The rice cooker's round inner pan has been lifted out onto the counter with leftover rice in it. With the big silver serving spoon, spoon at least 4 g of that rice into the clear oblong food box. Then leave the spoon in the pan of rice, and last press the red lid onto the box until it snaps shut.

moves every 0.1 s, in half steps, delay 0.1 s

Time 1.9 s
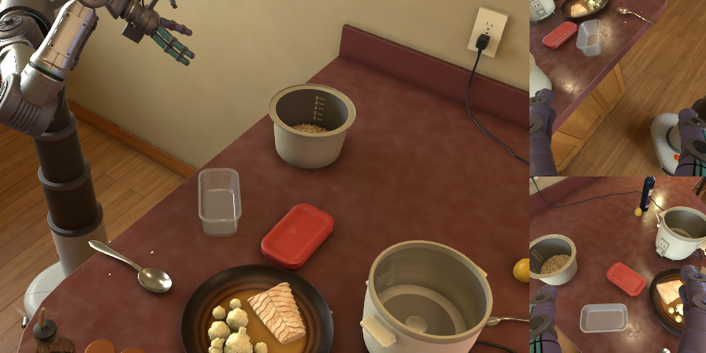C543 R475637477582557501508491401083t500450596i508549597m492549597e410654454 L444680589514557419403525501083t500550596i508451597m492451597e397631651

hold
R496508499500498502500t500504500i500496500m500496500
R492520500499494506500t500507500i500493500m500493500
R484542498497490512500t500510500i500490500m500490500
R474564498498484518500t500510500i500490500m500490500
R466582498497480524500t500509500i500490500m500490500
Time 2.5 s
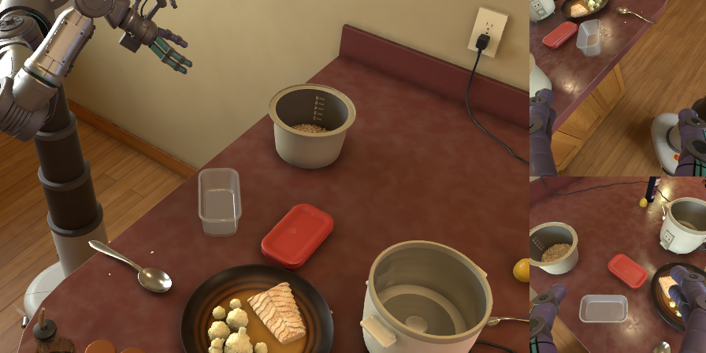C543 R473644477578562505514490401070t500459596i508540597m492540597e407655453 L445680589514557419403525501083t500550596i508451597m492451597e397631651

R462592498496476528500t500507500i500489500m500489500
R462594498496474528500t500506500i500489500m500489500
R464590498494472527500t500505500i500489500m500489500
R466584498492472525500t500506500i500490500m500490500
R467580499490472524500t500507500i500495500m500495500
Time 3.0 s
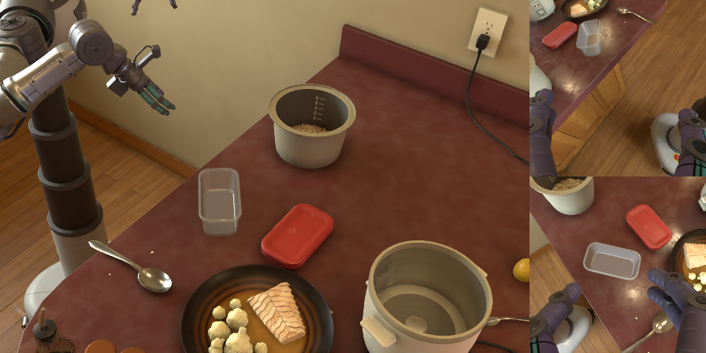C543 R462668477558579518539492408044t500469597i508525597m492525597e392658451 L445680589514557419403525501083t500550596i508451597m492451597e397631651

R469576499490472524500t500508499i500496499m500496499
R471570500490472524500t500508499
R474564498488472524500t500503499i500494499m500494499
R474558498487472524500t500511497i500489497m500489497
R475554501485472523500t500502500i500501500m500501500
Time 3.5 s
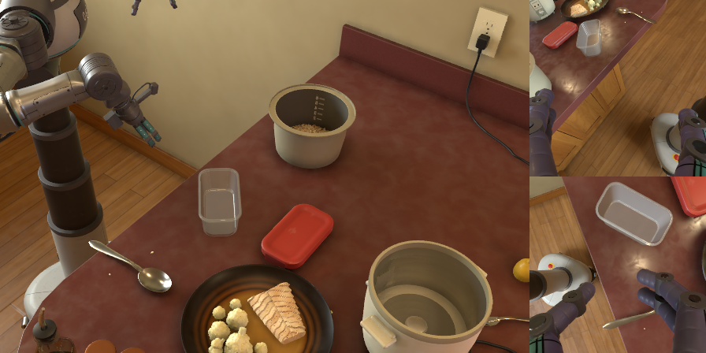C543 R455686477536591522561496421029t500478596i508519596m492519596e388659451 L445680589514557419403525501083t500550596i508451597m492451597e397631651

R477552501485472523500t500500501i500504501m500504501
R477550501485472523500
R478548499485472521500
R480546500485472521500
R480544500483472523500
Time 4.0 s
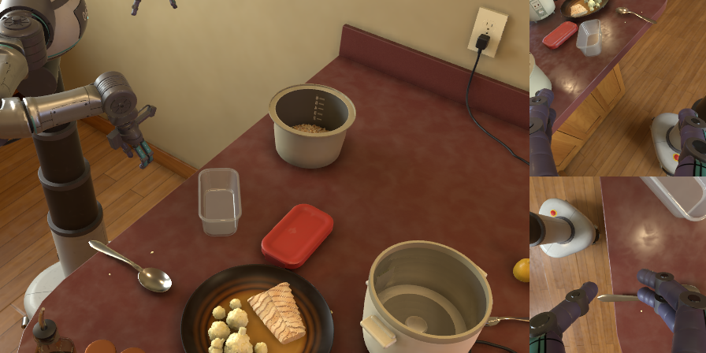C543 R447702477508599514581502442027t500480596i508519597m492519597e392659451 L445680589514557419403525501083t500550596i508451597m492451597e397631651

R481538502483474523500
R483534502483474523500
R483532502483474523500
R483532502483474523500
R483532502483474523500
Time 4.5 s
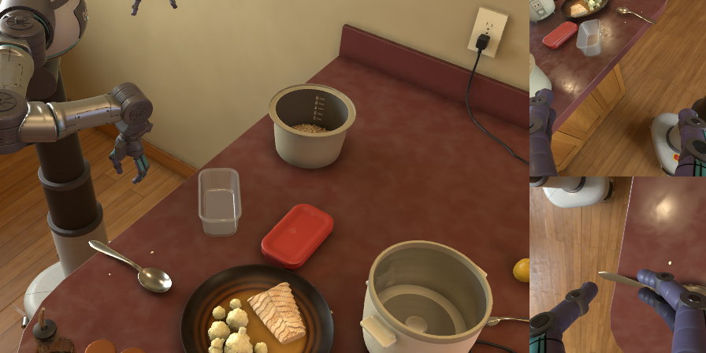C543 R442712477484599497592513463028t500480596i508519597m492519597e400660451 L445680589514557419403525501083t500550596i508451597m492451597e397631651

R484532500483474523500
R484532500483474523500
R483530502481474520500
R487522503486482515500
R496510501494492507500
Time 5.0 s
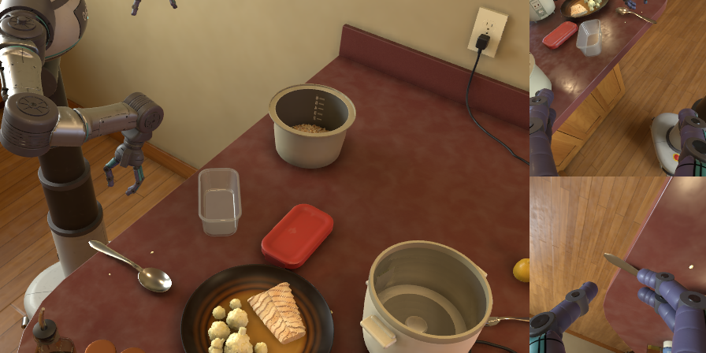C543 R437721477468591475594528482028t500480596i508519597m492519597e410663454 L445680589514557419403525501083t500550596i508451597m492451597e397631651

hold
hold
R498500500500498502500
R494510501492490510500
R489520504483480519500
R487522503483476523500
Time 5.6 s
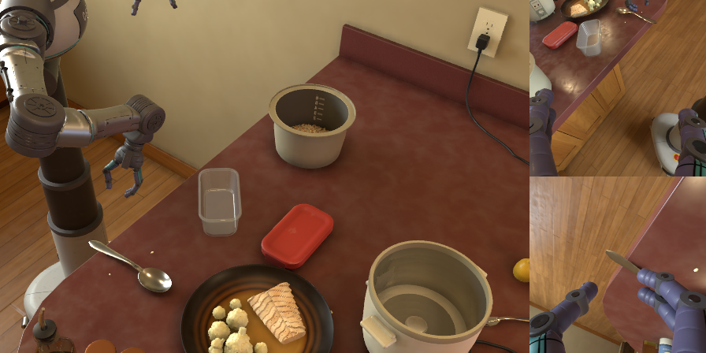C543 R437722477466590472594531485028t500480596i508519597m492519597e413664455 L445680589514557419403525501083t500550596i508451597m492451597e397631651

R485522503483476523500
R485522503481476522500
R485524501480476524500
R485524503480476524500
R485522503481476522500e536520531
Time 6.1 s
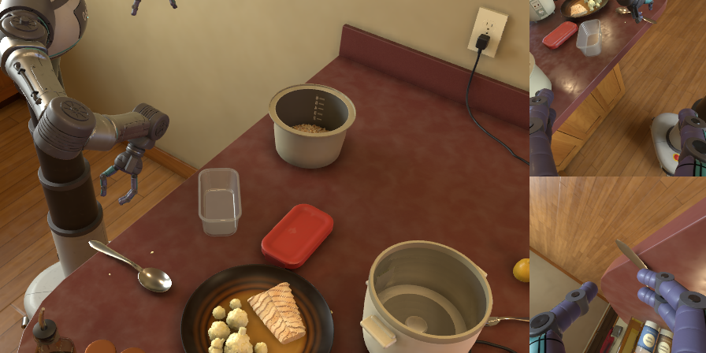C543 R433728477457574449587549498028t500480596i508519597m492519597e423670461 L444680589514557419403525501083t500550596i508451597m492451597e397631651

R485522503483476523500e539514535
R485522501482476525500e540514540
R485522501480476524500e543514546
R485522503481476522500e542516552
R485520503481476522500e537520555
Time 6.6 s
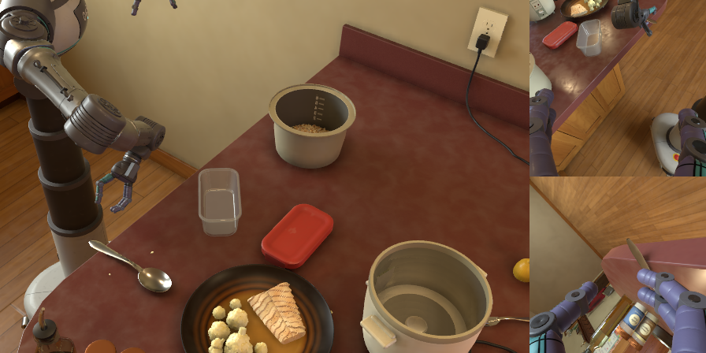C543 R429735478457551426571570506028t500480596i508519597m492519597e434675471 L445680589514557419403525501083t500550596i508451597m492451597e397631651

R485518501482478525500e534520559
R487518501482478525500e529522562
R487518501480478524500e524528567
R485520503480478526500e517532569
R485518501480478526500e509534568
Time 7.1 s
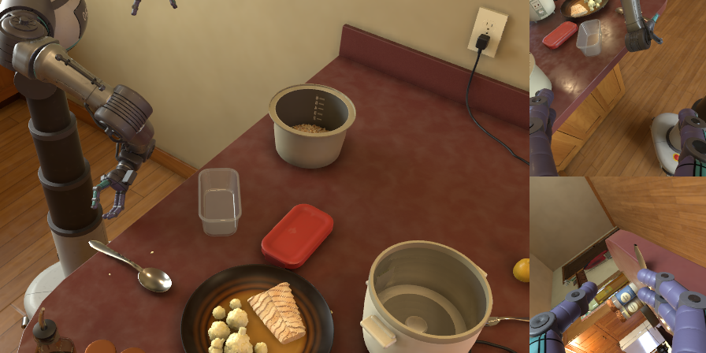C543 R425740478466527410552585506028t500480596i508519597m492519597e443681487 L445680589514557419403525501083t500550596i508451597m492451597e397631651

R485518501480478524500e501536568
R485518501482478525500e493538566
R485518501482478525500e487540567
R485518501480480524500e479542559
R489518495483480523500e473542539
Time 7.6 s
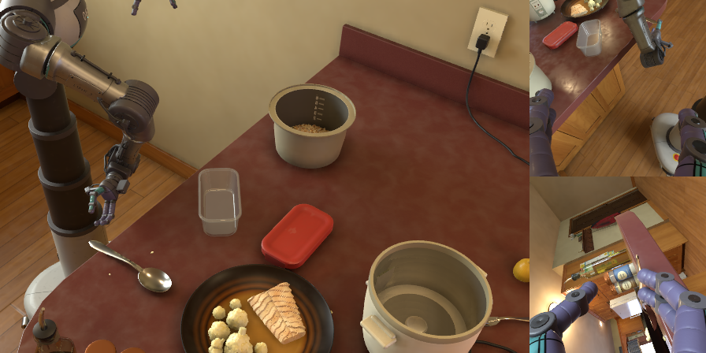C543 R421744478482503402529596498028t500480596i508519597m492519597e443691506 L445680589514557419403525501083t500550596i508451597m492451597e397631651

R495518487485482519500e473536527
R501518476489488512500e480526516
R507514471494494507500e485518501
R510510474
R509508479500498502500
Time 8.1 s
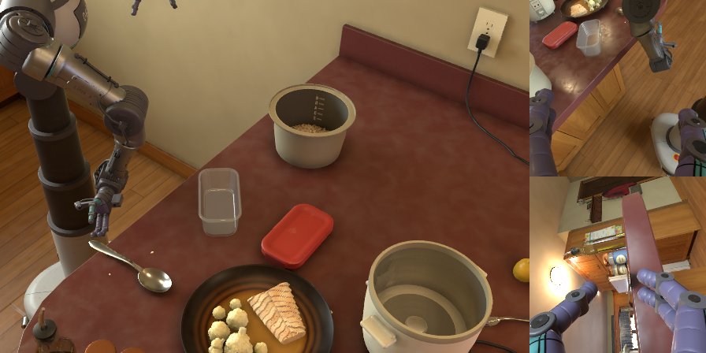C543 R421749474496490401515598489028t500480596i508519597m492519597e437700512 L445680589514557419403525501083t500550596i508451597m492451597e397631651

R505504489
R501500496
hold
hold
R501500494t500502500i500498500m500498500
R503498484t500505500i500495500m500495500
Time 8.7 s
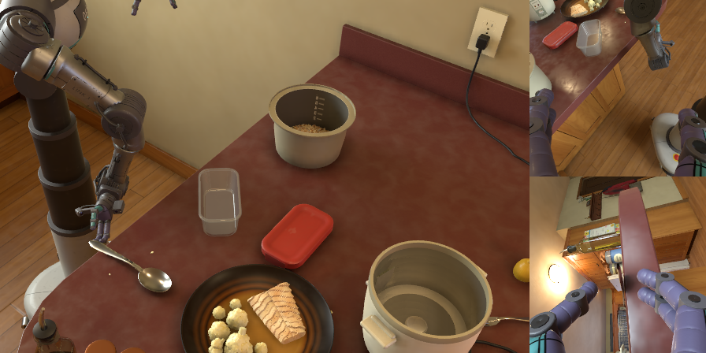C543 R422750471497489401514598489028t500480596i508519597m492519597e437700511 L445680589514557419403525501083t500550596i508451597m492451597e397631651

R505498477t500505500
R508498473t500505500i500495500m500495500
R508498475t500505499i500496499m500496499
R504498480t500513495i500490497m500490497
R502498490t500501500i500499500m500499500
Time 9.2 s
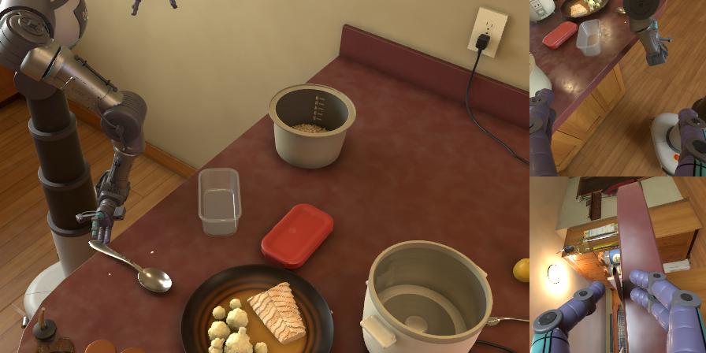C543 R424749465497489401514598489015t500486596i508513597m492513597e437700508 L445680589514557419403525501083t500550596i508451597m492451597e397631651

Rt500497501
R500500500
hold
Rt500501500i500499500m500499500
Rt500504500i500496500m500496500
hold
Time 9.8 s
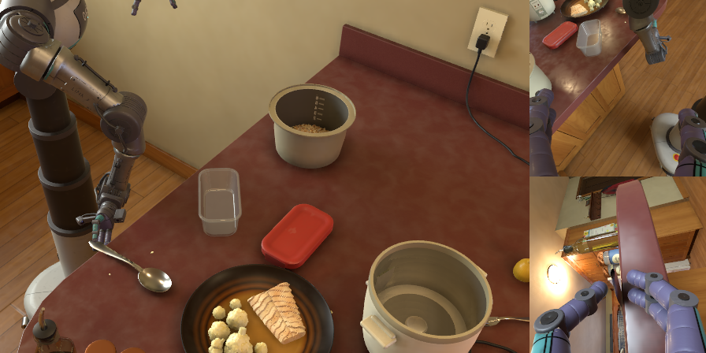C543 R424749464497489401514598489013t500487596i508512596m492512596e437699507 L445680589514557419403525501083t500550596i508451597m492451597e397631651

Rt500504500i500496500m500496500
Rt500504500i500496500m500496500
Rt500504500i500496500m500496500
Rt500504500i500496500m500496500
Rt500499500i500495500m500495500
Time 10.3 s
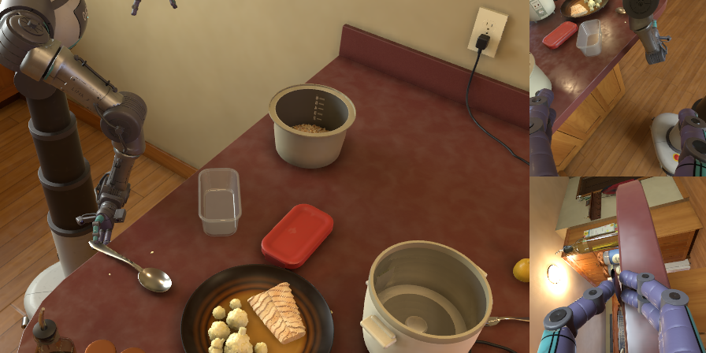C543 R424749464497489401514598489003t500493596i508507597m492507597e437699507 L445680589514557419403525501083t500550596i508451597m492451597e397631651

Rt500506497i500496498m500496498
Rt500517489i500488493m500488493
Rt500526480i500482488m500481487
Rt500526479i500481487m500480486
Rt500525480
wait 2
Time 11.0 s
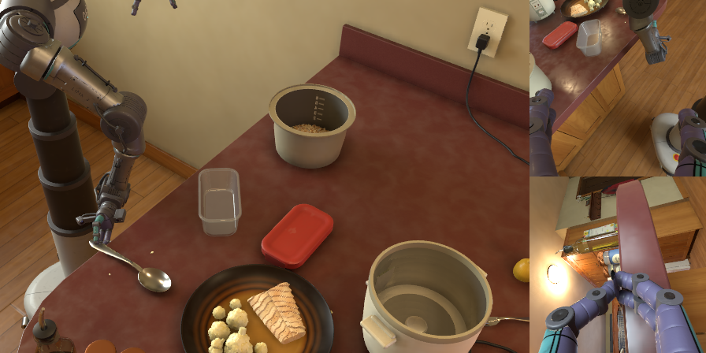C543 R424749464497489401514598489000t500495595i508503596m492504596e437699507 L445680589514557419403525501083t500550596i508451597m492451597e397631651

R498490500
R498476500
R500456500
R500440500
R500432500
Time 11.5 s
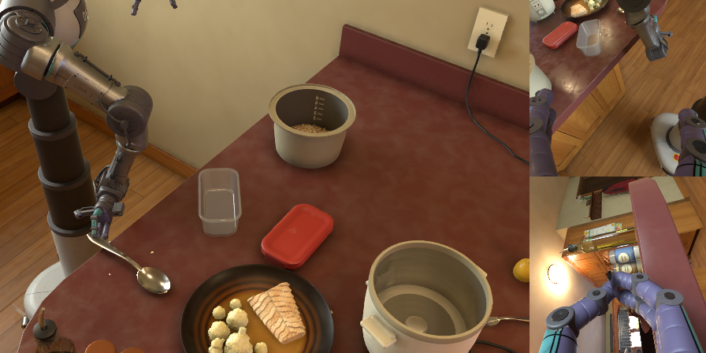C543 R424744464497490401514598489000t500495595i508502595m492504596e441695506 L445680589514557419403525501083t500550596i508451597m492451597e397631651

R500434500500500498500i500483489m500478486
R500450500
R500468500
R500484498
hold
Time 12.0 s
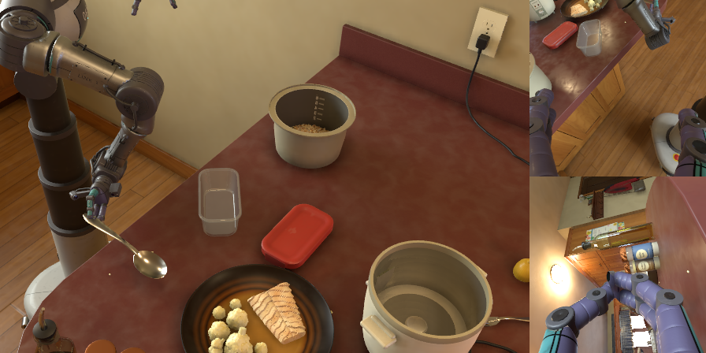C543 R424730464497490401515598490000t500495595i508502595m492505596e447683505 L445680589514557419403525501083t500550596i508451597m492451597e397631651

hold
hold
R503496503500496502500
R507492506498490502500
R512486511497482503500
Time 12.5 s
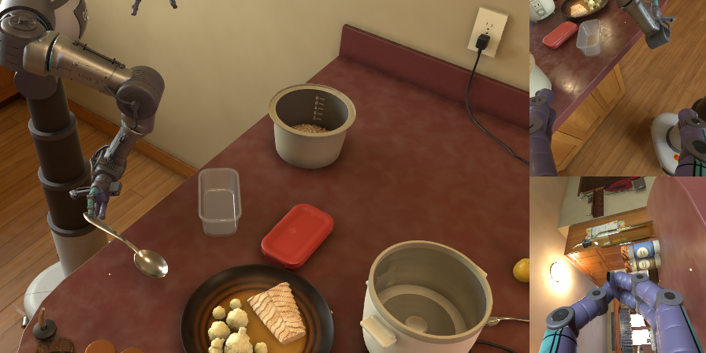C543 R424729464498490401514598490000t500495595i508502595m492505596e448682505 L445680589514557419403525501083t500550596i508451597m492451597e397631651

R519482515497474505500
R523478517499468506500e501496549
R525474518498464508500e499496557
R529472519496464507500e499492551
R531472519496464507500e494494552
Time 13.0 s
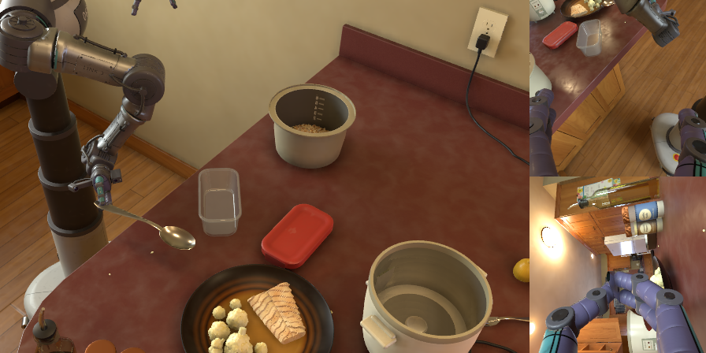C543 R430724468523489403511599492000t500495595i508502595m492505596e448681515 L445680589514557419403525501083t500550596i508451597m492451597e397631651

R535472518496464507500e493492548
R541472517496464507500
R548472515496464507500t500524481i500483490m500478485
R550470513496464507500
R554470514496464507500
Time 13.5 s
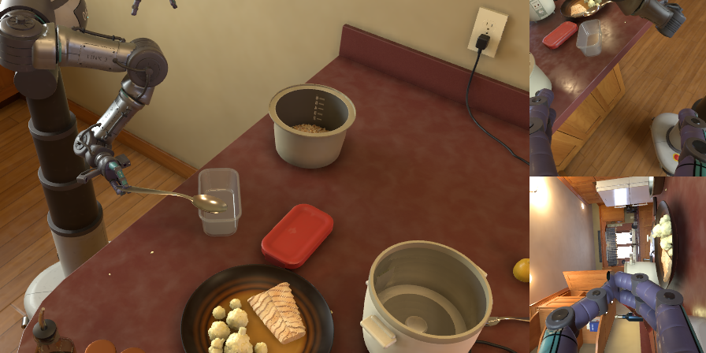C543 R443716473558489419506599491000t500495595i508502595m492505596e448678526 L445680589514557419403525501083t500550596i508451597m492451597e397631651

R556470515498464508500
R558466515498464508500e505468507
R562464516496464507500e505466507
R570460518497464505500e501462513
R575456521499462506500
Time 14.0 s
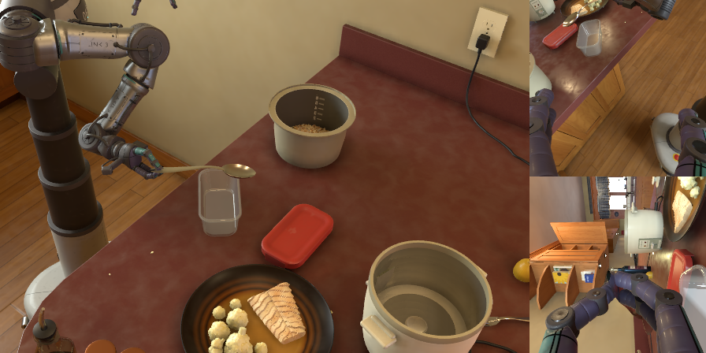C543 R460707477582493444502600490000t500495595i508502595m492504596e448670530 L445680589514557419403525501083t500550596i508451597m492451597e397631651

R579452522498462508500e502446511
R581452522496464507500e502440498
R583454523496464507500e502440490
R585458525498464508500e499446494
R586466529498464508500e499454485
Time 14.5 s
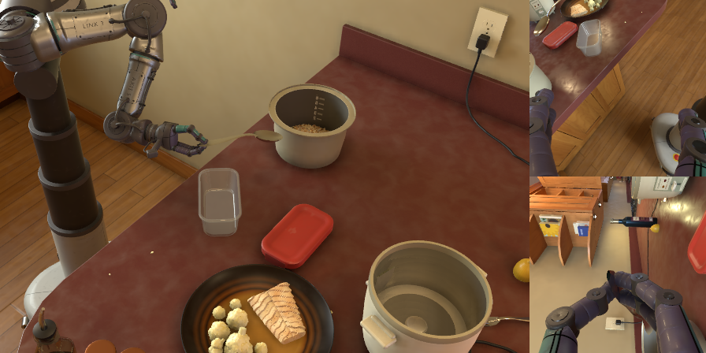C543 R482695483597499475498599488000t500495595i508502595m492504596e449655531 L445680589514557419403525501083t500550596i508451597m492451597e397631651

R591474533496464507500e500468484
R595482536496464507500e501484488
R596488538498466508500
R596492540498466508500
R594492539496466507500
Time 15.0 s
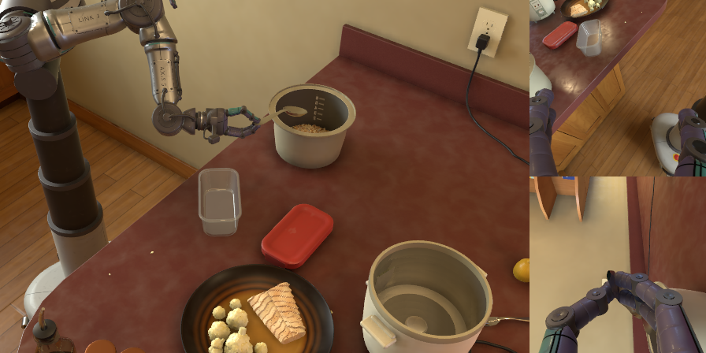C543 R508689493600506508496599484000t500495595i508502595m492504596e449649528 L445680589514557419403525501083t500550596i508451597m492451597e397631651

R584492537494472509500
R570494534488478510500
R549498529479486512500
R531500525473492512500
R519504525469496511500
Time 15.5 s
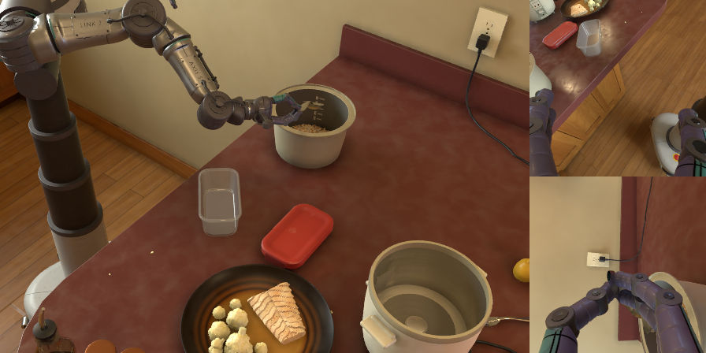C543 R527688503595518527490595470000t500495595i508502595m492504596e451653523 L445680589514557419403525501083t500550596i508451597m492451597e397631651

R513508525467500511500
R512512529467500511500
R511518533467500511500
R511524535469500509500
R509524533472500508500
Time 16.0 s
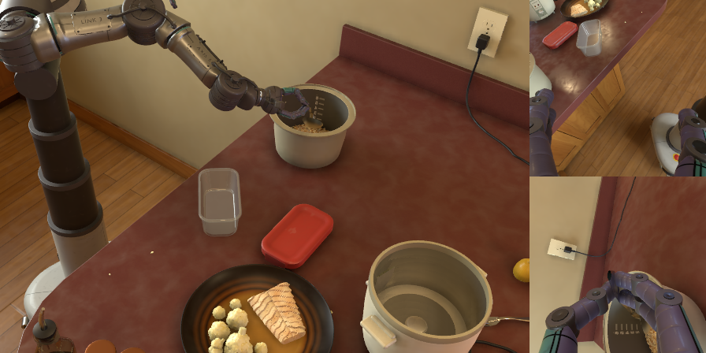C543 R531692510591536520481579442000t500495595i508502595m492504596e449654529 L445680589514557419403525501083t500550596i508451597m492451597e397631651

R506518526478500507500
R504512517487500505500
hold
hold
R500500500
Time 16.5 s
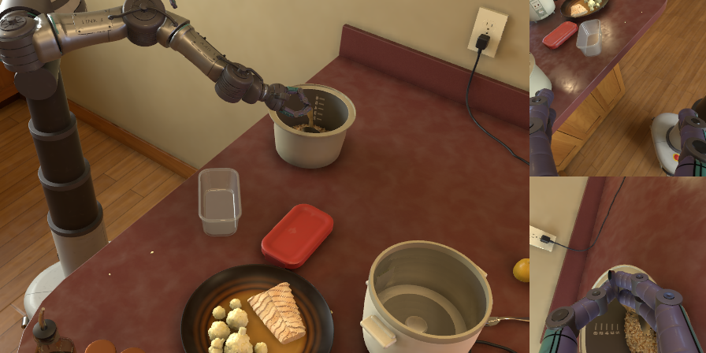C543 R533696515589543514478570432000t500495595i508502596m492504596e448657533 L445680589514557419403525501083t500550596i508451597m492451597e397631651

hold
hold
hold
hold
hold
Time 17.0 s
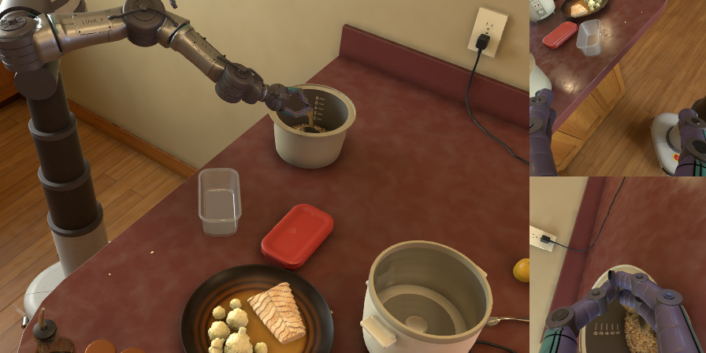C543 R533696515589543514478570432000t500495595i508502596m492504596e448657532 L445680589514557419403525501083t500550596i508451597m492451597e397631651

R500508500
R500520500
R498532498505502497500
R498542498511502496500
R501544504522500495500
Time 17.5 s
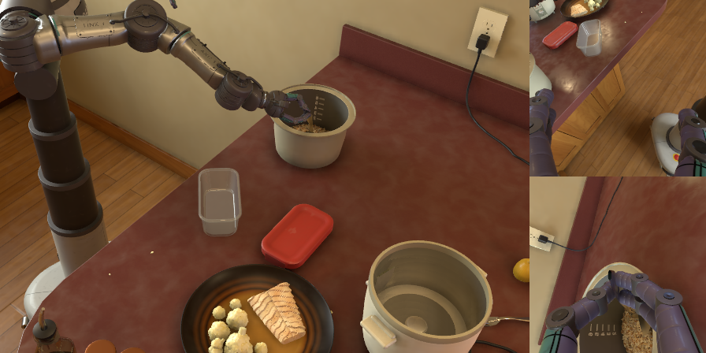C543 R533701515590541515478572434000t500495595i508502596m492504596e448660532 L445680589514557419403525501083t500550596i508451597m492451597e397631651

R502538511529500490500
R506530520526500492500
R508522530518500494500
R509512533513500495500m500478484
R510504529513500497500
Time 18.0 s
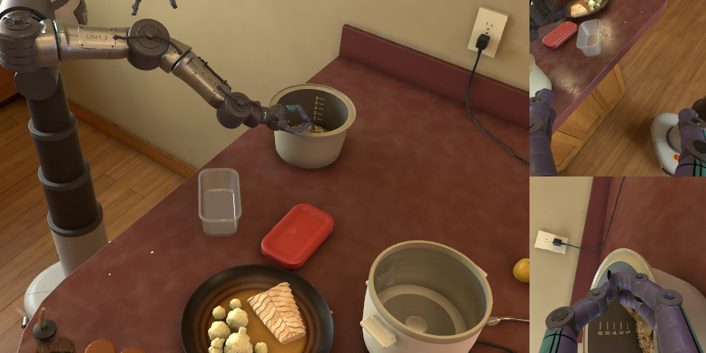C543 R534709519592532522483584449000t500495595i508502596m492504596e449669528 L445680589514557419403525501083t500550596i508451597m492451597e397631651

R504502509518500494500
R496502489525500491500
R491504475531500491500
R489508469535500489500
R489510469538498488500
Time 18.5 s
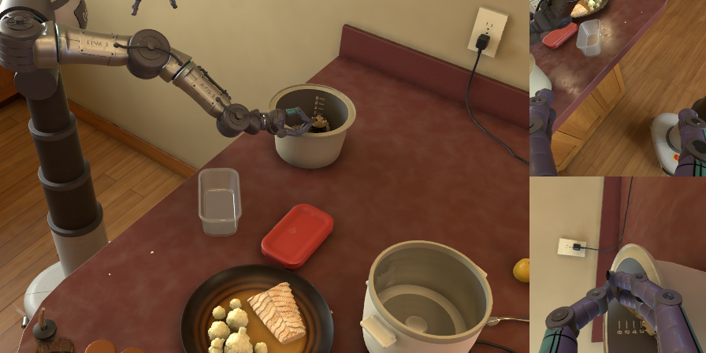C543 R534711519594519527489595469000t500495595i508502595m492504595e449672525 L445680589514557419403525501083t500550596i508451597m492451597e397631651

R490514471538498488500
R492514474538500488500
R490508473536500487500
R488492473536500487500
R484476472537500490500
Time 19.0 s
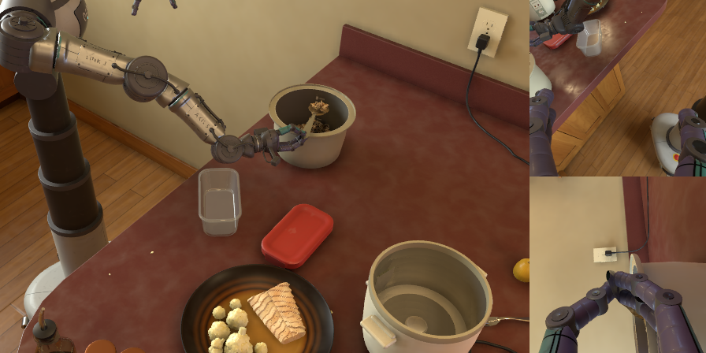C543 R531713512595498531501600503000t500495595i508502595m492504595e449681515 L445680589514557419403525501083t500550596i508451597m492451597e397631651

R481470467537500490500
R481474467535500489500
R484484472527500490500
R488492479518500494500
R492498490509500496500
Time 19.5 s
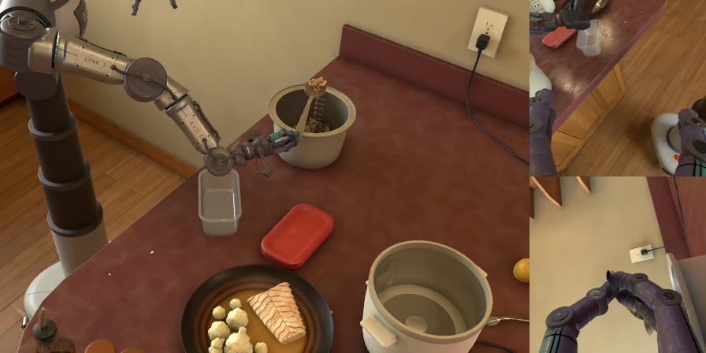C543 R527707504594480528511594531000t500495595i508502595m492504595e449679512 L445680589514557419403525501083t500550596i508451597m492451597e397631651

hold
hold
R500498500
hold
hold
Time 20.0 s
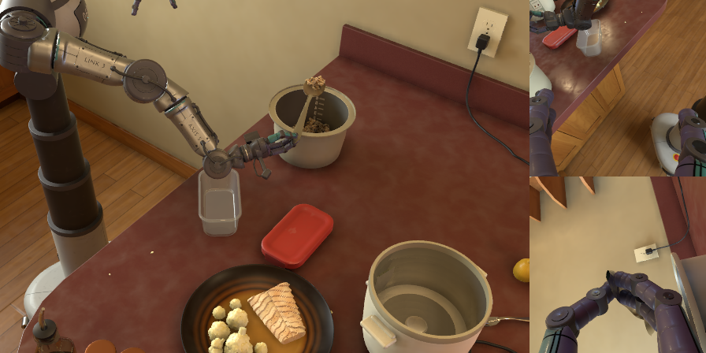C543 R526707503594478527512593534000t500495595i508502595m492504595e449680511 L445680589514557419403525501083t500550596i508451597m492451597e397631651

R500500500502500500500
R498500498
R490500490500500500500
R481502477498498502500
R466506460
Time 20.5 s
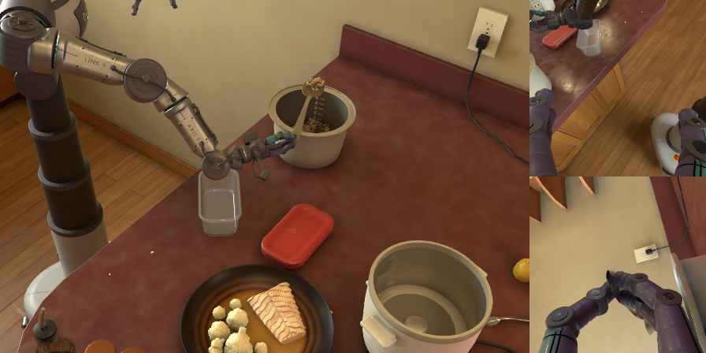C543 R525707502594479527511593534000t500495595i508502595m492504595e449679511 L445680589514557419403525501083t500550596i508451597m492451597e397631651

R452508442498496502500
R442506432496496501500
R437504426494496501500
R435502422494496501500
R435502422496494501500
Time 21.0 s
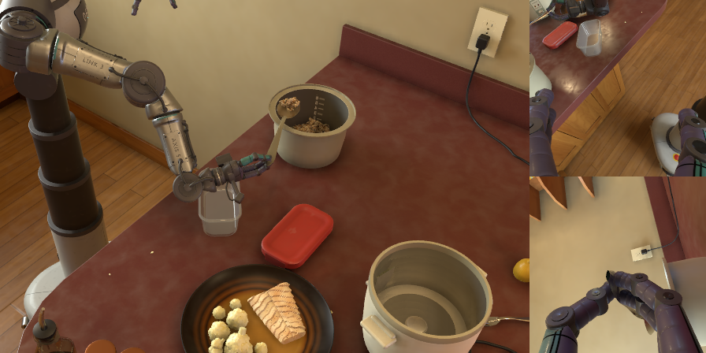C543 R510709485593482531509595530000t500495595i508502595m492504595e449678507 L445680589514557419403525501083t500550596i508451597m492451597e397631651

R435508424496494501500
R437514426496496501500
R437520426496496501500
R437526426496494501500
R437526426496494501500
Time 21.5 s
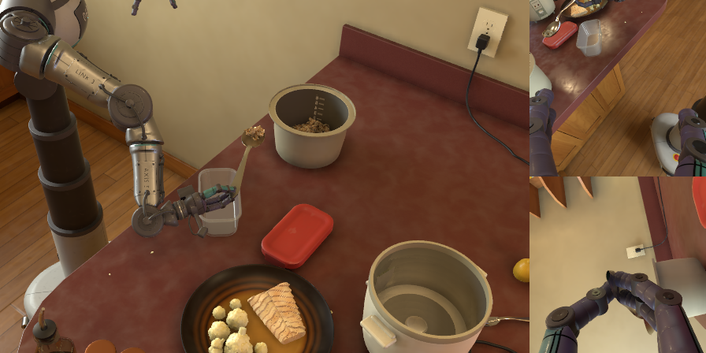C543 R493713465592485537506597525000t500495595i508502595m492504595e444684493 L445680589514557419403525501083t500550596i508451597m492451597e397631651

R439524427496496501500
R442518432493496503500
R448512441492498508500
R462504459492500517500
R474496478492502525500
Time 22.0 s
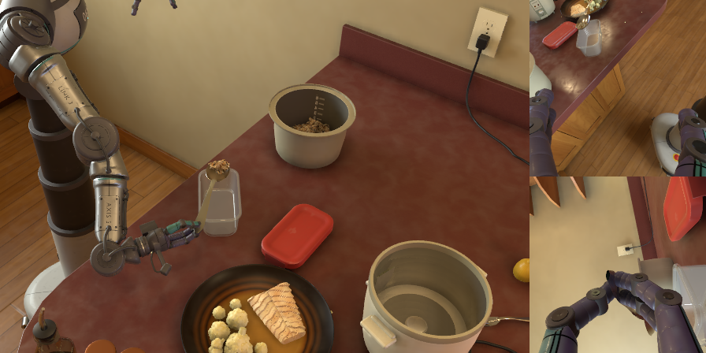C543 R477718447591492541500598519000t500495595i508502595m492504595e430691476 L444680589514557419403525501083t500550596i508451597m492451597e397631651

R487488493489504530500
R493484503488506534500
R497482505488506534500e542466534
R498480508488506534500
R500476510486508534500
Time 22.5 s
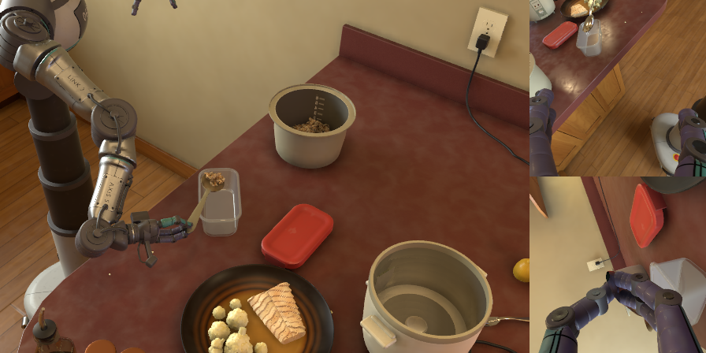C543 R474716446590524536471595510000t500495595i508502595m492504595e438684481 L445680589514557419403525501083t500550596i508451597m492451597e397631651

R501474513485508531500
R500484508492506519500
R500494502
hold
hold
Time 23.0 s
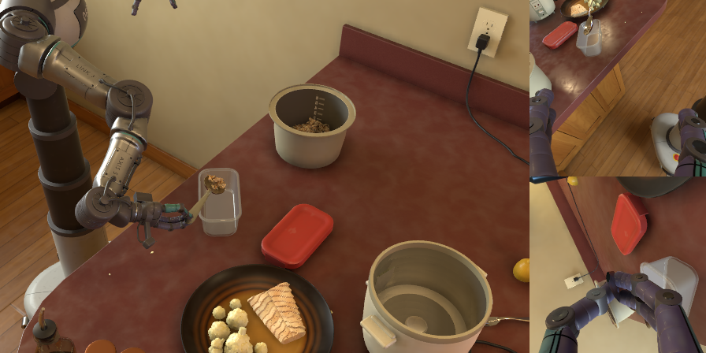C543 R474712448586542528455589505000t500495595i508502595m492504595e444680489 L445680589514557419403525501083t500550596i508451597m492451597e397631651

hold
R502486509493504513500
R503474515486510528500
R504468517483514531500
R504466517483514531500
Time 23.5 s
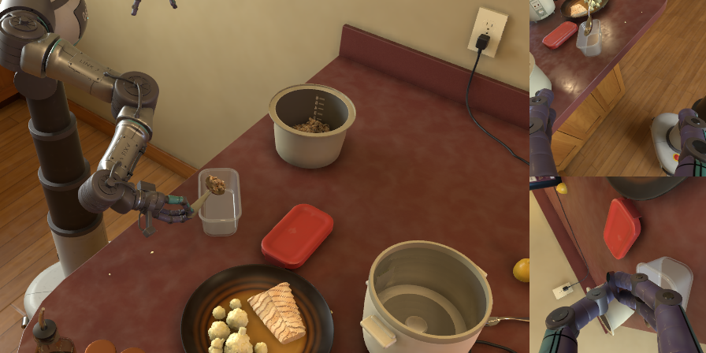C543 R474709449582552523446584502000t500495595i508502595m492504595e447678494 L445680589514557419403525501083t500550596i508451597m492451597e397631651

R505466515483512531500
R505470515483512531500
R505472515487514532500
R505476513489516532500
R506482512491518533500
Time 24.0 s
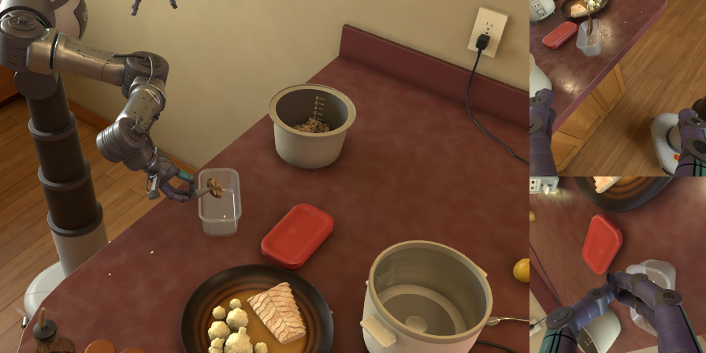C543 R476701453564576504423564499000t500495595i508502595m492504595e450675507 L445680589514557419403525501083t500550596i508451597m492451597e397631651

R506486512495522532500
R508488510497522530500
R508490510497522530500
R506490510497524532500
R506490508497524532500
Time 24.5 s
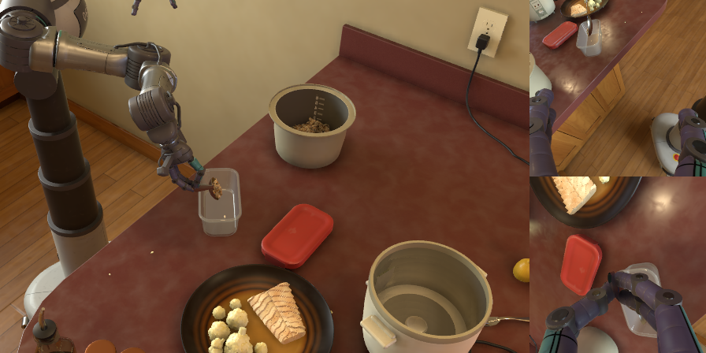C543 R477698456535593488408537515000t500495595i508502595m492504595e451672513 L445680589514557419403525501083t500550596i508451597m492451597e397631651

R506490508499522531500
R505492507502522529500
R505494505502524529500
R505496503502526529500
R504498501504526530500e504476472
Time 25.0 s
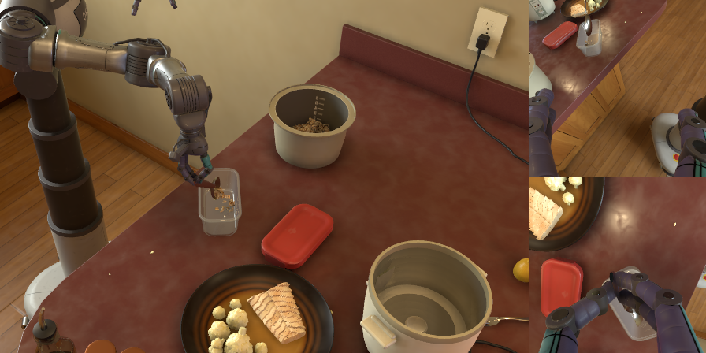C543 R479696458504599484407509536000t500495595i508502596m492504595e451670512 L445680589514557419403525501083t500550596i508451597m492451597e397631651

R502498498506524530500e504466466
R502498500506524528500
R504498501506526528500t500523483i500482488e497472450
R504500501506524526500
R504498501505520522500
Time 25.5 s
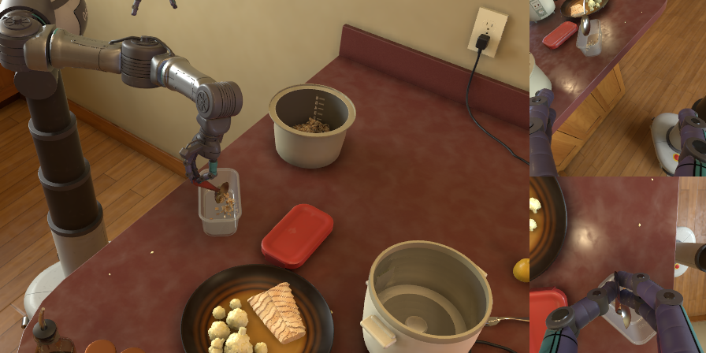C543 R479696458474596492419483556000t500496594i508503596m492504595e452663502 L445680589514557419403525501083t500550596i508451597m492451597e397631651

R502498500502514517500
R500498500502508511500
R500500500501504504500i500480487
hold
hold
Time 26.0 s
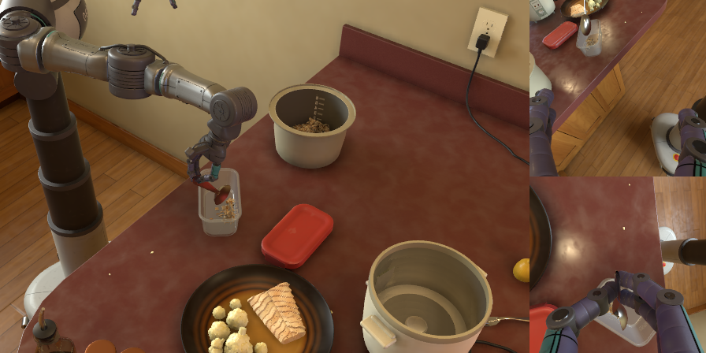C543 R479695458463593496428473563000t500496594i508504596m492504595e448659489 L445680589514557419403525501083t500550596i508451597m492451597e397631651

hold
hold
R500498500501498496500
R498496502500494492500
R498496502497486485500
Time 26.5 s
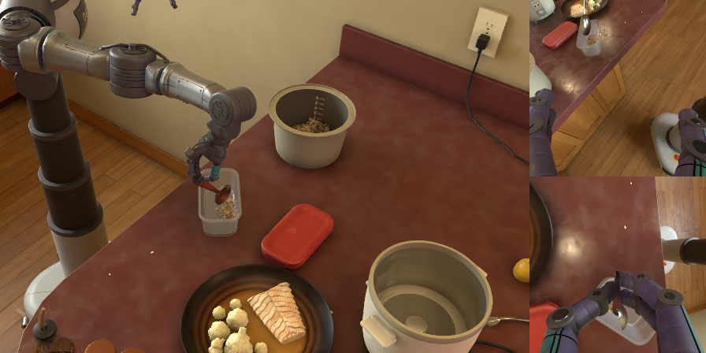C543 R479695458465593496426475563000t500496594i508504596m492504595e448659490 L445680589514557419403525501083t500550596i508451597m492451597e397631651

R498496502496480481500
R496494501495478476500e510502564
R494494499496476472500
R494494501496474470500
R494494501496474470500
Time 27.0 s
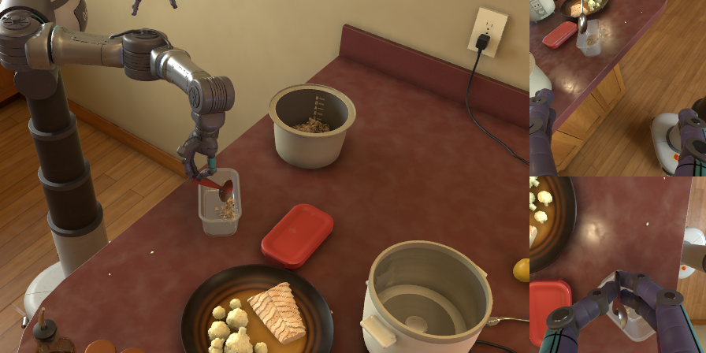C543 R479694458487598488412494547000t500496594i508504596m492504595e452661506 L445680589514557419403525501083t500550596i508451597m492451597e397631651

R496494499496476472500
R497494497496476472500
R497494497496476470500
R497492497497476469500
R497494495499476469500
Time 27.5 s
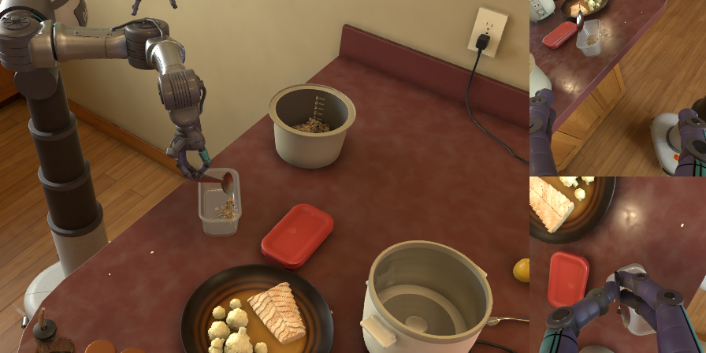C543 R478693458517597484406521525000t500496594i508503596m492504595e452660516 L445680589514557419403525501083t500550596i508451597m492451597e397631651

R497494493501476469500t500522484i500480486
R497494493501476469500
R497494493501476469500
R497494493501476469500e502498484
R497494493499476469500
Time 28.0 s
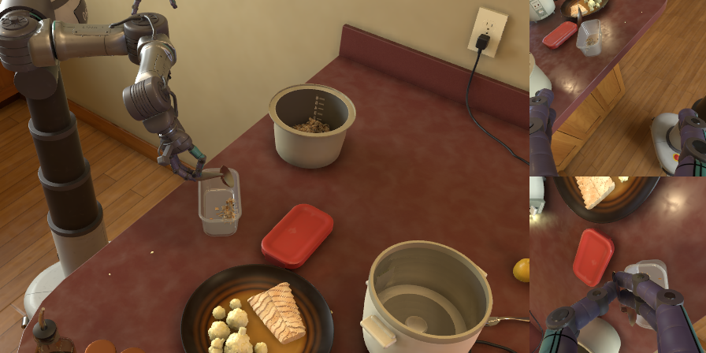C543 R478691456547588491412548504000t500496595i508503595m492504595e452658516 L445680589514557419403525501083t500550596i508451597m492451597e397631651

R501494496499476469500
R505494503501478469500
R516494518501478469500
R529492537501480467500t500523483i500482488
R546488560504482466500
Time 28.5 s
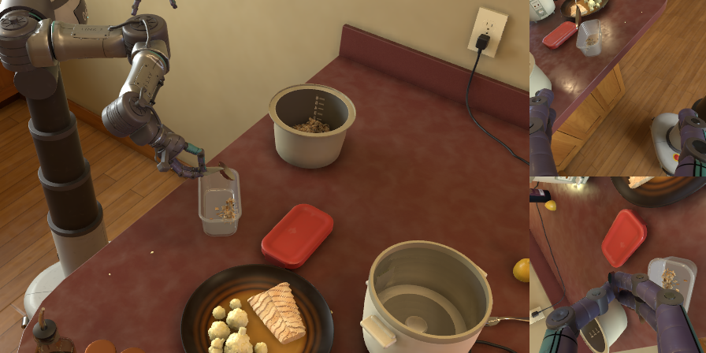C543 R481690458571570503431571487000t500495595i508502595m492504595e452657512 L445680589514557419403525501083t500550596i508451597m492451597e397631651

R559484575504486466500
R564480580504486466500
R566478582504486466500
R568484583504486466500
R568494581504486466500
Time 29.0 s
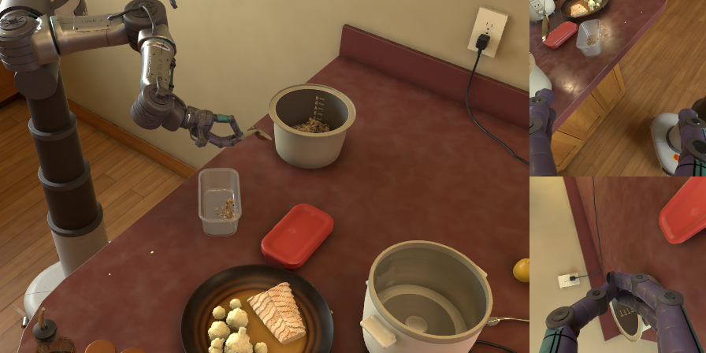C543 R498684479589544515459589481000t500495595i508502595m492504595e451656525 L445680589514557419403525501083t500550596i508451597m492451597e397631651

R570506581504486466500
R570514581503488468500
R561516573498488473500
R547516564490490479500
R530512550482494490500
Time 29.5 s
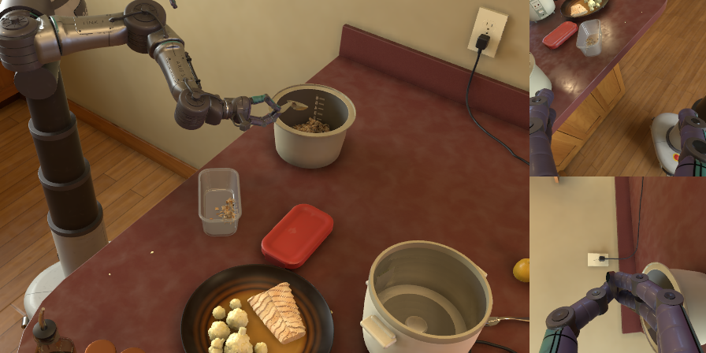C543 R516686498595519526486597478000t500495595i508502595m492504595e448661533 L445680589514557419403525501083t500550596i508451597m492451597e397631651

R516508538473496500500
R507506532468498507500t500524482i500483489m500478485e491480521
R504508530463500508500e493446513 Le500498500
R503512533463500510500e495434505
R506518538465500511500e493446503
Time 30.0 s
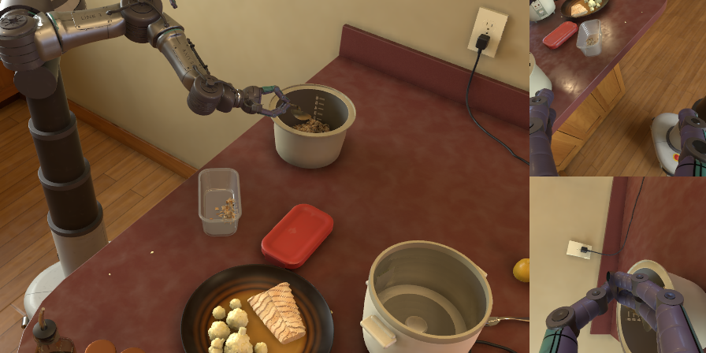C543 R521690510594527522487586450000t500495595i508502595m492504595e446658537 L445680589514557419403525501083t500550596i508451597m492451597e397631651

R508520539465500511500e493466505
R508522537469500509500e493478505
R506516528478498507500e496484501
R504510517487498503500e498492500
R502506509494500501500
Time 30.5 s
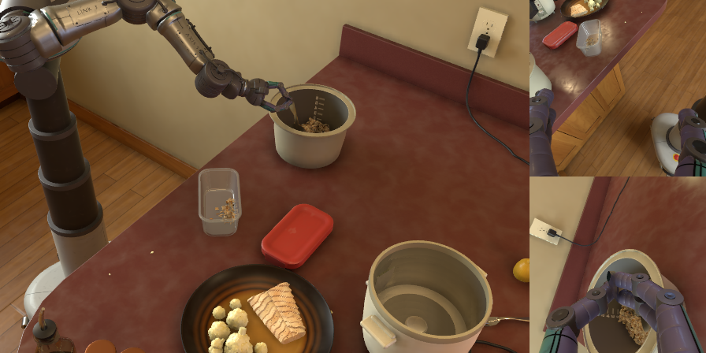C543 R523695519590540514481568429000t500495595i508502595m492504595e444648538 L445680589514557419403525501083t500550596i508451597m492451597e397631651

hold
hold
hold
hold
hold
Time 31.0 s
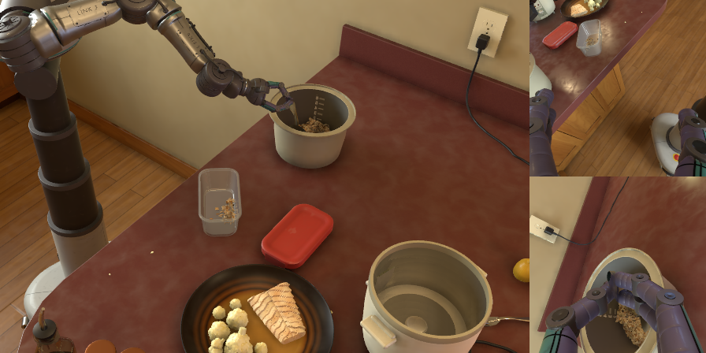C543 R523696519590541513480567428000t500495595i508502595m492504595e444648539 L445680589514557419403525501083t500550596i508451597m492451597e397631651

R498508498
R498520498
R500532498506500499500
R500540500513500497500
R501542504522500495500
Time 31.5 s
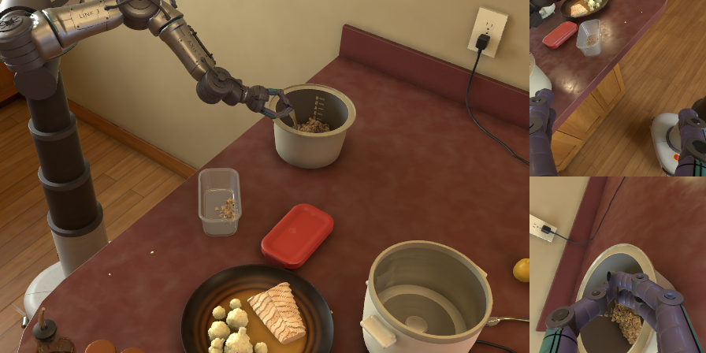C543 R523701519591540514481569430000t500495595i508502595m492504595e445651538 L445680589514557419403525501083t500550596i508451597m492451597e397631651

R502538511528500492500
R504532517526500492500
R506524526522500495500t500524481i500483490
R508514530517500496500
R506508526515500495500
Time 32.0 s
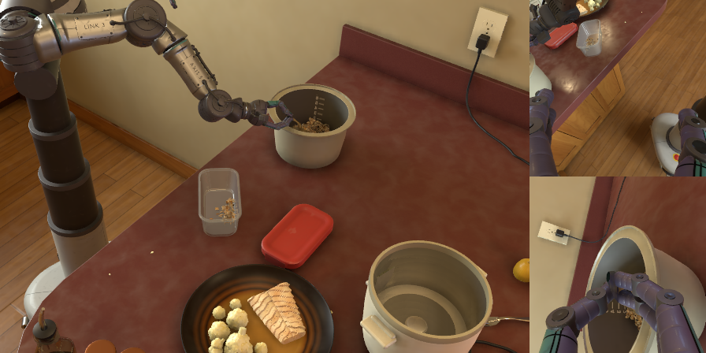C543 R524710524593530522485584447000t500495595i508502595m492504595e447660535 L445680589514557419403525501083t500550596i508451597m492451597e397631651

R502506509520500494500
R496506489526500494500
R492508474533500491500
R491512467535500489500
R491512469535500489500
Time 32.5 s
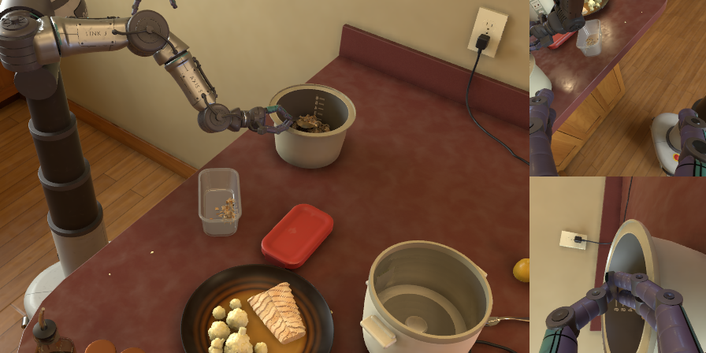C543 R524712522595518527491594468000t500495595i508502595m492504596e449664531 L445680589514557419403525501083t500550596i508451597m492451597e397631651

R490512471537500490500
R492510474537500490500
R494504472537500490500
R496488470538500488500
R499472467538500488500
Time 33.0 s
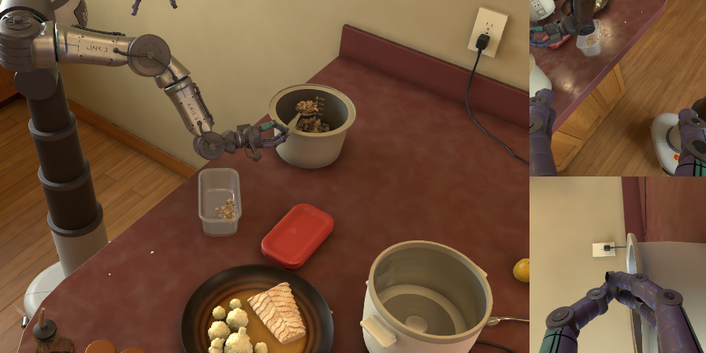C543 R522714515595499530501600501000t500495595i508502595m492504596e450671522 L445680589514557419403525501083t500550596i508451597m492451597e397631651

R501468461537500490500
R501474459535500491500
R502484466526500492500
R501492476518500494500i500484490
R501498488511500496500
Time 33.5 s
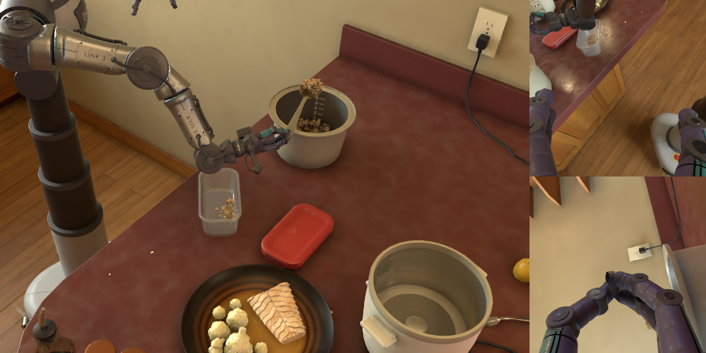C543 R522707505594481527510595530000t500495595i508502595m492504596e451673513 L445680589514557419403525501083t500550596i508451597m492451597e397631651

hold
R498498500500500500500
hold
hold
R500500500
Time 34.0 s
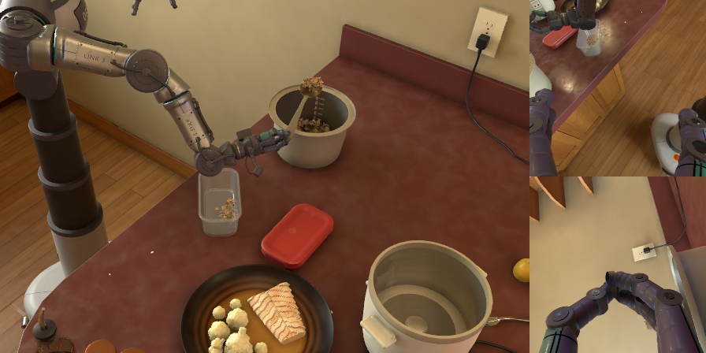C543 R522707504594480527511594533000t500495595i508502595m492504596e451673512 L445680589514557419403525501083t500550596i508451597m492451597e397631651

hold
hold
hold
hold
hold
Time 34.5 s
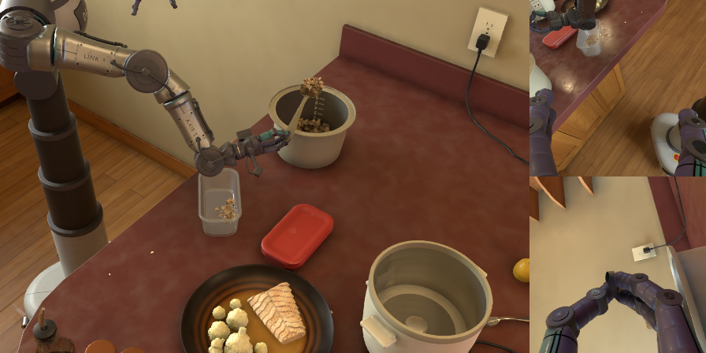C543 R522707504594480527511594533000t500495595i508502595m492504596e451674512 L445680589514557419403525501083t500550596i508451597m492451597e397631651

hold
hold
hold
Rt500525480i500485491m500477484
hold
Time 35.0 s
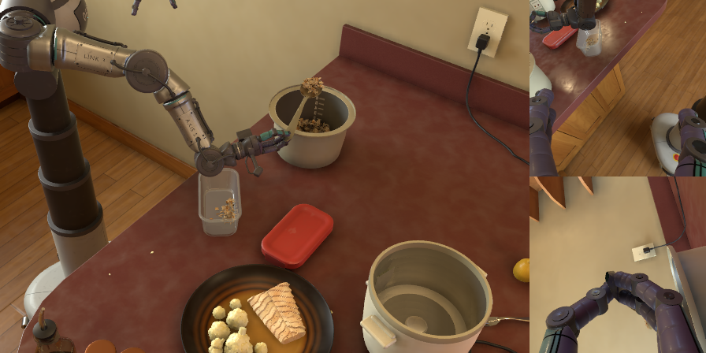C543 R522707504594480527511594533000t500495595i508502595m492504596e451674512 L445680589514557419403525501083t500550596i508451597m492451597e397631651

R498500498
R490502490
R481504475500498500500
R467506456498496500500
R454510440498494502500
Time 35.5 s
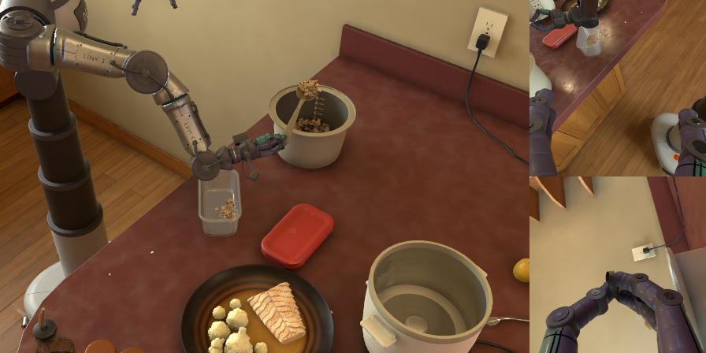C543 R519708501594480528510594532000t500495595i508502595m492504596e451674511 L445680589514557419403525501083t500550596i508451597m492451597e397631651

R446508429496494501500e497500456
R441506423496492499500
R438502420496492499500
R438504420496494501500
R442508421498494502500
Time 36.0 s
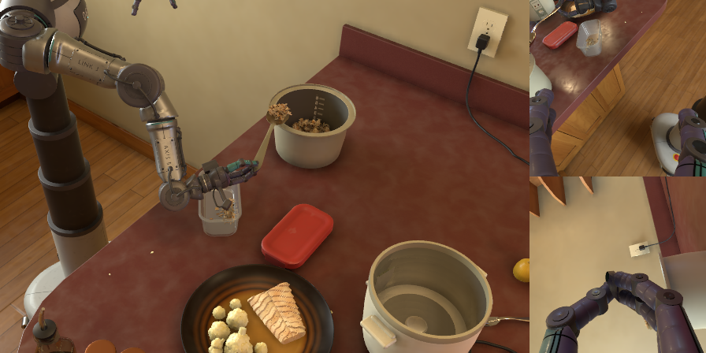C543 R505710483592482534508595529000t500495595i508502595m492504596e449675500 L445680589514557419403525501083t500550596i508451597m492451597e397631651

R441514423498492502500
R441522425496492499500
R441528425496494499500
R441528423496494499500
R443522426496494501500
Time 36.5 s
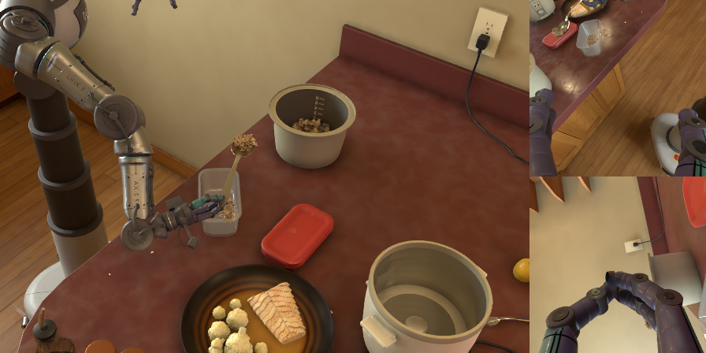C543 R487716460590484541505597525000t500495595i508502595m492504596e441683484 L445680589514557419403525501083t500550596i508451597m492451597e397631651

R448516431495496505500
R455508443493496511500
R467500464494498519500
R480494481492502525500
R489488495489504530500
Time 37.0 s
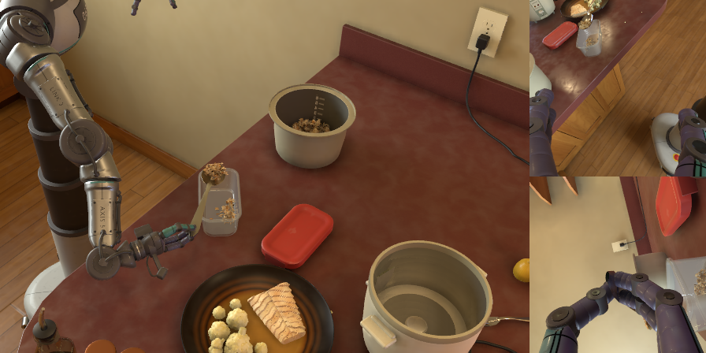C543 R475719446590497544494598520000t500495595i508502595m492504596e427689471 L444680589514557419403525501083t500550596i508451597m492451597e397631651

R493484505488504534500
R496480507488506536500
R498478508486508534500
R500474510486510534500
R500476510487508530500
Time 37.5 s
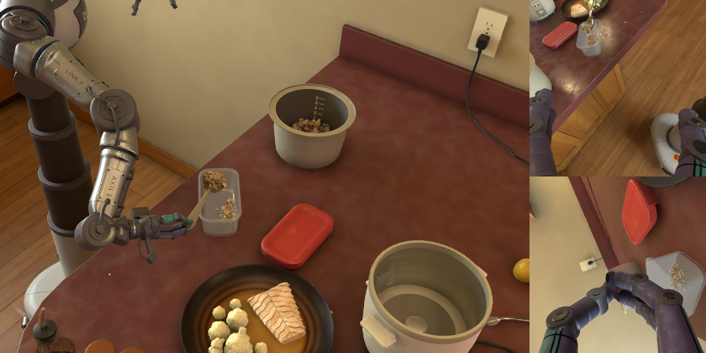C543 R474715447588527539467594511000t500495595i508502595m492504596e440678480 L445680589514557419403525501083t500550596i508451597m492451597e397631651

R501484506493504515500
R500494502499502504500
hold
hold
Ri500486492
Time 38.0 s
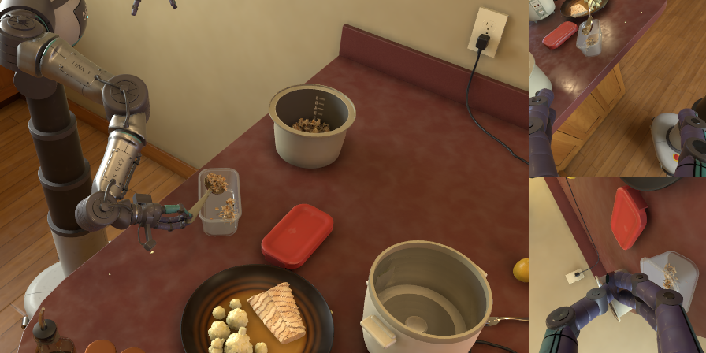C543 R474712448585541533454589507000t500495595i508502595m492504596e445674485 L445680589514557419403525501083t500550596i508451597m492451597e397631651

R500498502500500502500
R501486506493504513500e515472518
R503474513486510526500e526448539
R502468517483512531500e526444549
R502468519483512531500e522458558
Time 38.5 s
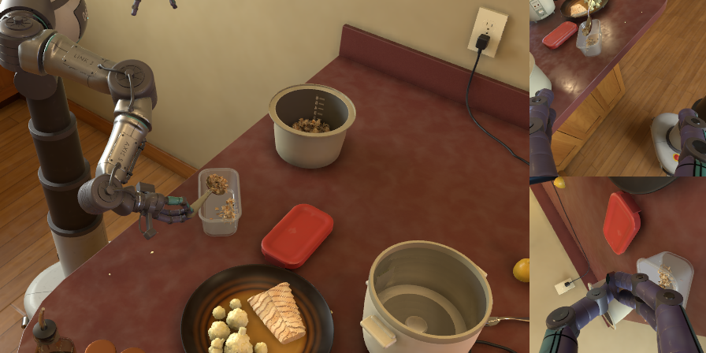C543 R474709450580554526443582504000t500495595i508502595m492504596e448669489 L445680589514557419403525501083t500550596i508451597m492451597e397631651

R502468517483512531500e517470561
R503468515485514531500
R503472515487514532500
R503478515489516532500
R504482511493518531500
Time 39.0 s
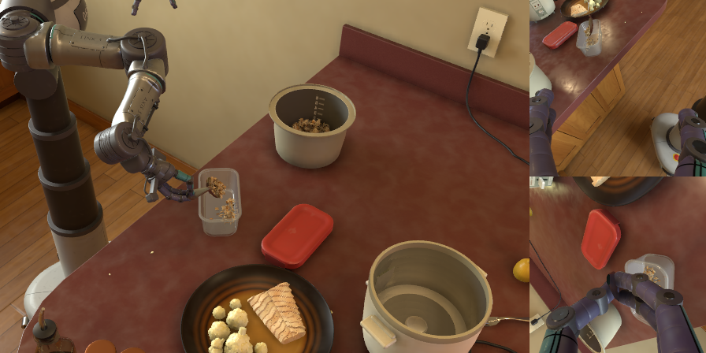C543 R475701454562578507421562502000t500495595i508502595m492504596e452661504 L445680589514557419403525501083t500550596i508451597m492451597e397631651

R506486510495520532500
R506488510497522532500
R506490510497522530500
R506490510497522530500
R504492509499522531500
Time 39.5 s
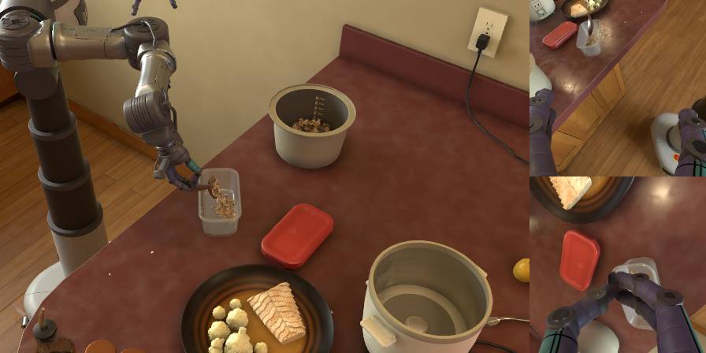C543 R476698456536593494409537517000t500495595i508503595m492504596e452659513 L445680589514557419403525501083t500550596i508451597m492451597e397631651

R505492507499524531500
R505492505499524531500
R505494505501524531500
R503496503504524530500
R504498501504524530500i500483491
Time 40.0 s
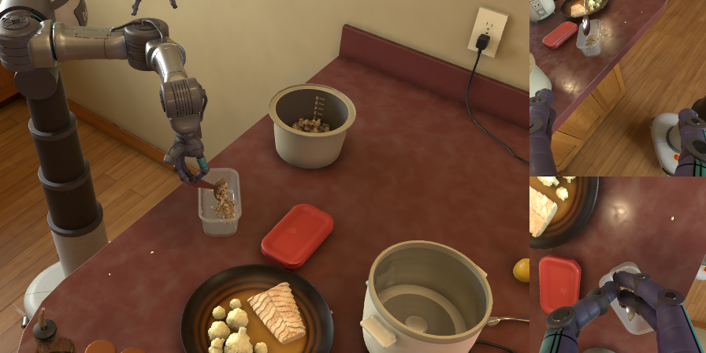C543 R477696458509599489407512535000t500496595i508504596m492504596e452660514 L445680589514557419403525501083t500550596i508451597m492451597e397631651

R504498501506524528500
R502498500506526528500
R502498500506526528500t500523482i500481489m500477483
R504498499505522526500
R504498499505520522500
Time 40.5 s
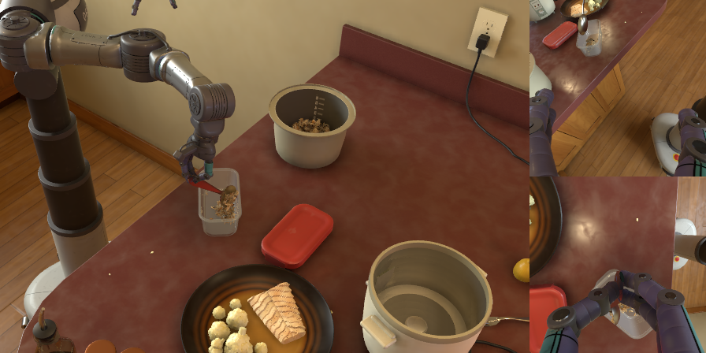C543 R478696458477597496420484557000t500497594i508505597m492504596e452659504 L445680589514557419403525501083t500550596i508451597m492451597e397631651

R502498500504516517500
R500498502502510511500
R500500500501504504500t500522483i500480488
R500500500
hold
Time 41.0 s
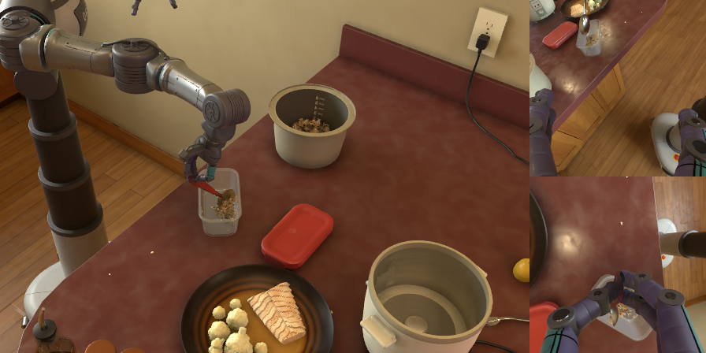C543 R478696458466594501428474565000t500497594i508505597m492504596e450659494 L445680589514557419403525501083t500550596i508451597m492451597e397631651

hold
hold
hold
hold
Rt500522484i500479487
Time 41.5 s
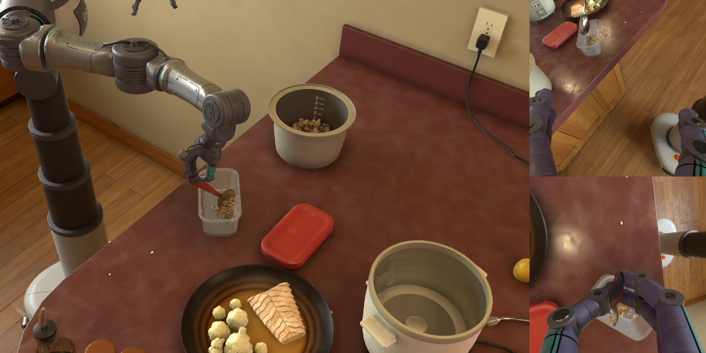C543 R478696458466594501428474564000t500497594i508505597m492504596e450659493 L445680589514557419403525501083t500550596i508451597m492451597e397631651

hold
hold
hold
hold
hold
hold
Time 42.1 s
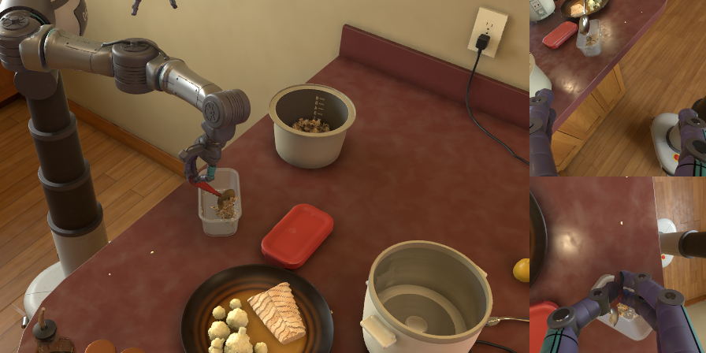C543 R478696458466594501428474564000t500497594i508505596m492504596e450659493 L445680589514557419403525501083t500550596i508451597m492451597e397631651

hold
R494494501
R486490499
R478486497
R474484498e506484528
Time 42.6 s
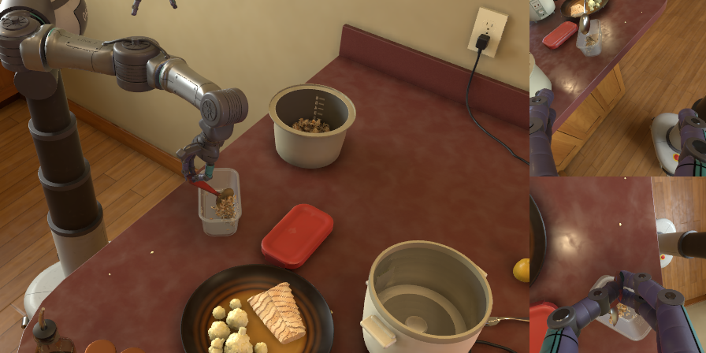C543 R476695458466594501428474565000t500497594i508505596m492504596e450659495 L445680589514557419403525501083t500550596i508451597m492451597e397631651

R476484499t500521485i500479486e505480524
R482488500e502486517
R490494500
hold
hold
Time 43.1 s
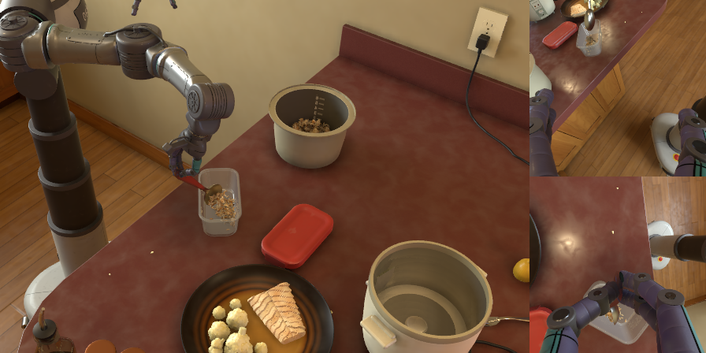C543 R471692458466594501428474564000t500496594i508504596m492504596e451656501 L445680589514557419403525501083t500550596i508451597m492451597e397631651

hold
R498500500502504500500
R494500499505508503500
R490502500509514504500e496488483
R485506501513520505500e495486476
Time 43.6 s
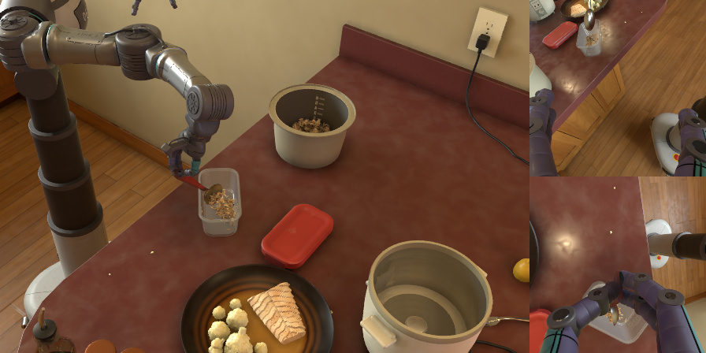C543 R471692458465594504430472566000t500496594i508504596m492504596e451656500 L445680589514557419403525501083t500550596i508451597m492451597e397631651

R484506500515524505500e492486472
R482506500517526506500e491488469
R482508500519528506500e489494465
R482508500519528506500i500478485e487492464
R482508500519528506500e487496468
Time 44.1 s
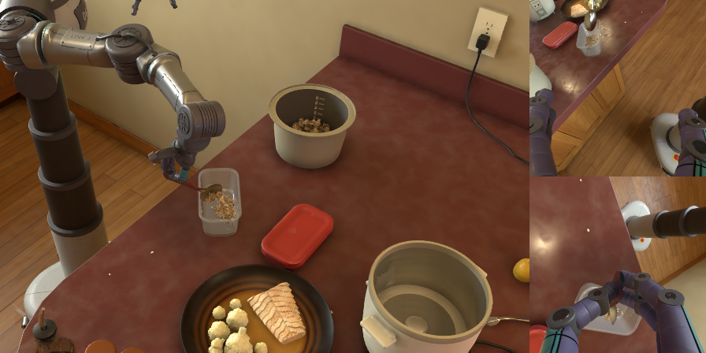C543 R466694458464590525448458575000t500496594i508504596m492504596e449652492 L445680589514557419403525501083t500550596i508451597m492451597e397631651

R480508500517528506500e488496471
R482508500517526506500e488498471
R484506500515522505500e487496475
R488504499511516505500e490498481
R492502500508510502500e492496488
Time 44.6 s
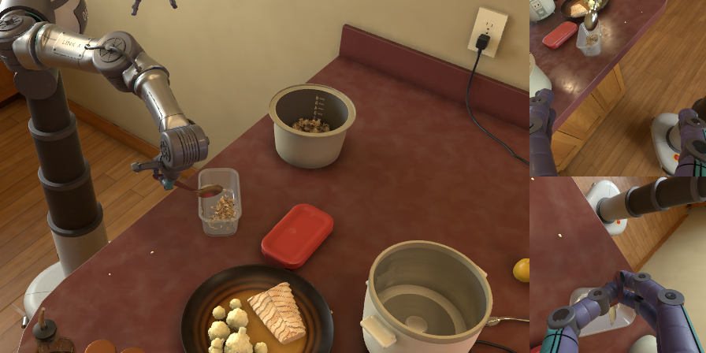C543 R462696459467583546468445577000t500496594i508504596m492504596e445651484 L445680589514557419403525501083t500550596i508451597m492451597e397631651

R496500501504506501500
hold
hold
R500500500497498495500
R500502500496496491500
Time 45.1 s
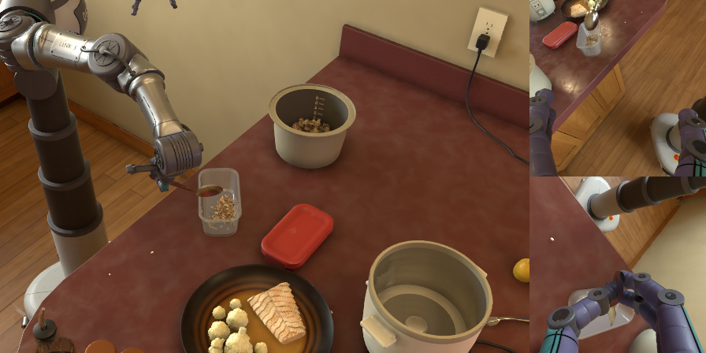C543 R461696459470580552475441576000t500496594i508504596m492504596e444651483 L445680589514557419403525501083t500550596i508451597m492451597e397631651

R500504502494494482500e501470515
R500504502491492475500t500521486i500478484
R500504502488488471500
R500506502487488468500
R499508504487488466500
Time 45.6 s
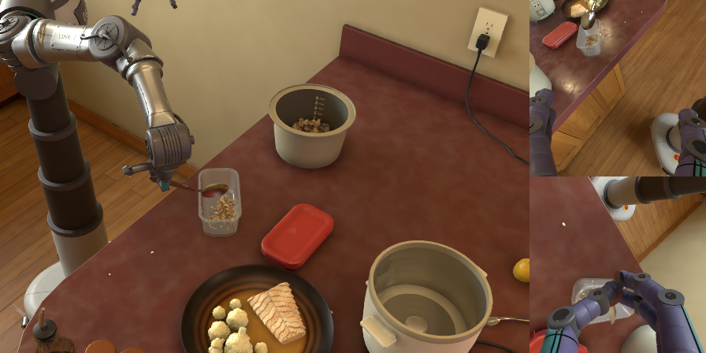C543 R461698459481588544460452578000t500496595i508504596m492504596e445644488 L445680589514557419403525501083t500550596i508451597m492451597e397631651

R500506502487488466500
R503504503485488466500
R509502504485486468500
R519498508485486468500
R524494510485488468500
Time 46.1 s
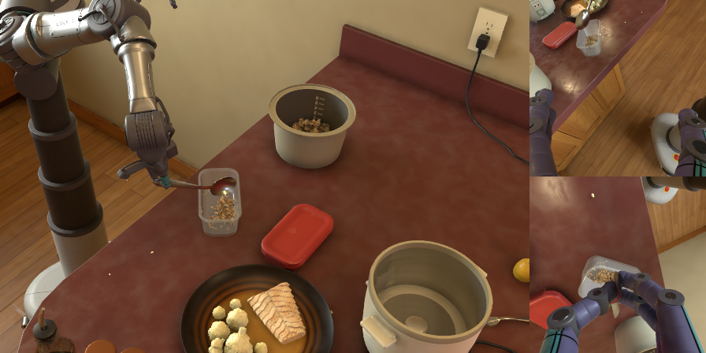C543 R462700460505595530440479577000t500496595i508504596m492504596e444635494 L445680589514557419403525501083t500550596i508451597m492451597e397631651

R526494510485488468500
R528492510485486468500
R530492511485486468500t500523484i500480487
R532490513485486468500
R533488516484486470500
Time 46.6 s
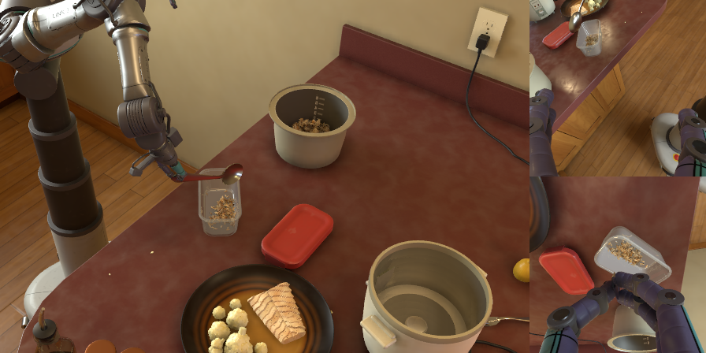C543 R470698462531593518429510569000t500495595i508503595m492503596e442628499 L445680589514557419403525501083t500550596i508451597m492451597e397631651

R535484518484486470500e484476507
R538478521482484469500e484476507
R540476523482484469500
R539476525484484470500t500524482i500482488
R541474528484484470500
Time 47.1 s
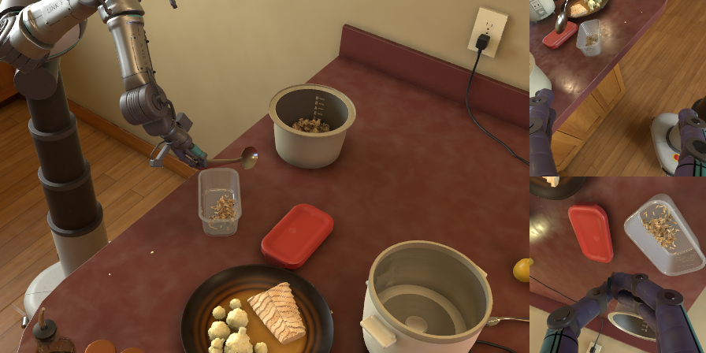C543 R481693467554584510427541555000t500495596i508502595m492503595e438622502 L445680589514557419403525501083t500550596i508451597m492451597e397631651

R541476528482484471500
R541478528482484471500
R542482532482482471500
R544486534484480472500i500483489
R543490536484480472500
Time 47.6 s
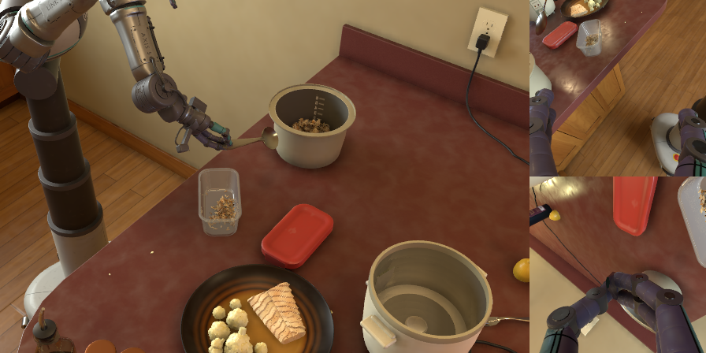C543 R493687475573568507435567534000t500494596i508502595m492503595e438621506 L445680589514557419403525501083t500550596i508451597m492451597e397631651

R543492538484482472500
R543492538484480472500
R543492538482480471500
R544494541484480472500
R546494541484480472500
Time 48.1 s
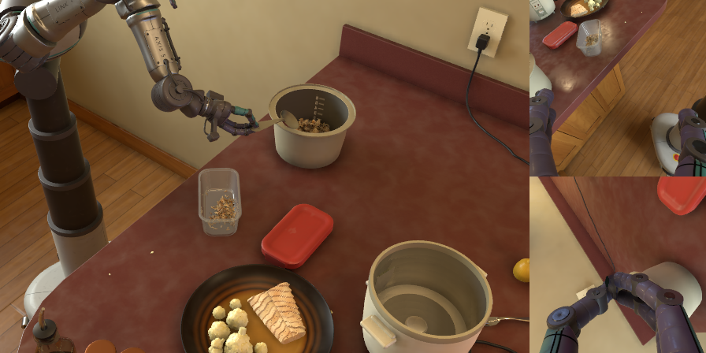C543 R505685485587548512451586511000t500494596i508502595m492503595e442626511 L445680589514557419403525501083t500550596i508451597m492451597e397631651

R546496543484478472500
R548496543485478474500
R548496543485478474500
R547498545485478474500t500525481i500484490m500479484
R545502545485478476500
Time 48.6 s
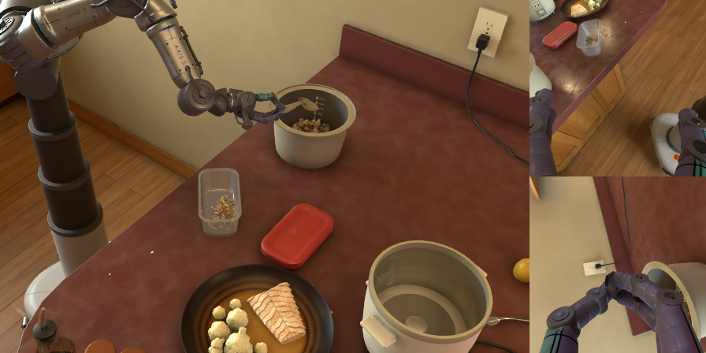C543 R518684497593529524474596489000t500494596i508502595m492503595e447636515 L445680589514557419403525501083t500550596i508451597m492451597e397631651

R541506544482480480500
R534514540476486487500
R524524538473490494500
R514542536471494500500
R509556533470498504500
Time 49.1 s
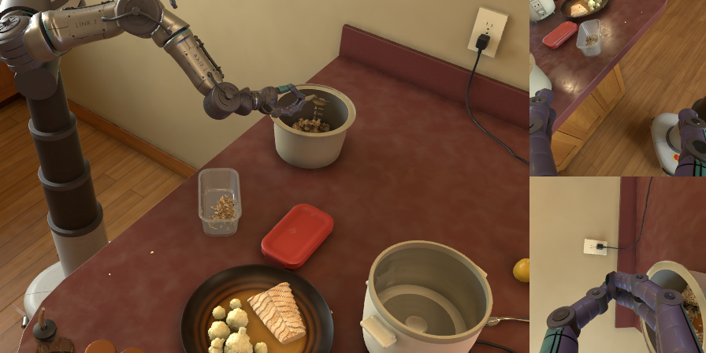C543 R529687508591521535491594466000t500494596i508502595m492503595e450646518 L445680589514557419403525501083t500550596i508451597m492451597e397631651

R505564524476500505500
R503566515483502504500
R502558509
R500544502498500502500t500525480m500479486
R498528498
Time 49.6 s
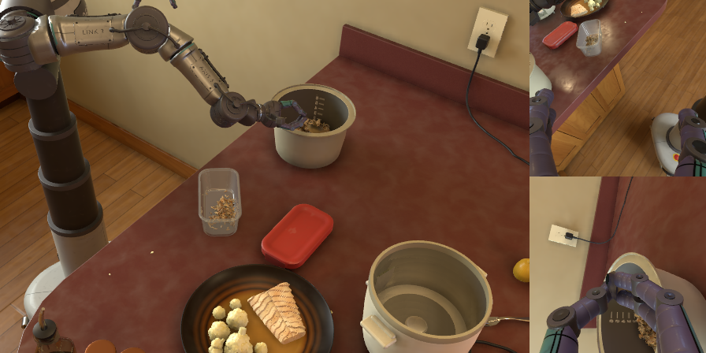C543 R531703514590531530488585449000t500494596i508502595m492503595e451658522 L445680589514557419403525501083t500550596i508451597m492451597e397631651

R498516498
hold
hold
hold
hold
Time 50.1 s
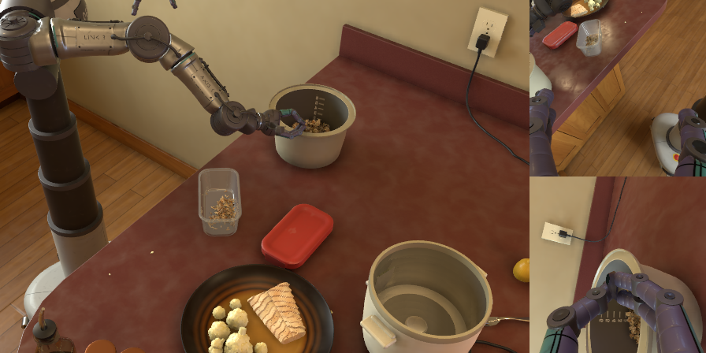C543 R530708514590531530488585449000t500495596i508502595m492503595e451661521 L445680589514557419403525501083t500550596i508451597m492451597e397631651

hold
hold
hold
Rt500525479i500484491
hold
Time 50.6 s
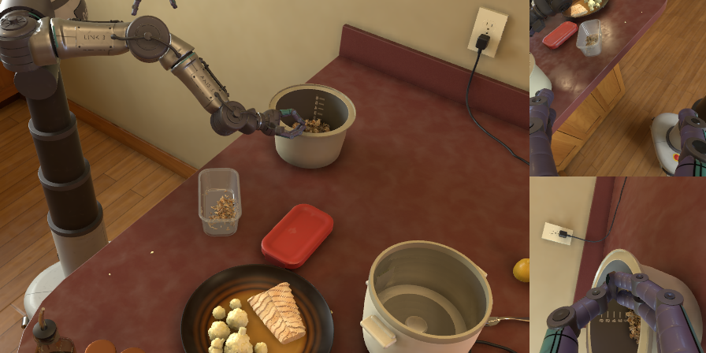C543 R530708514590531530488585449000t500495596i508502595m492503595e451661521 L445680589514557419403525501083t500550596i508451597m492451597e397631651

hold
hold
hold
hold
hold
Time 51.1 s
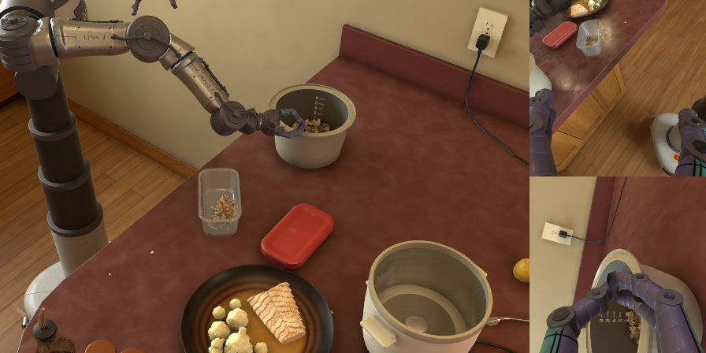C543 R530708514590531530488585449000t500495595i508503595m492503595e451661521 L445680589514557419403525501083t500550596i508451597m492451597e397631651

hold
hold
Rt500517490i500490495m500487493
Rt500503498i500498499m500497499
Rt500499500i500501500m500501500
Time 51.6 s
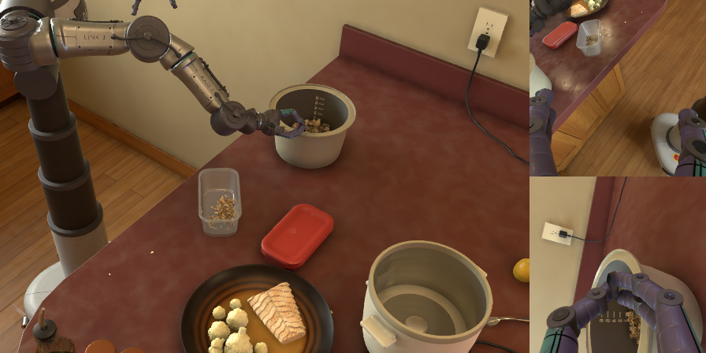C543 R530708514590531530488585449000t500495596i508503595m492504595e451661521 L445680589514557419403525501083t500550596i508451597m492451597e397631651

hold
Rt500500499i500501500m500501500
Ri500501500
Rt500497500i500504500m500504500
Rt500492500i500509500m500509500
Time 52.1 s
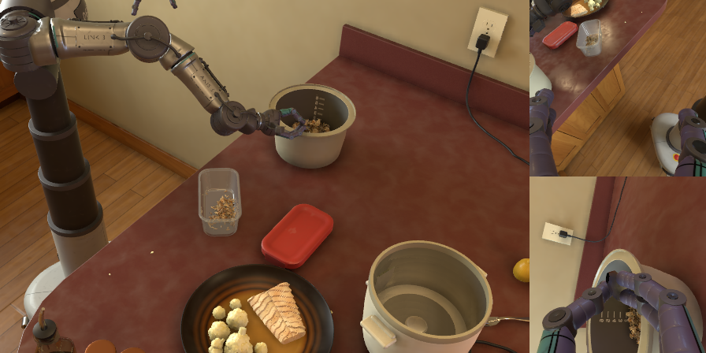C543 R530708514590531530488585449002t500492596i508505596m492506596e451661521 L445680589514557419403525501083t500550596i508451597m492451597e397631651

Rt500491500i500510500m500511500
Rt500494500i500508501m500508501
Rm500504501
Rm500501501
hold
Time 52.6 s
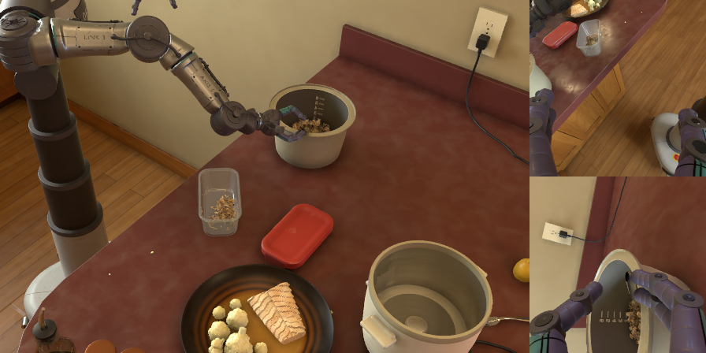C543 R530708514590531530488585449021t500483596i508515596m492516597e451661521 L445680589514557419403525501083t500550596i508451597m492451597e397631651

Ri500501500
hold
hold
hold
hold
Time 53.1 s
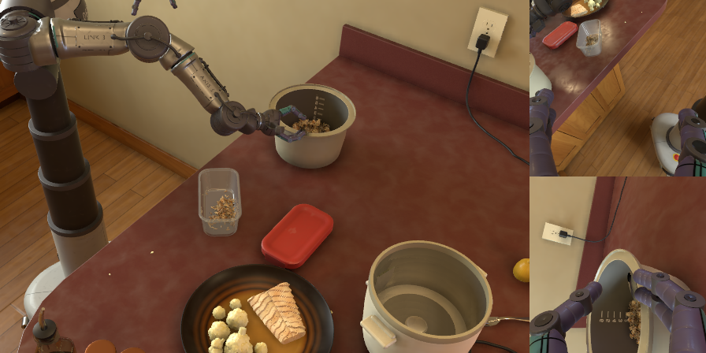C543 R530708514590531530488585449022t500483596i508516597m492517597e451661521 L445680589514557419403525501083t500550596i508451597m492451597e397631651

hold
hold
hold
hold
hold
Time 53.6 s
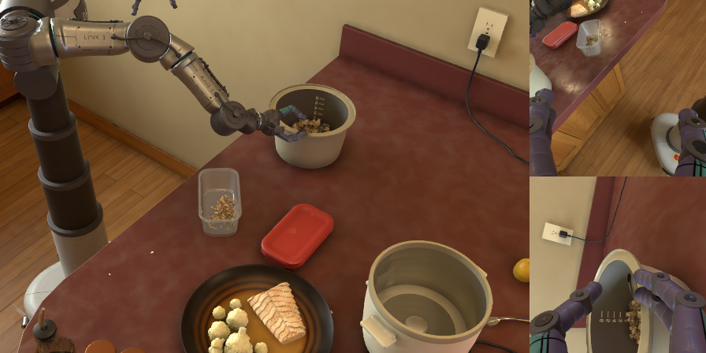C543 R530708514590531530488585449022t500483596i508516597m492517597e451661521 L445680589514557419403525501083t500550596i508451597m492451597e397631651

hold
hold
hold
hold
hold
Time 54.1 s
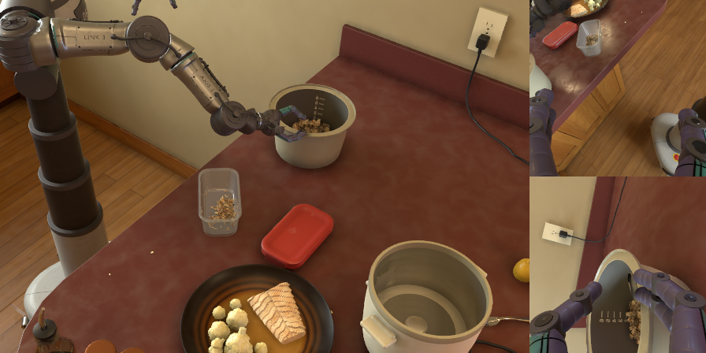C543 R530708514590531530488585449022t500483596i508516597m492517597e451661521 L445680589514557419403525501083t500550596i508451597m492451597e397631651

hold
hold
hold
hold
hold
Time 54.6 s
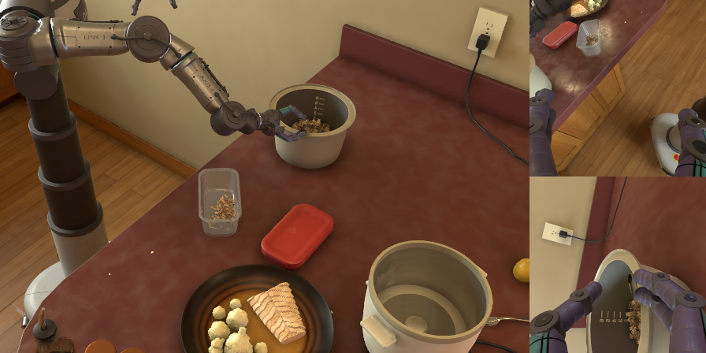C543 R530708514590531530488585449022t500483596i508516597m492517597e451661521 L445680589514557419403525501083t500550596i508451597m492451597e397631651

hold
hold
hold
hold
hold
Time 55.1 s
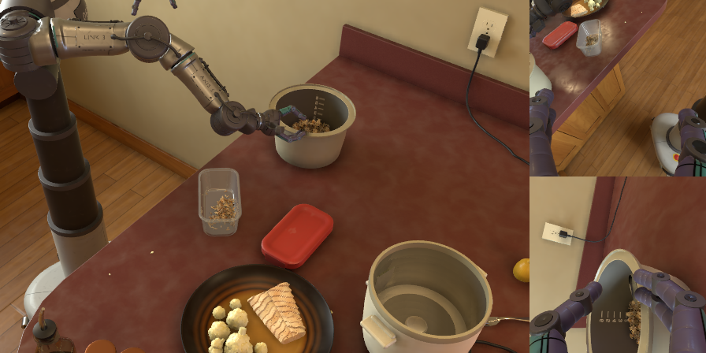C543 R530708514590531530488585449022t500483596i508516597m492517597e451661521 L445680589514557419403525501083t500550596i508451597m492451597e397631651

hold
hold
hold
hold
hold
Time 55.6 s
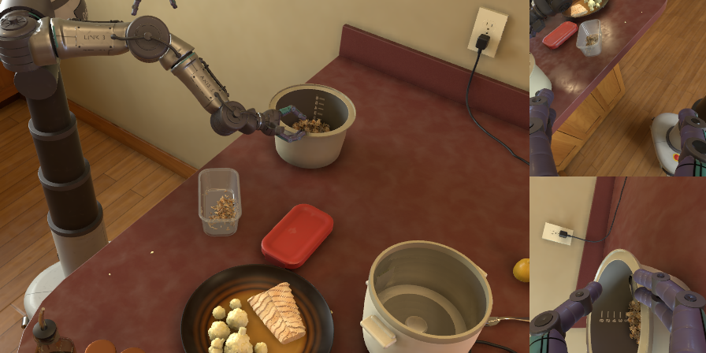C543 R530708514590531530488585449022t500483596i508516597m492517597e451661521 L445680589514557419403525501083t500550596i508451597m492451597e397631651

hold
hold
hold
hold
hold
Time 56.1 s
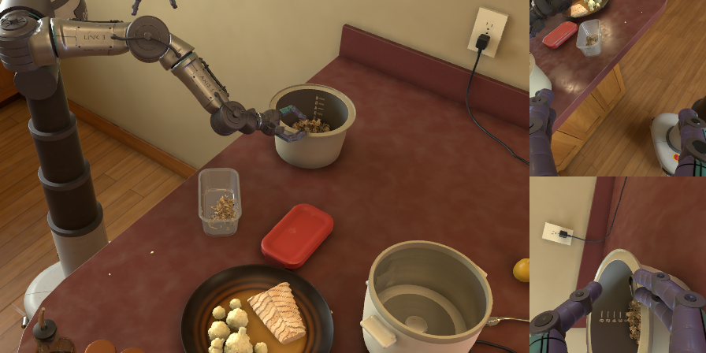C543 R530708514590531530488585449022t500483596i508516597m492517597e451661521 L445680589514557419403525501083t500550596i508451597m492451597e397631651

hold
hold
hold
hold
hold
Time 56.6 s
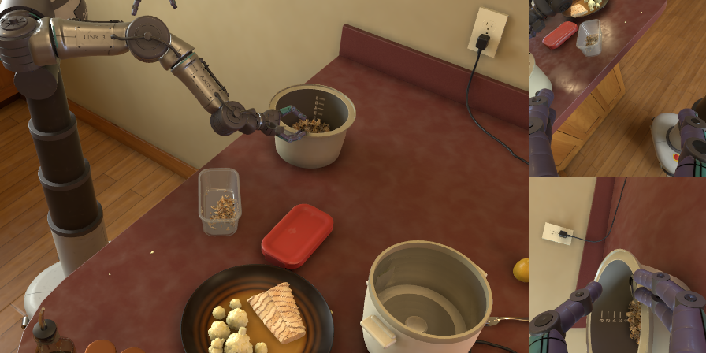C543 R530708514590531530488585449022t500483596i508516597m492517597e451661521 L445680589514557419403525501083t500550596i508451597m492451597e397631651

hold
hold
hold
hold
hold
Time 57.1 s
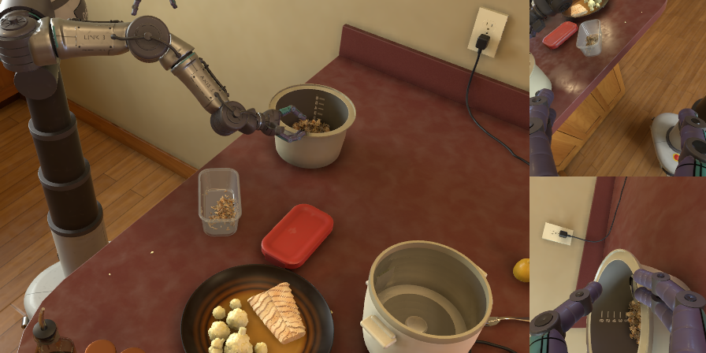C543 R530708514590531530488585449022t500483596i508516597m492517597e451661521 L445680589514557419403525501083t500550596i508451597m492451597e397631651

hold
hold
hold
hold
hold
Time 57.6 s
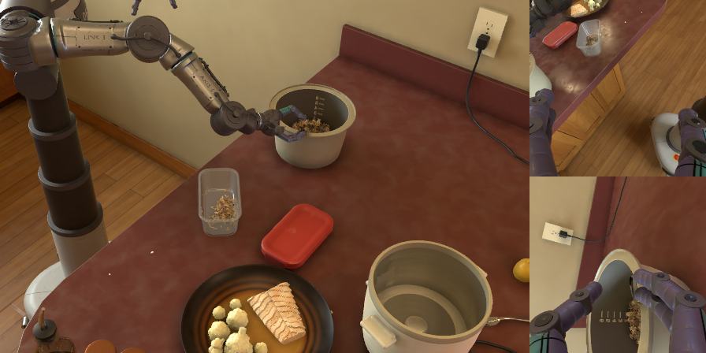C543 R530708514590531530488585449022t500483596i508516597m492517597e451661521 L445680589514557419403525501083t500550596i508451597m492451597e397631651

hold
hold
hold
hold
hold
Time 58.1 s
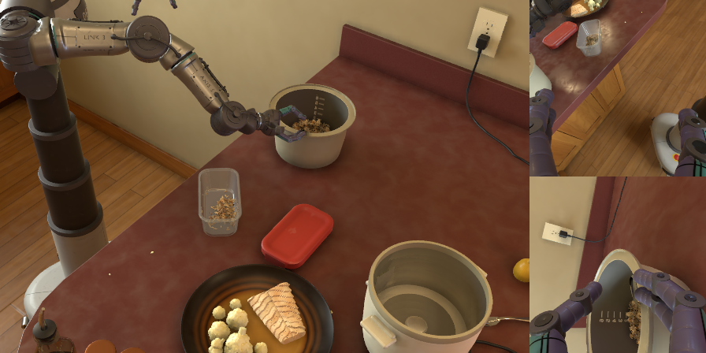C543 R530708514590531530488585449022t500483596i508516597m492517597e451661521 L445680589514557419403525501083t500550596i508451597m492451597e397631651

hold
hold
hold
hold
hold
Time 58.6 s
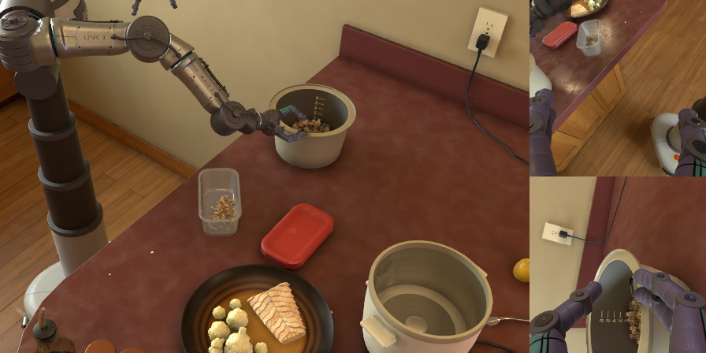C543 R530708514590531530488585449022t500483596i508516597m492517597e451661521 L445680589514557419403525501083t500550596i508451597m492451597e397631651

hold
hold
hold
hold
hold
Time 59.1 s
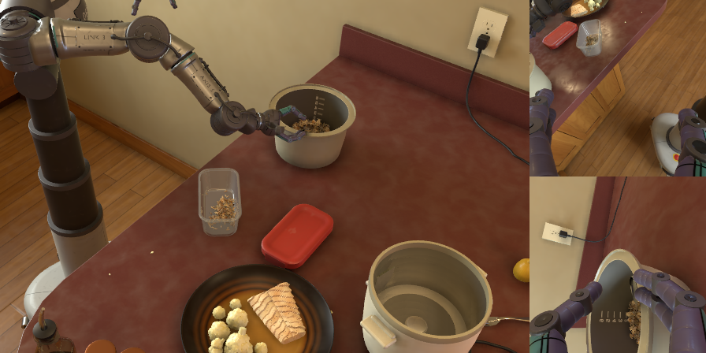C543 R530708514590531530488585449022t500483596i508516597m492517597e451661521 L445680589514557419403525501083t500550596i508451597m492451597e397631651

hold
hold
hold
hold
hold
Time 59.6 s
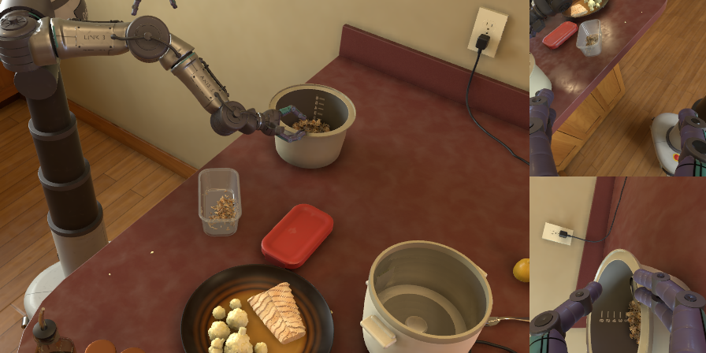C543 R530708514590531530488585449022t500483596i508516597m492517597e451661521 L445680589514557419403525501083t500550596i508451597m492451597e397631651

hold
hold
hold
hold
hold
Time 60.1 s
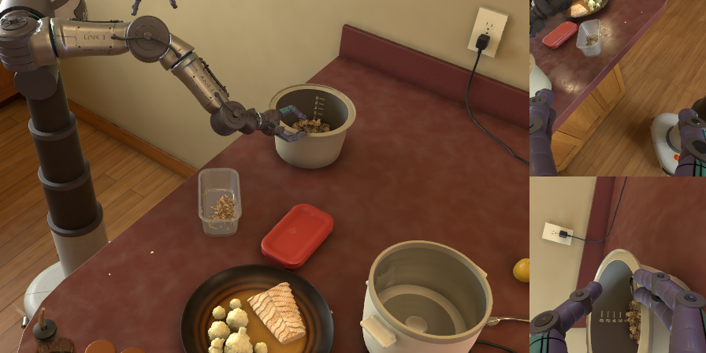C543 R530708514590531530488585449022t500483596i508516597m492517597e451661521 L445680589514557419403525501083t500550596i508451597m492451597e397631651

hold
hold
hold
hold
hold
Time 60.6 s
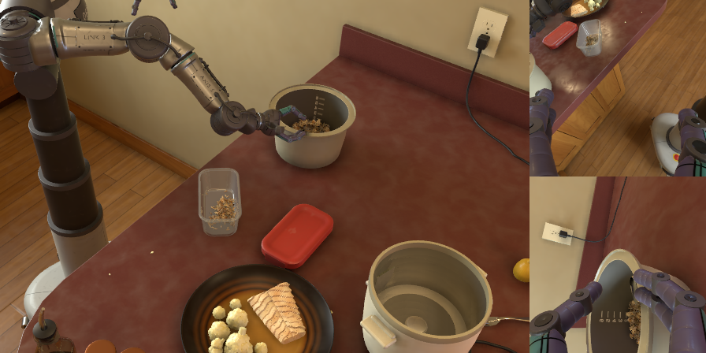C543 R530708514590531530488585449022t500483596i508516597m492517597e451661521 L445680589514557419403525501083t500550596i508451597m492451597e397631651

hold
hold
hold
hold
hold
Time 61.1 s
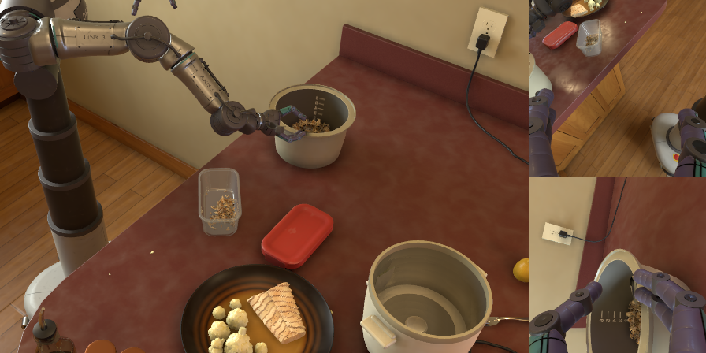C543 R530708514590531530488585449022t500483596i508516597m492517597e451661521 L445680589514557419403525501083t500550596i508451597m492451597e397631651

hold
hold
hold
hold
hold
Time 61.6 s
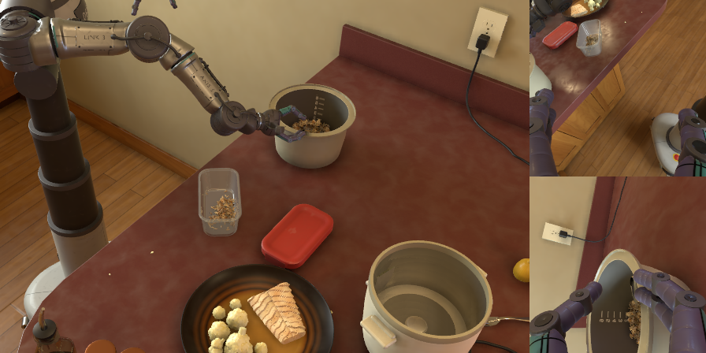C543 R530708514590531530488585449022t500483596i508516597m492517597e451661521 L445680589514557419403525501083t500550596i508451597m492451597e397631651

hold
hold
hold
hold
hold
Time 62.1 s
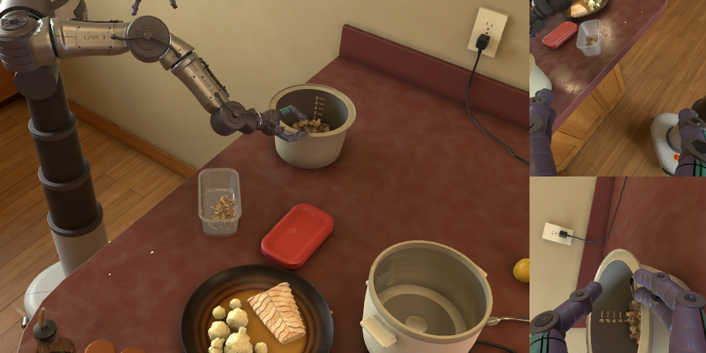C543 R530708514590531530488585449022t500483596i508516597m492517597e451661521 L445680589514557419403525501083t500550596i508451597m492451597e397631651

hold
hold
hold
hold
hold
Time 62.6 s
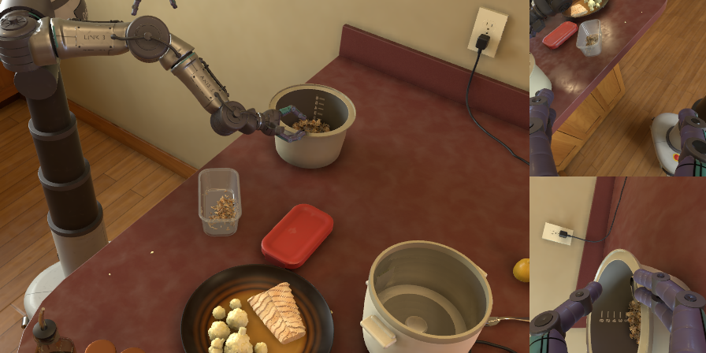C543 R530708514590531530488585449022t500483596i508516597m492517597e451661521 L445680589514557419403525501083t500550596i508451597m492451597e397631651

hold
hold
R491494494t500499500i500501500
R480486487t500495500i500504500m500504500
R470474479496500501500t500492500i500507500m500507500
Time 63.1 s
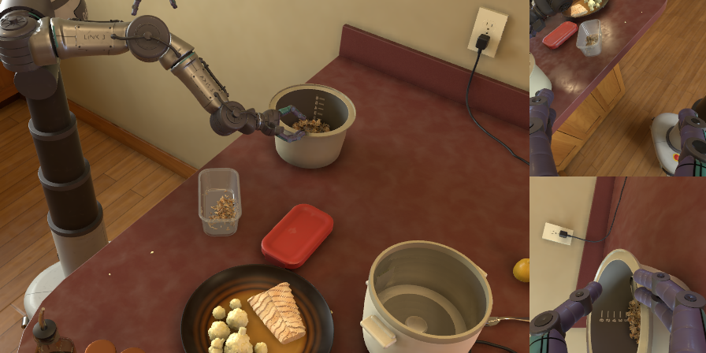C543 R530707513590531530488585449022t500483596i508517597m492517597e451660521 L445680589514557419403525501083t500550596i508451597m492451597e397631651

R464468469491500502500t500490500i500510500m500510500
R471468465485500505500t500489500i500511500m500511500
R483472465478500507500t500489500i500512500m500512500
R497478469473500510500t500488500i500512500m500512500
R505482470468502513500t500488500i500512500m500512500
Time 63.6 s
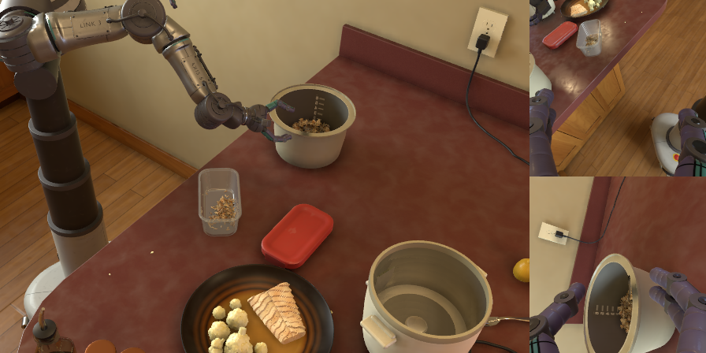C543 R523700506589537526485578440048t500469596i508529597m492529597e450651523 L445680589514557419403525501083t500550596i508451597m492451597e397631651

R509482471466502513500t500489500i500512500m500512499
R509482471466500513500t500491500i500512499m500512499
R509482469466500513500t500492500m500509499
R509482467467500511500t500494500i500505500
R508480465467500511500
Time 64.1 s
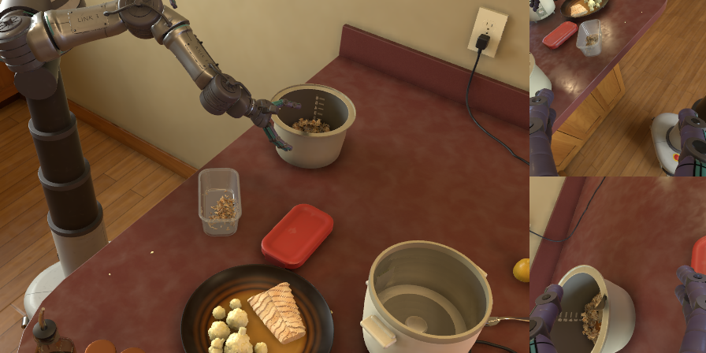C543 R524695497583554512476554419083t500453596i508547597m492548597e450648524 L445680589514557419403525501083t500550596i508451597m492451597e397631651

R509478461465502511500
R510476457465502511500
R510476453467502511500
R512474445467500511500
R514472439465500509500
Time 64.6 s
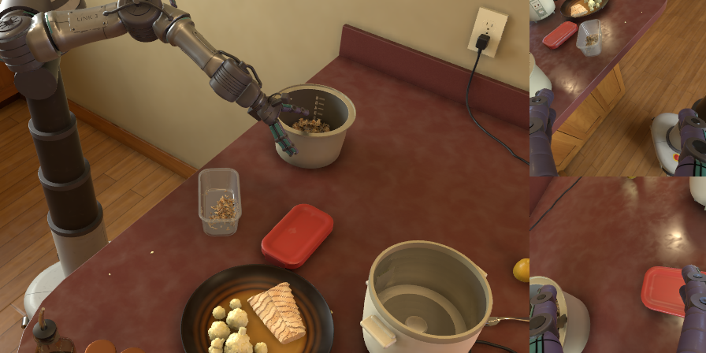C543 R526690487577563494471526408083t500450596i508550597m492549596e450648521 L445680589514557419403525501083t500550596i508451597m492451597e397631651

R514470436470500506500
R512472437474500505500
R509478451481500502500
R505484468487500501500
R503492484
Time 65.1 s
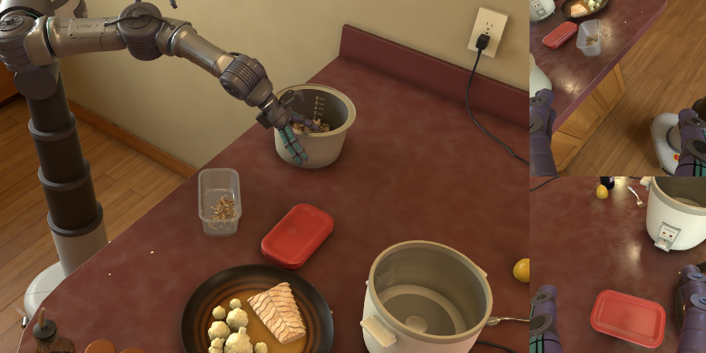C543 R530683470573564475470497405083t500450596i508549597m492549596e452651510 L445680589514557419403525501083t500550596i508451597m492451597e397631651

hold
hold
hold
L498502500
R498508500e500506502 L498508500e500510502
R498520500e500520500 L500520500e500522500
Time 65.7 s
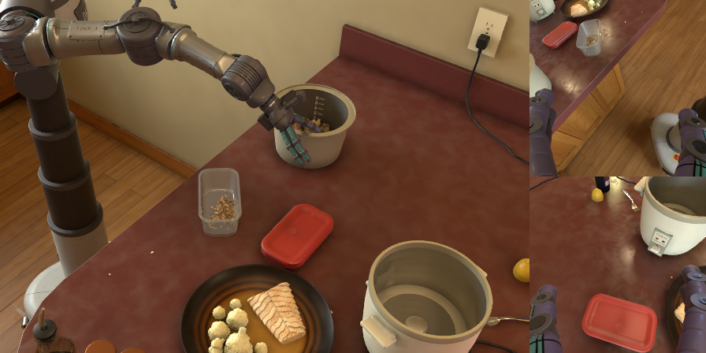C543 R530682468573563474470494405083t500450596i508549597m492549596e452652508 L444680589514557419403525501083t500550596i508451597m492451597e397631651

R500532500e500532500 L500530500e500532500
R500540500e500538500 L500540500e500538500
R500548500e500544500 L500548500e502544500
R498550500e500546500 L500550500e502548500
R500546500e500546502 L500546500e502546500
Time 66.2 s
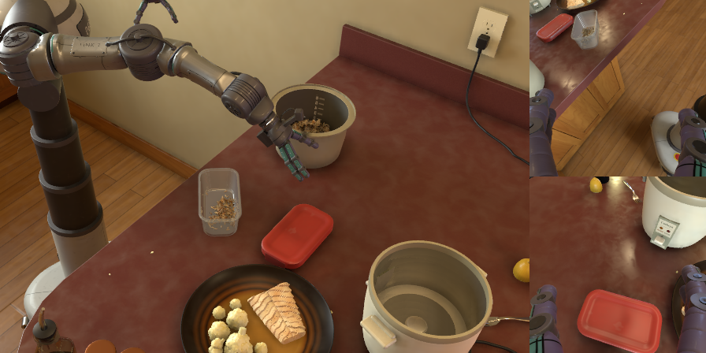C543 R530693468573563474470494405083t500450596i508549597m492549596e452661508 L445691589514557419403525501083t500550596i508451597m492451597e398640652

R500542500e500542500 L498542500e500542500
R500542500e500542500 L498542500e500542500
R498542500e500542502 L500542500e500542500
R498538500e500540502 L500538500e500542500
R500538500e500540500 L500540500e500540500
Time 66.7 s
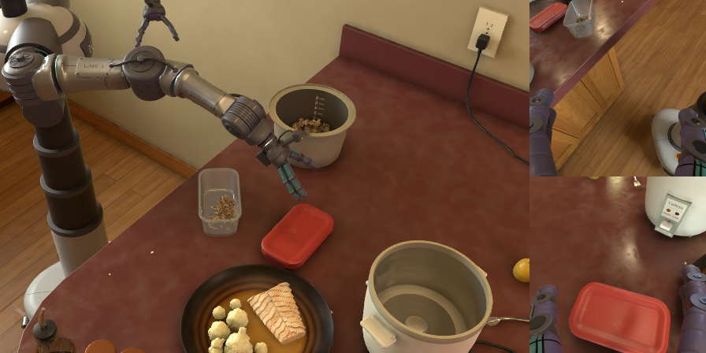C543 R530704468573563474470494405083t500450596i508549597m492549596e452673508 L444702589514557419403525501083t500550596i508451597m492451597e398652652

R500538500e500540500 L500538500e500540500
R500540500e500540500 L500540500e500540500
R500538500e500540500 L498538500e498540500
R498538500e500540500 L498538500e498540500
R498542500e500542502 L500542500e500542500
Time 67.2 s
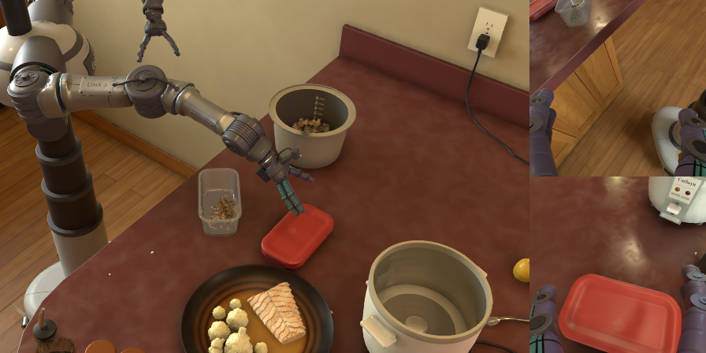C543 R530714468573563474470494405083t500450596i508549597m492549596e452684508 L444713589514557419403525501083t500550596i508451597m492451597e398663652

R500542500e500542500 L500542500e500542500
R500542500e500542500 L500542500e500542500
R500542500e500542500 L500542500e500542500
R500542500e500542500 L500542500e500542500
R500538500e500540500 L498538500e498540500
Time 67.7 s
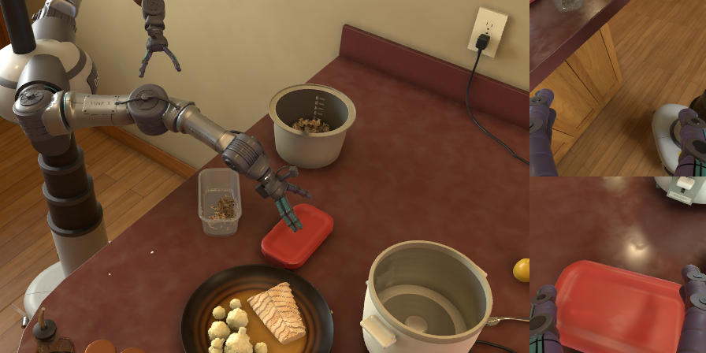C543 R530727468573563474470494405083t500450596i508549597m492549596e452695508 L445725589514557419403525501083t500550596i508451597m492451597e398675652

R500530500e500536500 L498530500e496536499
R498520500e500528500 L500520500e494528499
R498510500 L500510500
hold
hold
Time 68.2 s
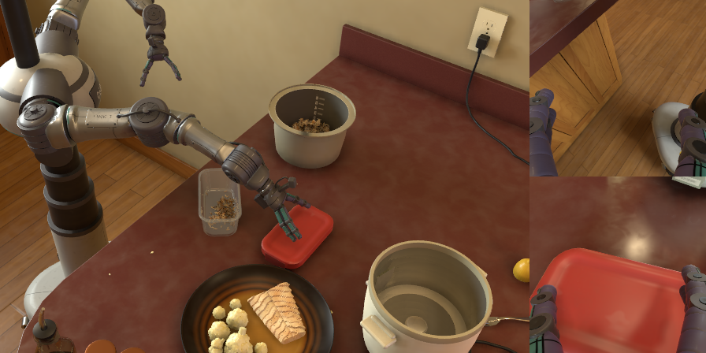C543 R530733468573563474470494405083t500450596i508549597m492549596e452703508 L445731589514557419403525501083t500550596i508451597m492451597e397683651

hold
hold
R500506500500502500500
R500514498
R501522496
R499528496
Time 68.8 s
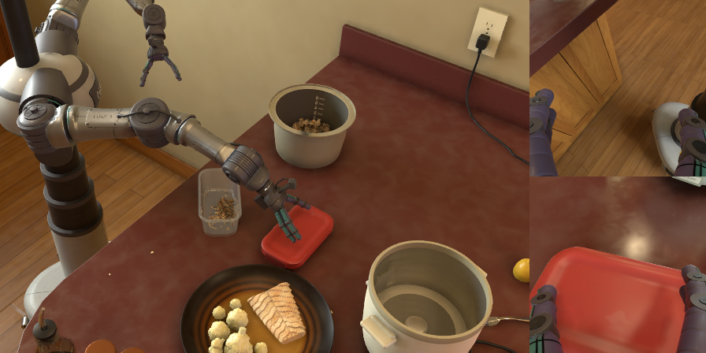C543 R530735468572563473470494405083t500450596i508549597m492549596e452704508 L444731589514557419403525501083t500550596i508451597m492451597e397683651

R498526498500502500500
R500520498
R500514498
R500508500
hold
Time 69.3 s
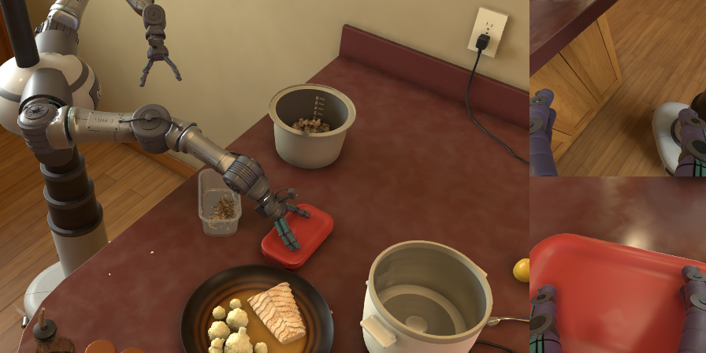C543 R530740467572564472469494405083t500450596i508549597m492549596e452707507 L445731589514557419403525501083t500550596i508451597m492451597e397683651

Rt500501500
Rm500500501
hold
Rm500499501
R499504506500502502500
R497506514500508502500t500501500
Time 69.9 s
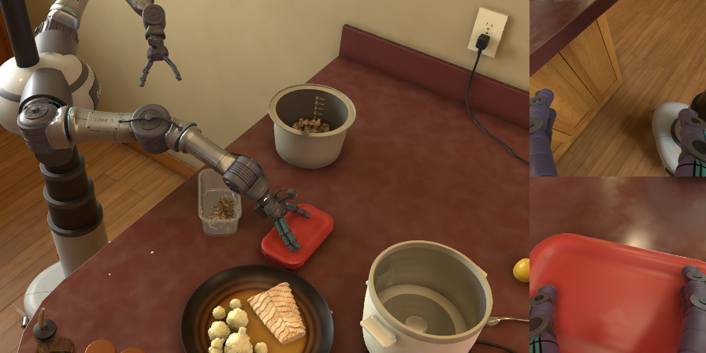C543 R530740467572563472468495405083t500450596i508549597m492550597e452707507 L444731589514557419403525501083t500550596i508451597m492451597e397683651

R494506527498514502500
R491506539498520502500m500498500
R490506547500524502500
R489506551500526502500t500499500m500498500
R488506553500528502500t500498500
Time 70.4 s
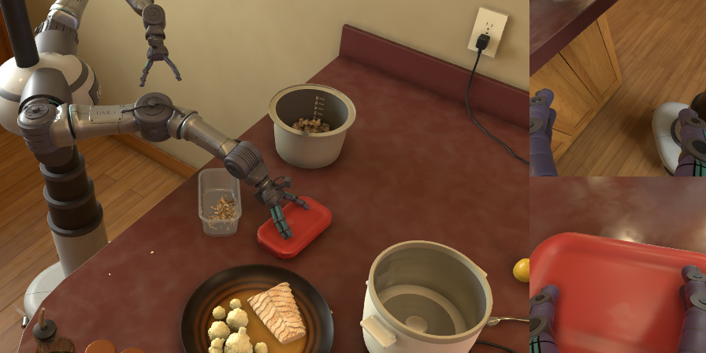C543 R528740476567563461453495412083t500451596i508549597m492549597e452708518 L444731589514557419403525501083t500550596i508451597m492451597e397683651

R488506553498528502500
R486504552498528502500
R486504552500528502500
R489506549499526504500m500501500
R490506543499524504500
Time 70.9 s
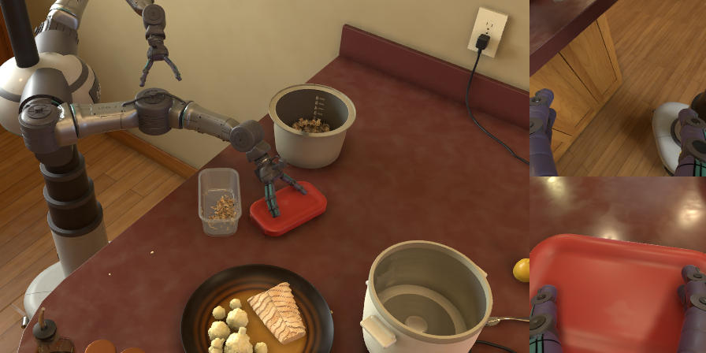C543 R525741489554564445432495427083t500450596i508549597m492548597e449713530 L444731589514557419403525501083t500550596i508451597m492451597e397683651

R493506533500518502500m500501500
R495506521498510502500m500501500
Rt500499499
hold
R500506502
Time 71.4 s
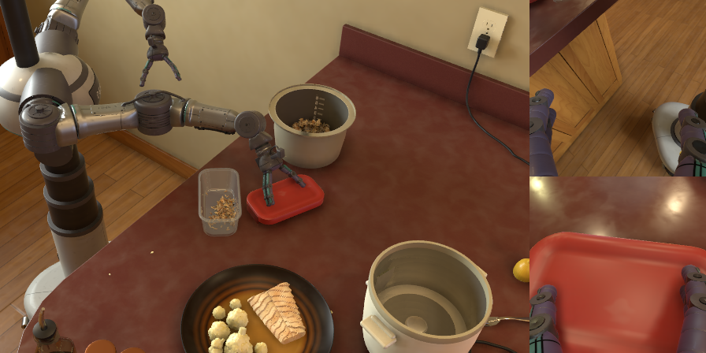C543 R524741495548563439425494435083t500450596i508549597m492550597e449714531 L444731589514557419403525501083t500550596i508451597m492451597e397683651

hold
hold
hold
R498498500501500504500m500499500
R498488500501498504500
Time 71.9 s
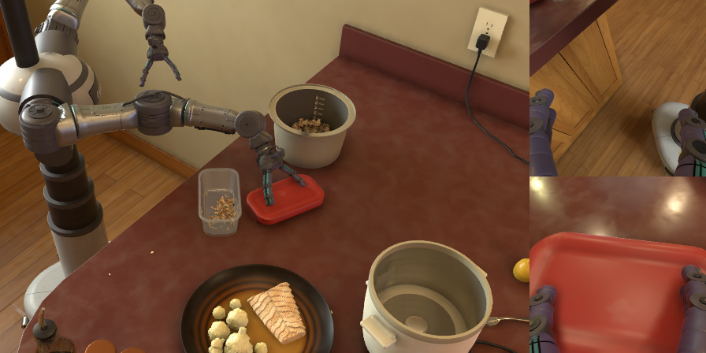C543 R524740496548563439425494435083t500449596i508549597m492550597e449714531 L444731589514557419403525501083t500550596i508451597m492451597e397683651

R498480500501490504500t500501500 L500500500
R496476501501482506500
R496484501502472509500
R496492499504466509500
R496496499504464509500
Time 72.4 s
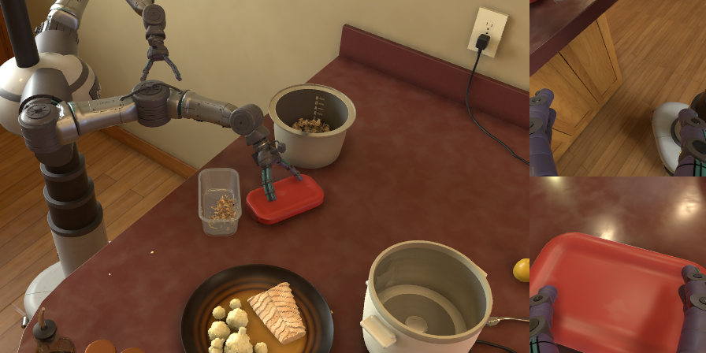C543 R523736496553568449437492423083t500450596i508549597m492549597e448710534 L444731589514557419403525501083t500550596i508451597m492451597e397683651

R496500499504464509500
R498500500504462509500
R496500499504462509500
R497500497502462509500
R496500499502462511500
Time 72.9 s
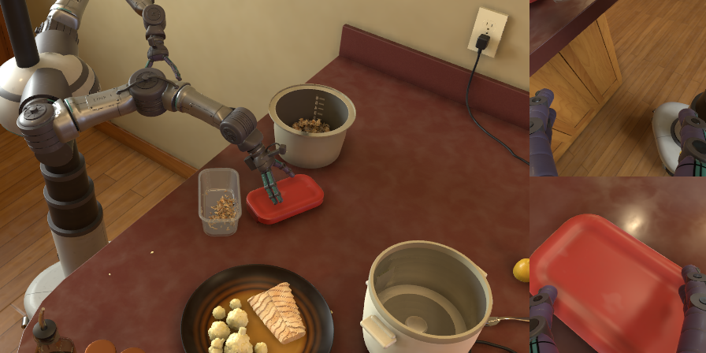C543 R523737496561574472467491406083t500450596i508549597m492549597e447702534 L444731589514557419403525501083t500550596i508451597m492451597e397683652

R498500500504462511500
R498500500504462509500
R496500499504464509500
R496500499504464509500
R498500498504462509500
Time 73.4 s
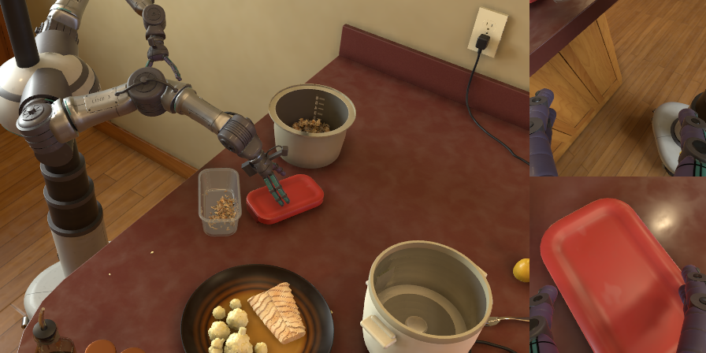C543 R522737496560580496502493400083t500450596i508549597m492549597e448697527 L444731589514557419403525501083t500550596i508451597m492451597e397683652

R498500498504462511500
R496500499504466509500
R496500499505470507500
R498500500503478507500
R500500500501486504500
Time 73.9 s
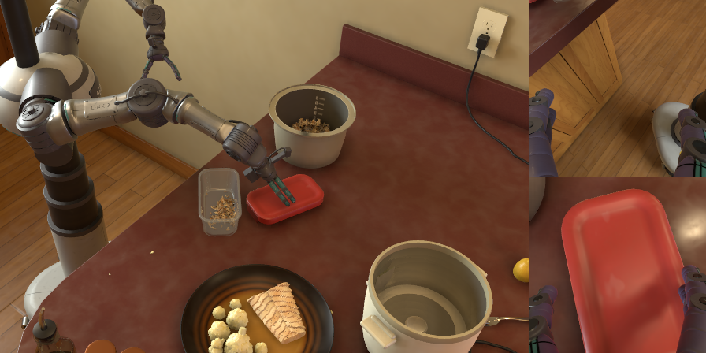C543 R521737496552584515532498405083t500450596i508549597m492549597e450697516 L444731589514557419403525501083t500550596i508451597m492451597e397683652

hold
R498500500
hold
hold
hold
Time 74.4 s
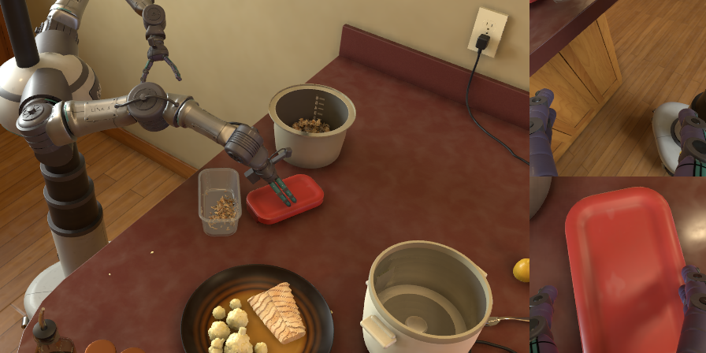C543 R521737496549585519538499407083t500450596i508549597m492549597e451698514 L444731589514557419403525501083t500550596i508451597m492451597e397683652

hold
Rt500497499i500503499m500503499
Rt500489495i500510495m500511495
Rt500482488i500518488m500519488
Rt500481485i500519485m500520485
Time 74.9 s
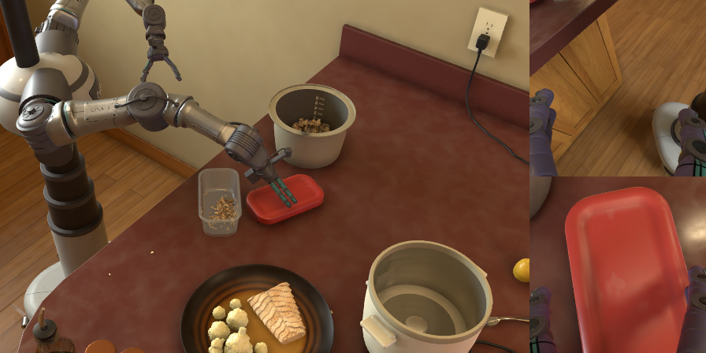C543 R521737496549585519537499407083t500444593i508556594m492556594e451698514 L444731589514557419403525501083t500550596i508451597m492451597e397683652

Rt500486487i500515487m500514487
Rt500493493
hold
Rt500499499
hold
hold
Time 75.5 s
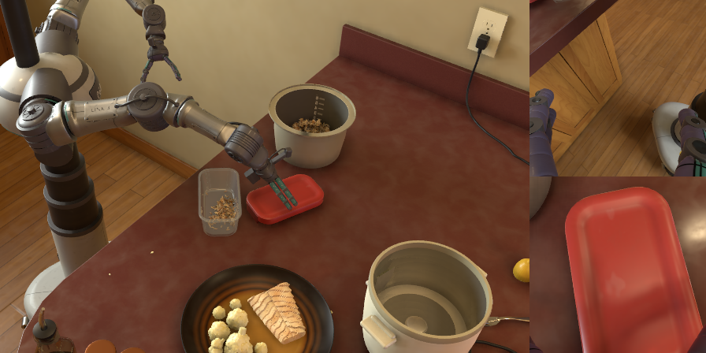C543 R521737496549585519537499407083t500427579i508573580m492571582e451698514 L444731589514557419403525501083t500550596i508451597m492451597e397683652

hold
hold
hold
hold
hold
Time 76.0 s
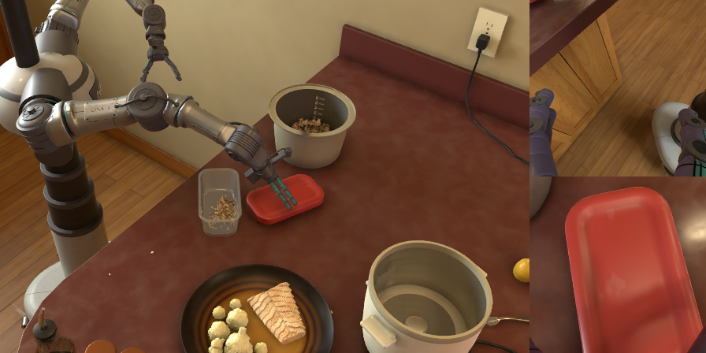C543 R521737496549585519537499407083t500427578i508573580m492571582e451698514 L444731589514557419403525501083t500550596i508451597m492451597e397683652

hold
hold
hold
R501502496500494500500t500502502i500498502m500500499
R500508490502488500500t500505505i500495505m500497503
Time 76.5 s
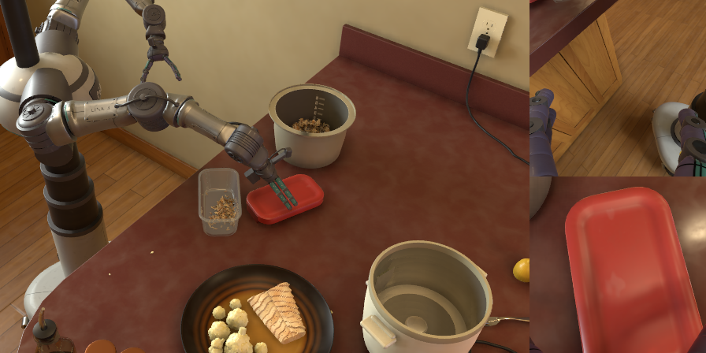C543 R521737496549585519537499407083t500427578i508573580m492571582e451698514 L444731589514557419403525501083t500550596i508451597m492451597e397683652

R499514485502486498500t500508507i500491507m500494505
R499518485502484498500t500507506i500493505m500494504
R500522492502488500500t500503503i500502498m500502498
R501526496t500497497i500508492m500508492
R500522498t500499499i500505495m500505495
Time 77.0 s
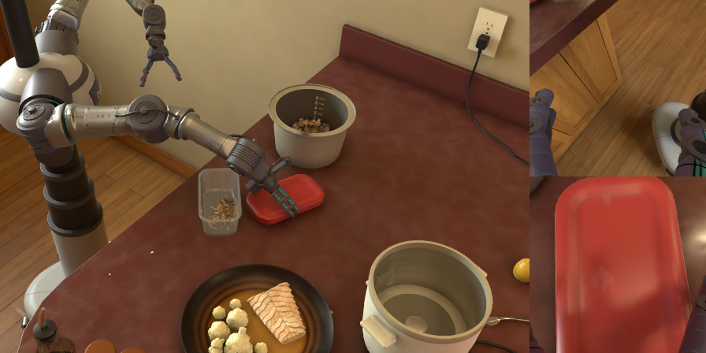C543 R521741494547585526548500412083t500435586i508563589m492563589e451701507 L444731589514557419403525501083t500550596i508451597m492451597e397683652

R500514500t500502502i500499500m500499500
Rt500505504i500494503m500494503
R498502500i500504496m500504496
Rt500504503i500505495m500505495
R500500500t500507505i500501499m500501499
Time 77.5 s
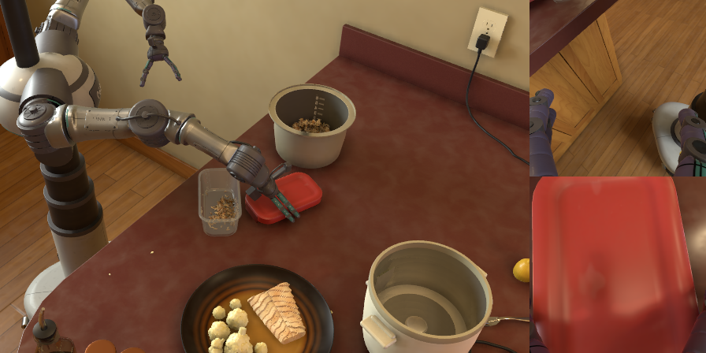C543 R521745493547585526548500413083t500437587i508563589m492563588e452703507 L444731589514557419403525501083t500550596i508451597m492451597e397683652

Rt500508505i500497502m500497503
Rt500509505i500495504m500494504
Rt500506503i500496503
Ri500497502
R500500500t500505503i500497502m500497502
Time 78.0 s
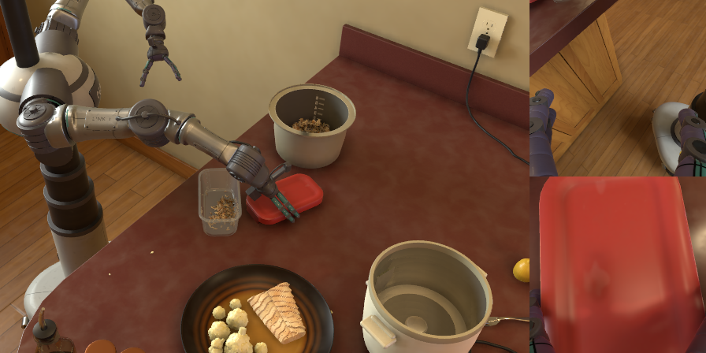C543 R521745493547584526548500413083t500444592i508563588m492564588e452703507 L444731589514557419403525501083t500550596i508451597m492451597e397683652

Rt500506503i500495502m500495503
Rt500506503i500496502
Rt500506503
Ri500498501
hold
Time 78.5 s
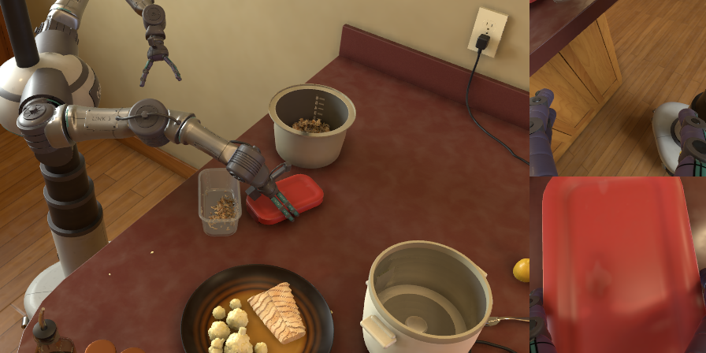C543 R521745494547585526548500413083t500446593i508558591m492562589e452703507 L444731589514557419403525501083t500550596i508451597m492451597e397683652

hold
hold
hold
hold
hold
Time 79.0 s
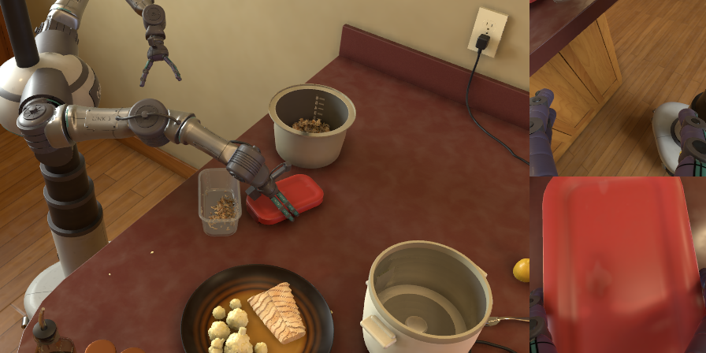C543 R521745494547585526549500413083t500446593i508557591m492562589e452703507 L444731589514557419403525501083t500550596i508451597m492451597e397683652

hold
Ri500498501m500497502
hold
Rt500505502i500497502
hold
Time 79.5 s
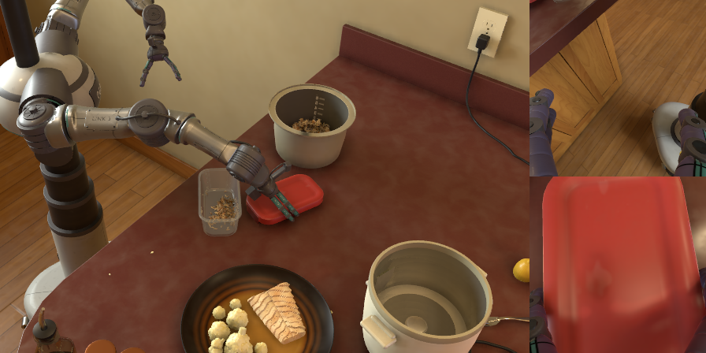C543 R521745494547584526548500413083t500446593i508557592m492562589e452703507 L444731589514557419403525501083t500550596i508451597m492451597e397683652

hold
hold
hold
Rt500503502i500496502m500498502
hold
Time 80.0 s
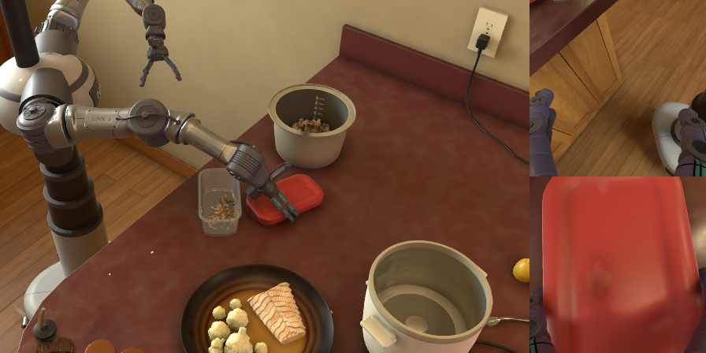C543 R521745494547584526548500413083t500447593i508557592m492562589e452703507 L444731589514557419403525501083t500550596i508451597m492451597e397683652

hold
hold
hold
hold
hold
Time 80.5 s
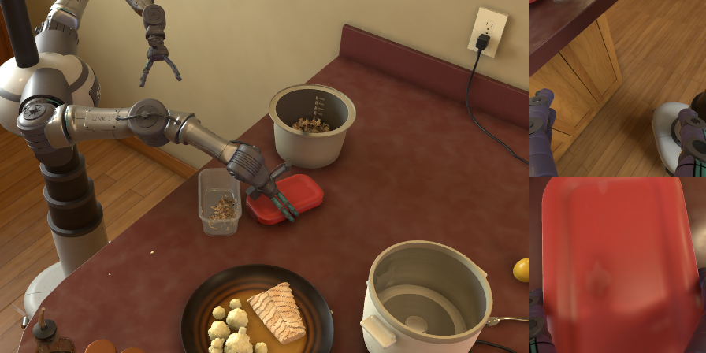C543 R521745493547585526548500413083t500445593i508556592m492563588e452703507 L444731589514557419403525501083t500550596i508451597m492451597e397683652

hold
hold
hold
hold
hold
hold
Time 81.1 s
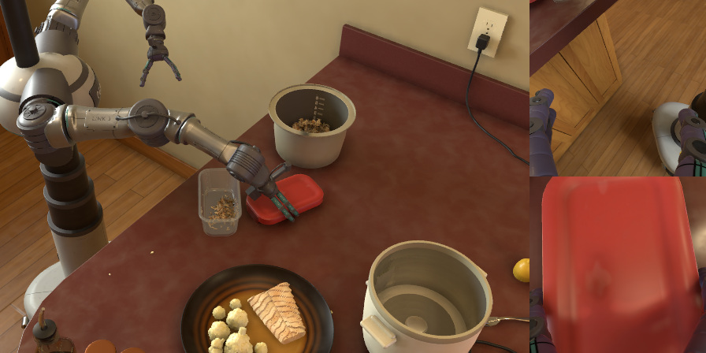C543 R521745493547585526548500413083t500445593i508556592m492563588e452703507 L444731589514557419403525501083t500550596i508451597m492451597e397683652

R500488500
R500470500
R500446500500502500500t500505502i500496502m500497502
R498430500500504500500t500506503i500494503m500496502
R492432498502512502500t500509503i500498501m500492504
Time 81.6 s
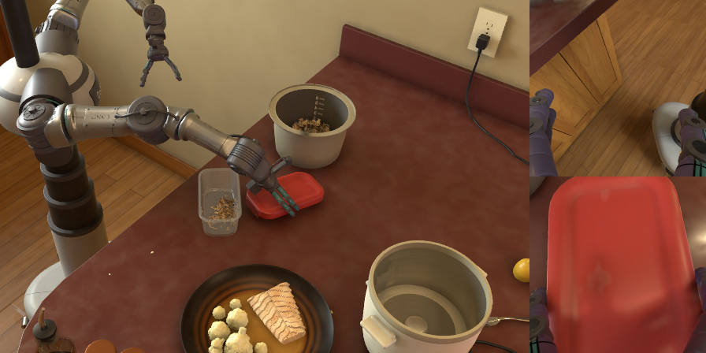C543 R521738493547585526548500412083t500448594i508555593m492561590e451700507 L445731589514557419403525501083t500550596i508451597m492451597e397683652

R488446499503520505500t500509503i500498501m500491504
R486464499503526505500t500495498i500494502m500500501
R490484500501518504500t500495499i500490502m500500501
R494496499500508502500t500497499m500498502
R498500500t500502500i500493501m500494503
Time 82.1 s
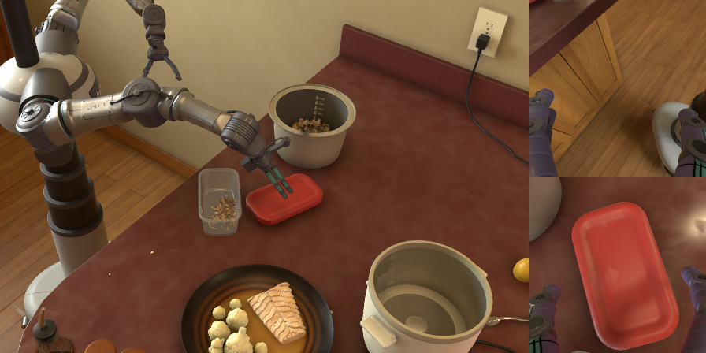C543 R519726493548586520533503406083t500451596i508547596m492556593e449693511 L444731589514557419403525501083t500550596i508451597m492451597e397683652

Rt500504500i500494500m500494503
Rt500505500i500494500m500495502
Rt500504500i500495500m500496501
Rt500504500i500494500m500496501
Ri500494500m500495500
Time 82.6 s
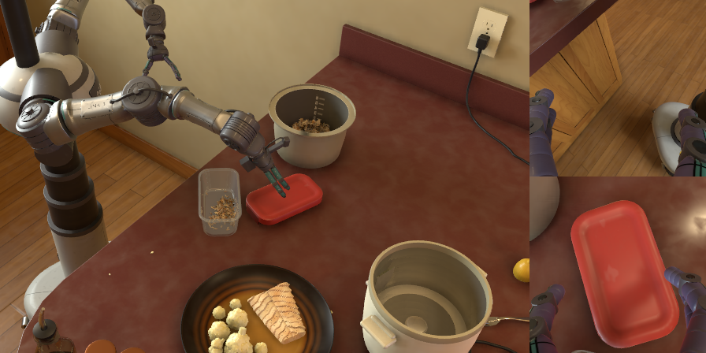C543 R518726493548586519532503405075t500456596i508537597m492548597e449692511 L444731589514557419403525501083t500550596i508451597m492451597e397683652

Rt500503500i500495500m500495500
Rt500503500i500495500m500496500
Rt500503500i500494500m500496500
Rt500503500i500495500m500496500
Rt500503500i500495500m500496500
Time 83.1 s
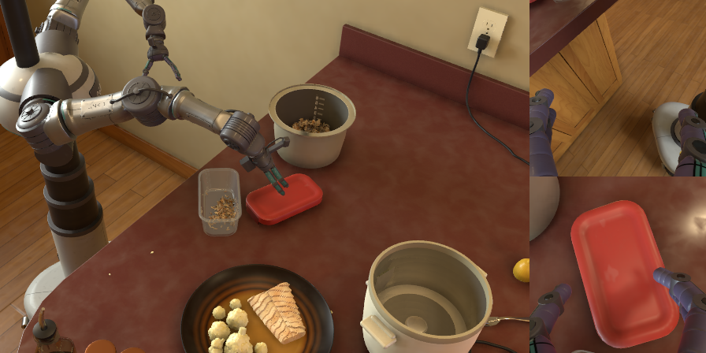C543 R518726493548586519532503405063t500461596i508529597m492541597e449692511 L444731589514557419403525501083t500550596i508451597m492451597e397683652

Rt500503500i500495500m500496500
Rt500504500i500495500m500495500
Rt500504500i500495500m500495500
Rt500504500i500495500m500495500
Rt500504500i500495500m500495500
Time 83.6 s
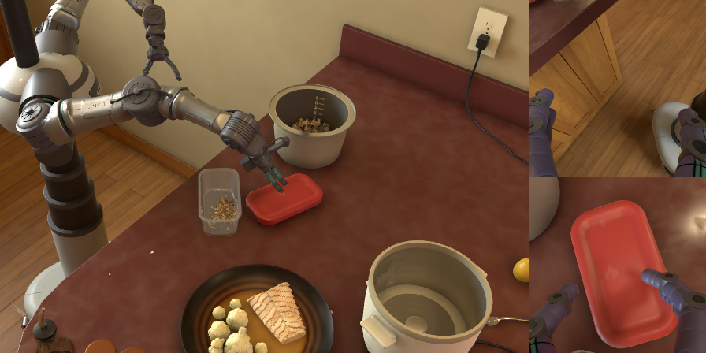C543 R518726493548586519532503405050t500467596i508521597m492534597e449692511 L444731589514557419403525501083t500550596i508451597m492451597e397683652

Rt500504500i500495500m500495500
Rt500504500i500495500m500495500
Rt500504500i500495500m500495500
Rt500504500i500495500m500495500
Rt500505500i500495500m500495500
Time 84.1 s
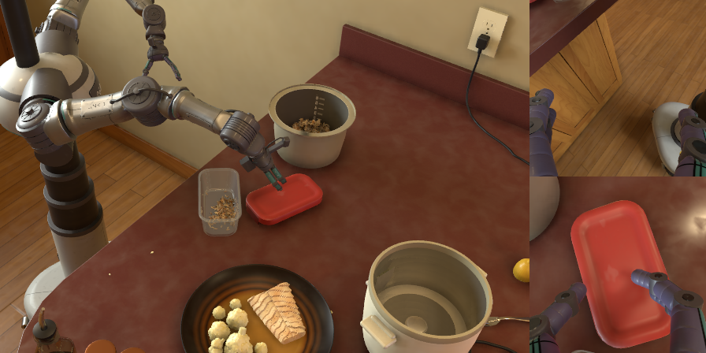C543 R518726493548586519532503405037t500472596i508514597m492527597e449692511 L444731589514557419403525501083t500550596i508451597m492451597e397683652

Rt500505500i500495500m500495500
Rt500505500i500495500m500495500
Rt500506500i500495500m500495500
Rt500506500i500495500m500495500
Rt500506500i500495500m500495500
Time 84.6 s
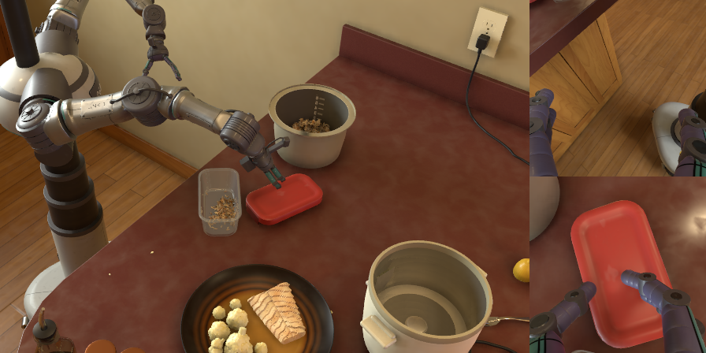C543 R518726493548586519532503405022t500480596i508507597m492520597e449692511 L444731589514557419403525501083t500550596i508451597m492451597e397683652

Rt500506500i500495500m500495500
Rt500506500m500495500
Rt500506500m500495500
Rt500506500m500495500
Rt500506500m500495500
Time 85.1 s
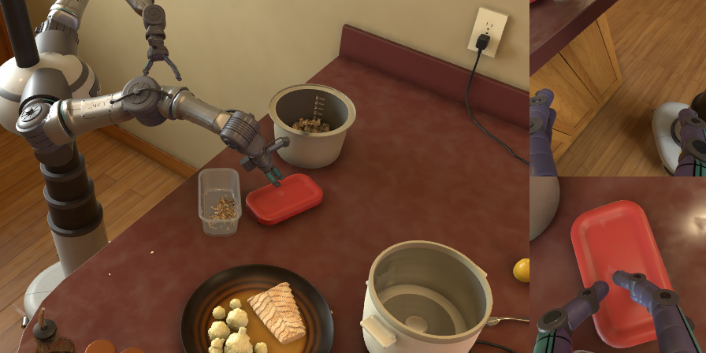C543 R518726493548586519532503405007t500489596i508502597m492513597e449692511 L444731589514557419403525501083t500550596i508451597m492451597e397683652

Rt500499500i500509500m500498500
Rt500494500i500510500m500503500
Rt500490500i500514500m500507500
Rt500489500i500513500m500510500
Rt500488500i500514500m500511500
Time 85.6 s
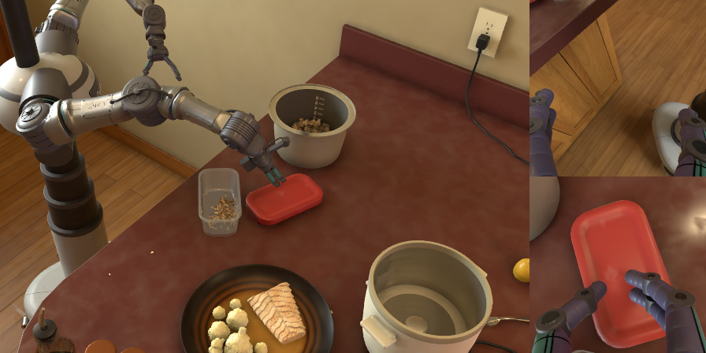C543 R518726493548586519532503405017t500485597i508513597m492514597e449692511 L444731589514557419403525501083t500550596i508451597m492451597e397683652

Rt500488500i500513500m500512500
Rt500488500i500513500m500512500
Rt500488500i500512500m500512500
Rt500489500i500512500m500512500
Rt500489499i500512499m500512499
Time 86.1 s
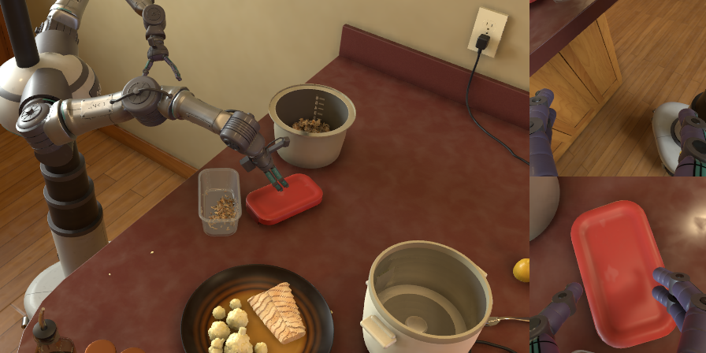C543 R518726493548586519532503405049t500469597i508530597m492530597e449692511 L444731589514557419403525501083t500550596i508451597m492451597e397683652

Rt500489499i500512499m500512499
Rt500491500i500507500m500508500
R500506498500496500500t500501500i500499500m500499500
R502518498498490498500t500501500i500499500m500499500
R506532499498482498500t500497500i500504500m500503500
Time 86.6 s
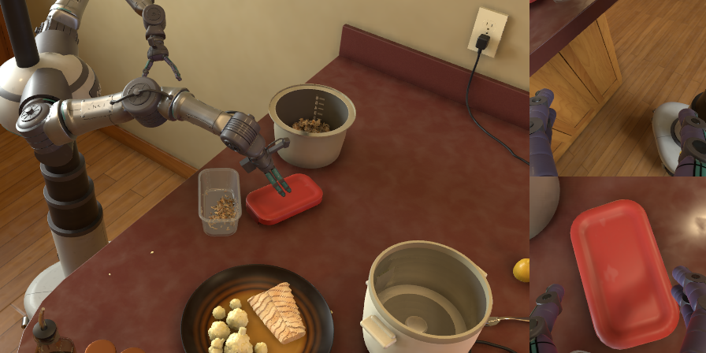C543 R519727493547586520535503406074t500457597i508542597m492542597e449693511 L444731589514557419403525501083t500550596i508451597m492451597e397683652

R508546500499474496500t500491499i500509499m500509499
R508550500499474496500t500490497i500511497m500511497
R506546499498482498500t500490495i500510496m500511496
R504538499498490500500t500489493i500511494m500511494
R500534500t500489492i500511492m500511492
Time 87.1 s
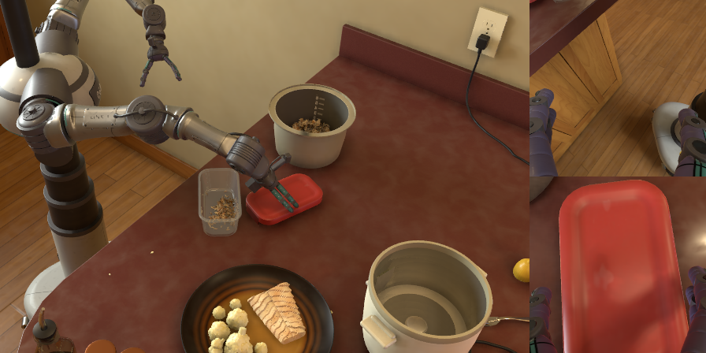C543 R520739493545585528552500414083t500445593i508554594m492555594e451700506 L444731589514557419403525501083t500550596i508451597m492451597e397683652

R498526500t500490493i500510493m500510493
R500518500i500507495
R500512500
Rt500499499m500501499
hold
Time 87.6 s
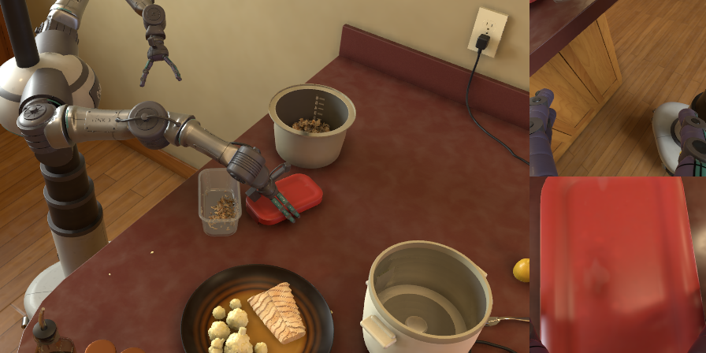C543 R521745493545585528552500415083t500434585i508566586m492566586e451703506 L444731589514557419403525501083t500550596i508451597m492451597e397683652

hold
Rt500499499m500502498
Rt500503502i500496503m500498501
Rt500504503i500495503m500496502
Rt500504503i500495503m500495503
Rt500504504i500496503m500495504
Rt500504503i500495503m500495503
Ri500495503m500495503
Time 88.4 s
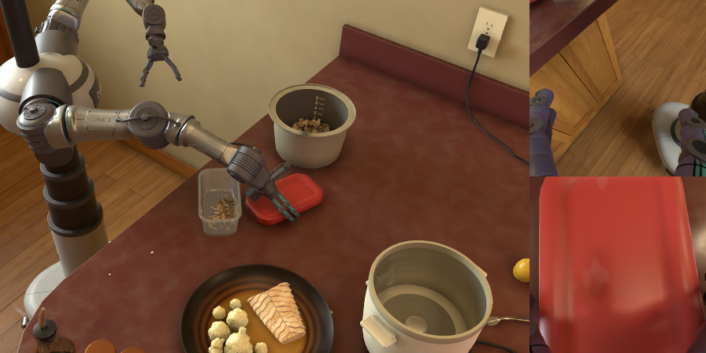C543 R521745493545585528552500415083t500438588i508561589m492562588e451703506 L444731589514557419403525501083t500550596i508451597m492451597e397683652

Rt500496496i500496503m500501500
Ri500497503
Ri500497502m500501499
Ri500494503
Ri500493503m500504497
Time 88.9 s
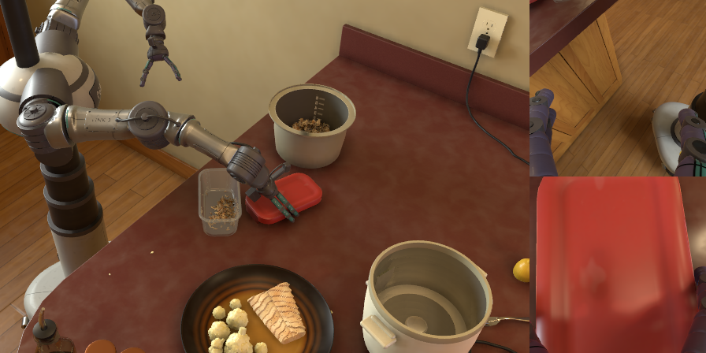C543 R521745493545585527552500415083t500435586i508555594m492561589e451703506 L444731589514557419403525501083t500550596i508451597m492451597e397683652

hold
Ri500496502
Ri500496501m500501499
Ri500493500m500501499
Ri500494500
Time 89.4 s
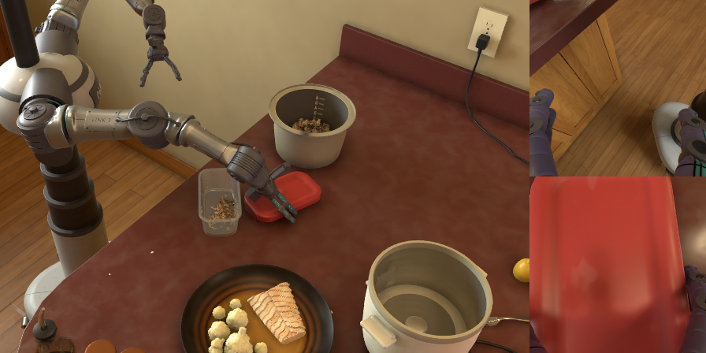C543 R521745493545585528552500415083t500434585i508548597m492565586e451703506 L444731589514557419403525501083t500550596i508451597m492451597e397683652

Rt500504503i500498501m500498501
Rt500508506i500497502m500495503
Rt500511507i500492503m500493505
Rt500509506i500490503
Rt500509506i500486502m500493504
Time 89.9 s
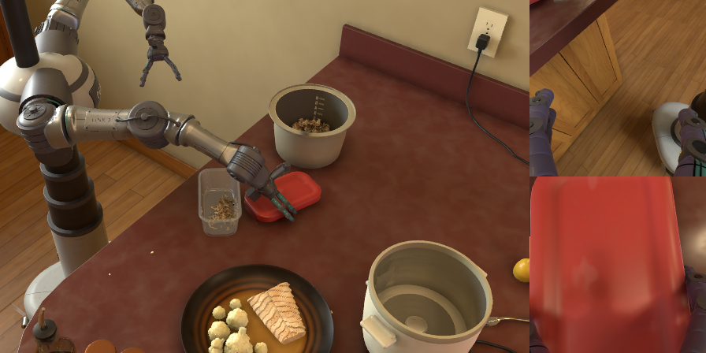C543 R520745493545585528552500415083t500438588i508546597m492561589e451703506 L444731589514557419403525501083t500550596i508451597m492451597e397683652

Ri500485502m500494503
Rt500509506
hold
hold
hold
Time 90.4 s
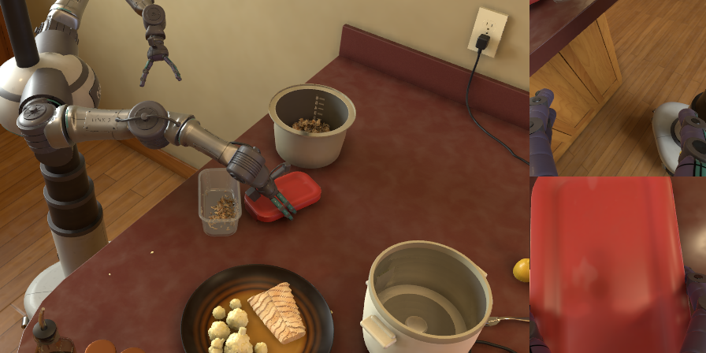C543 R520745493545585528552500415083t500437588i508545596m492554593e451703506 L444731589514557419403525501083t500550596i508451597m492451597e397683652

hold
hold
Rt500508505m500499501
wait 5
Rt500507505i500485503
hold
hold
hold
R500500502t500506504i500489503
R499500504t500502501i500496501
R499498506t500499500i500500501
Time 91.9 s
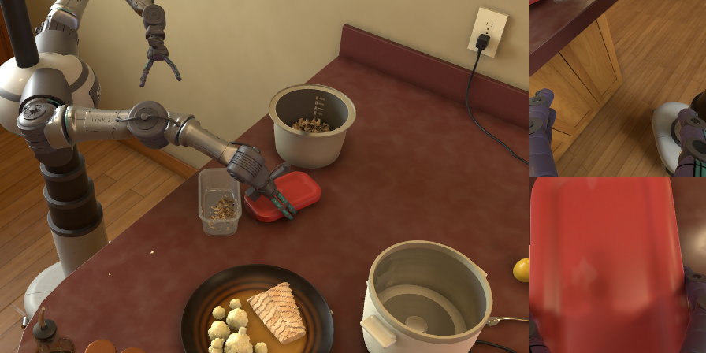C543 R520745493545585528552500415083t500436587i508545597m492553594e451703506 L444731589514557419403525501083t500550596i508451597m492451597e397683652

R498496508i500499500m500501500
R498494508500500498500i500499500
R499496506t500500499i500496501m500499500
R499496504t500507504i500489503m500491503
R500498502t500516508i500480503m500483505
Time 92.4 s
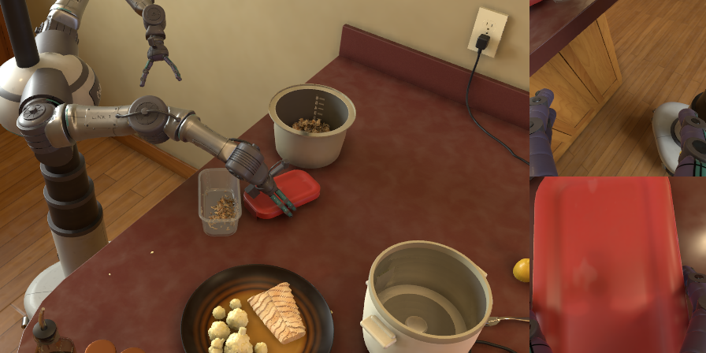C543 R520744495545585528552500415083t500435587i508546597m492554594e451702508 L444731589514557419403525501083t500550596i508451597m492451597e397683652

Rt500515508i500481503m500485505
Rt500513507i500485501m500491503
Rt500510506i500487500m500497502
Rt500507505i500490500m500500501
Rt500505503i500492500m500502500
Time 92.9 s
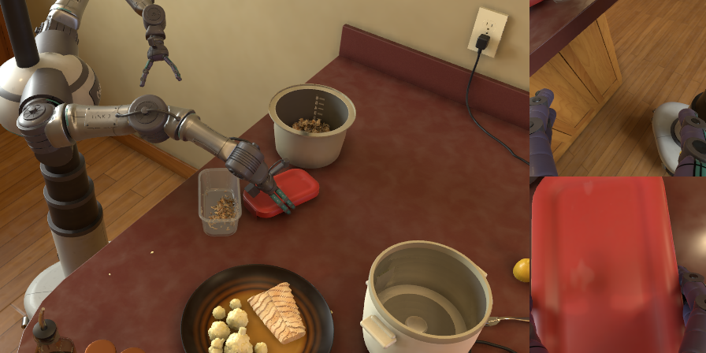C543 R520743495545585528552500415083t500437588i508542597m492545597e451701508 L444731589514557419403525501083t500550596i508451597m492451597e397683652

Rt500505503i500493501
Rt500504502i500495501
Rt500503502i500496501m500501500
Rt500502502
Ri500496501
Rt500502502i500497501
hold
Rt500503502
Ri500496501m500498501
Rm500499500
hold
Rt500501501i500498500
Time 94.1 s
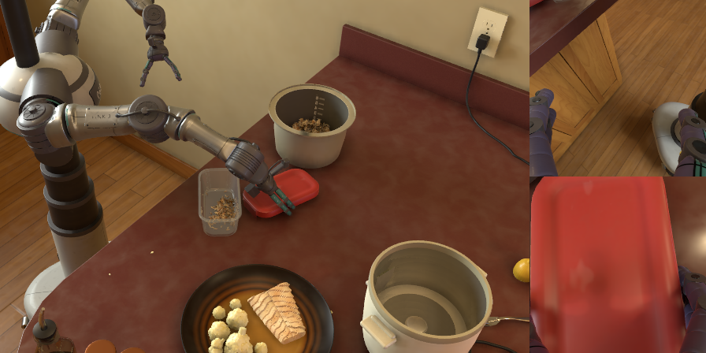C543 R520744495545585528552500415083t500436587i508543597m492549596e451702508 L444731589514557419403525501083t500550596i508451597m492451597e397683652

Rt500500501i500499500m500501500
R500500502500500502500t500499500i500501500
R499500504497500503500t500500499m500501499
R499500506497500503500t500499499i500501500m500501499
R498498508497498503500t500499498i500501500m500502499
R498498508497498505500t500496496i500504500m500505497
R498500508497498505500t500495495i500509498m500509494
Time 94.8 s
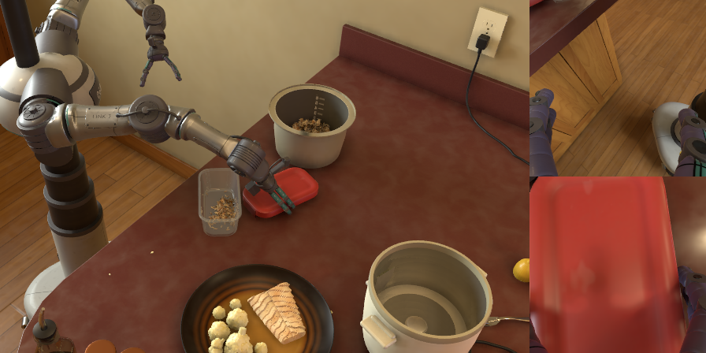C543 R520744496543586526553500415083t500434585i508545597m492551595e451702509 L444731589514557419403525501083t500550596i508451597m492451597e397683652

R499500506497498505500t500495495i500511495m500511492
R499498504t500497497i500512494m500509494
Rt500499499i500512493
Rt500499499i500508494
Rt500501500
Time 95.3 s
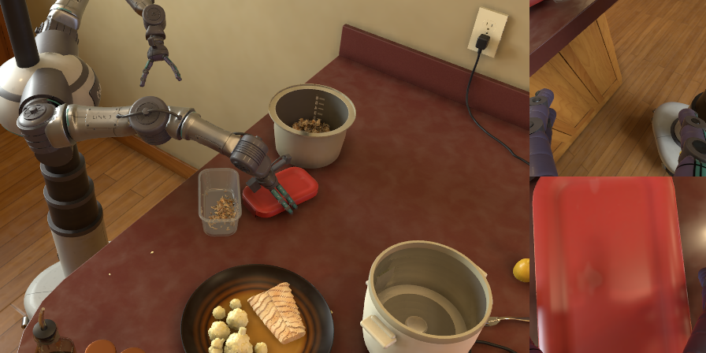C543 R520744498539588525554500416083t500430581i508560591m492563588e452703508 L444731589514557419403525501083t500550596i508451597m492451597e397683652

Rt500501501i500502498
Rt500502502
hold
Rt500502502
Rt500503502
Rt500503503
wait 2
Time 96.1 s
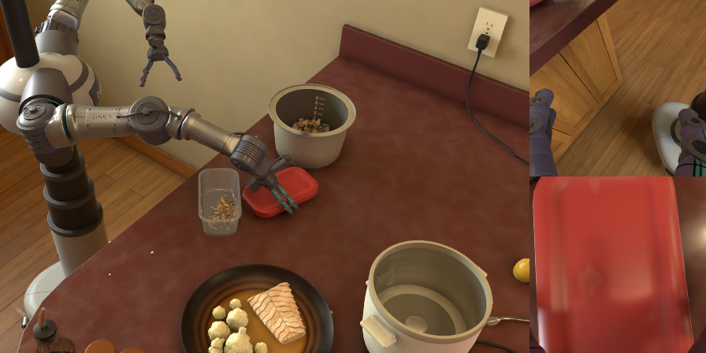C543 R520744498539588525554500416083t500434585i508564587m492564587e452703509 L444731589514557419403525501083t500550596i508451597m492451597e397683652

hold
hold
hold
hold
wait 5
R498500502t500497498i500503498m500504498
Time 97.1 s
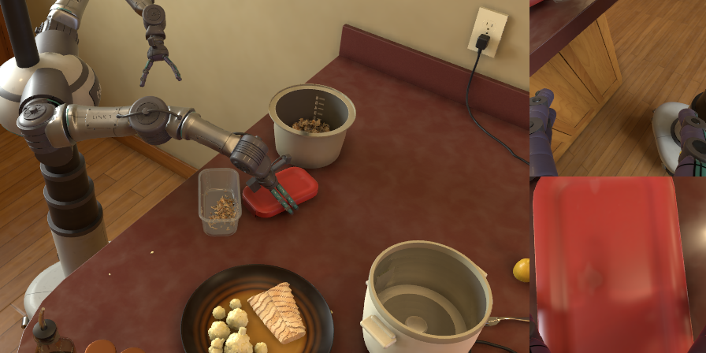C543 R520744498539588525554500416083t500435586i508564587m492564587e452703508 L444731589514557419403525501083t500550596i508451597m492451597e397683652

R497500503t500494494i500506495m500507495
R497498505t500493493i500508493m500508493
R497498503
R497500503
hold
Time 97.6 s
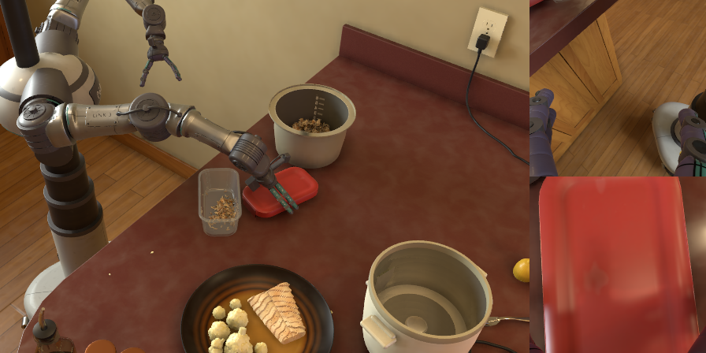C543 R519744499539588525554500416083t500428580i508572581m492572581e451702510 L444731589514557419403525501083t500550596i508451597m492451597e397683652

Rt500499499
hold
hold
hold
hold
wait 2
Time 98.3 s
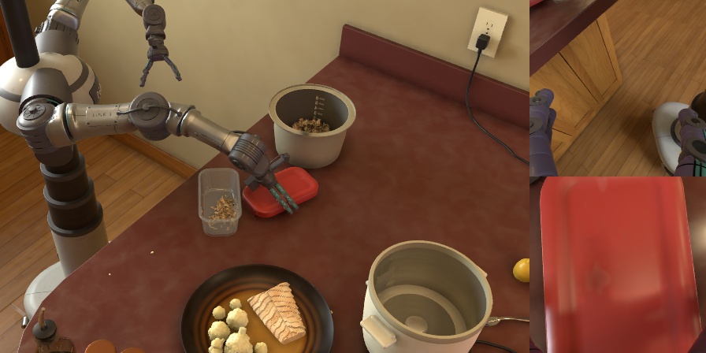C543 R519744499539588525554500416083t500427578i508573580m492573580e451702511 L444731589514557419403525501083t500550596i508451597m492451597e397683652

Rt500502502i500498502m500499502
Rt500505505i500495505m500495505
Rt500508508i500492507m500492507
Rt500509508i500490508m500490508
Ri500489508m500489508
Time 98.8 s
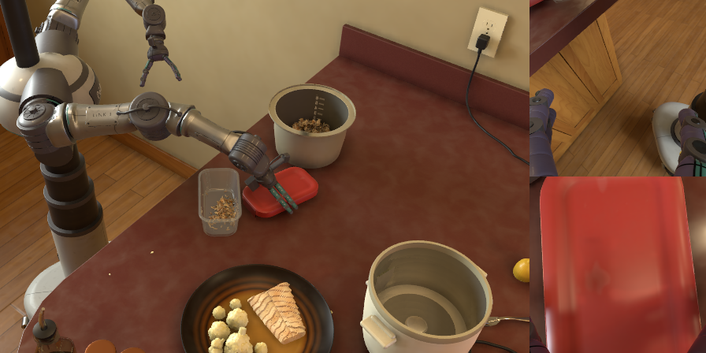C543 R519744499539588525554500416083t500431583i508569584m492569584e451702511 L444731589514557419403525501083t500550596i508451597m492451597e397683652

hold
Rt500503502i500499501m500498501
Rt500501500i500498501m500497501
Rt500503502i500498501m500498501
Rt500503502i500495502m500497502
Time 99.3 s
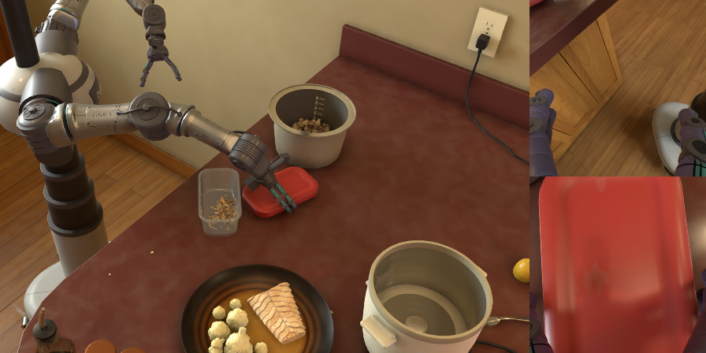C543 R519744499539588525554500416083t500439589i508559591m492559591e451702511 L444731589514557419403525501083t500550596i508451597m492451597e397683652

Rt500507504i500493503m500494503
Rt500502501i500501500m500499500
Ri500502499m500501499
Rm500502499
hold
hold
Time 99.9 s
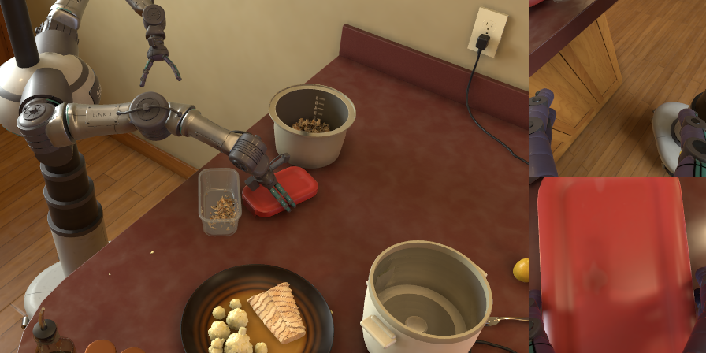C543 R519744499539588525554500416083t500442591i508557592m492558592e451702511 L444731589514557419403525501083t500550596i508451597m492451597e397683652

hold
Rt500504503i500496503m500496503
hold
Rt500500501i500495503m500498501
Ri500494503m500500499
R500500500t500505502i500497501m500497501
Rt500512505i500495502m500494503
Ri500495502m500493504
Rt500510504i500492503m500492504
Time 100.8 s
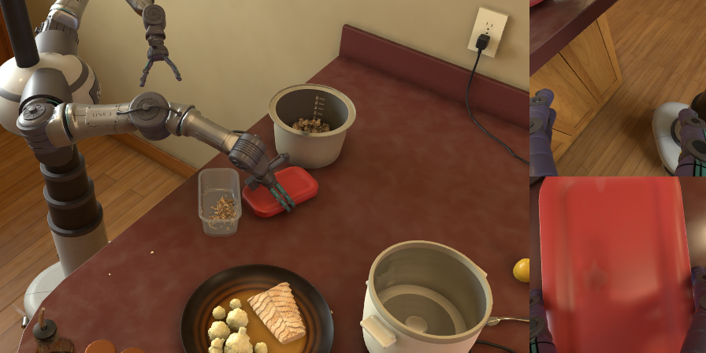C543 R519744499539588525554500416083t500443592i508553595m492556592e451701511 L444731589514557419403525501083t500550596i508451597m492451597e397683652

Rt500510504i500490504m500491504
Rt500511504i500489504m500490504
Rt500512505i500489504
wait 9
R500498500
R500496500
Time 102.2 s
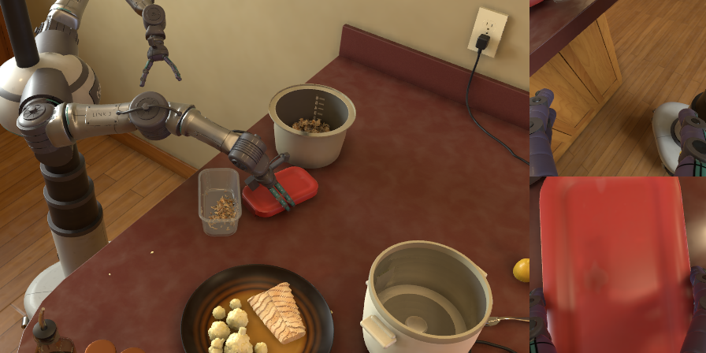C543 R519743499539588525554500416083t500445593i508552595m492554594e451701511 L444731589514557419403525501083t500550596i508451597m492451597e397683652

R500494500
R500492500
R500490500
R498490500
R498488500i500488505m500493504
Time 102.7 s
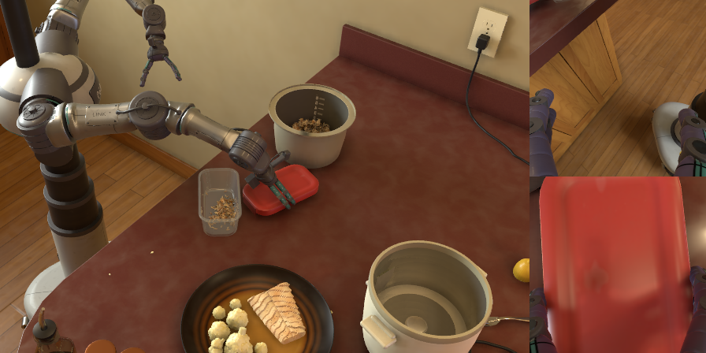C543 R519742499539588525554500416083t500446593i508552595m492554594e451701511 L445731589514557419403525501083t500550596i508451597m492451597e397683652

R500488502
hold
R500496500
hold
hold
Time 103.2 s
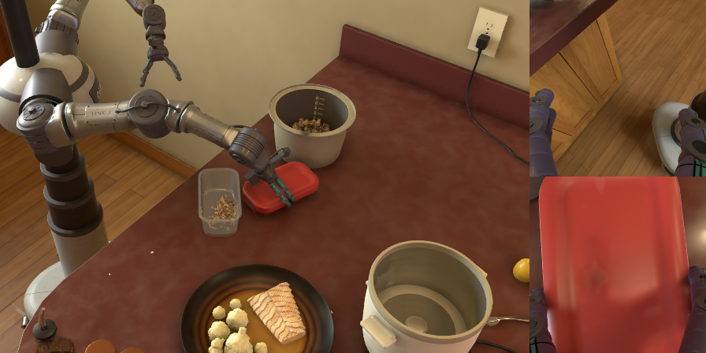C543 R519740499539588525554500416083t500446593i508552595m492554594e451700511 L445731589514557419403525501083t500550596i508451597m492451597e397683652

hold
hold
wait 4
R501492496500504500500
R504482493500508500500
R507468485500512500500
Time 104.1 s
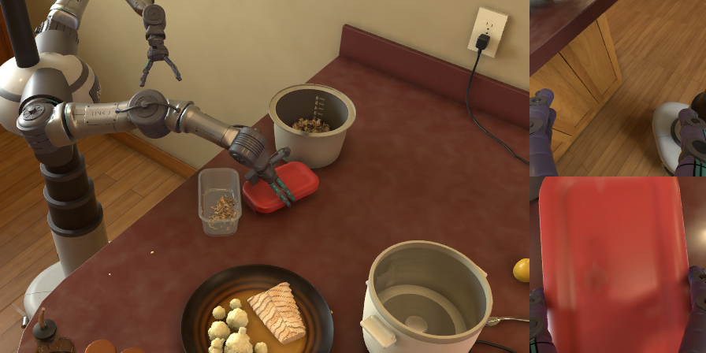C543 R519739499540588525553500415083t500446593i508552595m492554594e451700510 L445731589514557419403525501083t500550596i508451597m492451597e397683652

R511456480500516500500
R509452477500522498500
R505452479500528498500
R496460483500530498500t500513505i500489504m500493503
R486472489500532498500
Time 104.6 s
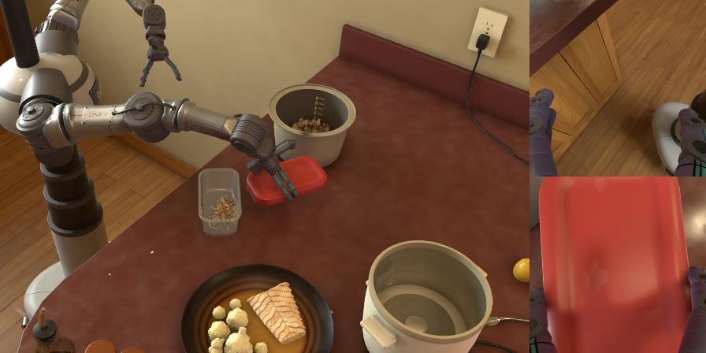C543 R521730494543588519540500408083t500446593i508552595m492554594e450697505 L445731589514557419403525501083t500550596i508451597m492451597e397683652

R479478493498536498500
R472484496498536498500
R470486495500536498500
R472486496500536498500
R472486496498538498500
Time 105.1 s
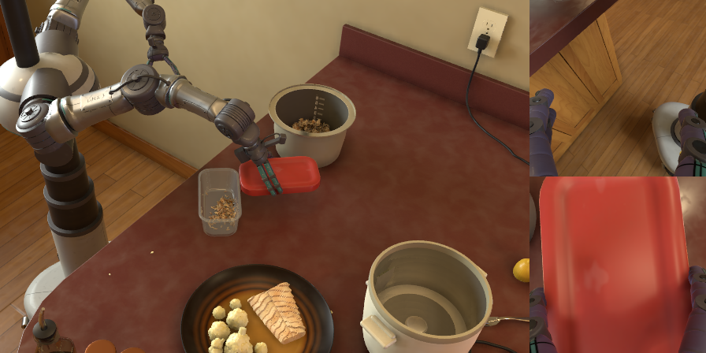C543 R515723491549587502505500400083t500446593i508552595m492554594e447689520 L444731589514557419403525501083t500550596i508451597m492451597e397683652

R472488498498538498500
R474490498500536498500
R474492498500536498500
R474492496500536500500
R476494499502538500500
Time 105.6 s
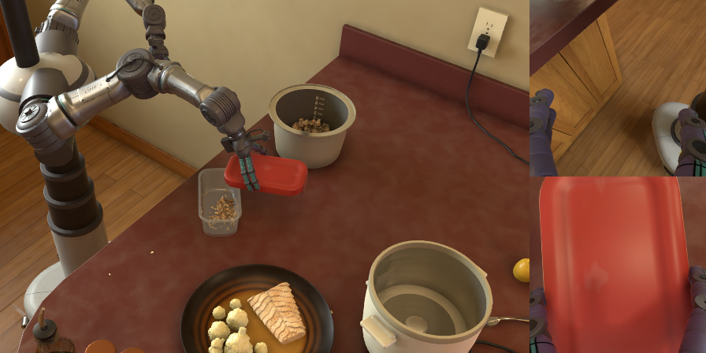C543 R508720490549586485470500404083t500446593i508552595m492554594e444688531 L444731589514557419403525501083t500550596i508451597m492451597e397683652

R476496499502538500500
R476496497502536500500e490500518
R476496499502536500500e481474510
R476496499502536500500t500514505i500488504m500494502e477460503
R476496499502536500500e480464500
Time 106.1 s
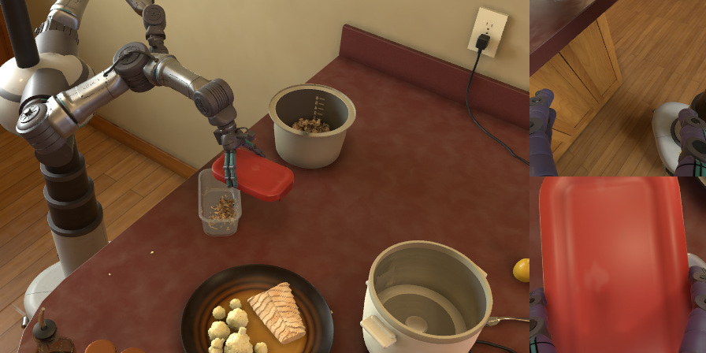C543 R501719489540587470439501421083t500446593i508552595m492554594e440686536 L445731589514557419403525501083t500550596i508451597m492451597e397683651

R478498499502538502500e486476499
R479500501502538502500e490484500
R479502501502536502500e494490501
R478502499501536504500e496496499
R478504499501538504500e500502500
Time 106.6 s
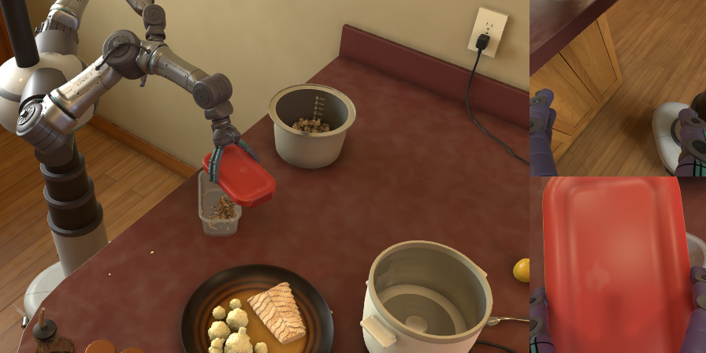C543 R495719489527588460416501446083t500447594i508553595m492555593e437680536 L444731589514557419403525501083t500550596i508451597m492451597e397683652

R480504500503538503500e502504500
R479504501503536503500e504506501
R480506500501536504500e506508501
R482508500501534504500e506510499
R484512500502528502500e506508499
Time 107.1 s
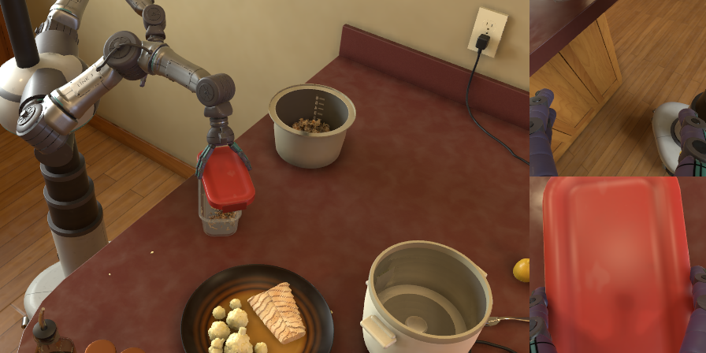C543 R489720489509589455403499478083t500447594i508553595m492555593e437681537 L444731589514557419403525501083t500550596i508451597m492451597e397683651

R488516499502520502500t500512505i500486505m500493504
R494514501500510502500
R498512500500504500500
R498508500
hold
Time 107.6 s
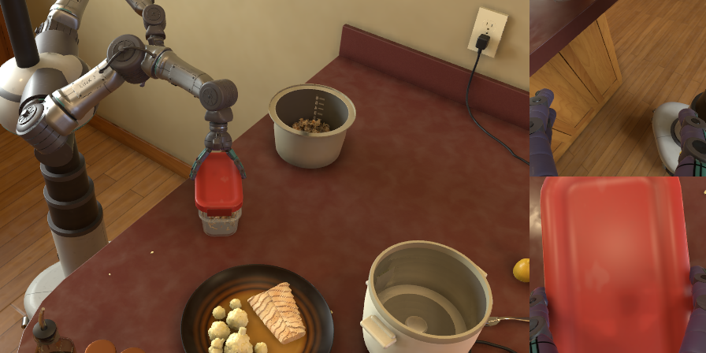C543 R487724489500589455400497494083t500446594i508553595m492555594e438683537 L445731589514557419403525501083t500550596i508451597m492451597e397683652

hold
hold
R502506502
R503512503e500498498
R503520503500500498500e500498498
R502524502e500502500
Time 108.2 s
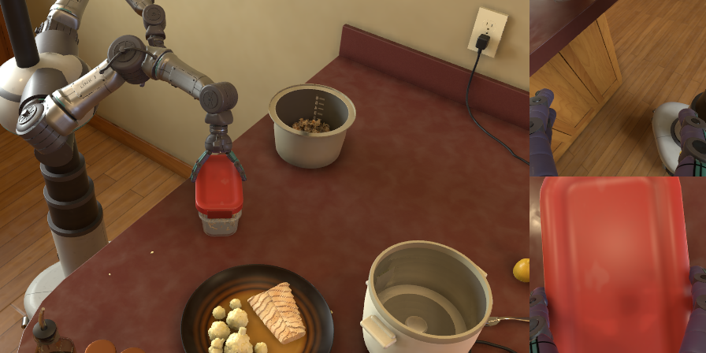C543 R487725490500589455400497494083t500446594i508553595m492555594e439683537 L444731589514557419403525501083t500550596i508451597m492451597e397683652

R500526502e502506502
R500524500e502506502
R500520500
R500514500
R500512500
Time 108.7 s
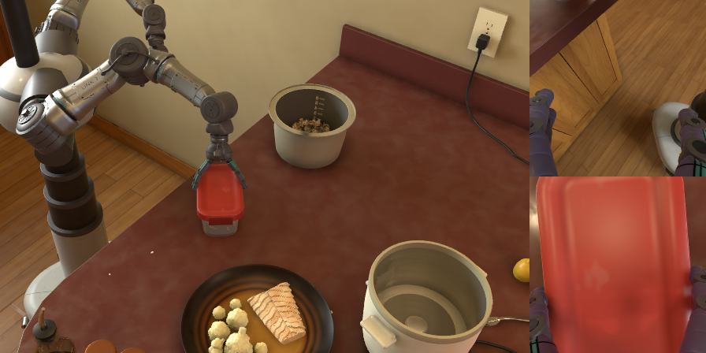C543 R487732490501589455400498494083t500446594i508553595m492555594e439685537 L444731589514557419403525501083t500550596i508451597m492451597e397683652

R500516500m500494503
R500518500
R500520500
R500520500t500513505m500490504
R500522498i500488504m500487505
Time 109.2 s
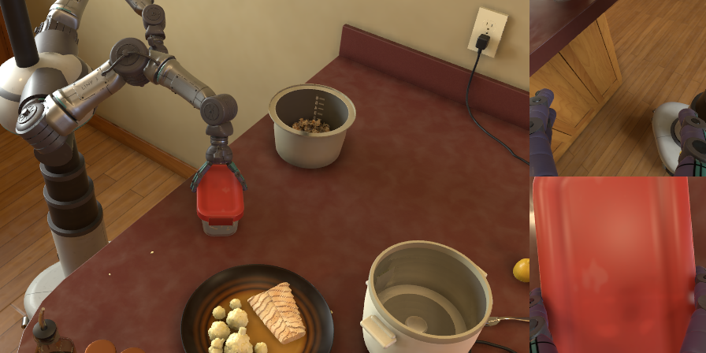C543 R487733490501589455400498494083t500445593i508554594m492558592e440685537 L444731589514557419403525501083t500550596i508451597m492451597e397683652

hold
Rt500510505i500491504m500491505
Rt500509504i500492503m500492504
hold
R500516500
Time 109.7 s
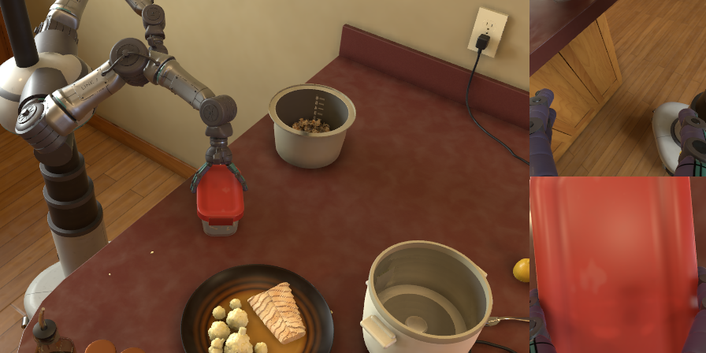C543 R487734490502589455400499494083t500444592i508554594m492557592e440685537 L444731589514557419403525501083t500550596i508451597m492451597e397683652

R500508500
R502500498
R502496498
R500492500
R498492498
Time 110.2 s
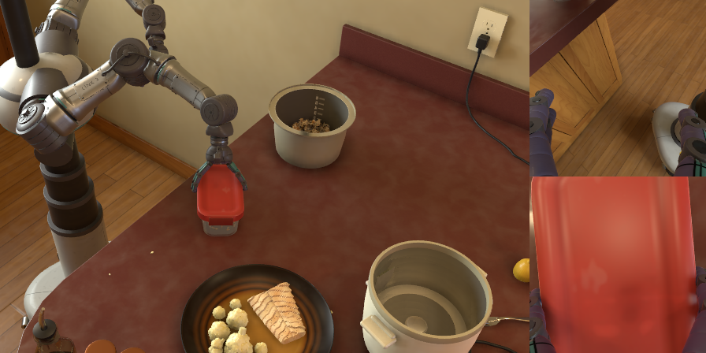C543 R487733490501590456400498494083t500445592i508553594m492556592e440685537 L444731589514557419403525501083t500550596i508451597m492451597e397683652

R499496496t500511505i500491504m500492504
R499498496t500512505i500490504
Rt500514506m500491505
hold
hold
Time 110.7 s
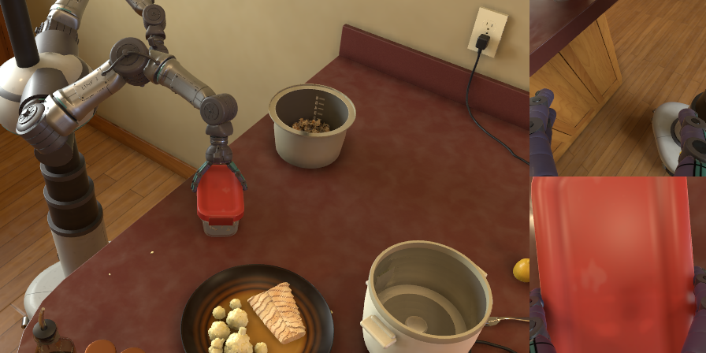C543 R487732490501589455400498494083t500445593i508552595m492556593e439685537 L445731589514557419403525501083t500550596i508451597m492451597e397683652

R500502500502500498500
R500504500505500495500
R498504498507500495500
R498504498507500495500
R498508500
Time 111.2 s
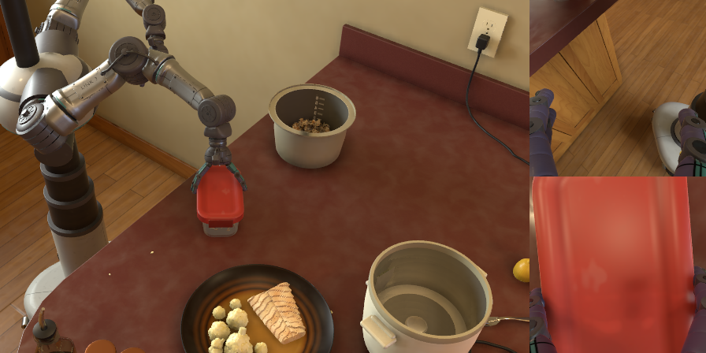C543 R487733489503591458400501494083t500445593i508552595m492556593e439684536 L444731589514557419403525501083t500550596i508451597m492451597e397683652

R498510500
R500512500
R500514500
R500518500
R500518498
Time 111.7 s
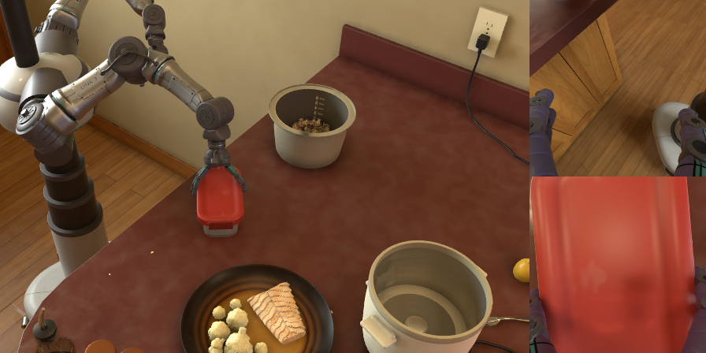C543 R487734489505591460400503494083t500444592i508552595m492557593e439684536 L444731589514557419403525501083t500550596i508451597m492451597e397683652

R500518498
Rt500510505i500493503m500492504
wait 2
R500510498t500505503i500496502m500496503
R500504498t500501500i500499500m500500501
R500500498t500501500i500501500m500501500
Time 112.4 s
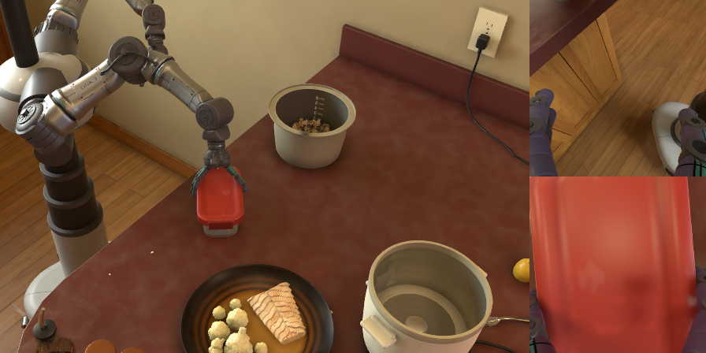C543 R487735489505591460400503494083t500442591i508553594m492558592e439684536 L444731589514557419403525501083t500550596i508451597m492451597e397683652

R500496500t500500499i500501500m500499500
R500496500500500500500t500499500i500501500m500499500
Rt500498499i500501499m500500499
R500498500t500495497i500505496m500505496
Rt500492494i500510493m500507494
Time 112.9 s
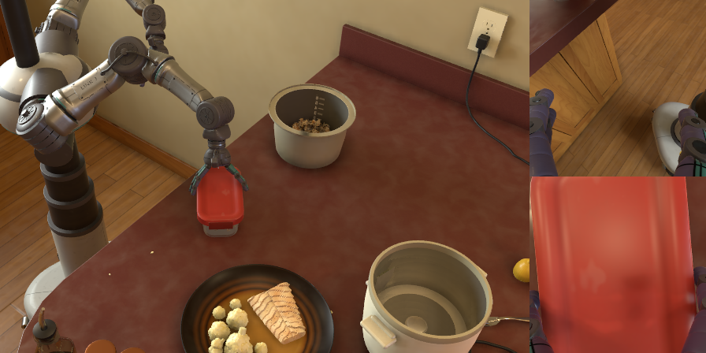C543 R487734489505592460400502494083t500441590i508555594m492559591e439684536 L444731589514557419403525501083t500550596i508451597m492451597e397683652

Rt500491493i500512492m500508494
Rt500494495
Ri500505496
hold
R500492500
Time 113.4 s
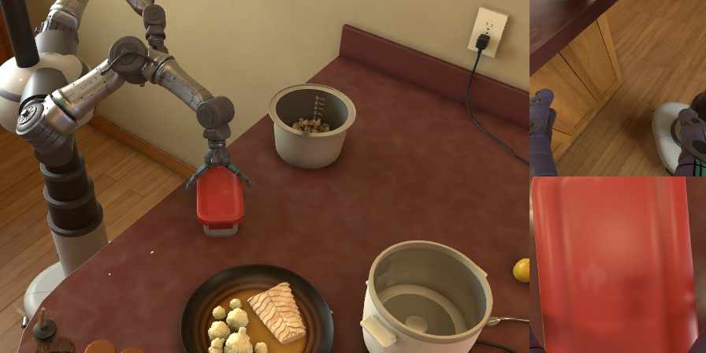C543 R487734489505592460400502494083t500432583i508566586m492567585e439683536 L444731589514557419403525501083t500550596i508451597m492451597e397683652

R500482500
R500466500
R499450504
R498434510
R497422514
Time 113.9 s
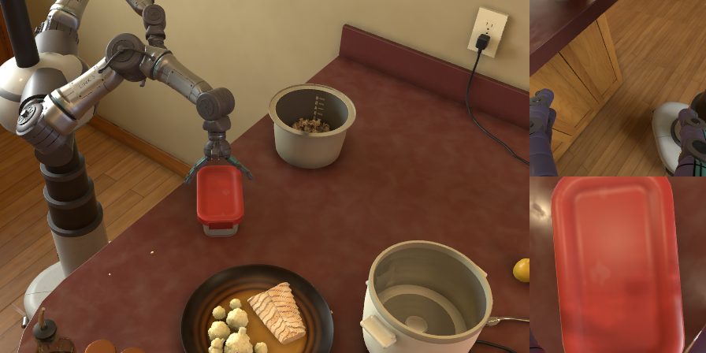C543 R487727490505592460400502494083t500431583i508566586m492567585e438681536 L444731589514557419403525501083t500550596i508451597m492451597e397683652

R497422516i500503498
R497426516
R497444514
R498464508
R499484504
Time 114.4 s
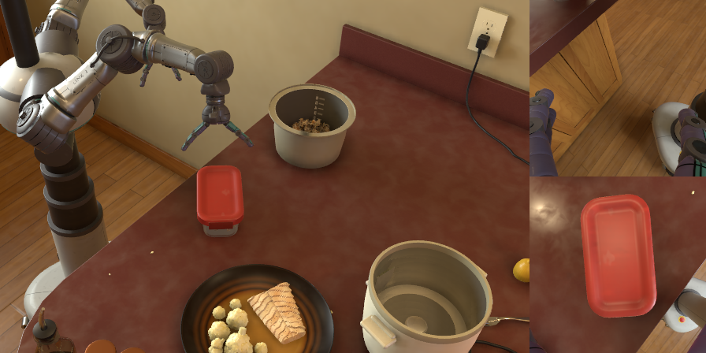C543 R486708494505592460400502494083t500431583i508569584m492567585e434676535 L444731589514557419403525501083t500550596i508451597m492451597e397683652

hold
hold
R500500500
hold
hold
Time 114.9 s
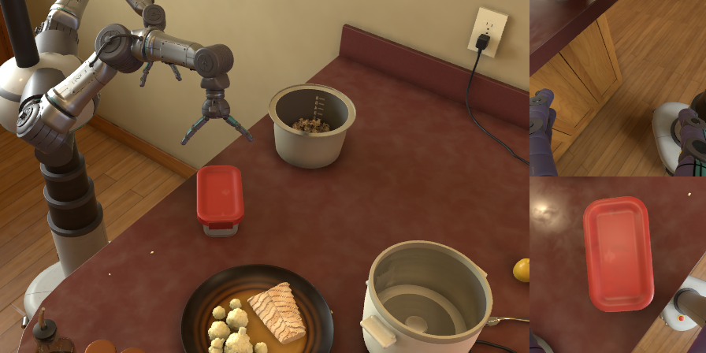C543 R486706494505592460400502494083t500431583i508569584m492567585e434675534 L444731589514557419403525501083t500550596i508451597m492451597e397683652

hold
hold
hold
hold
hold
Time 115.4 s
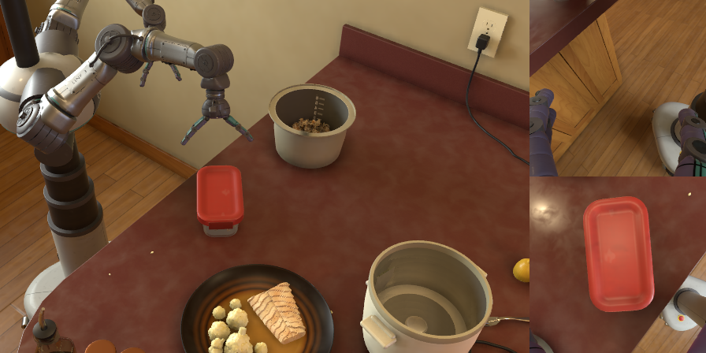C543 R486706494505592460400502494083t500431583i508569584m492567585e434675534 L444731589514557419403525501083t500550596i508451597m492451597e397683652

done
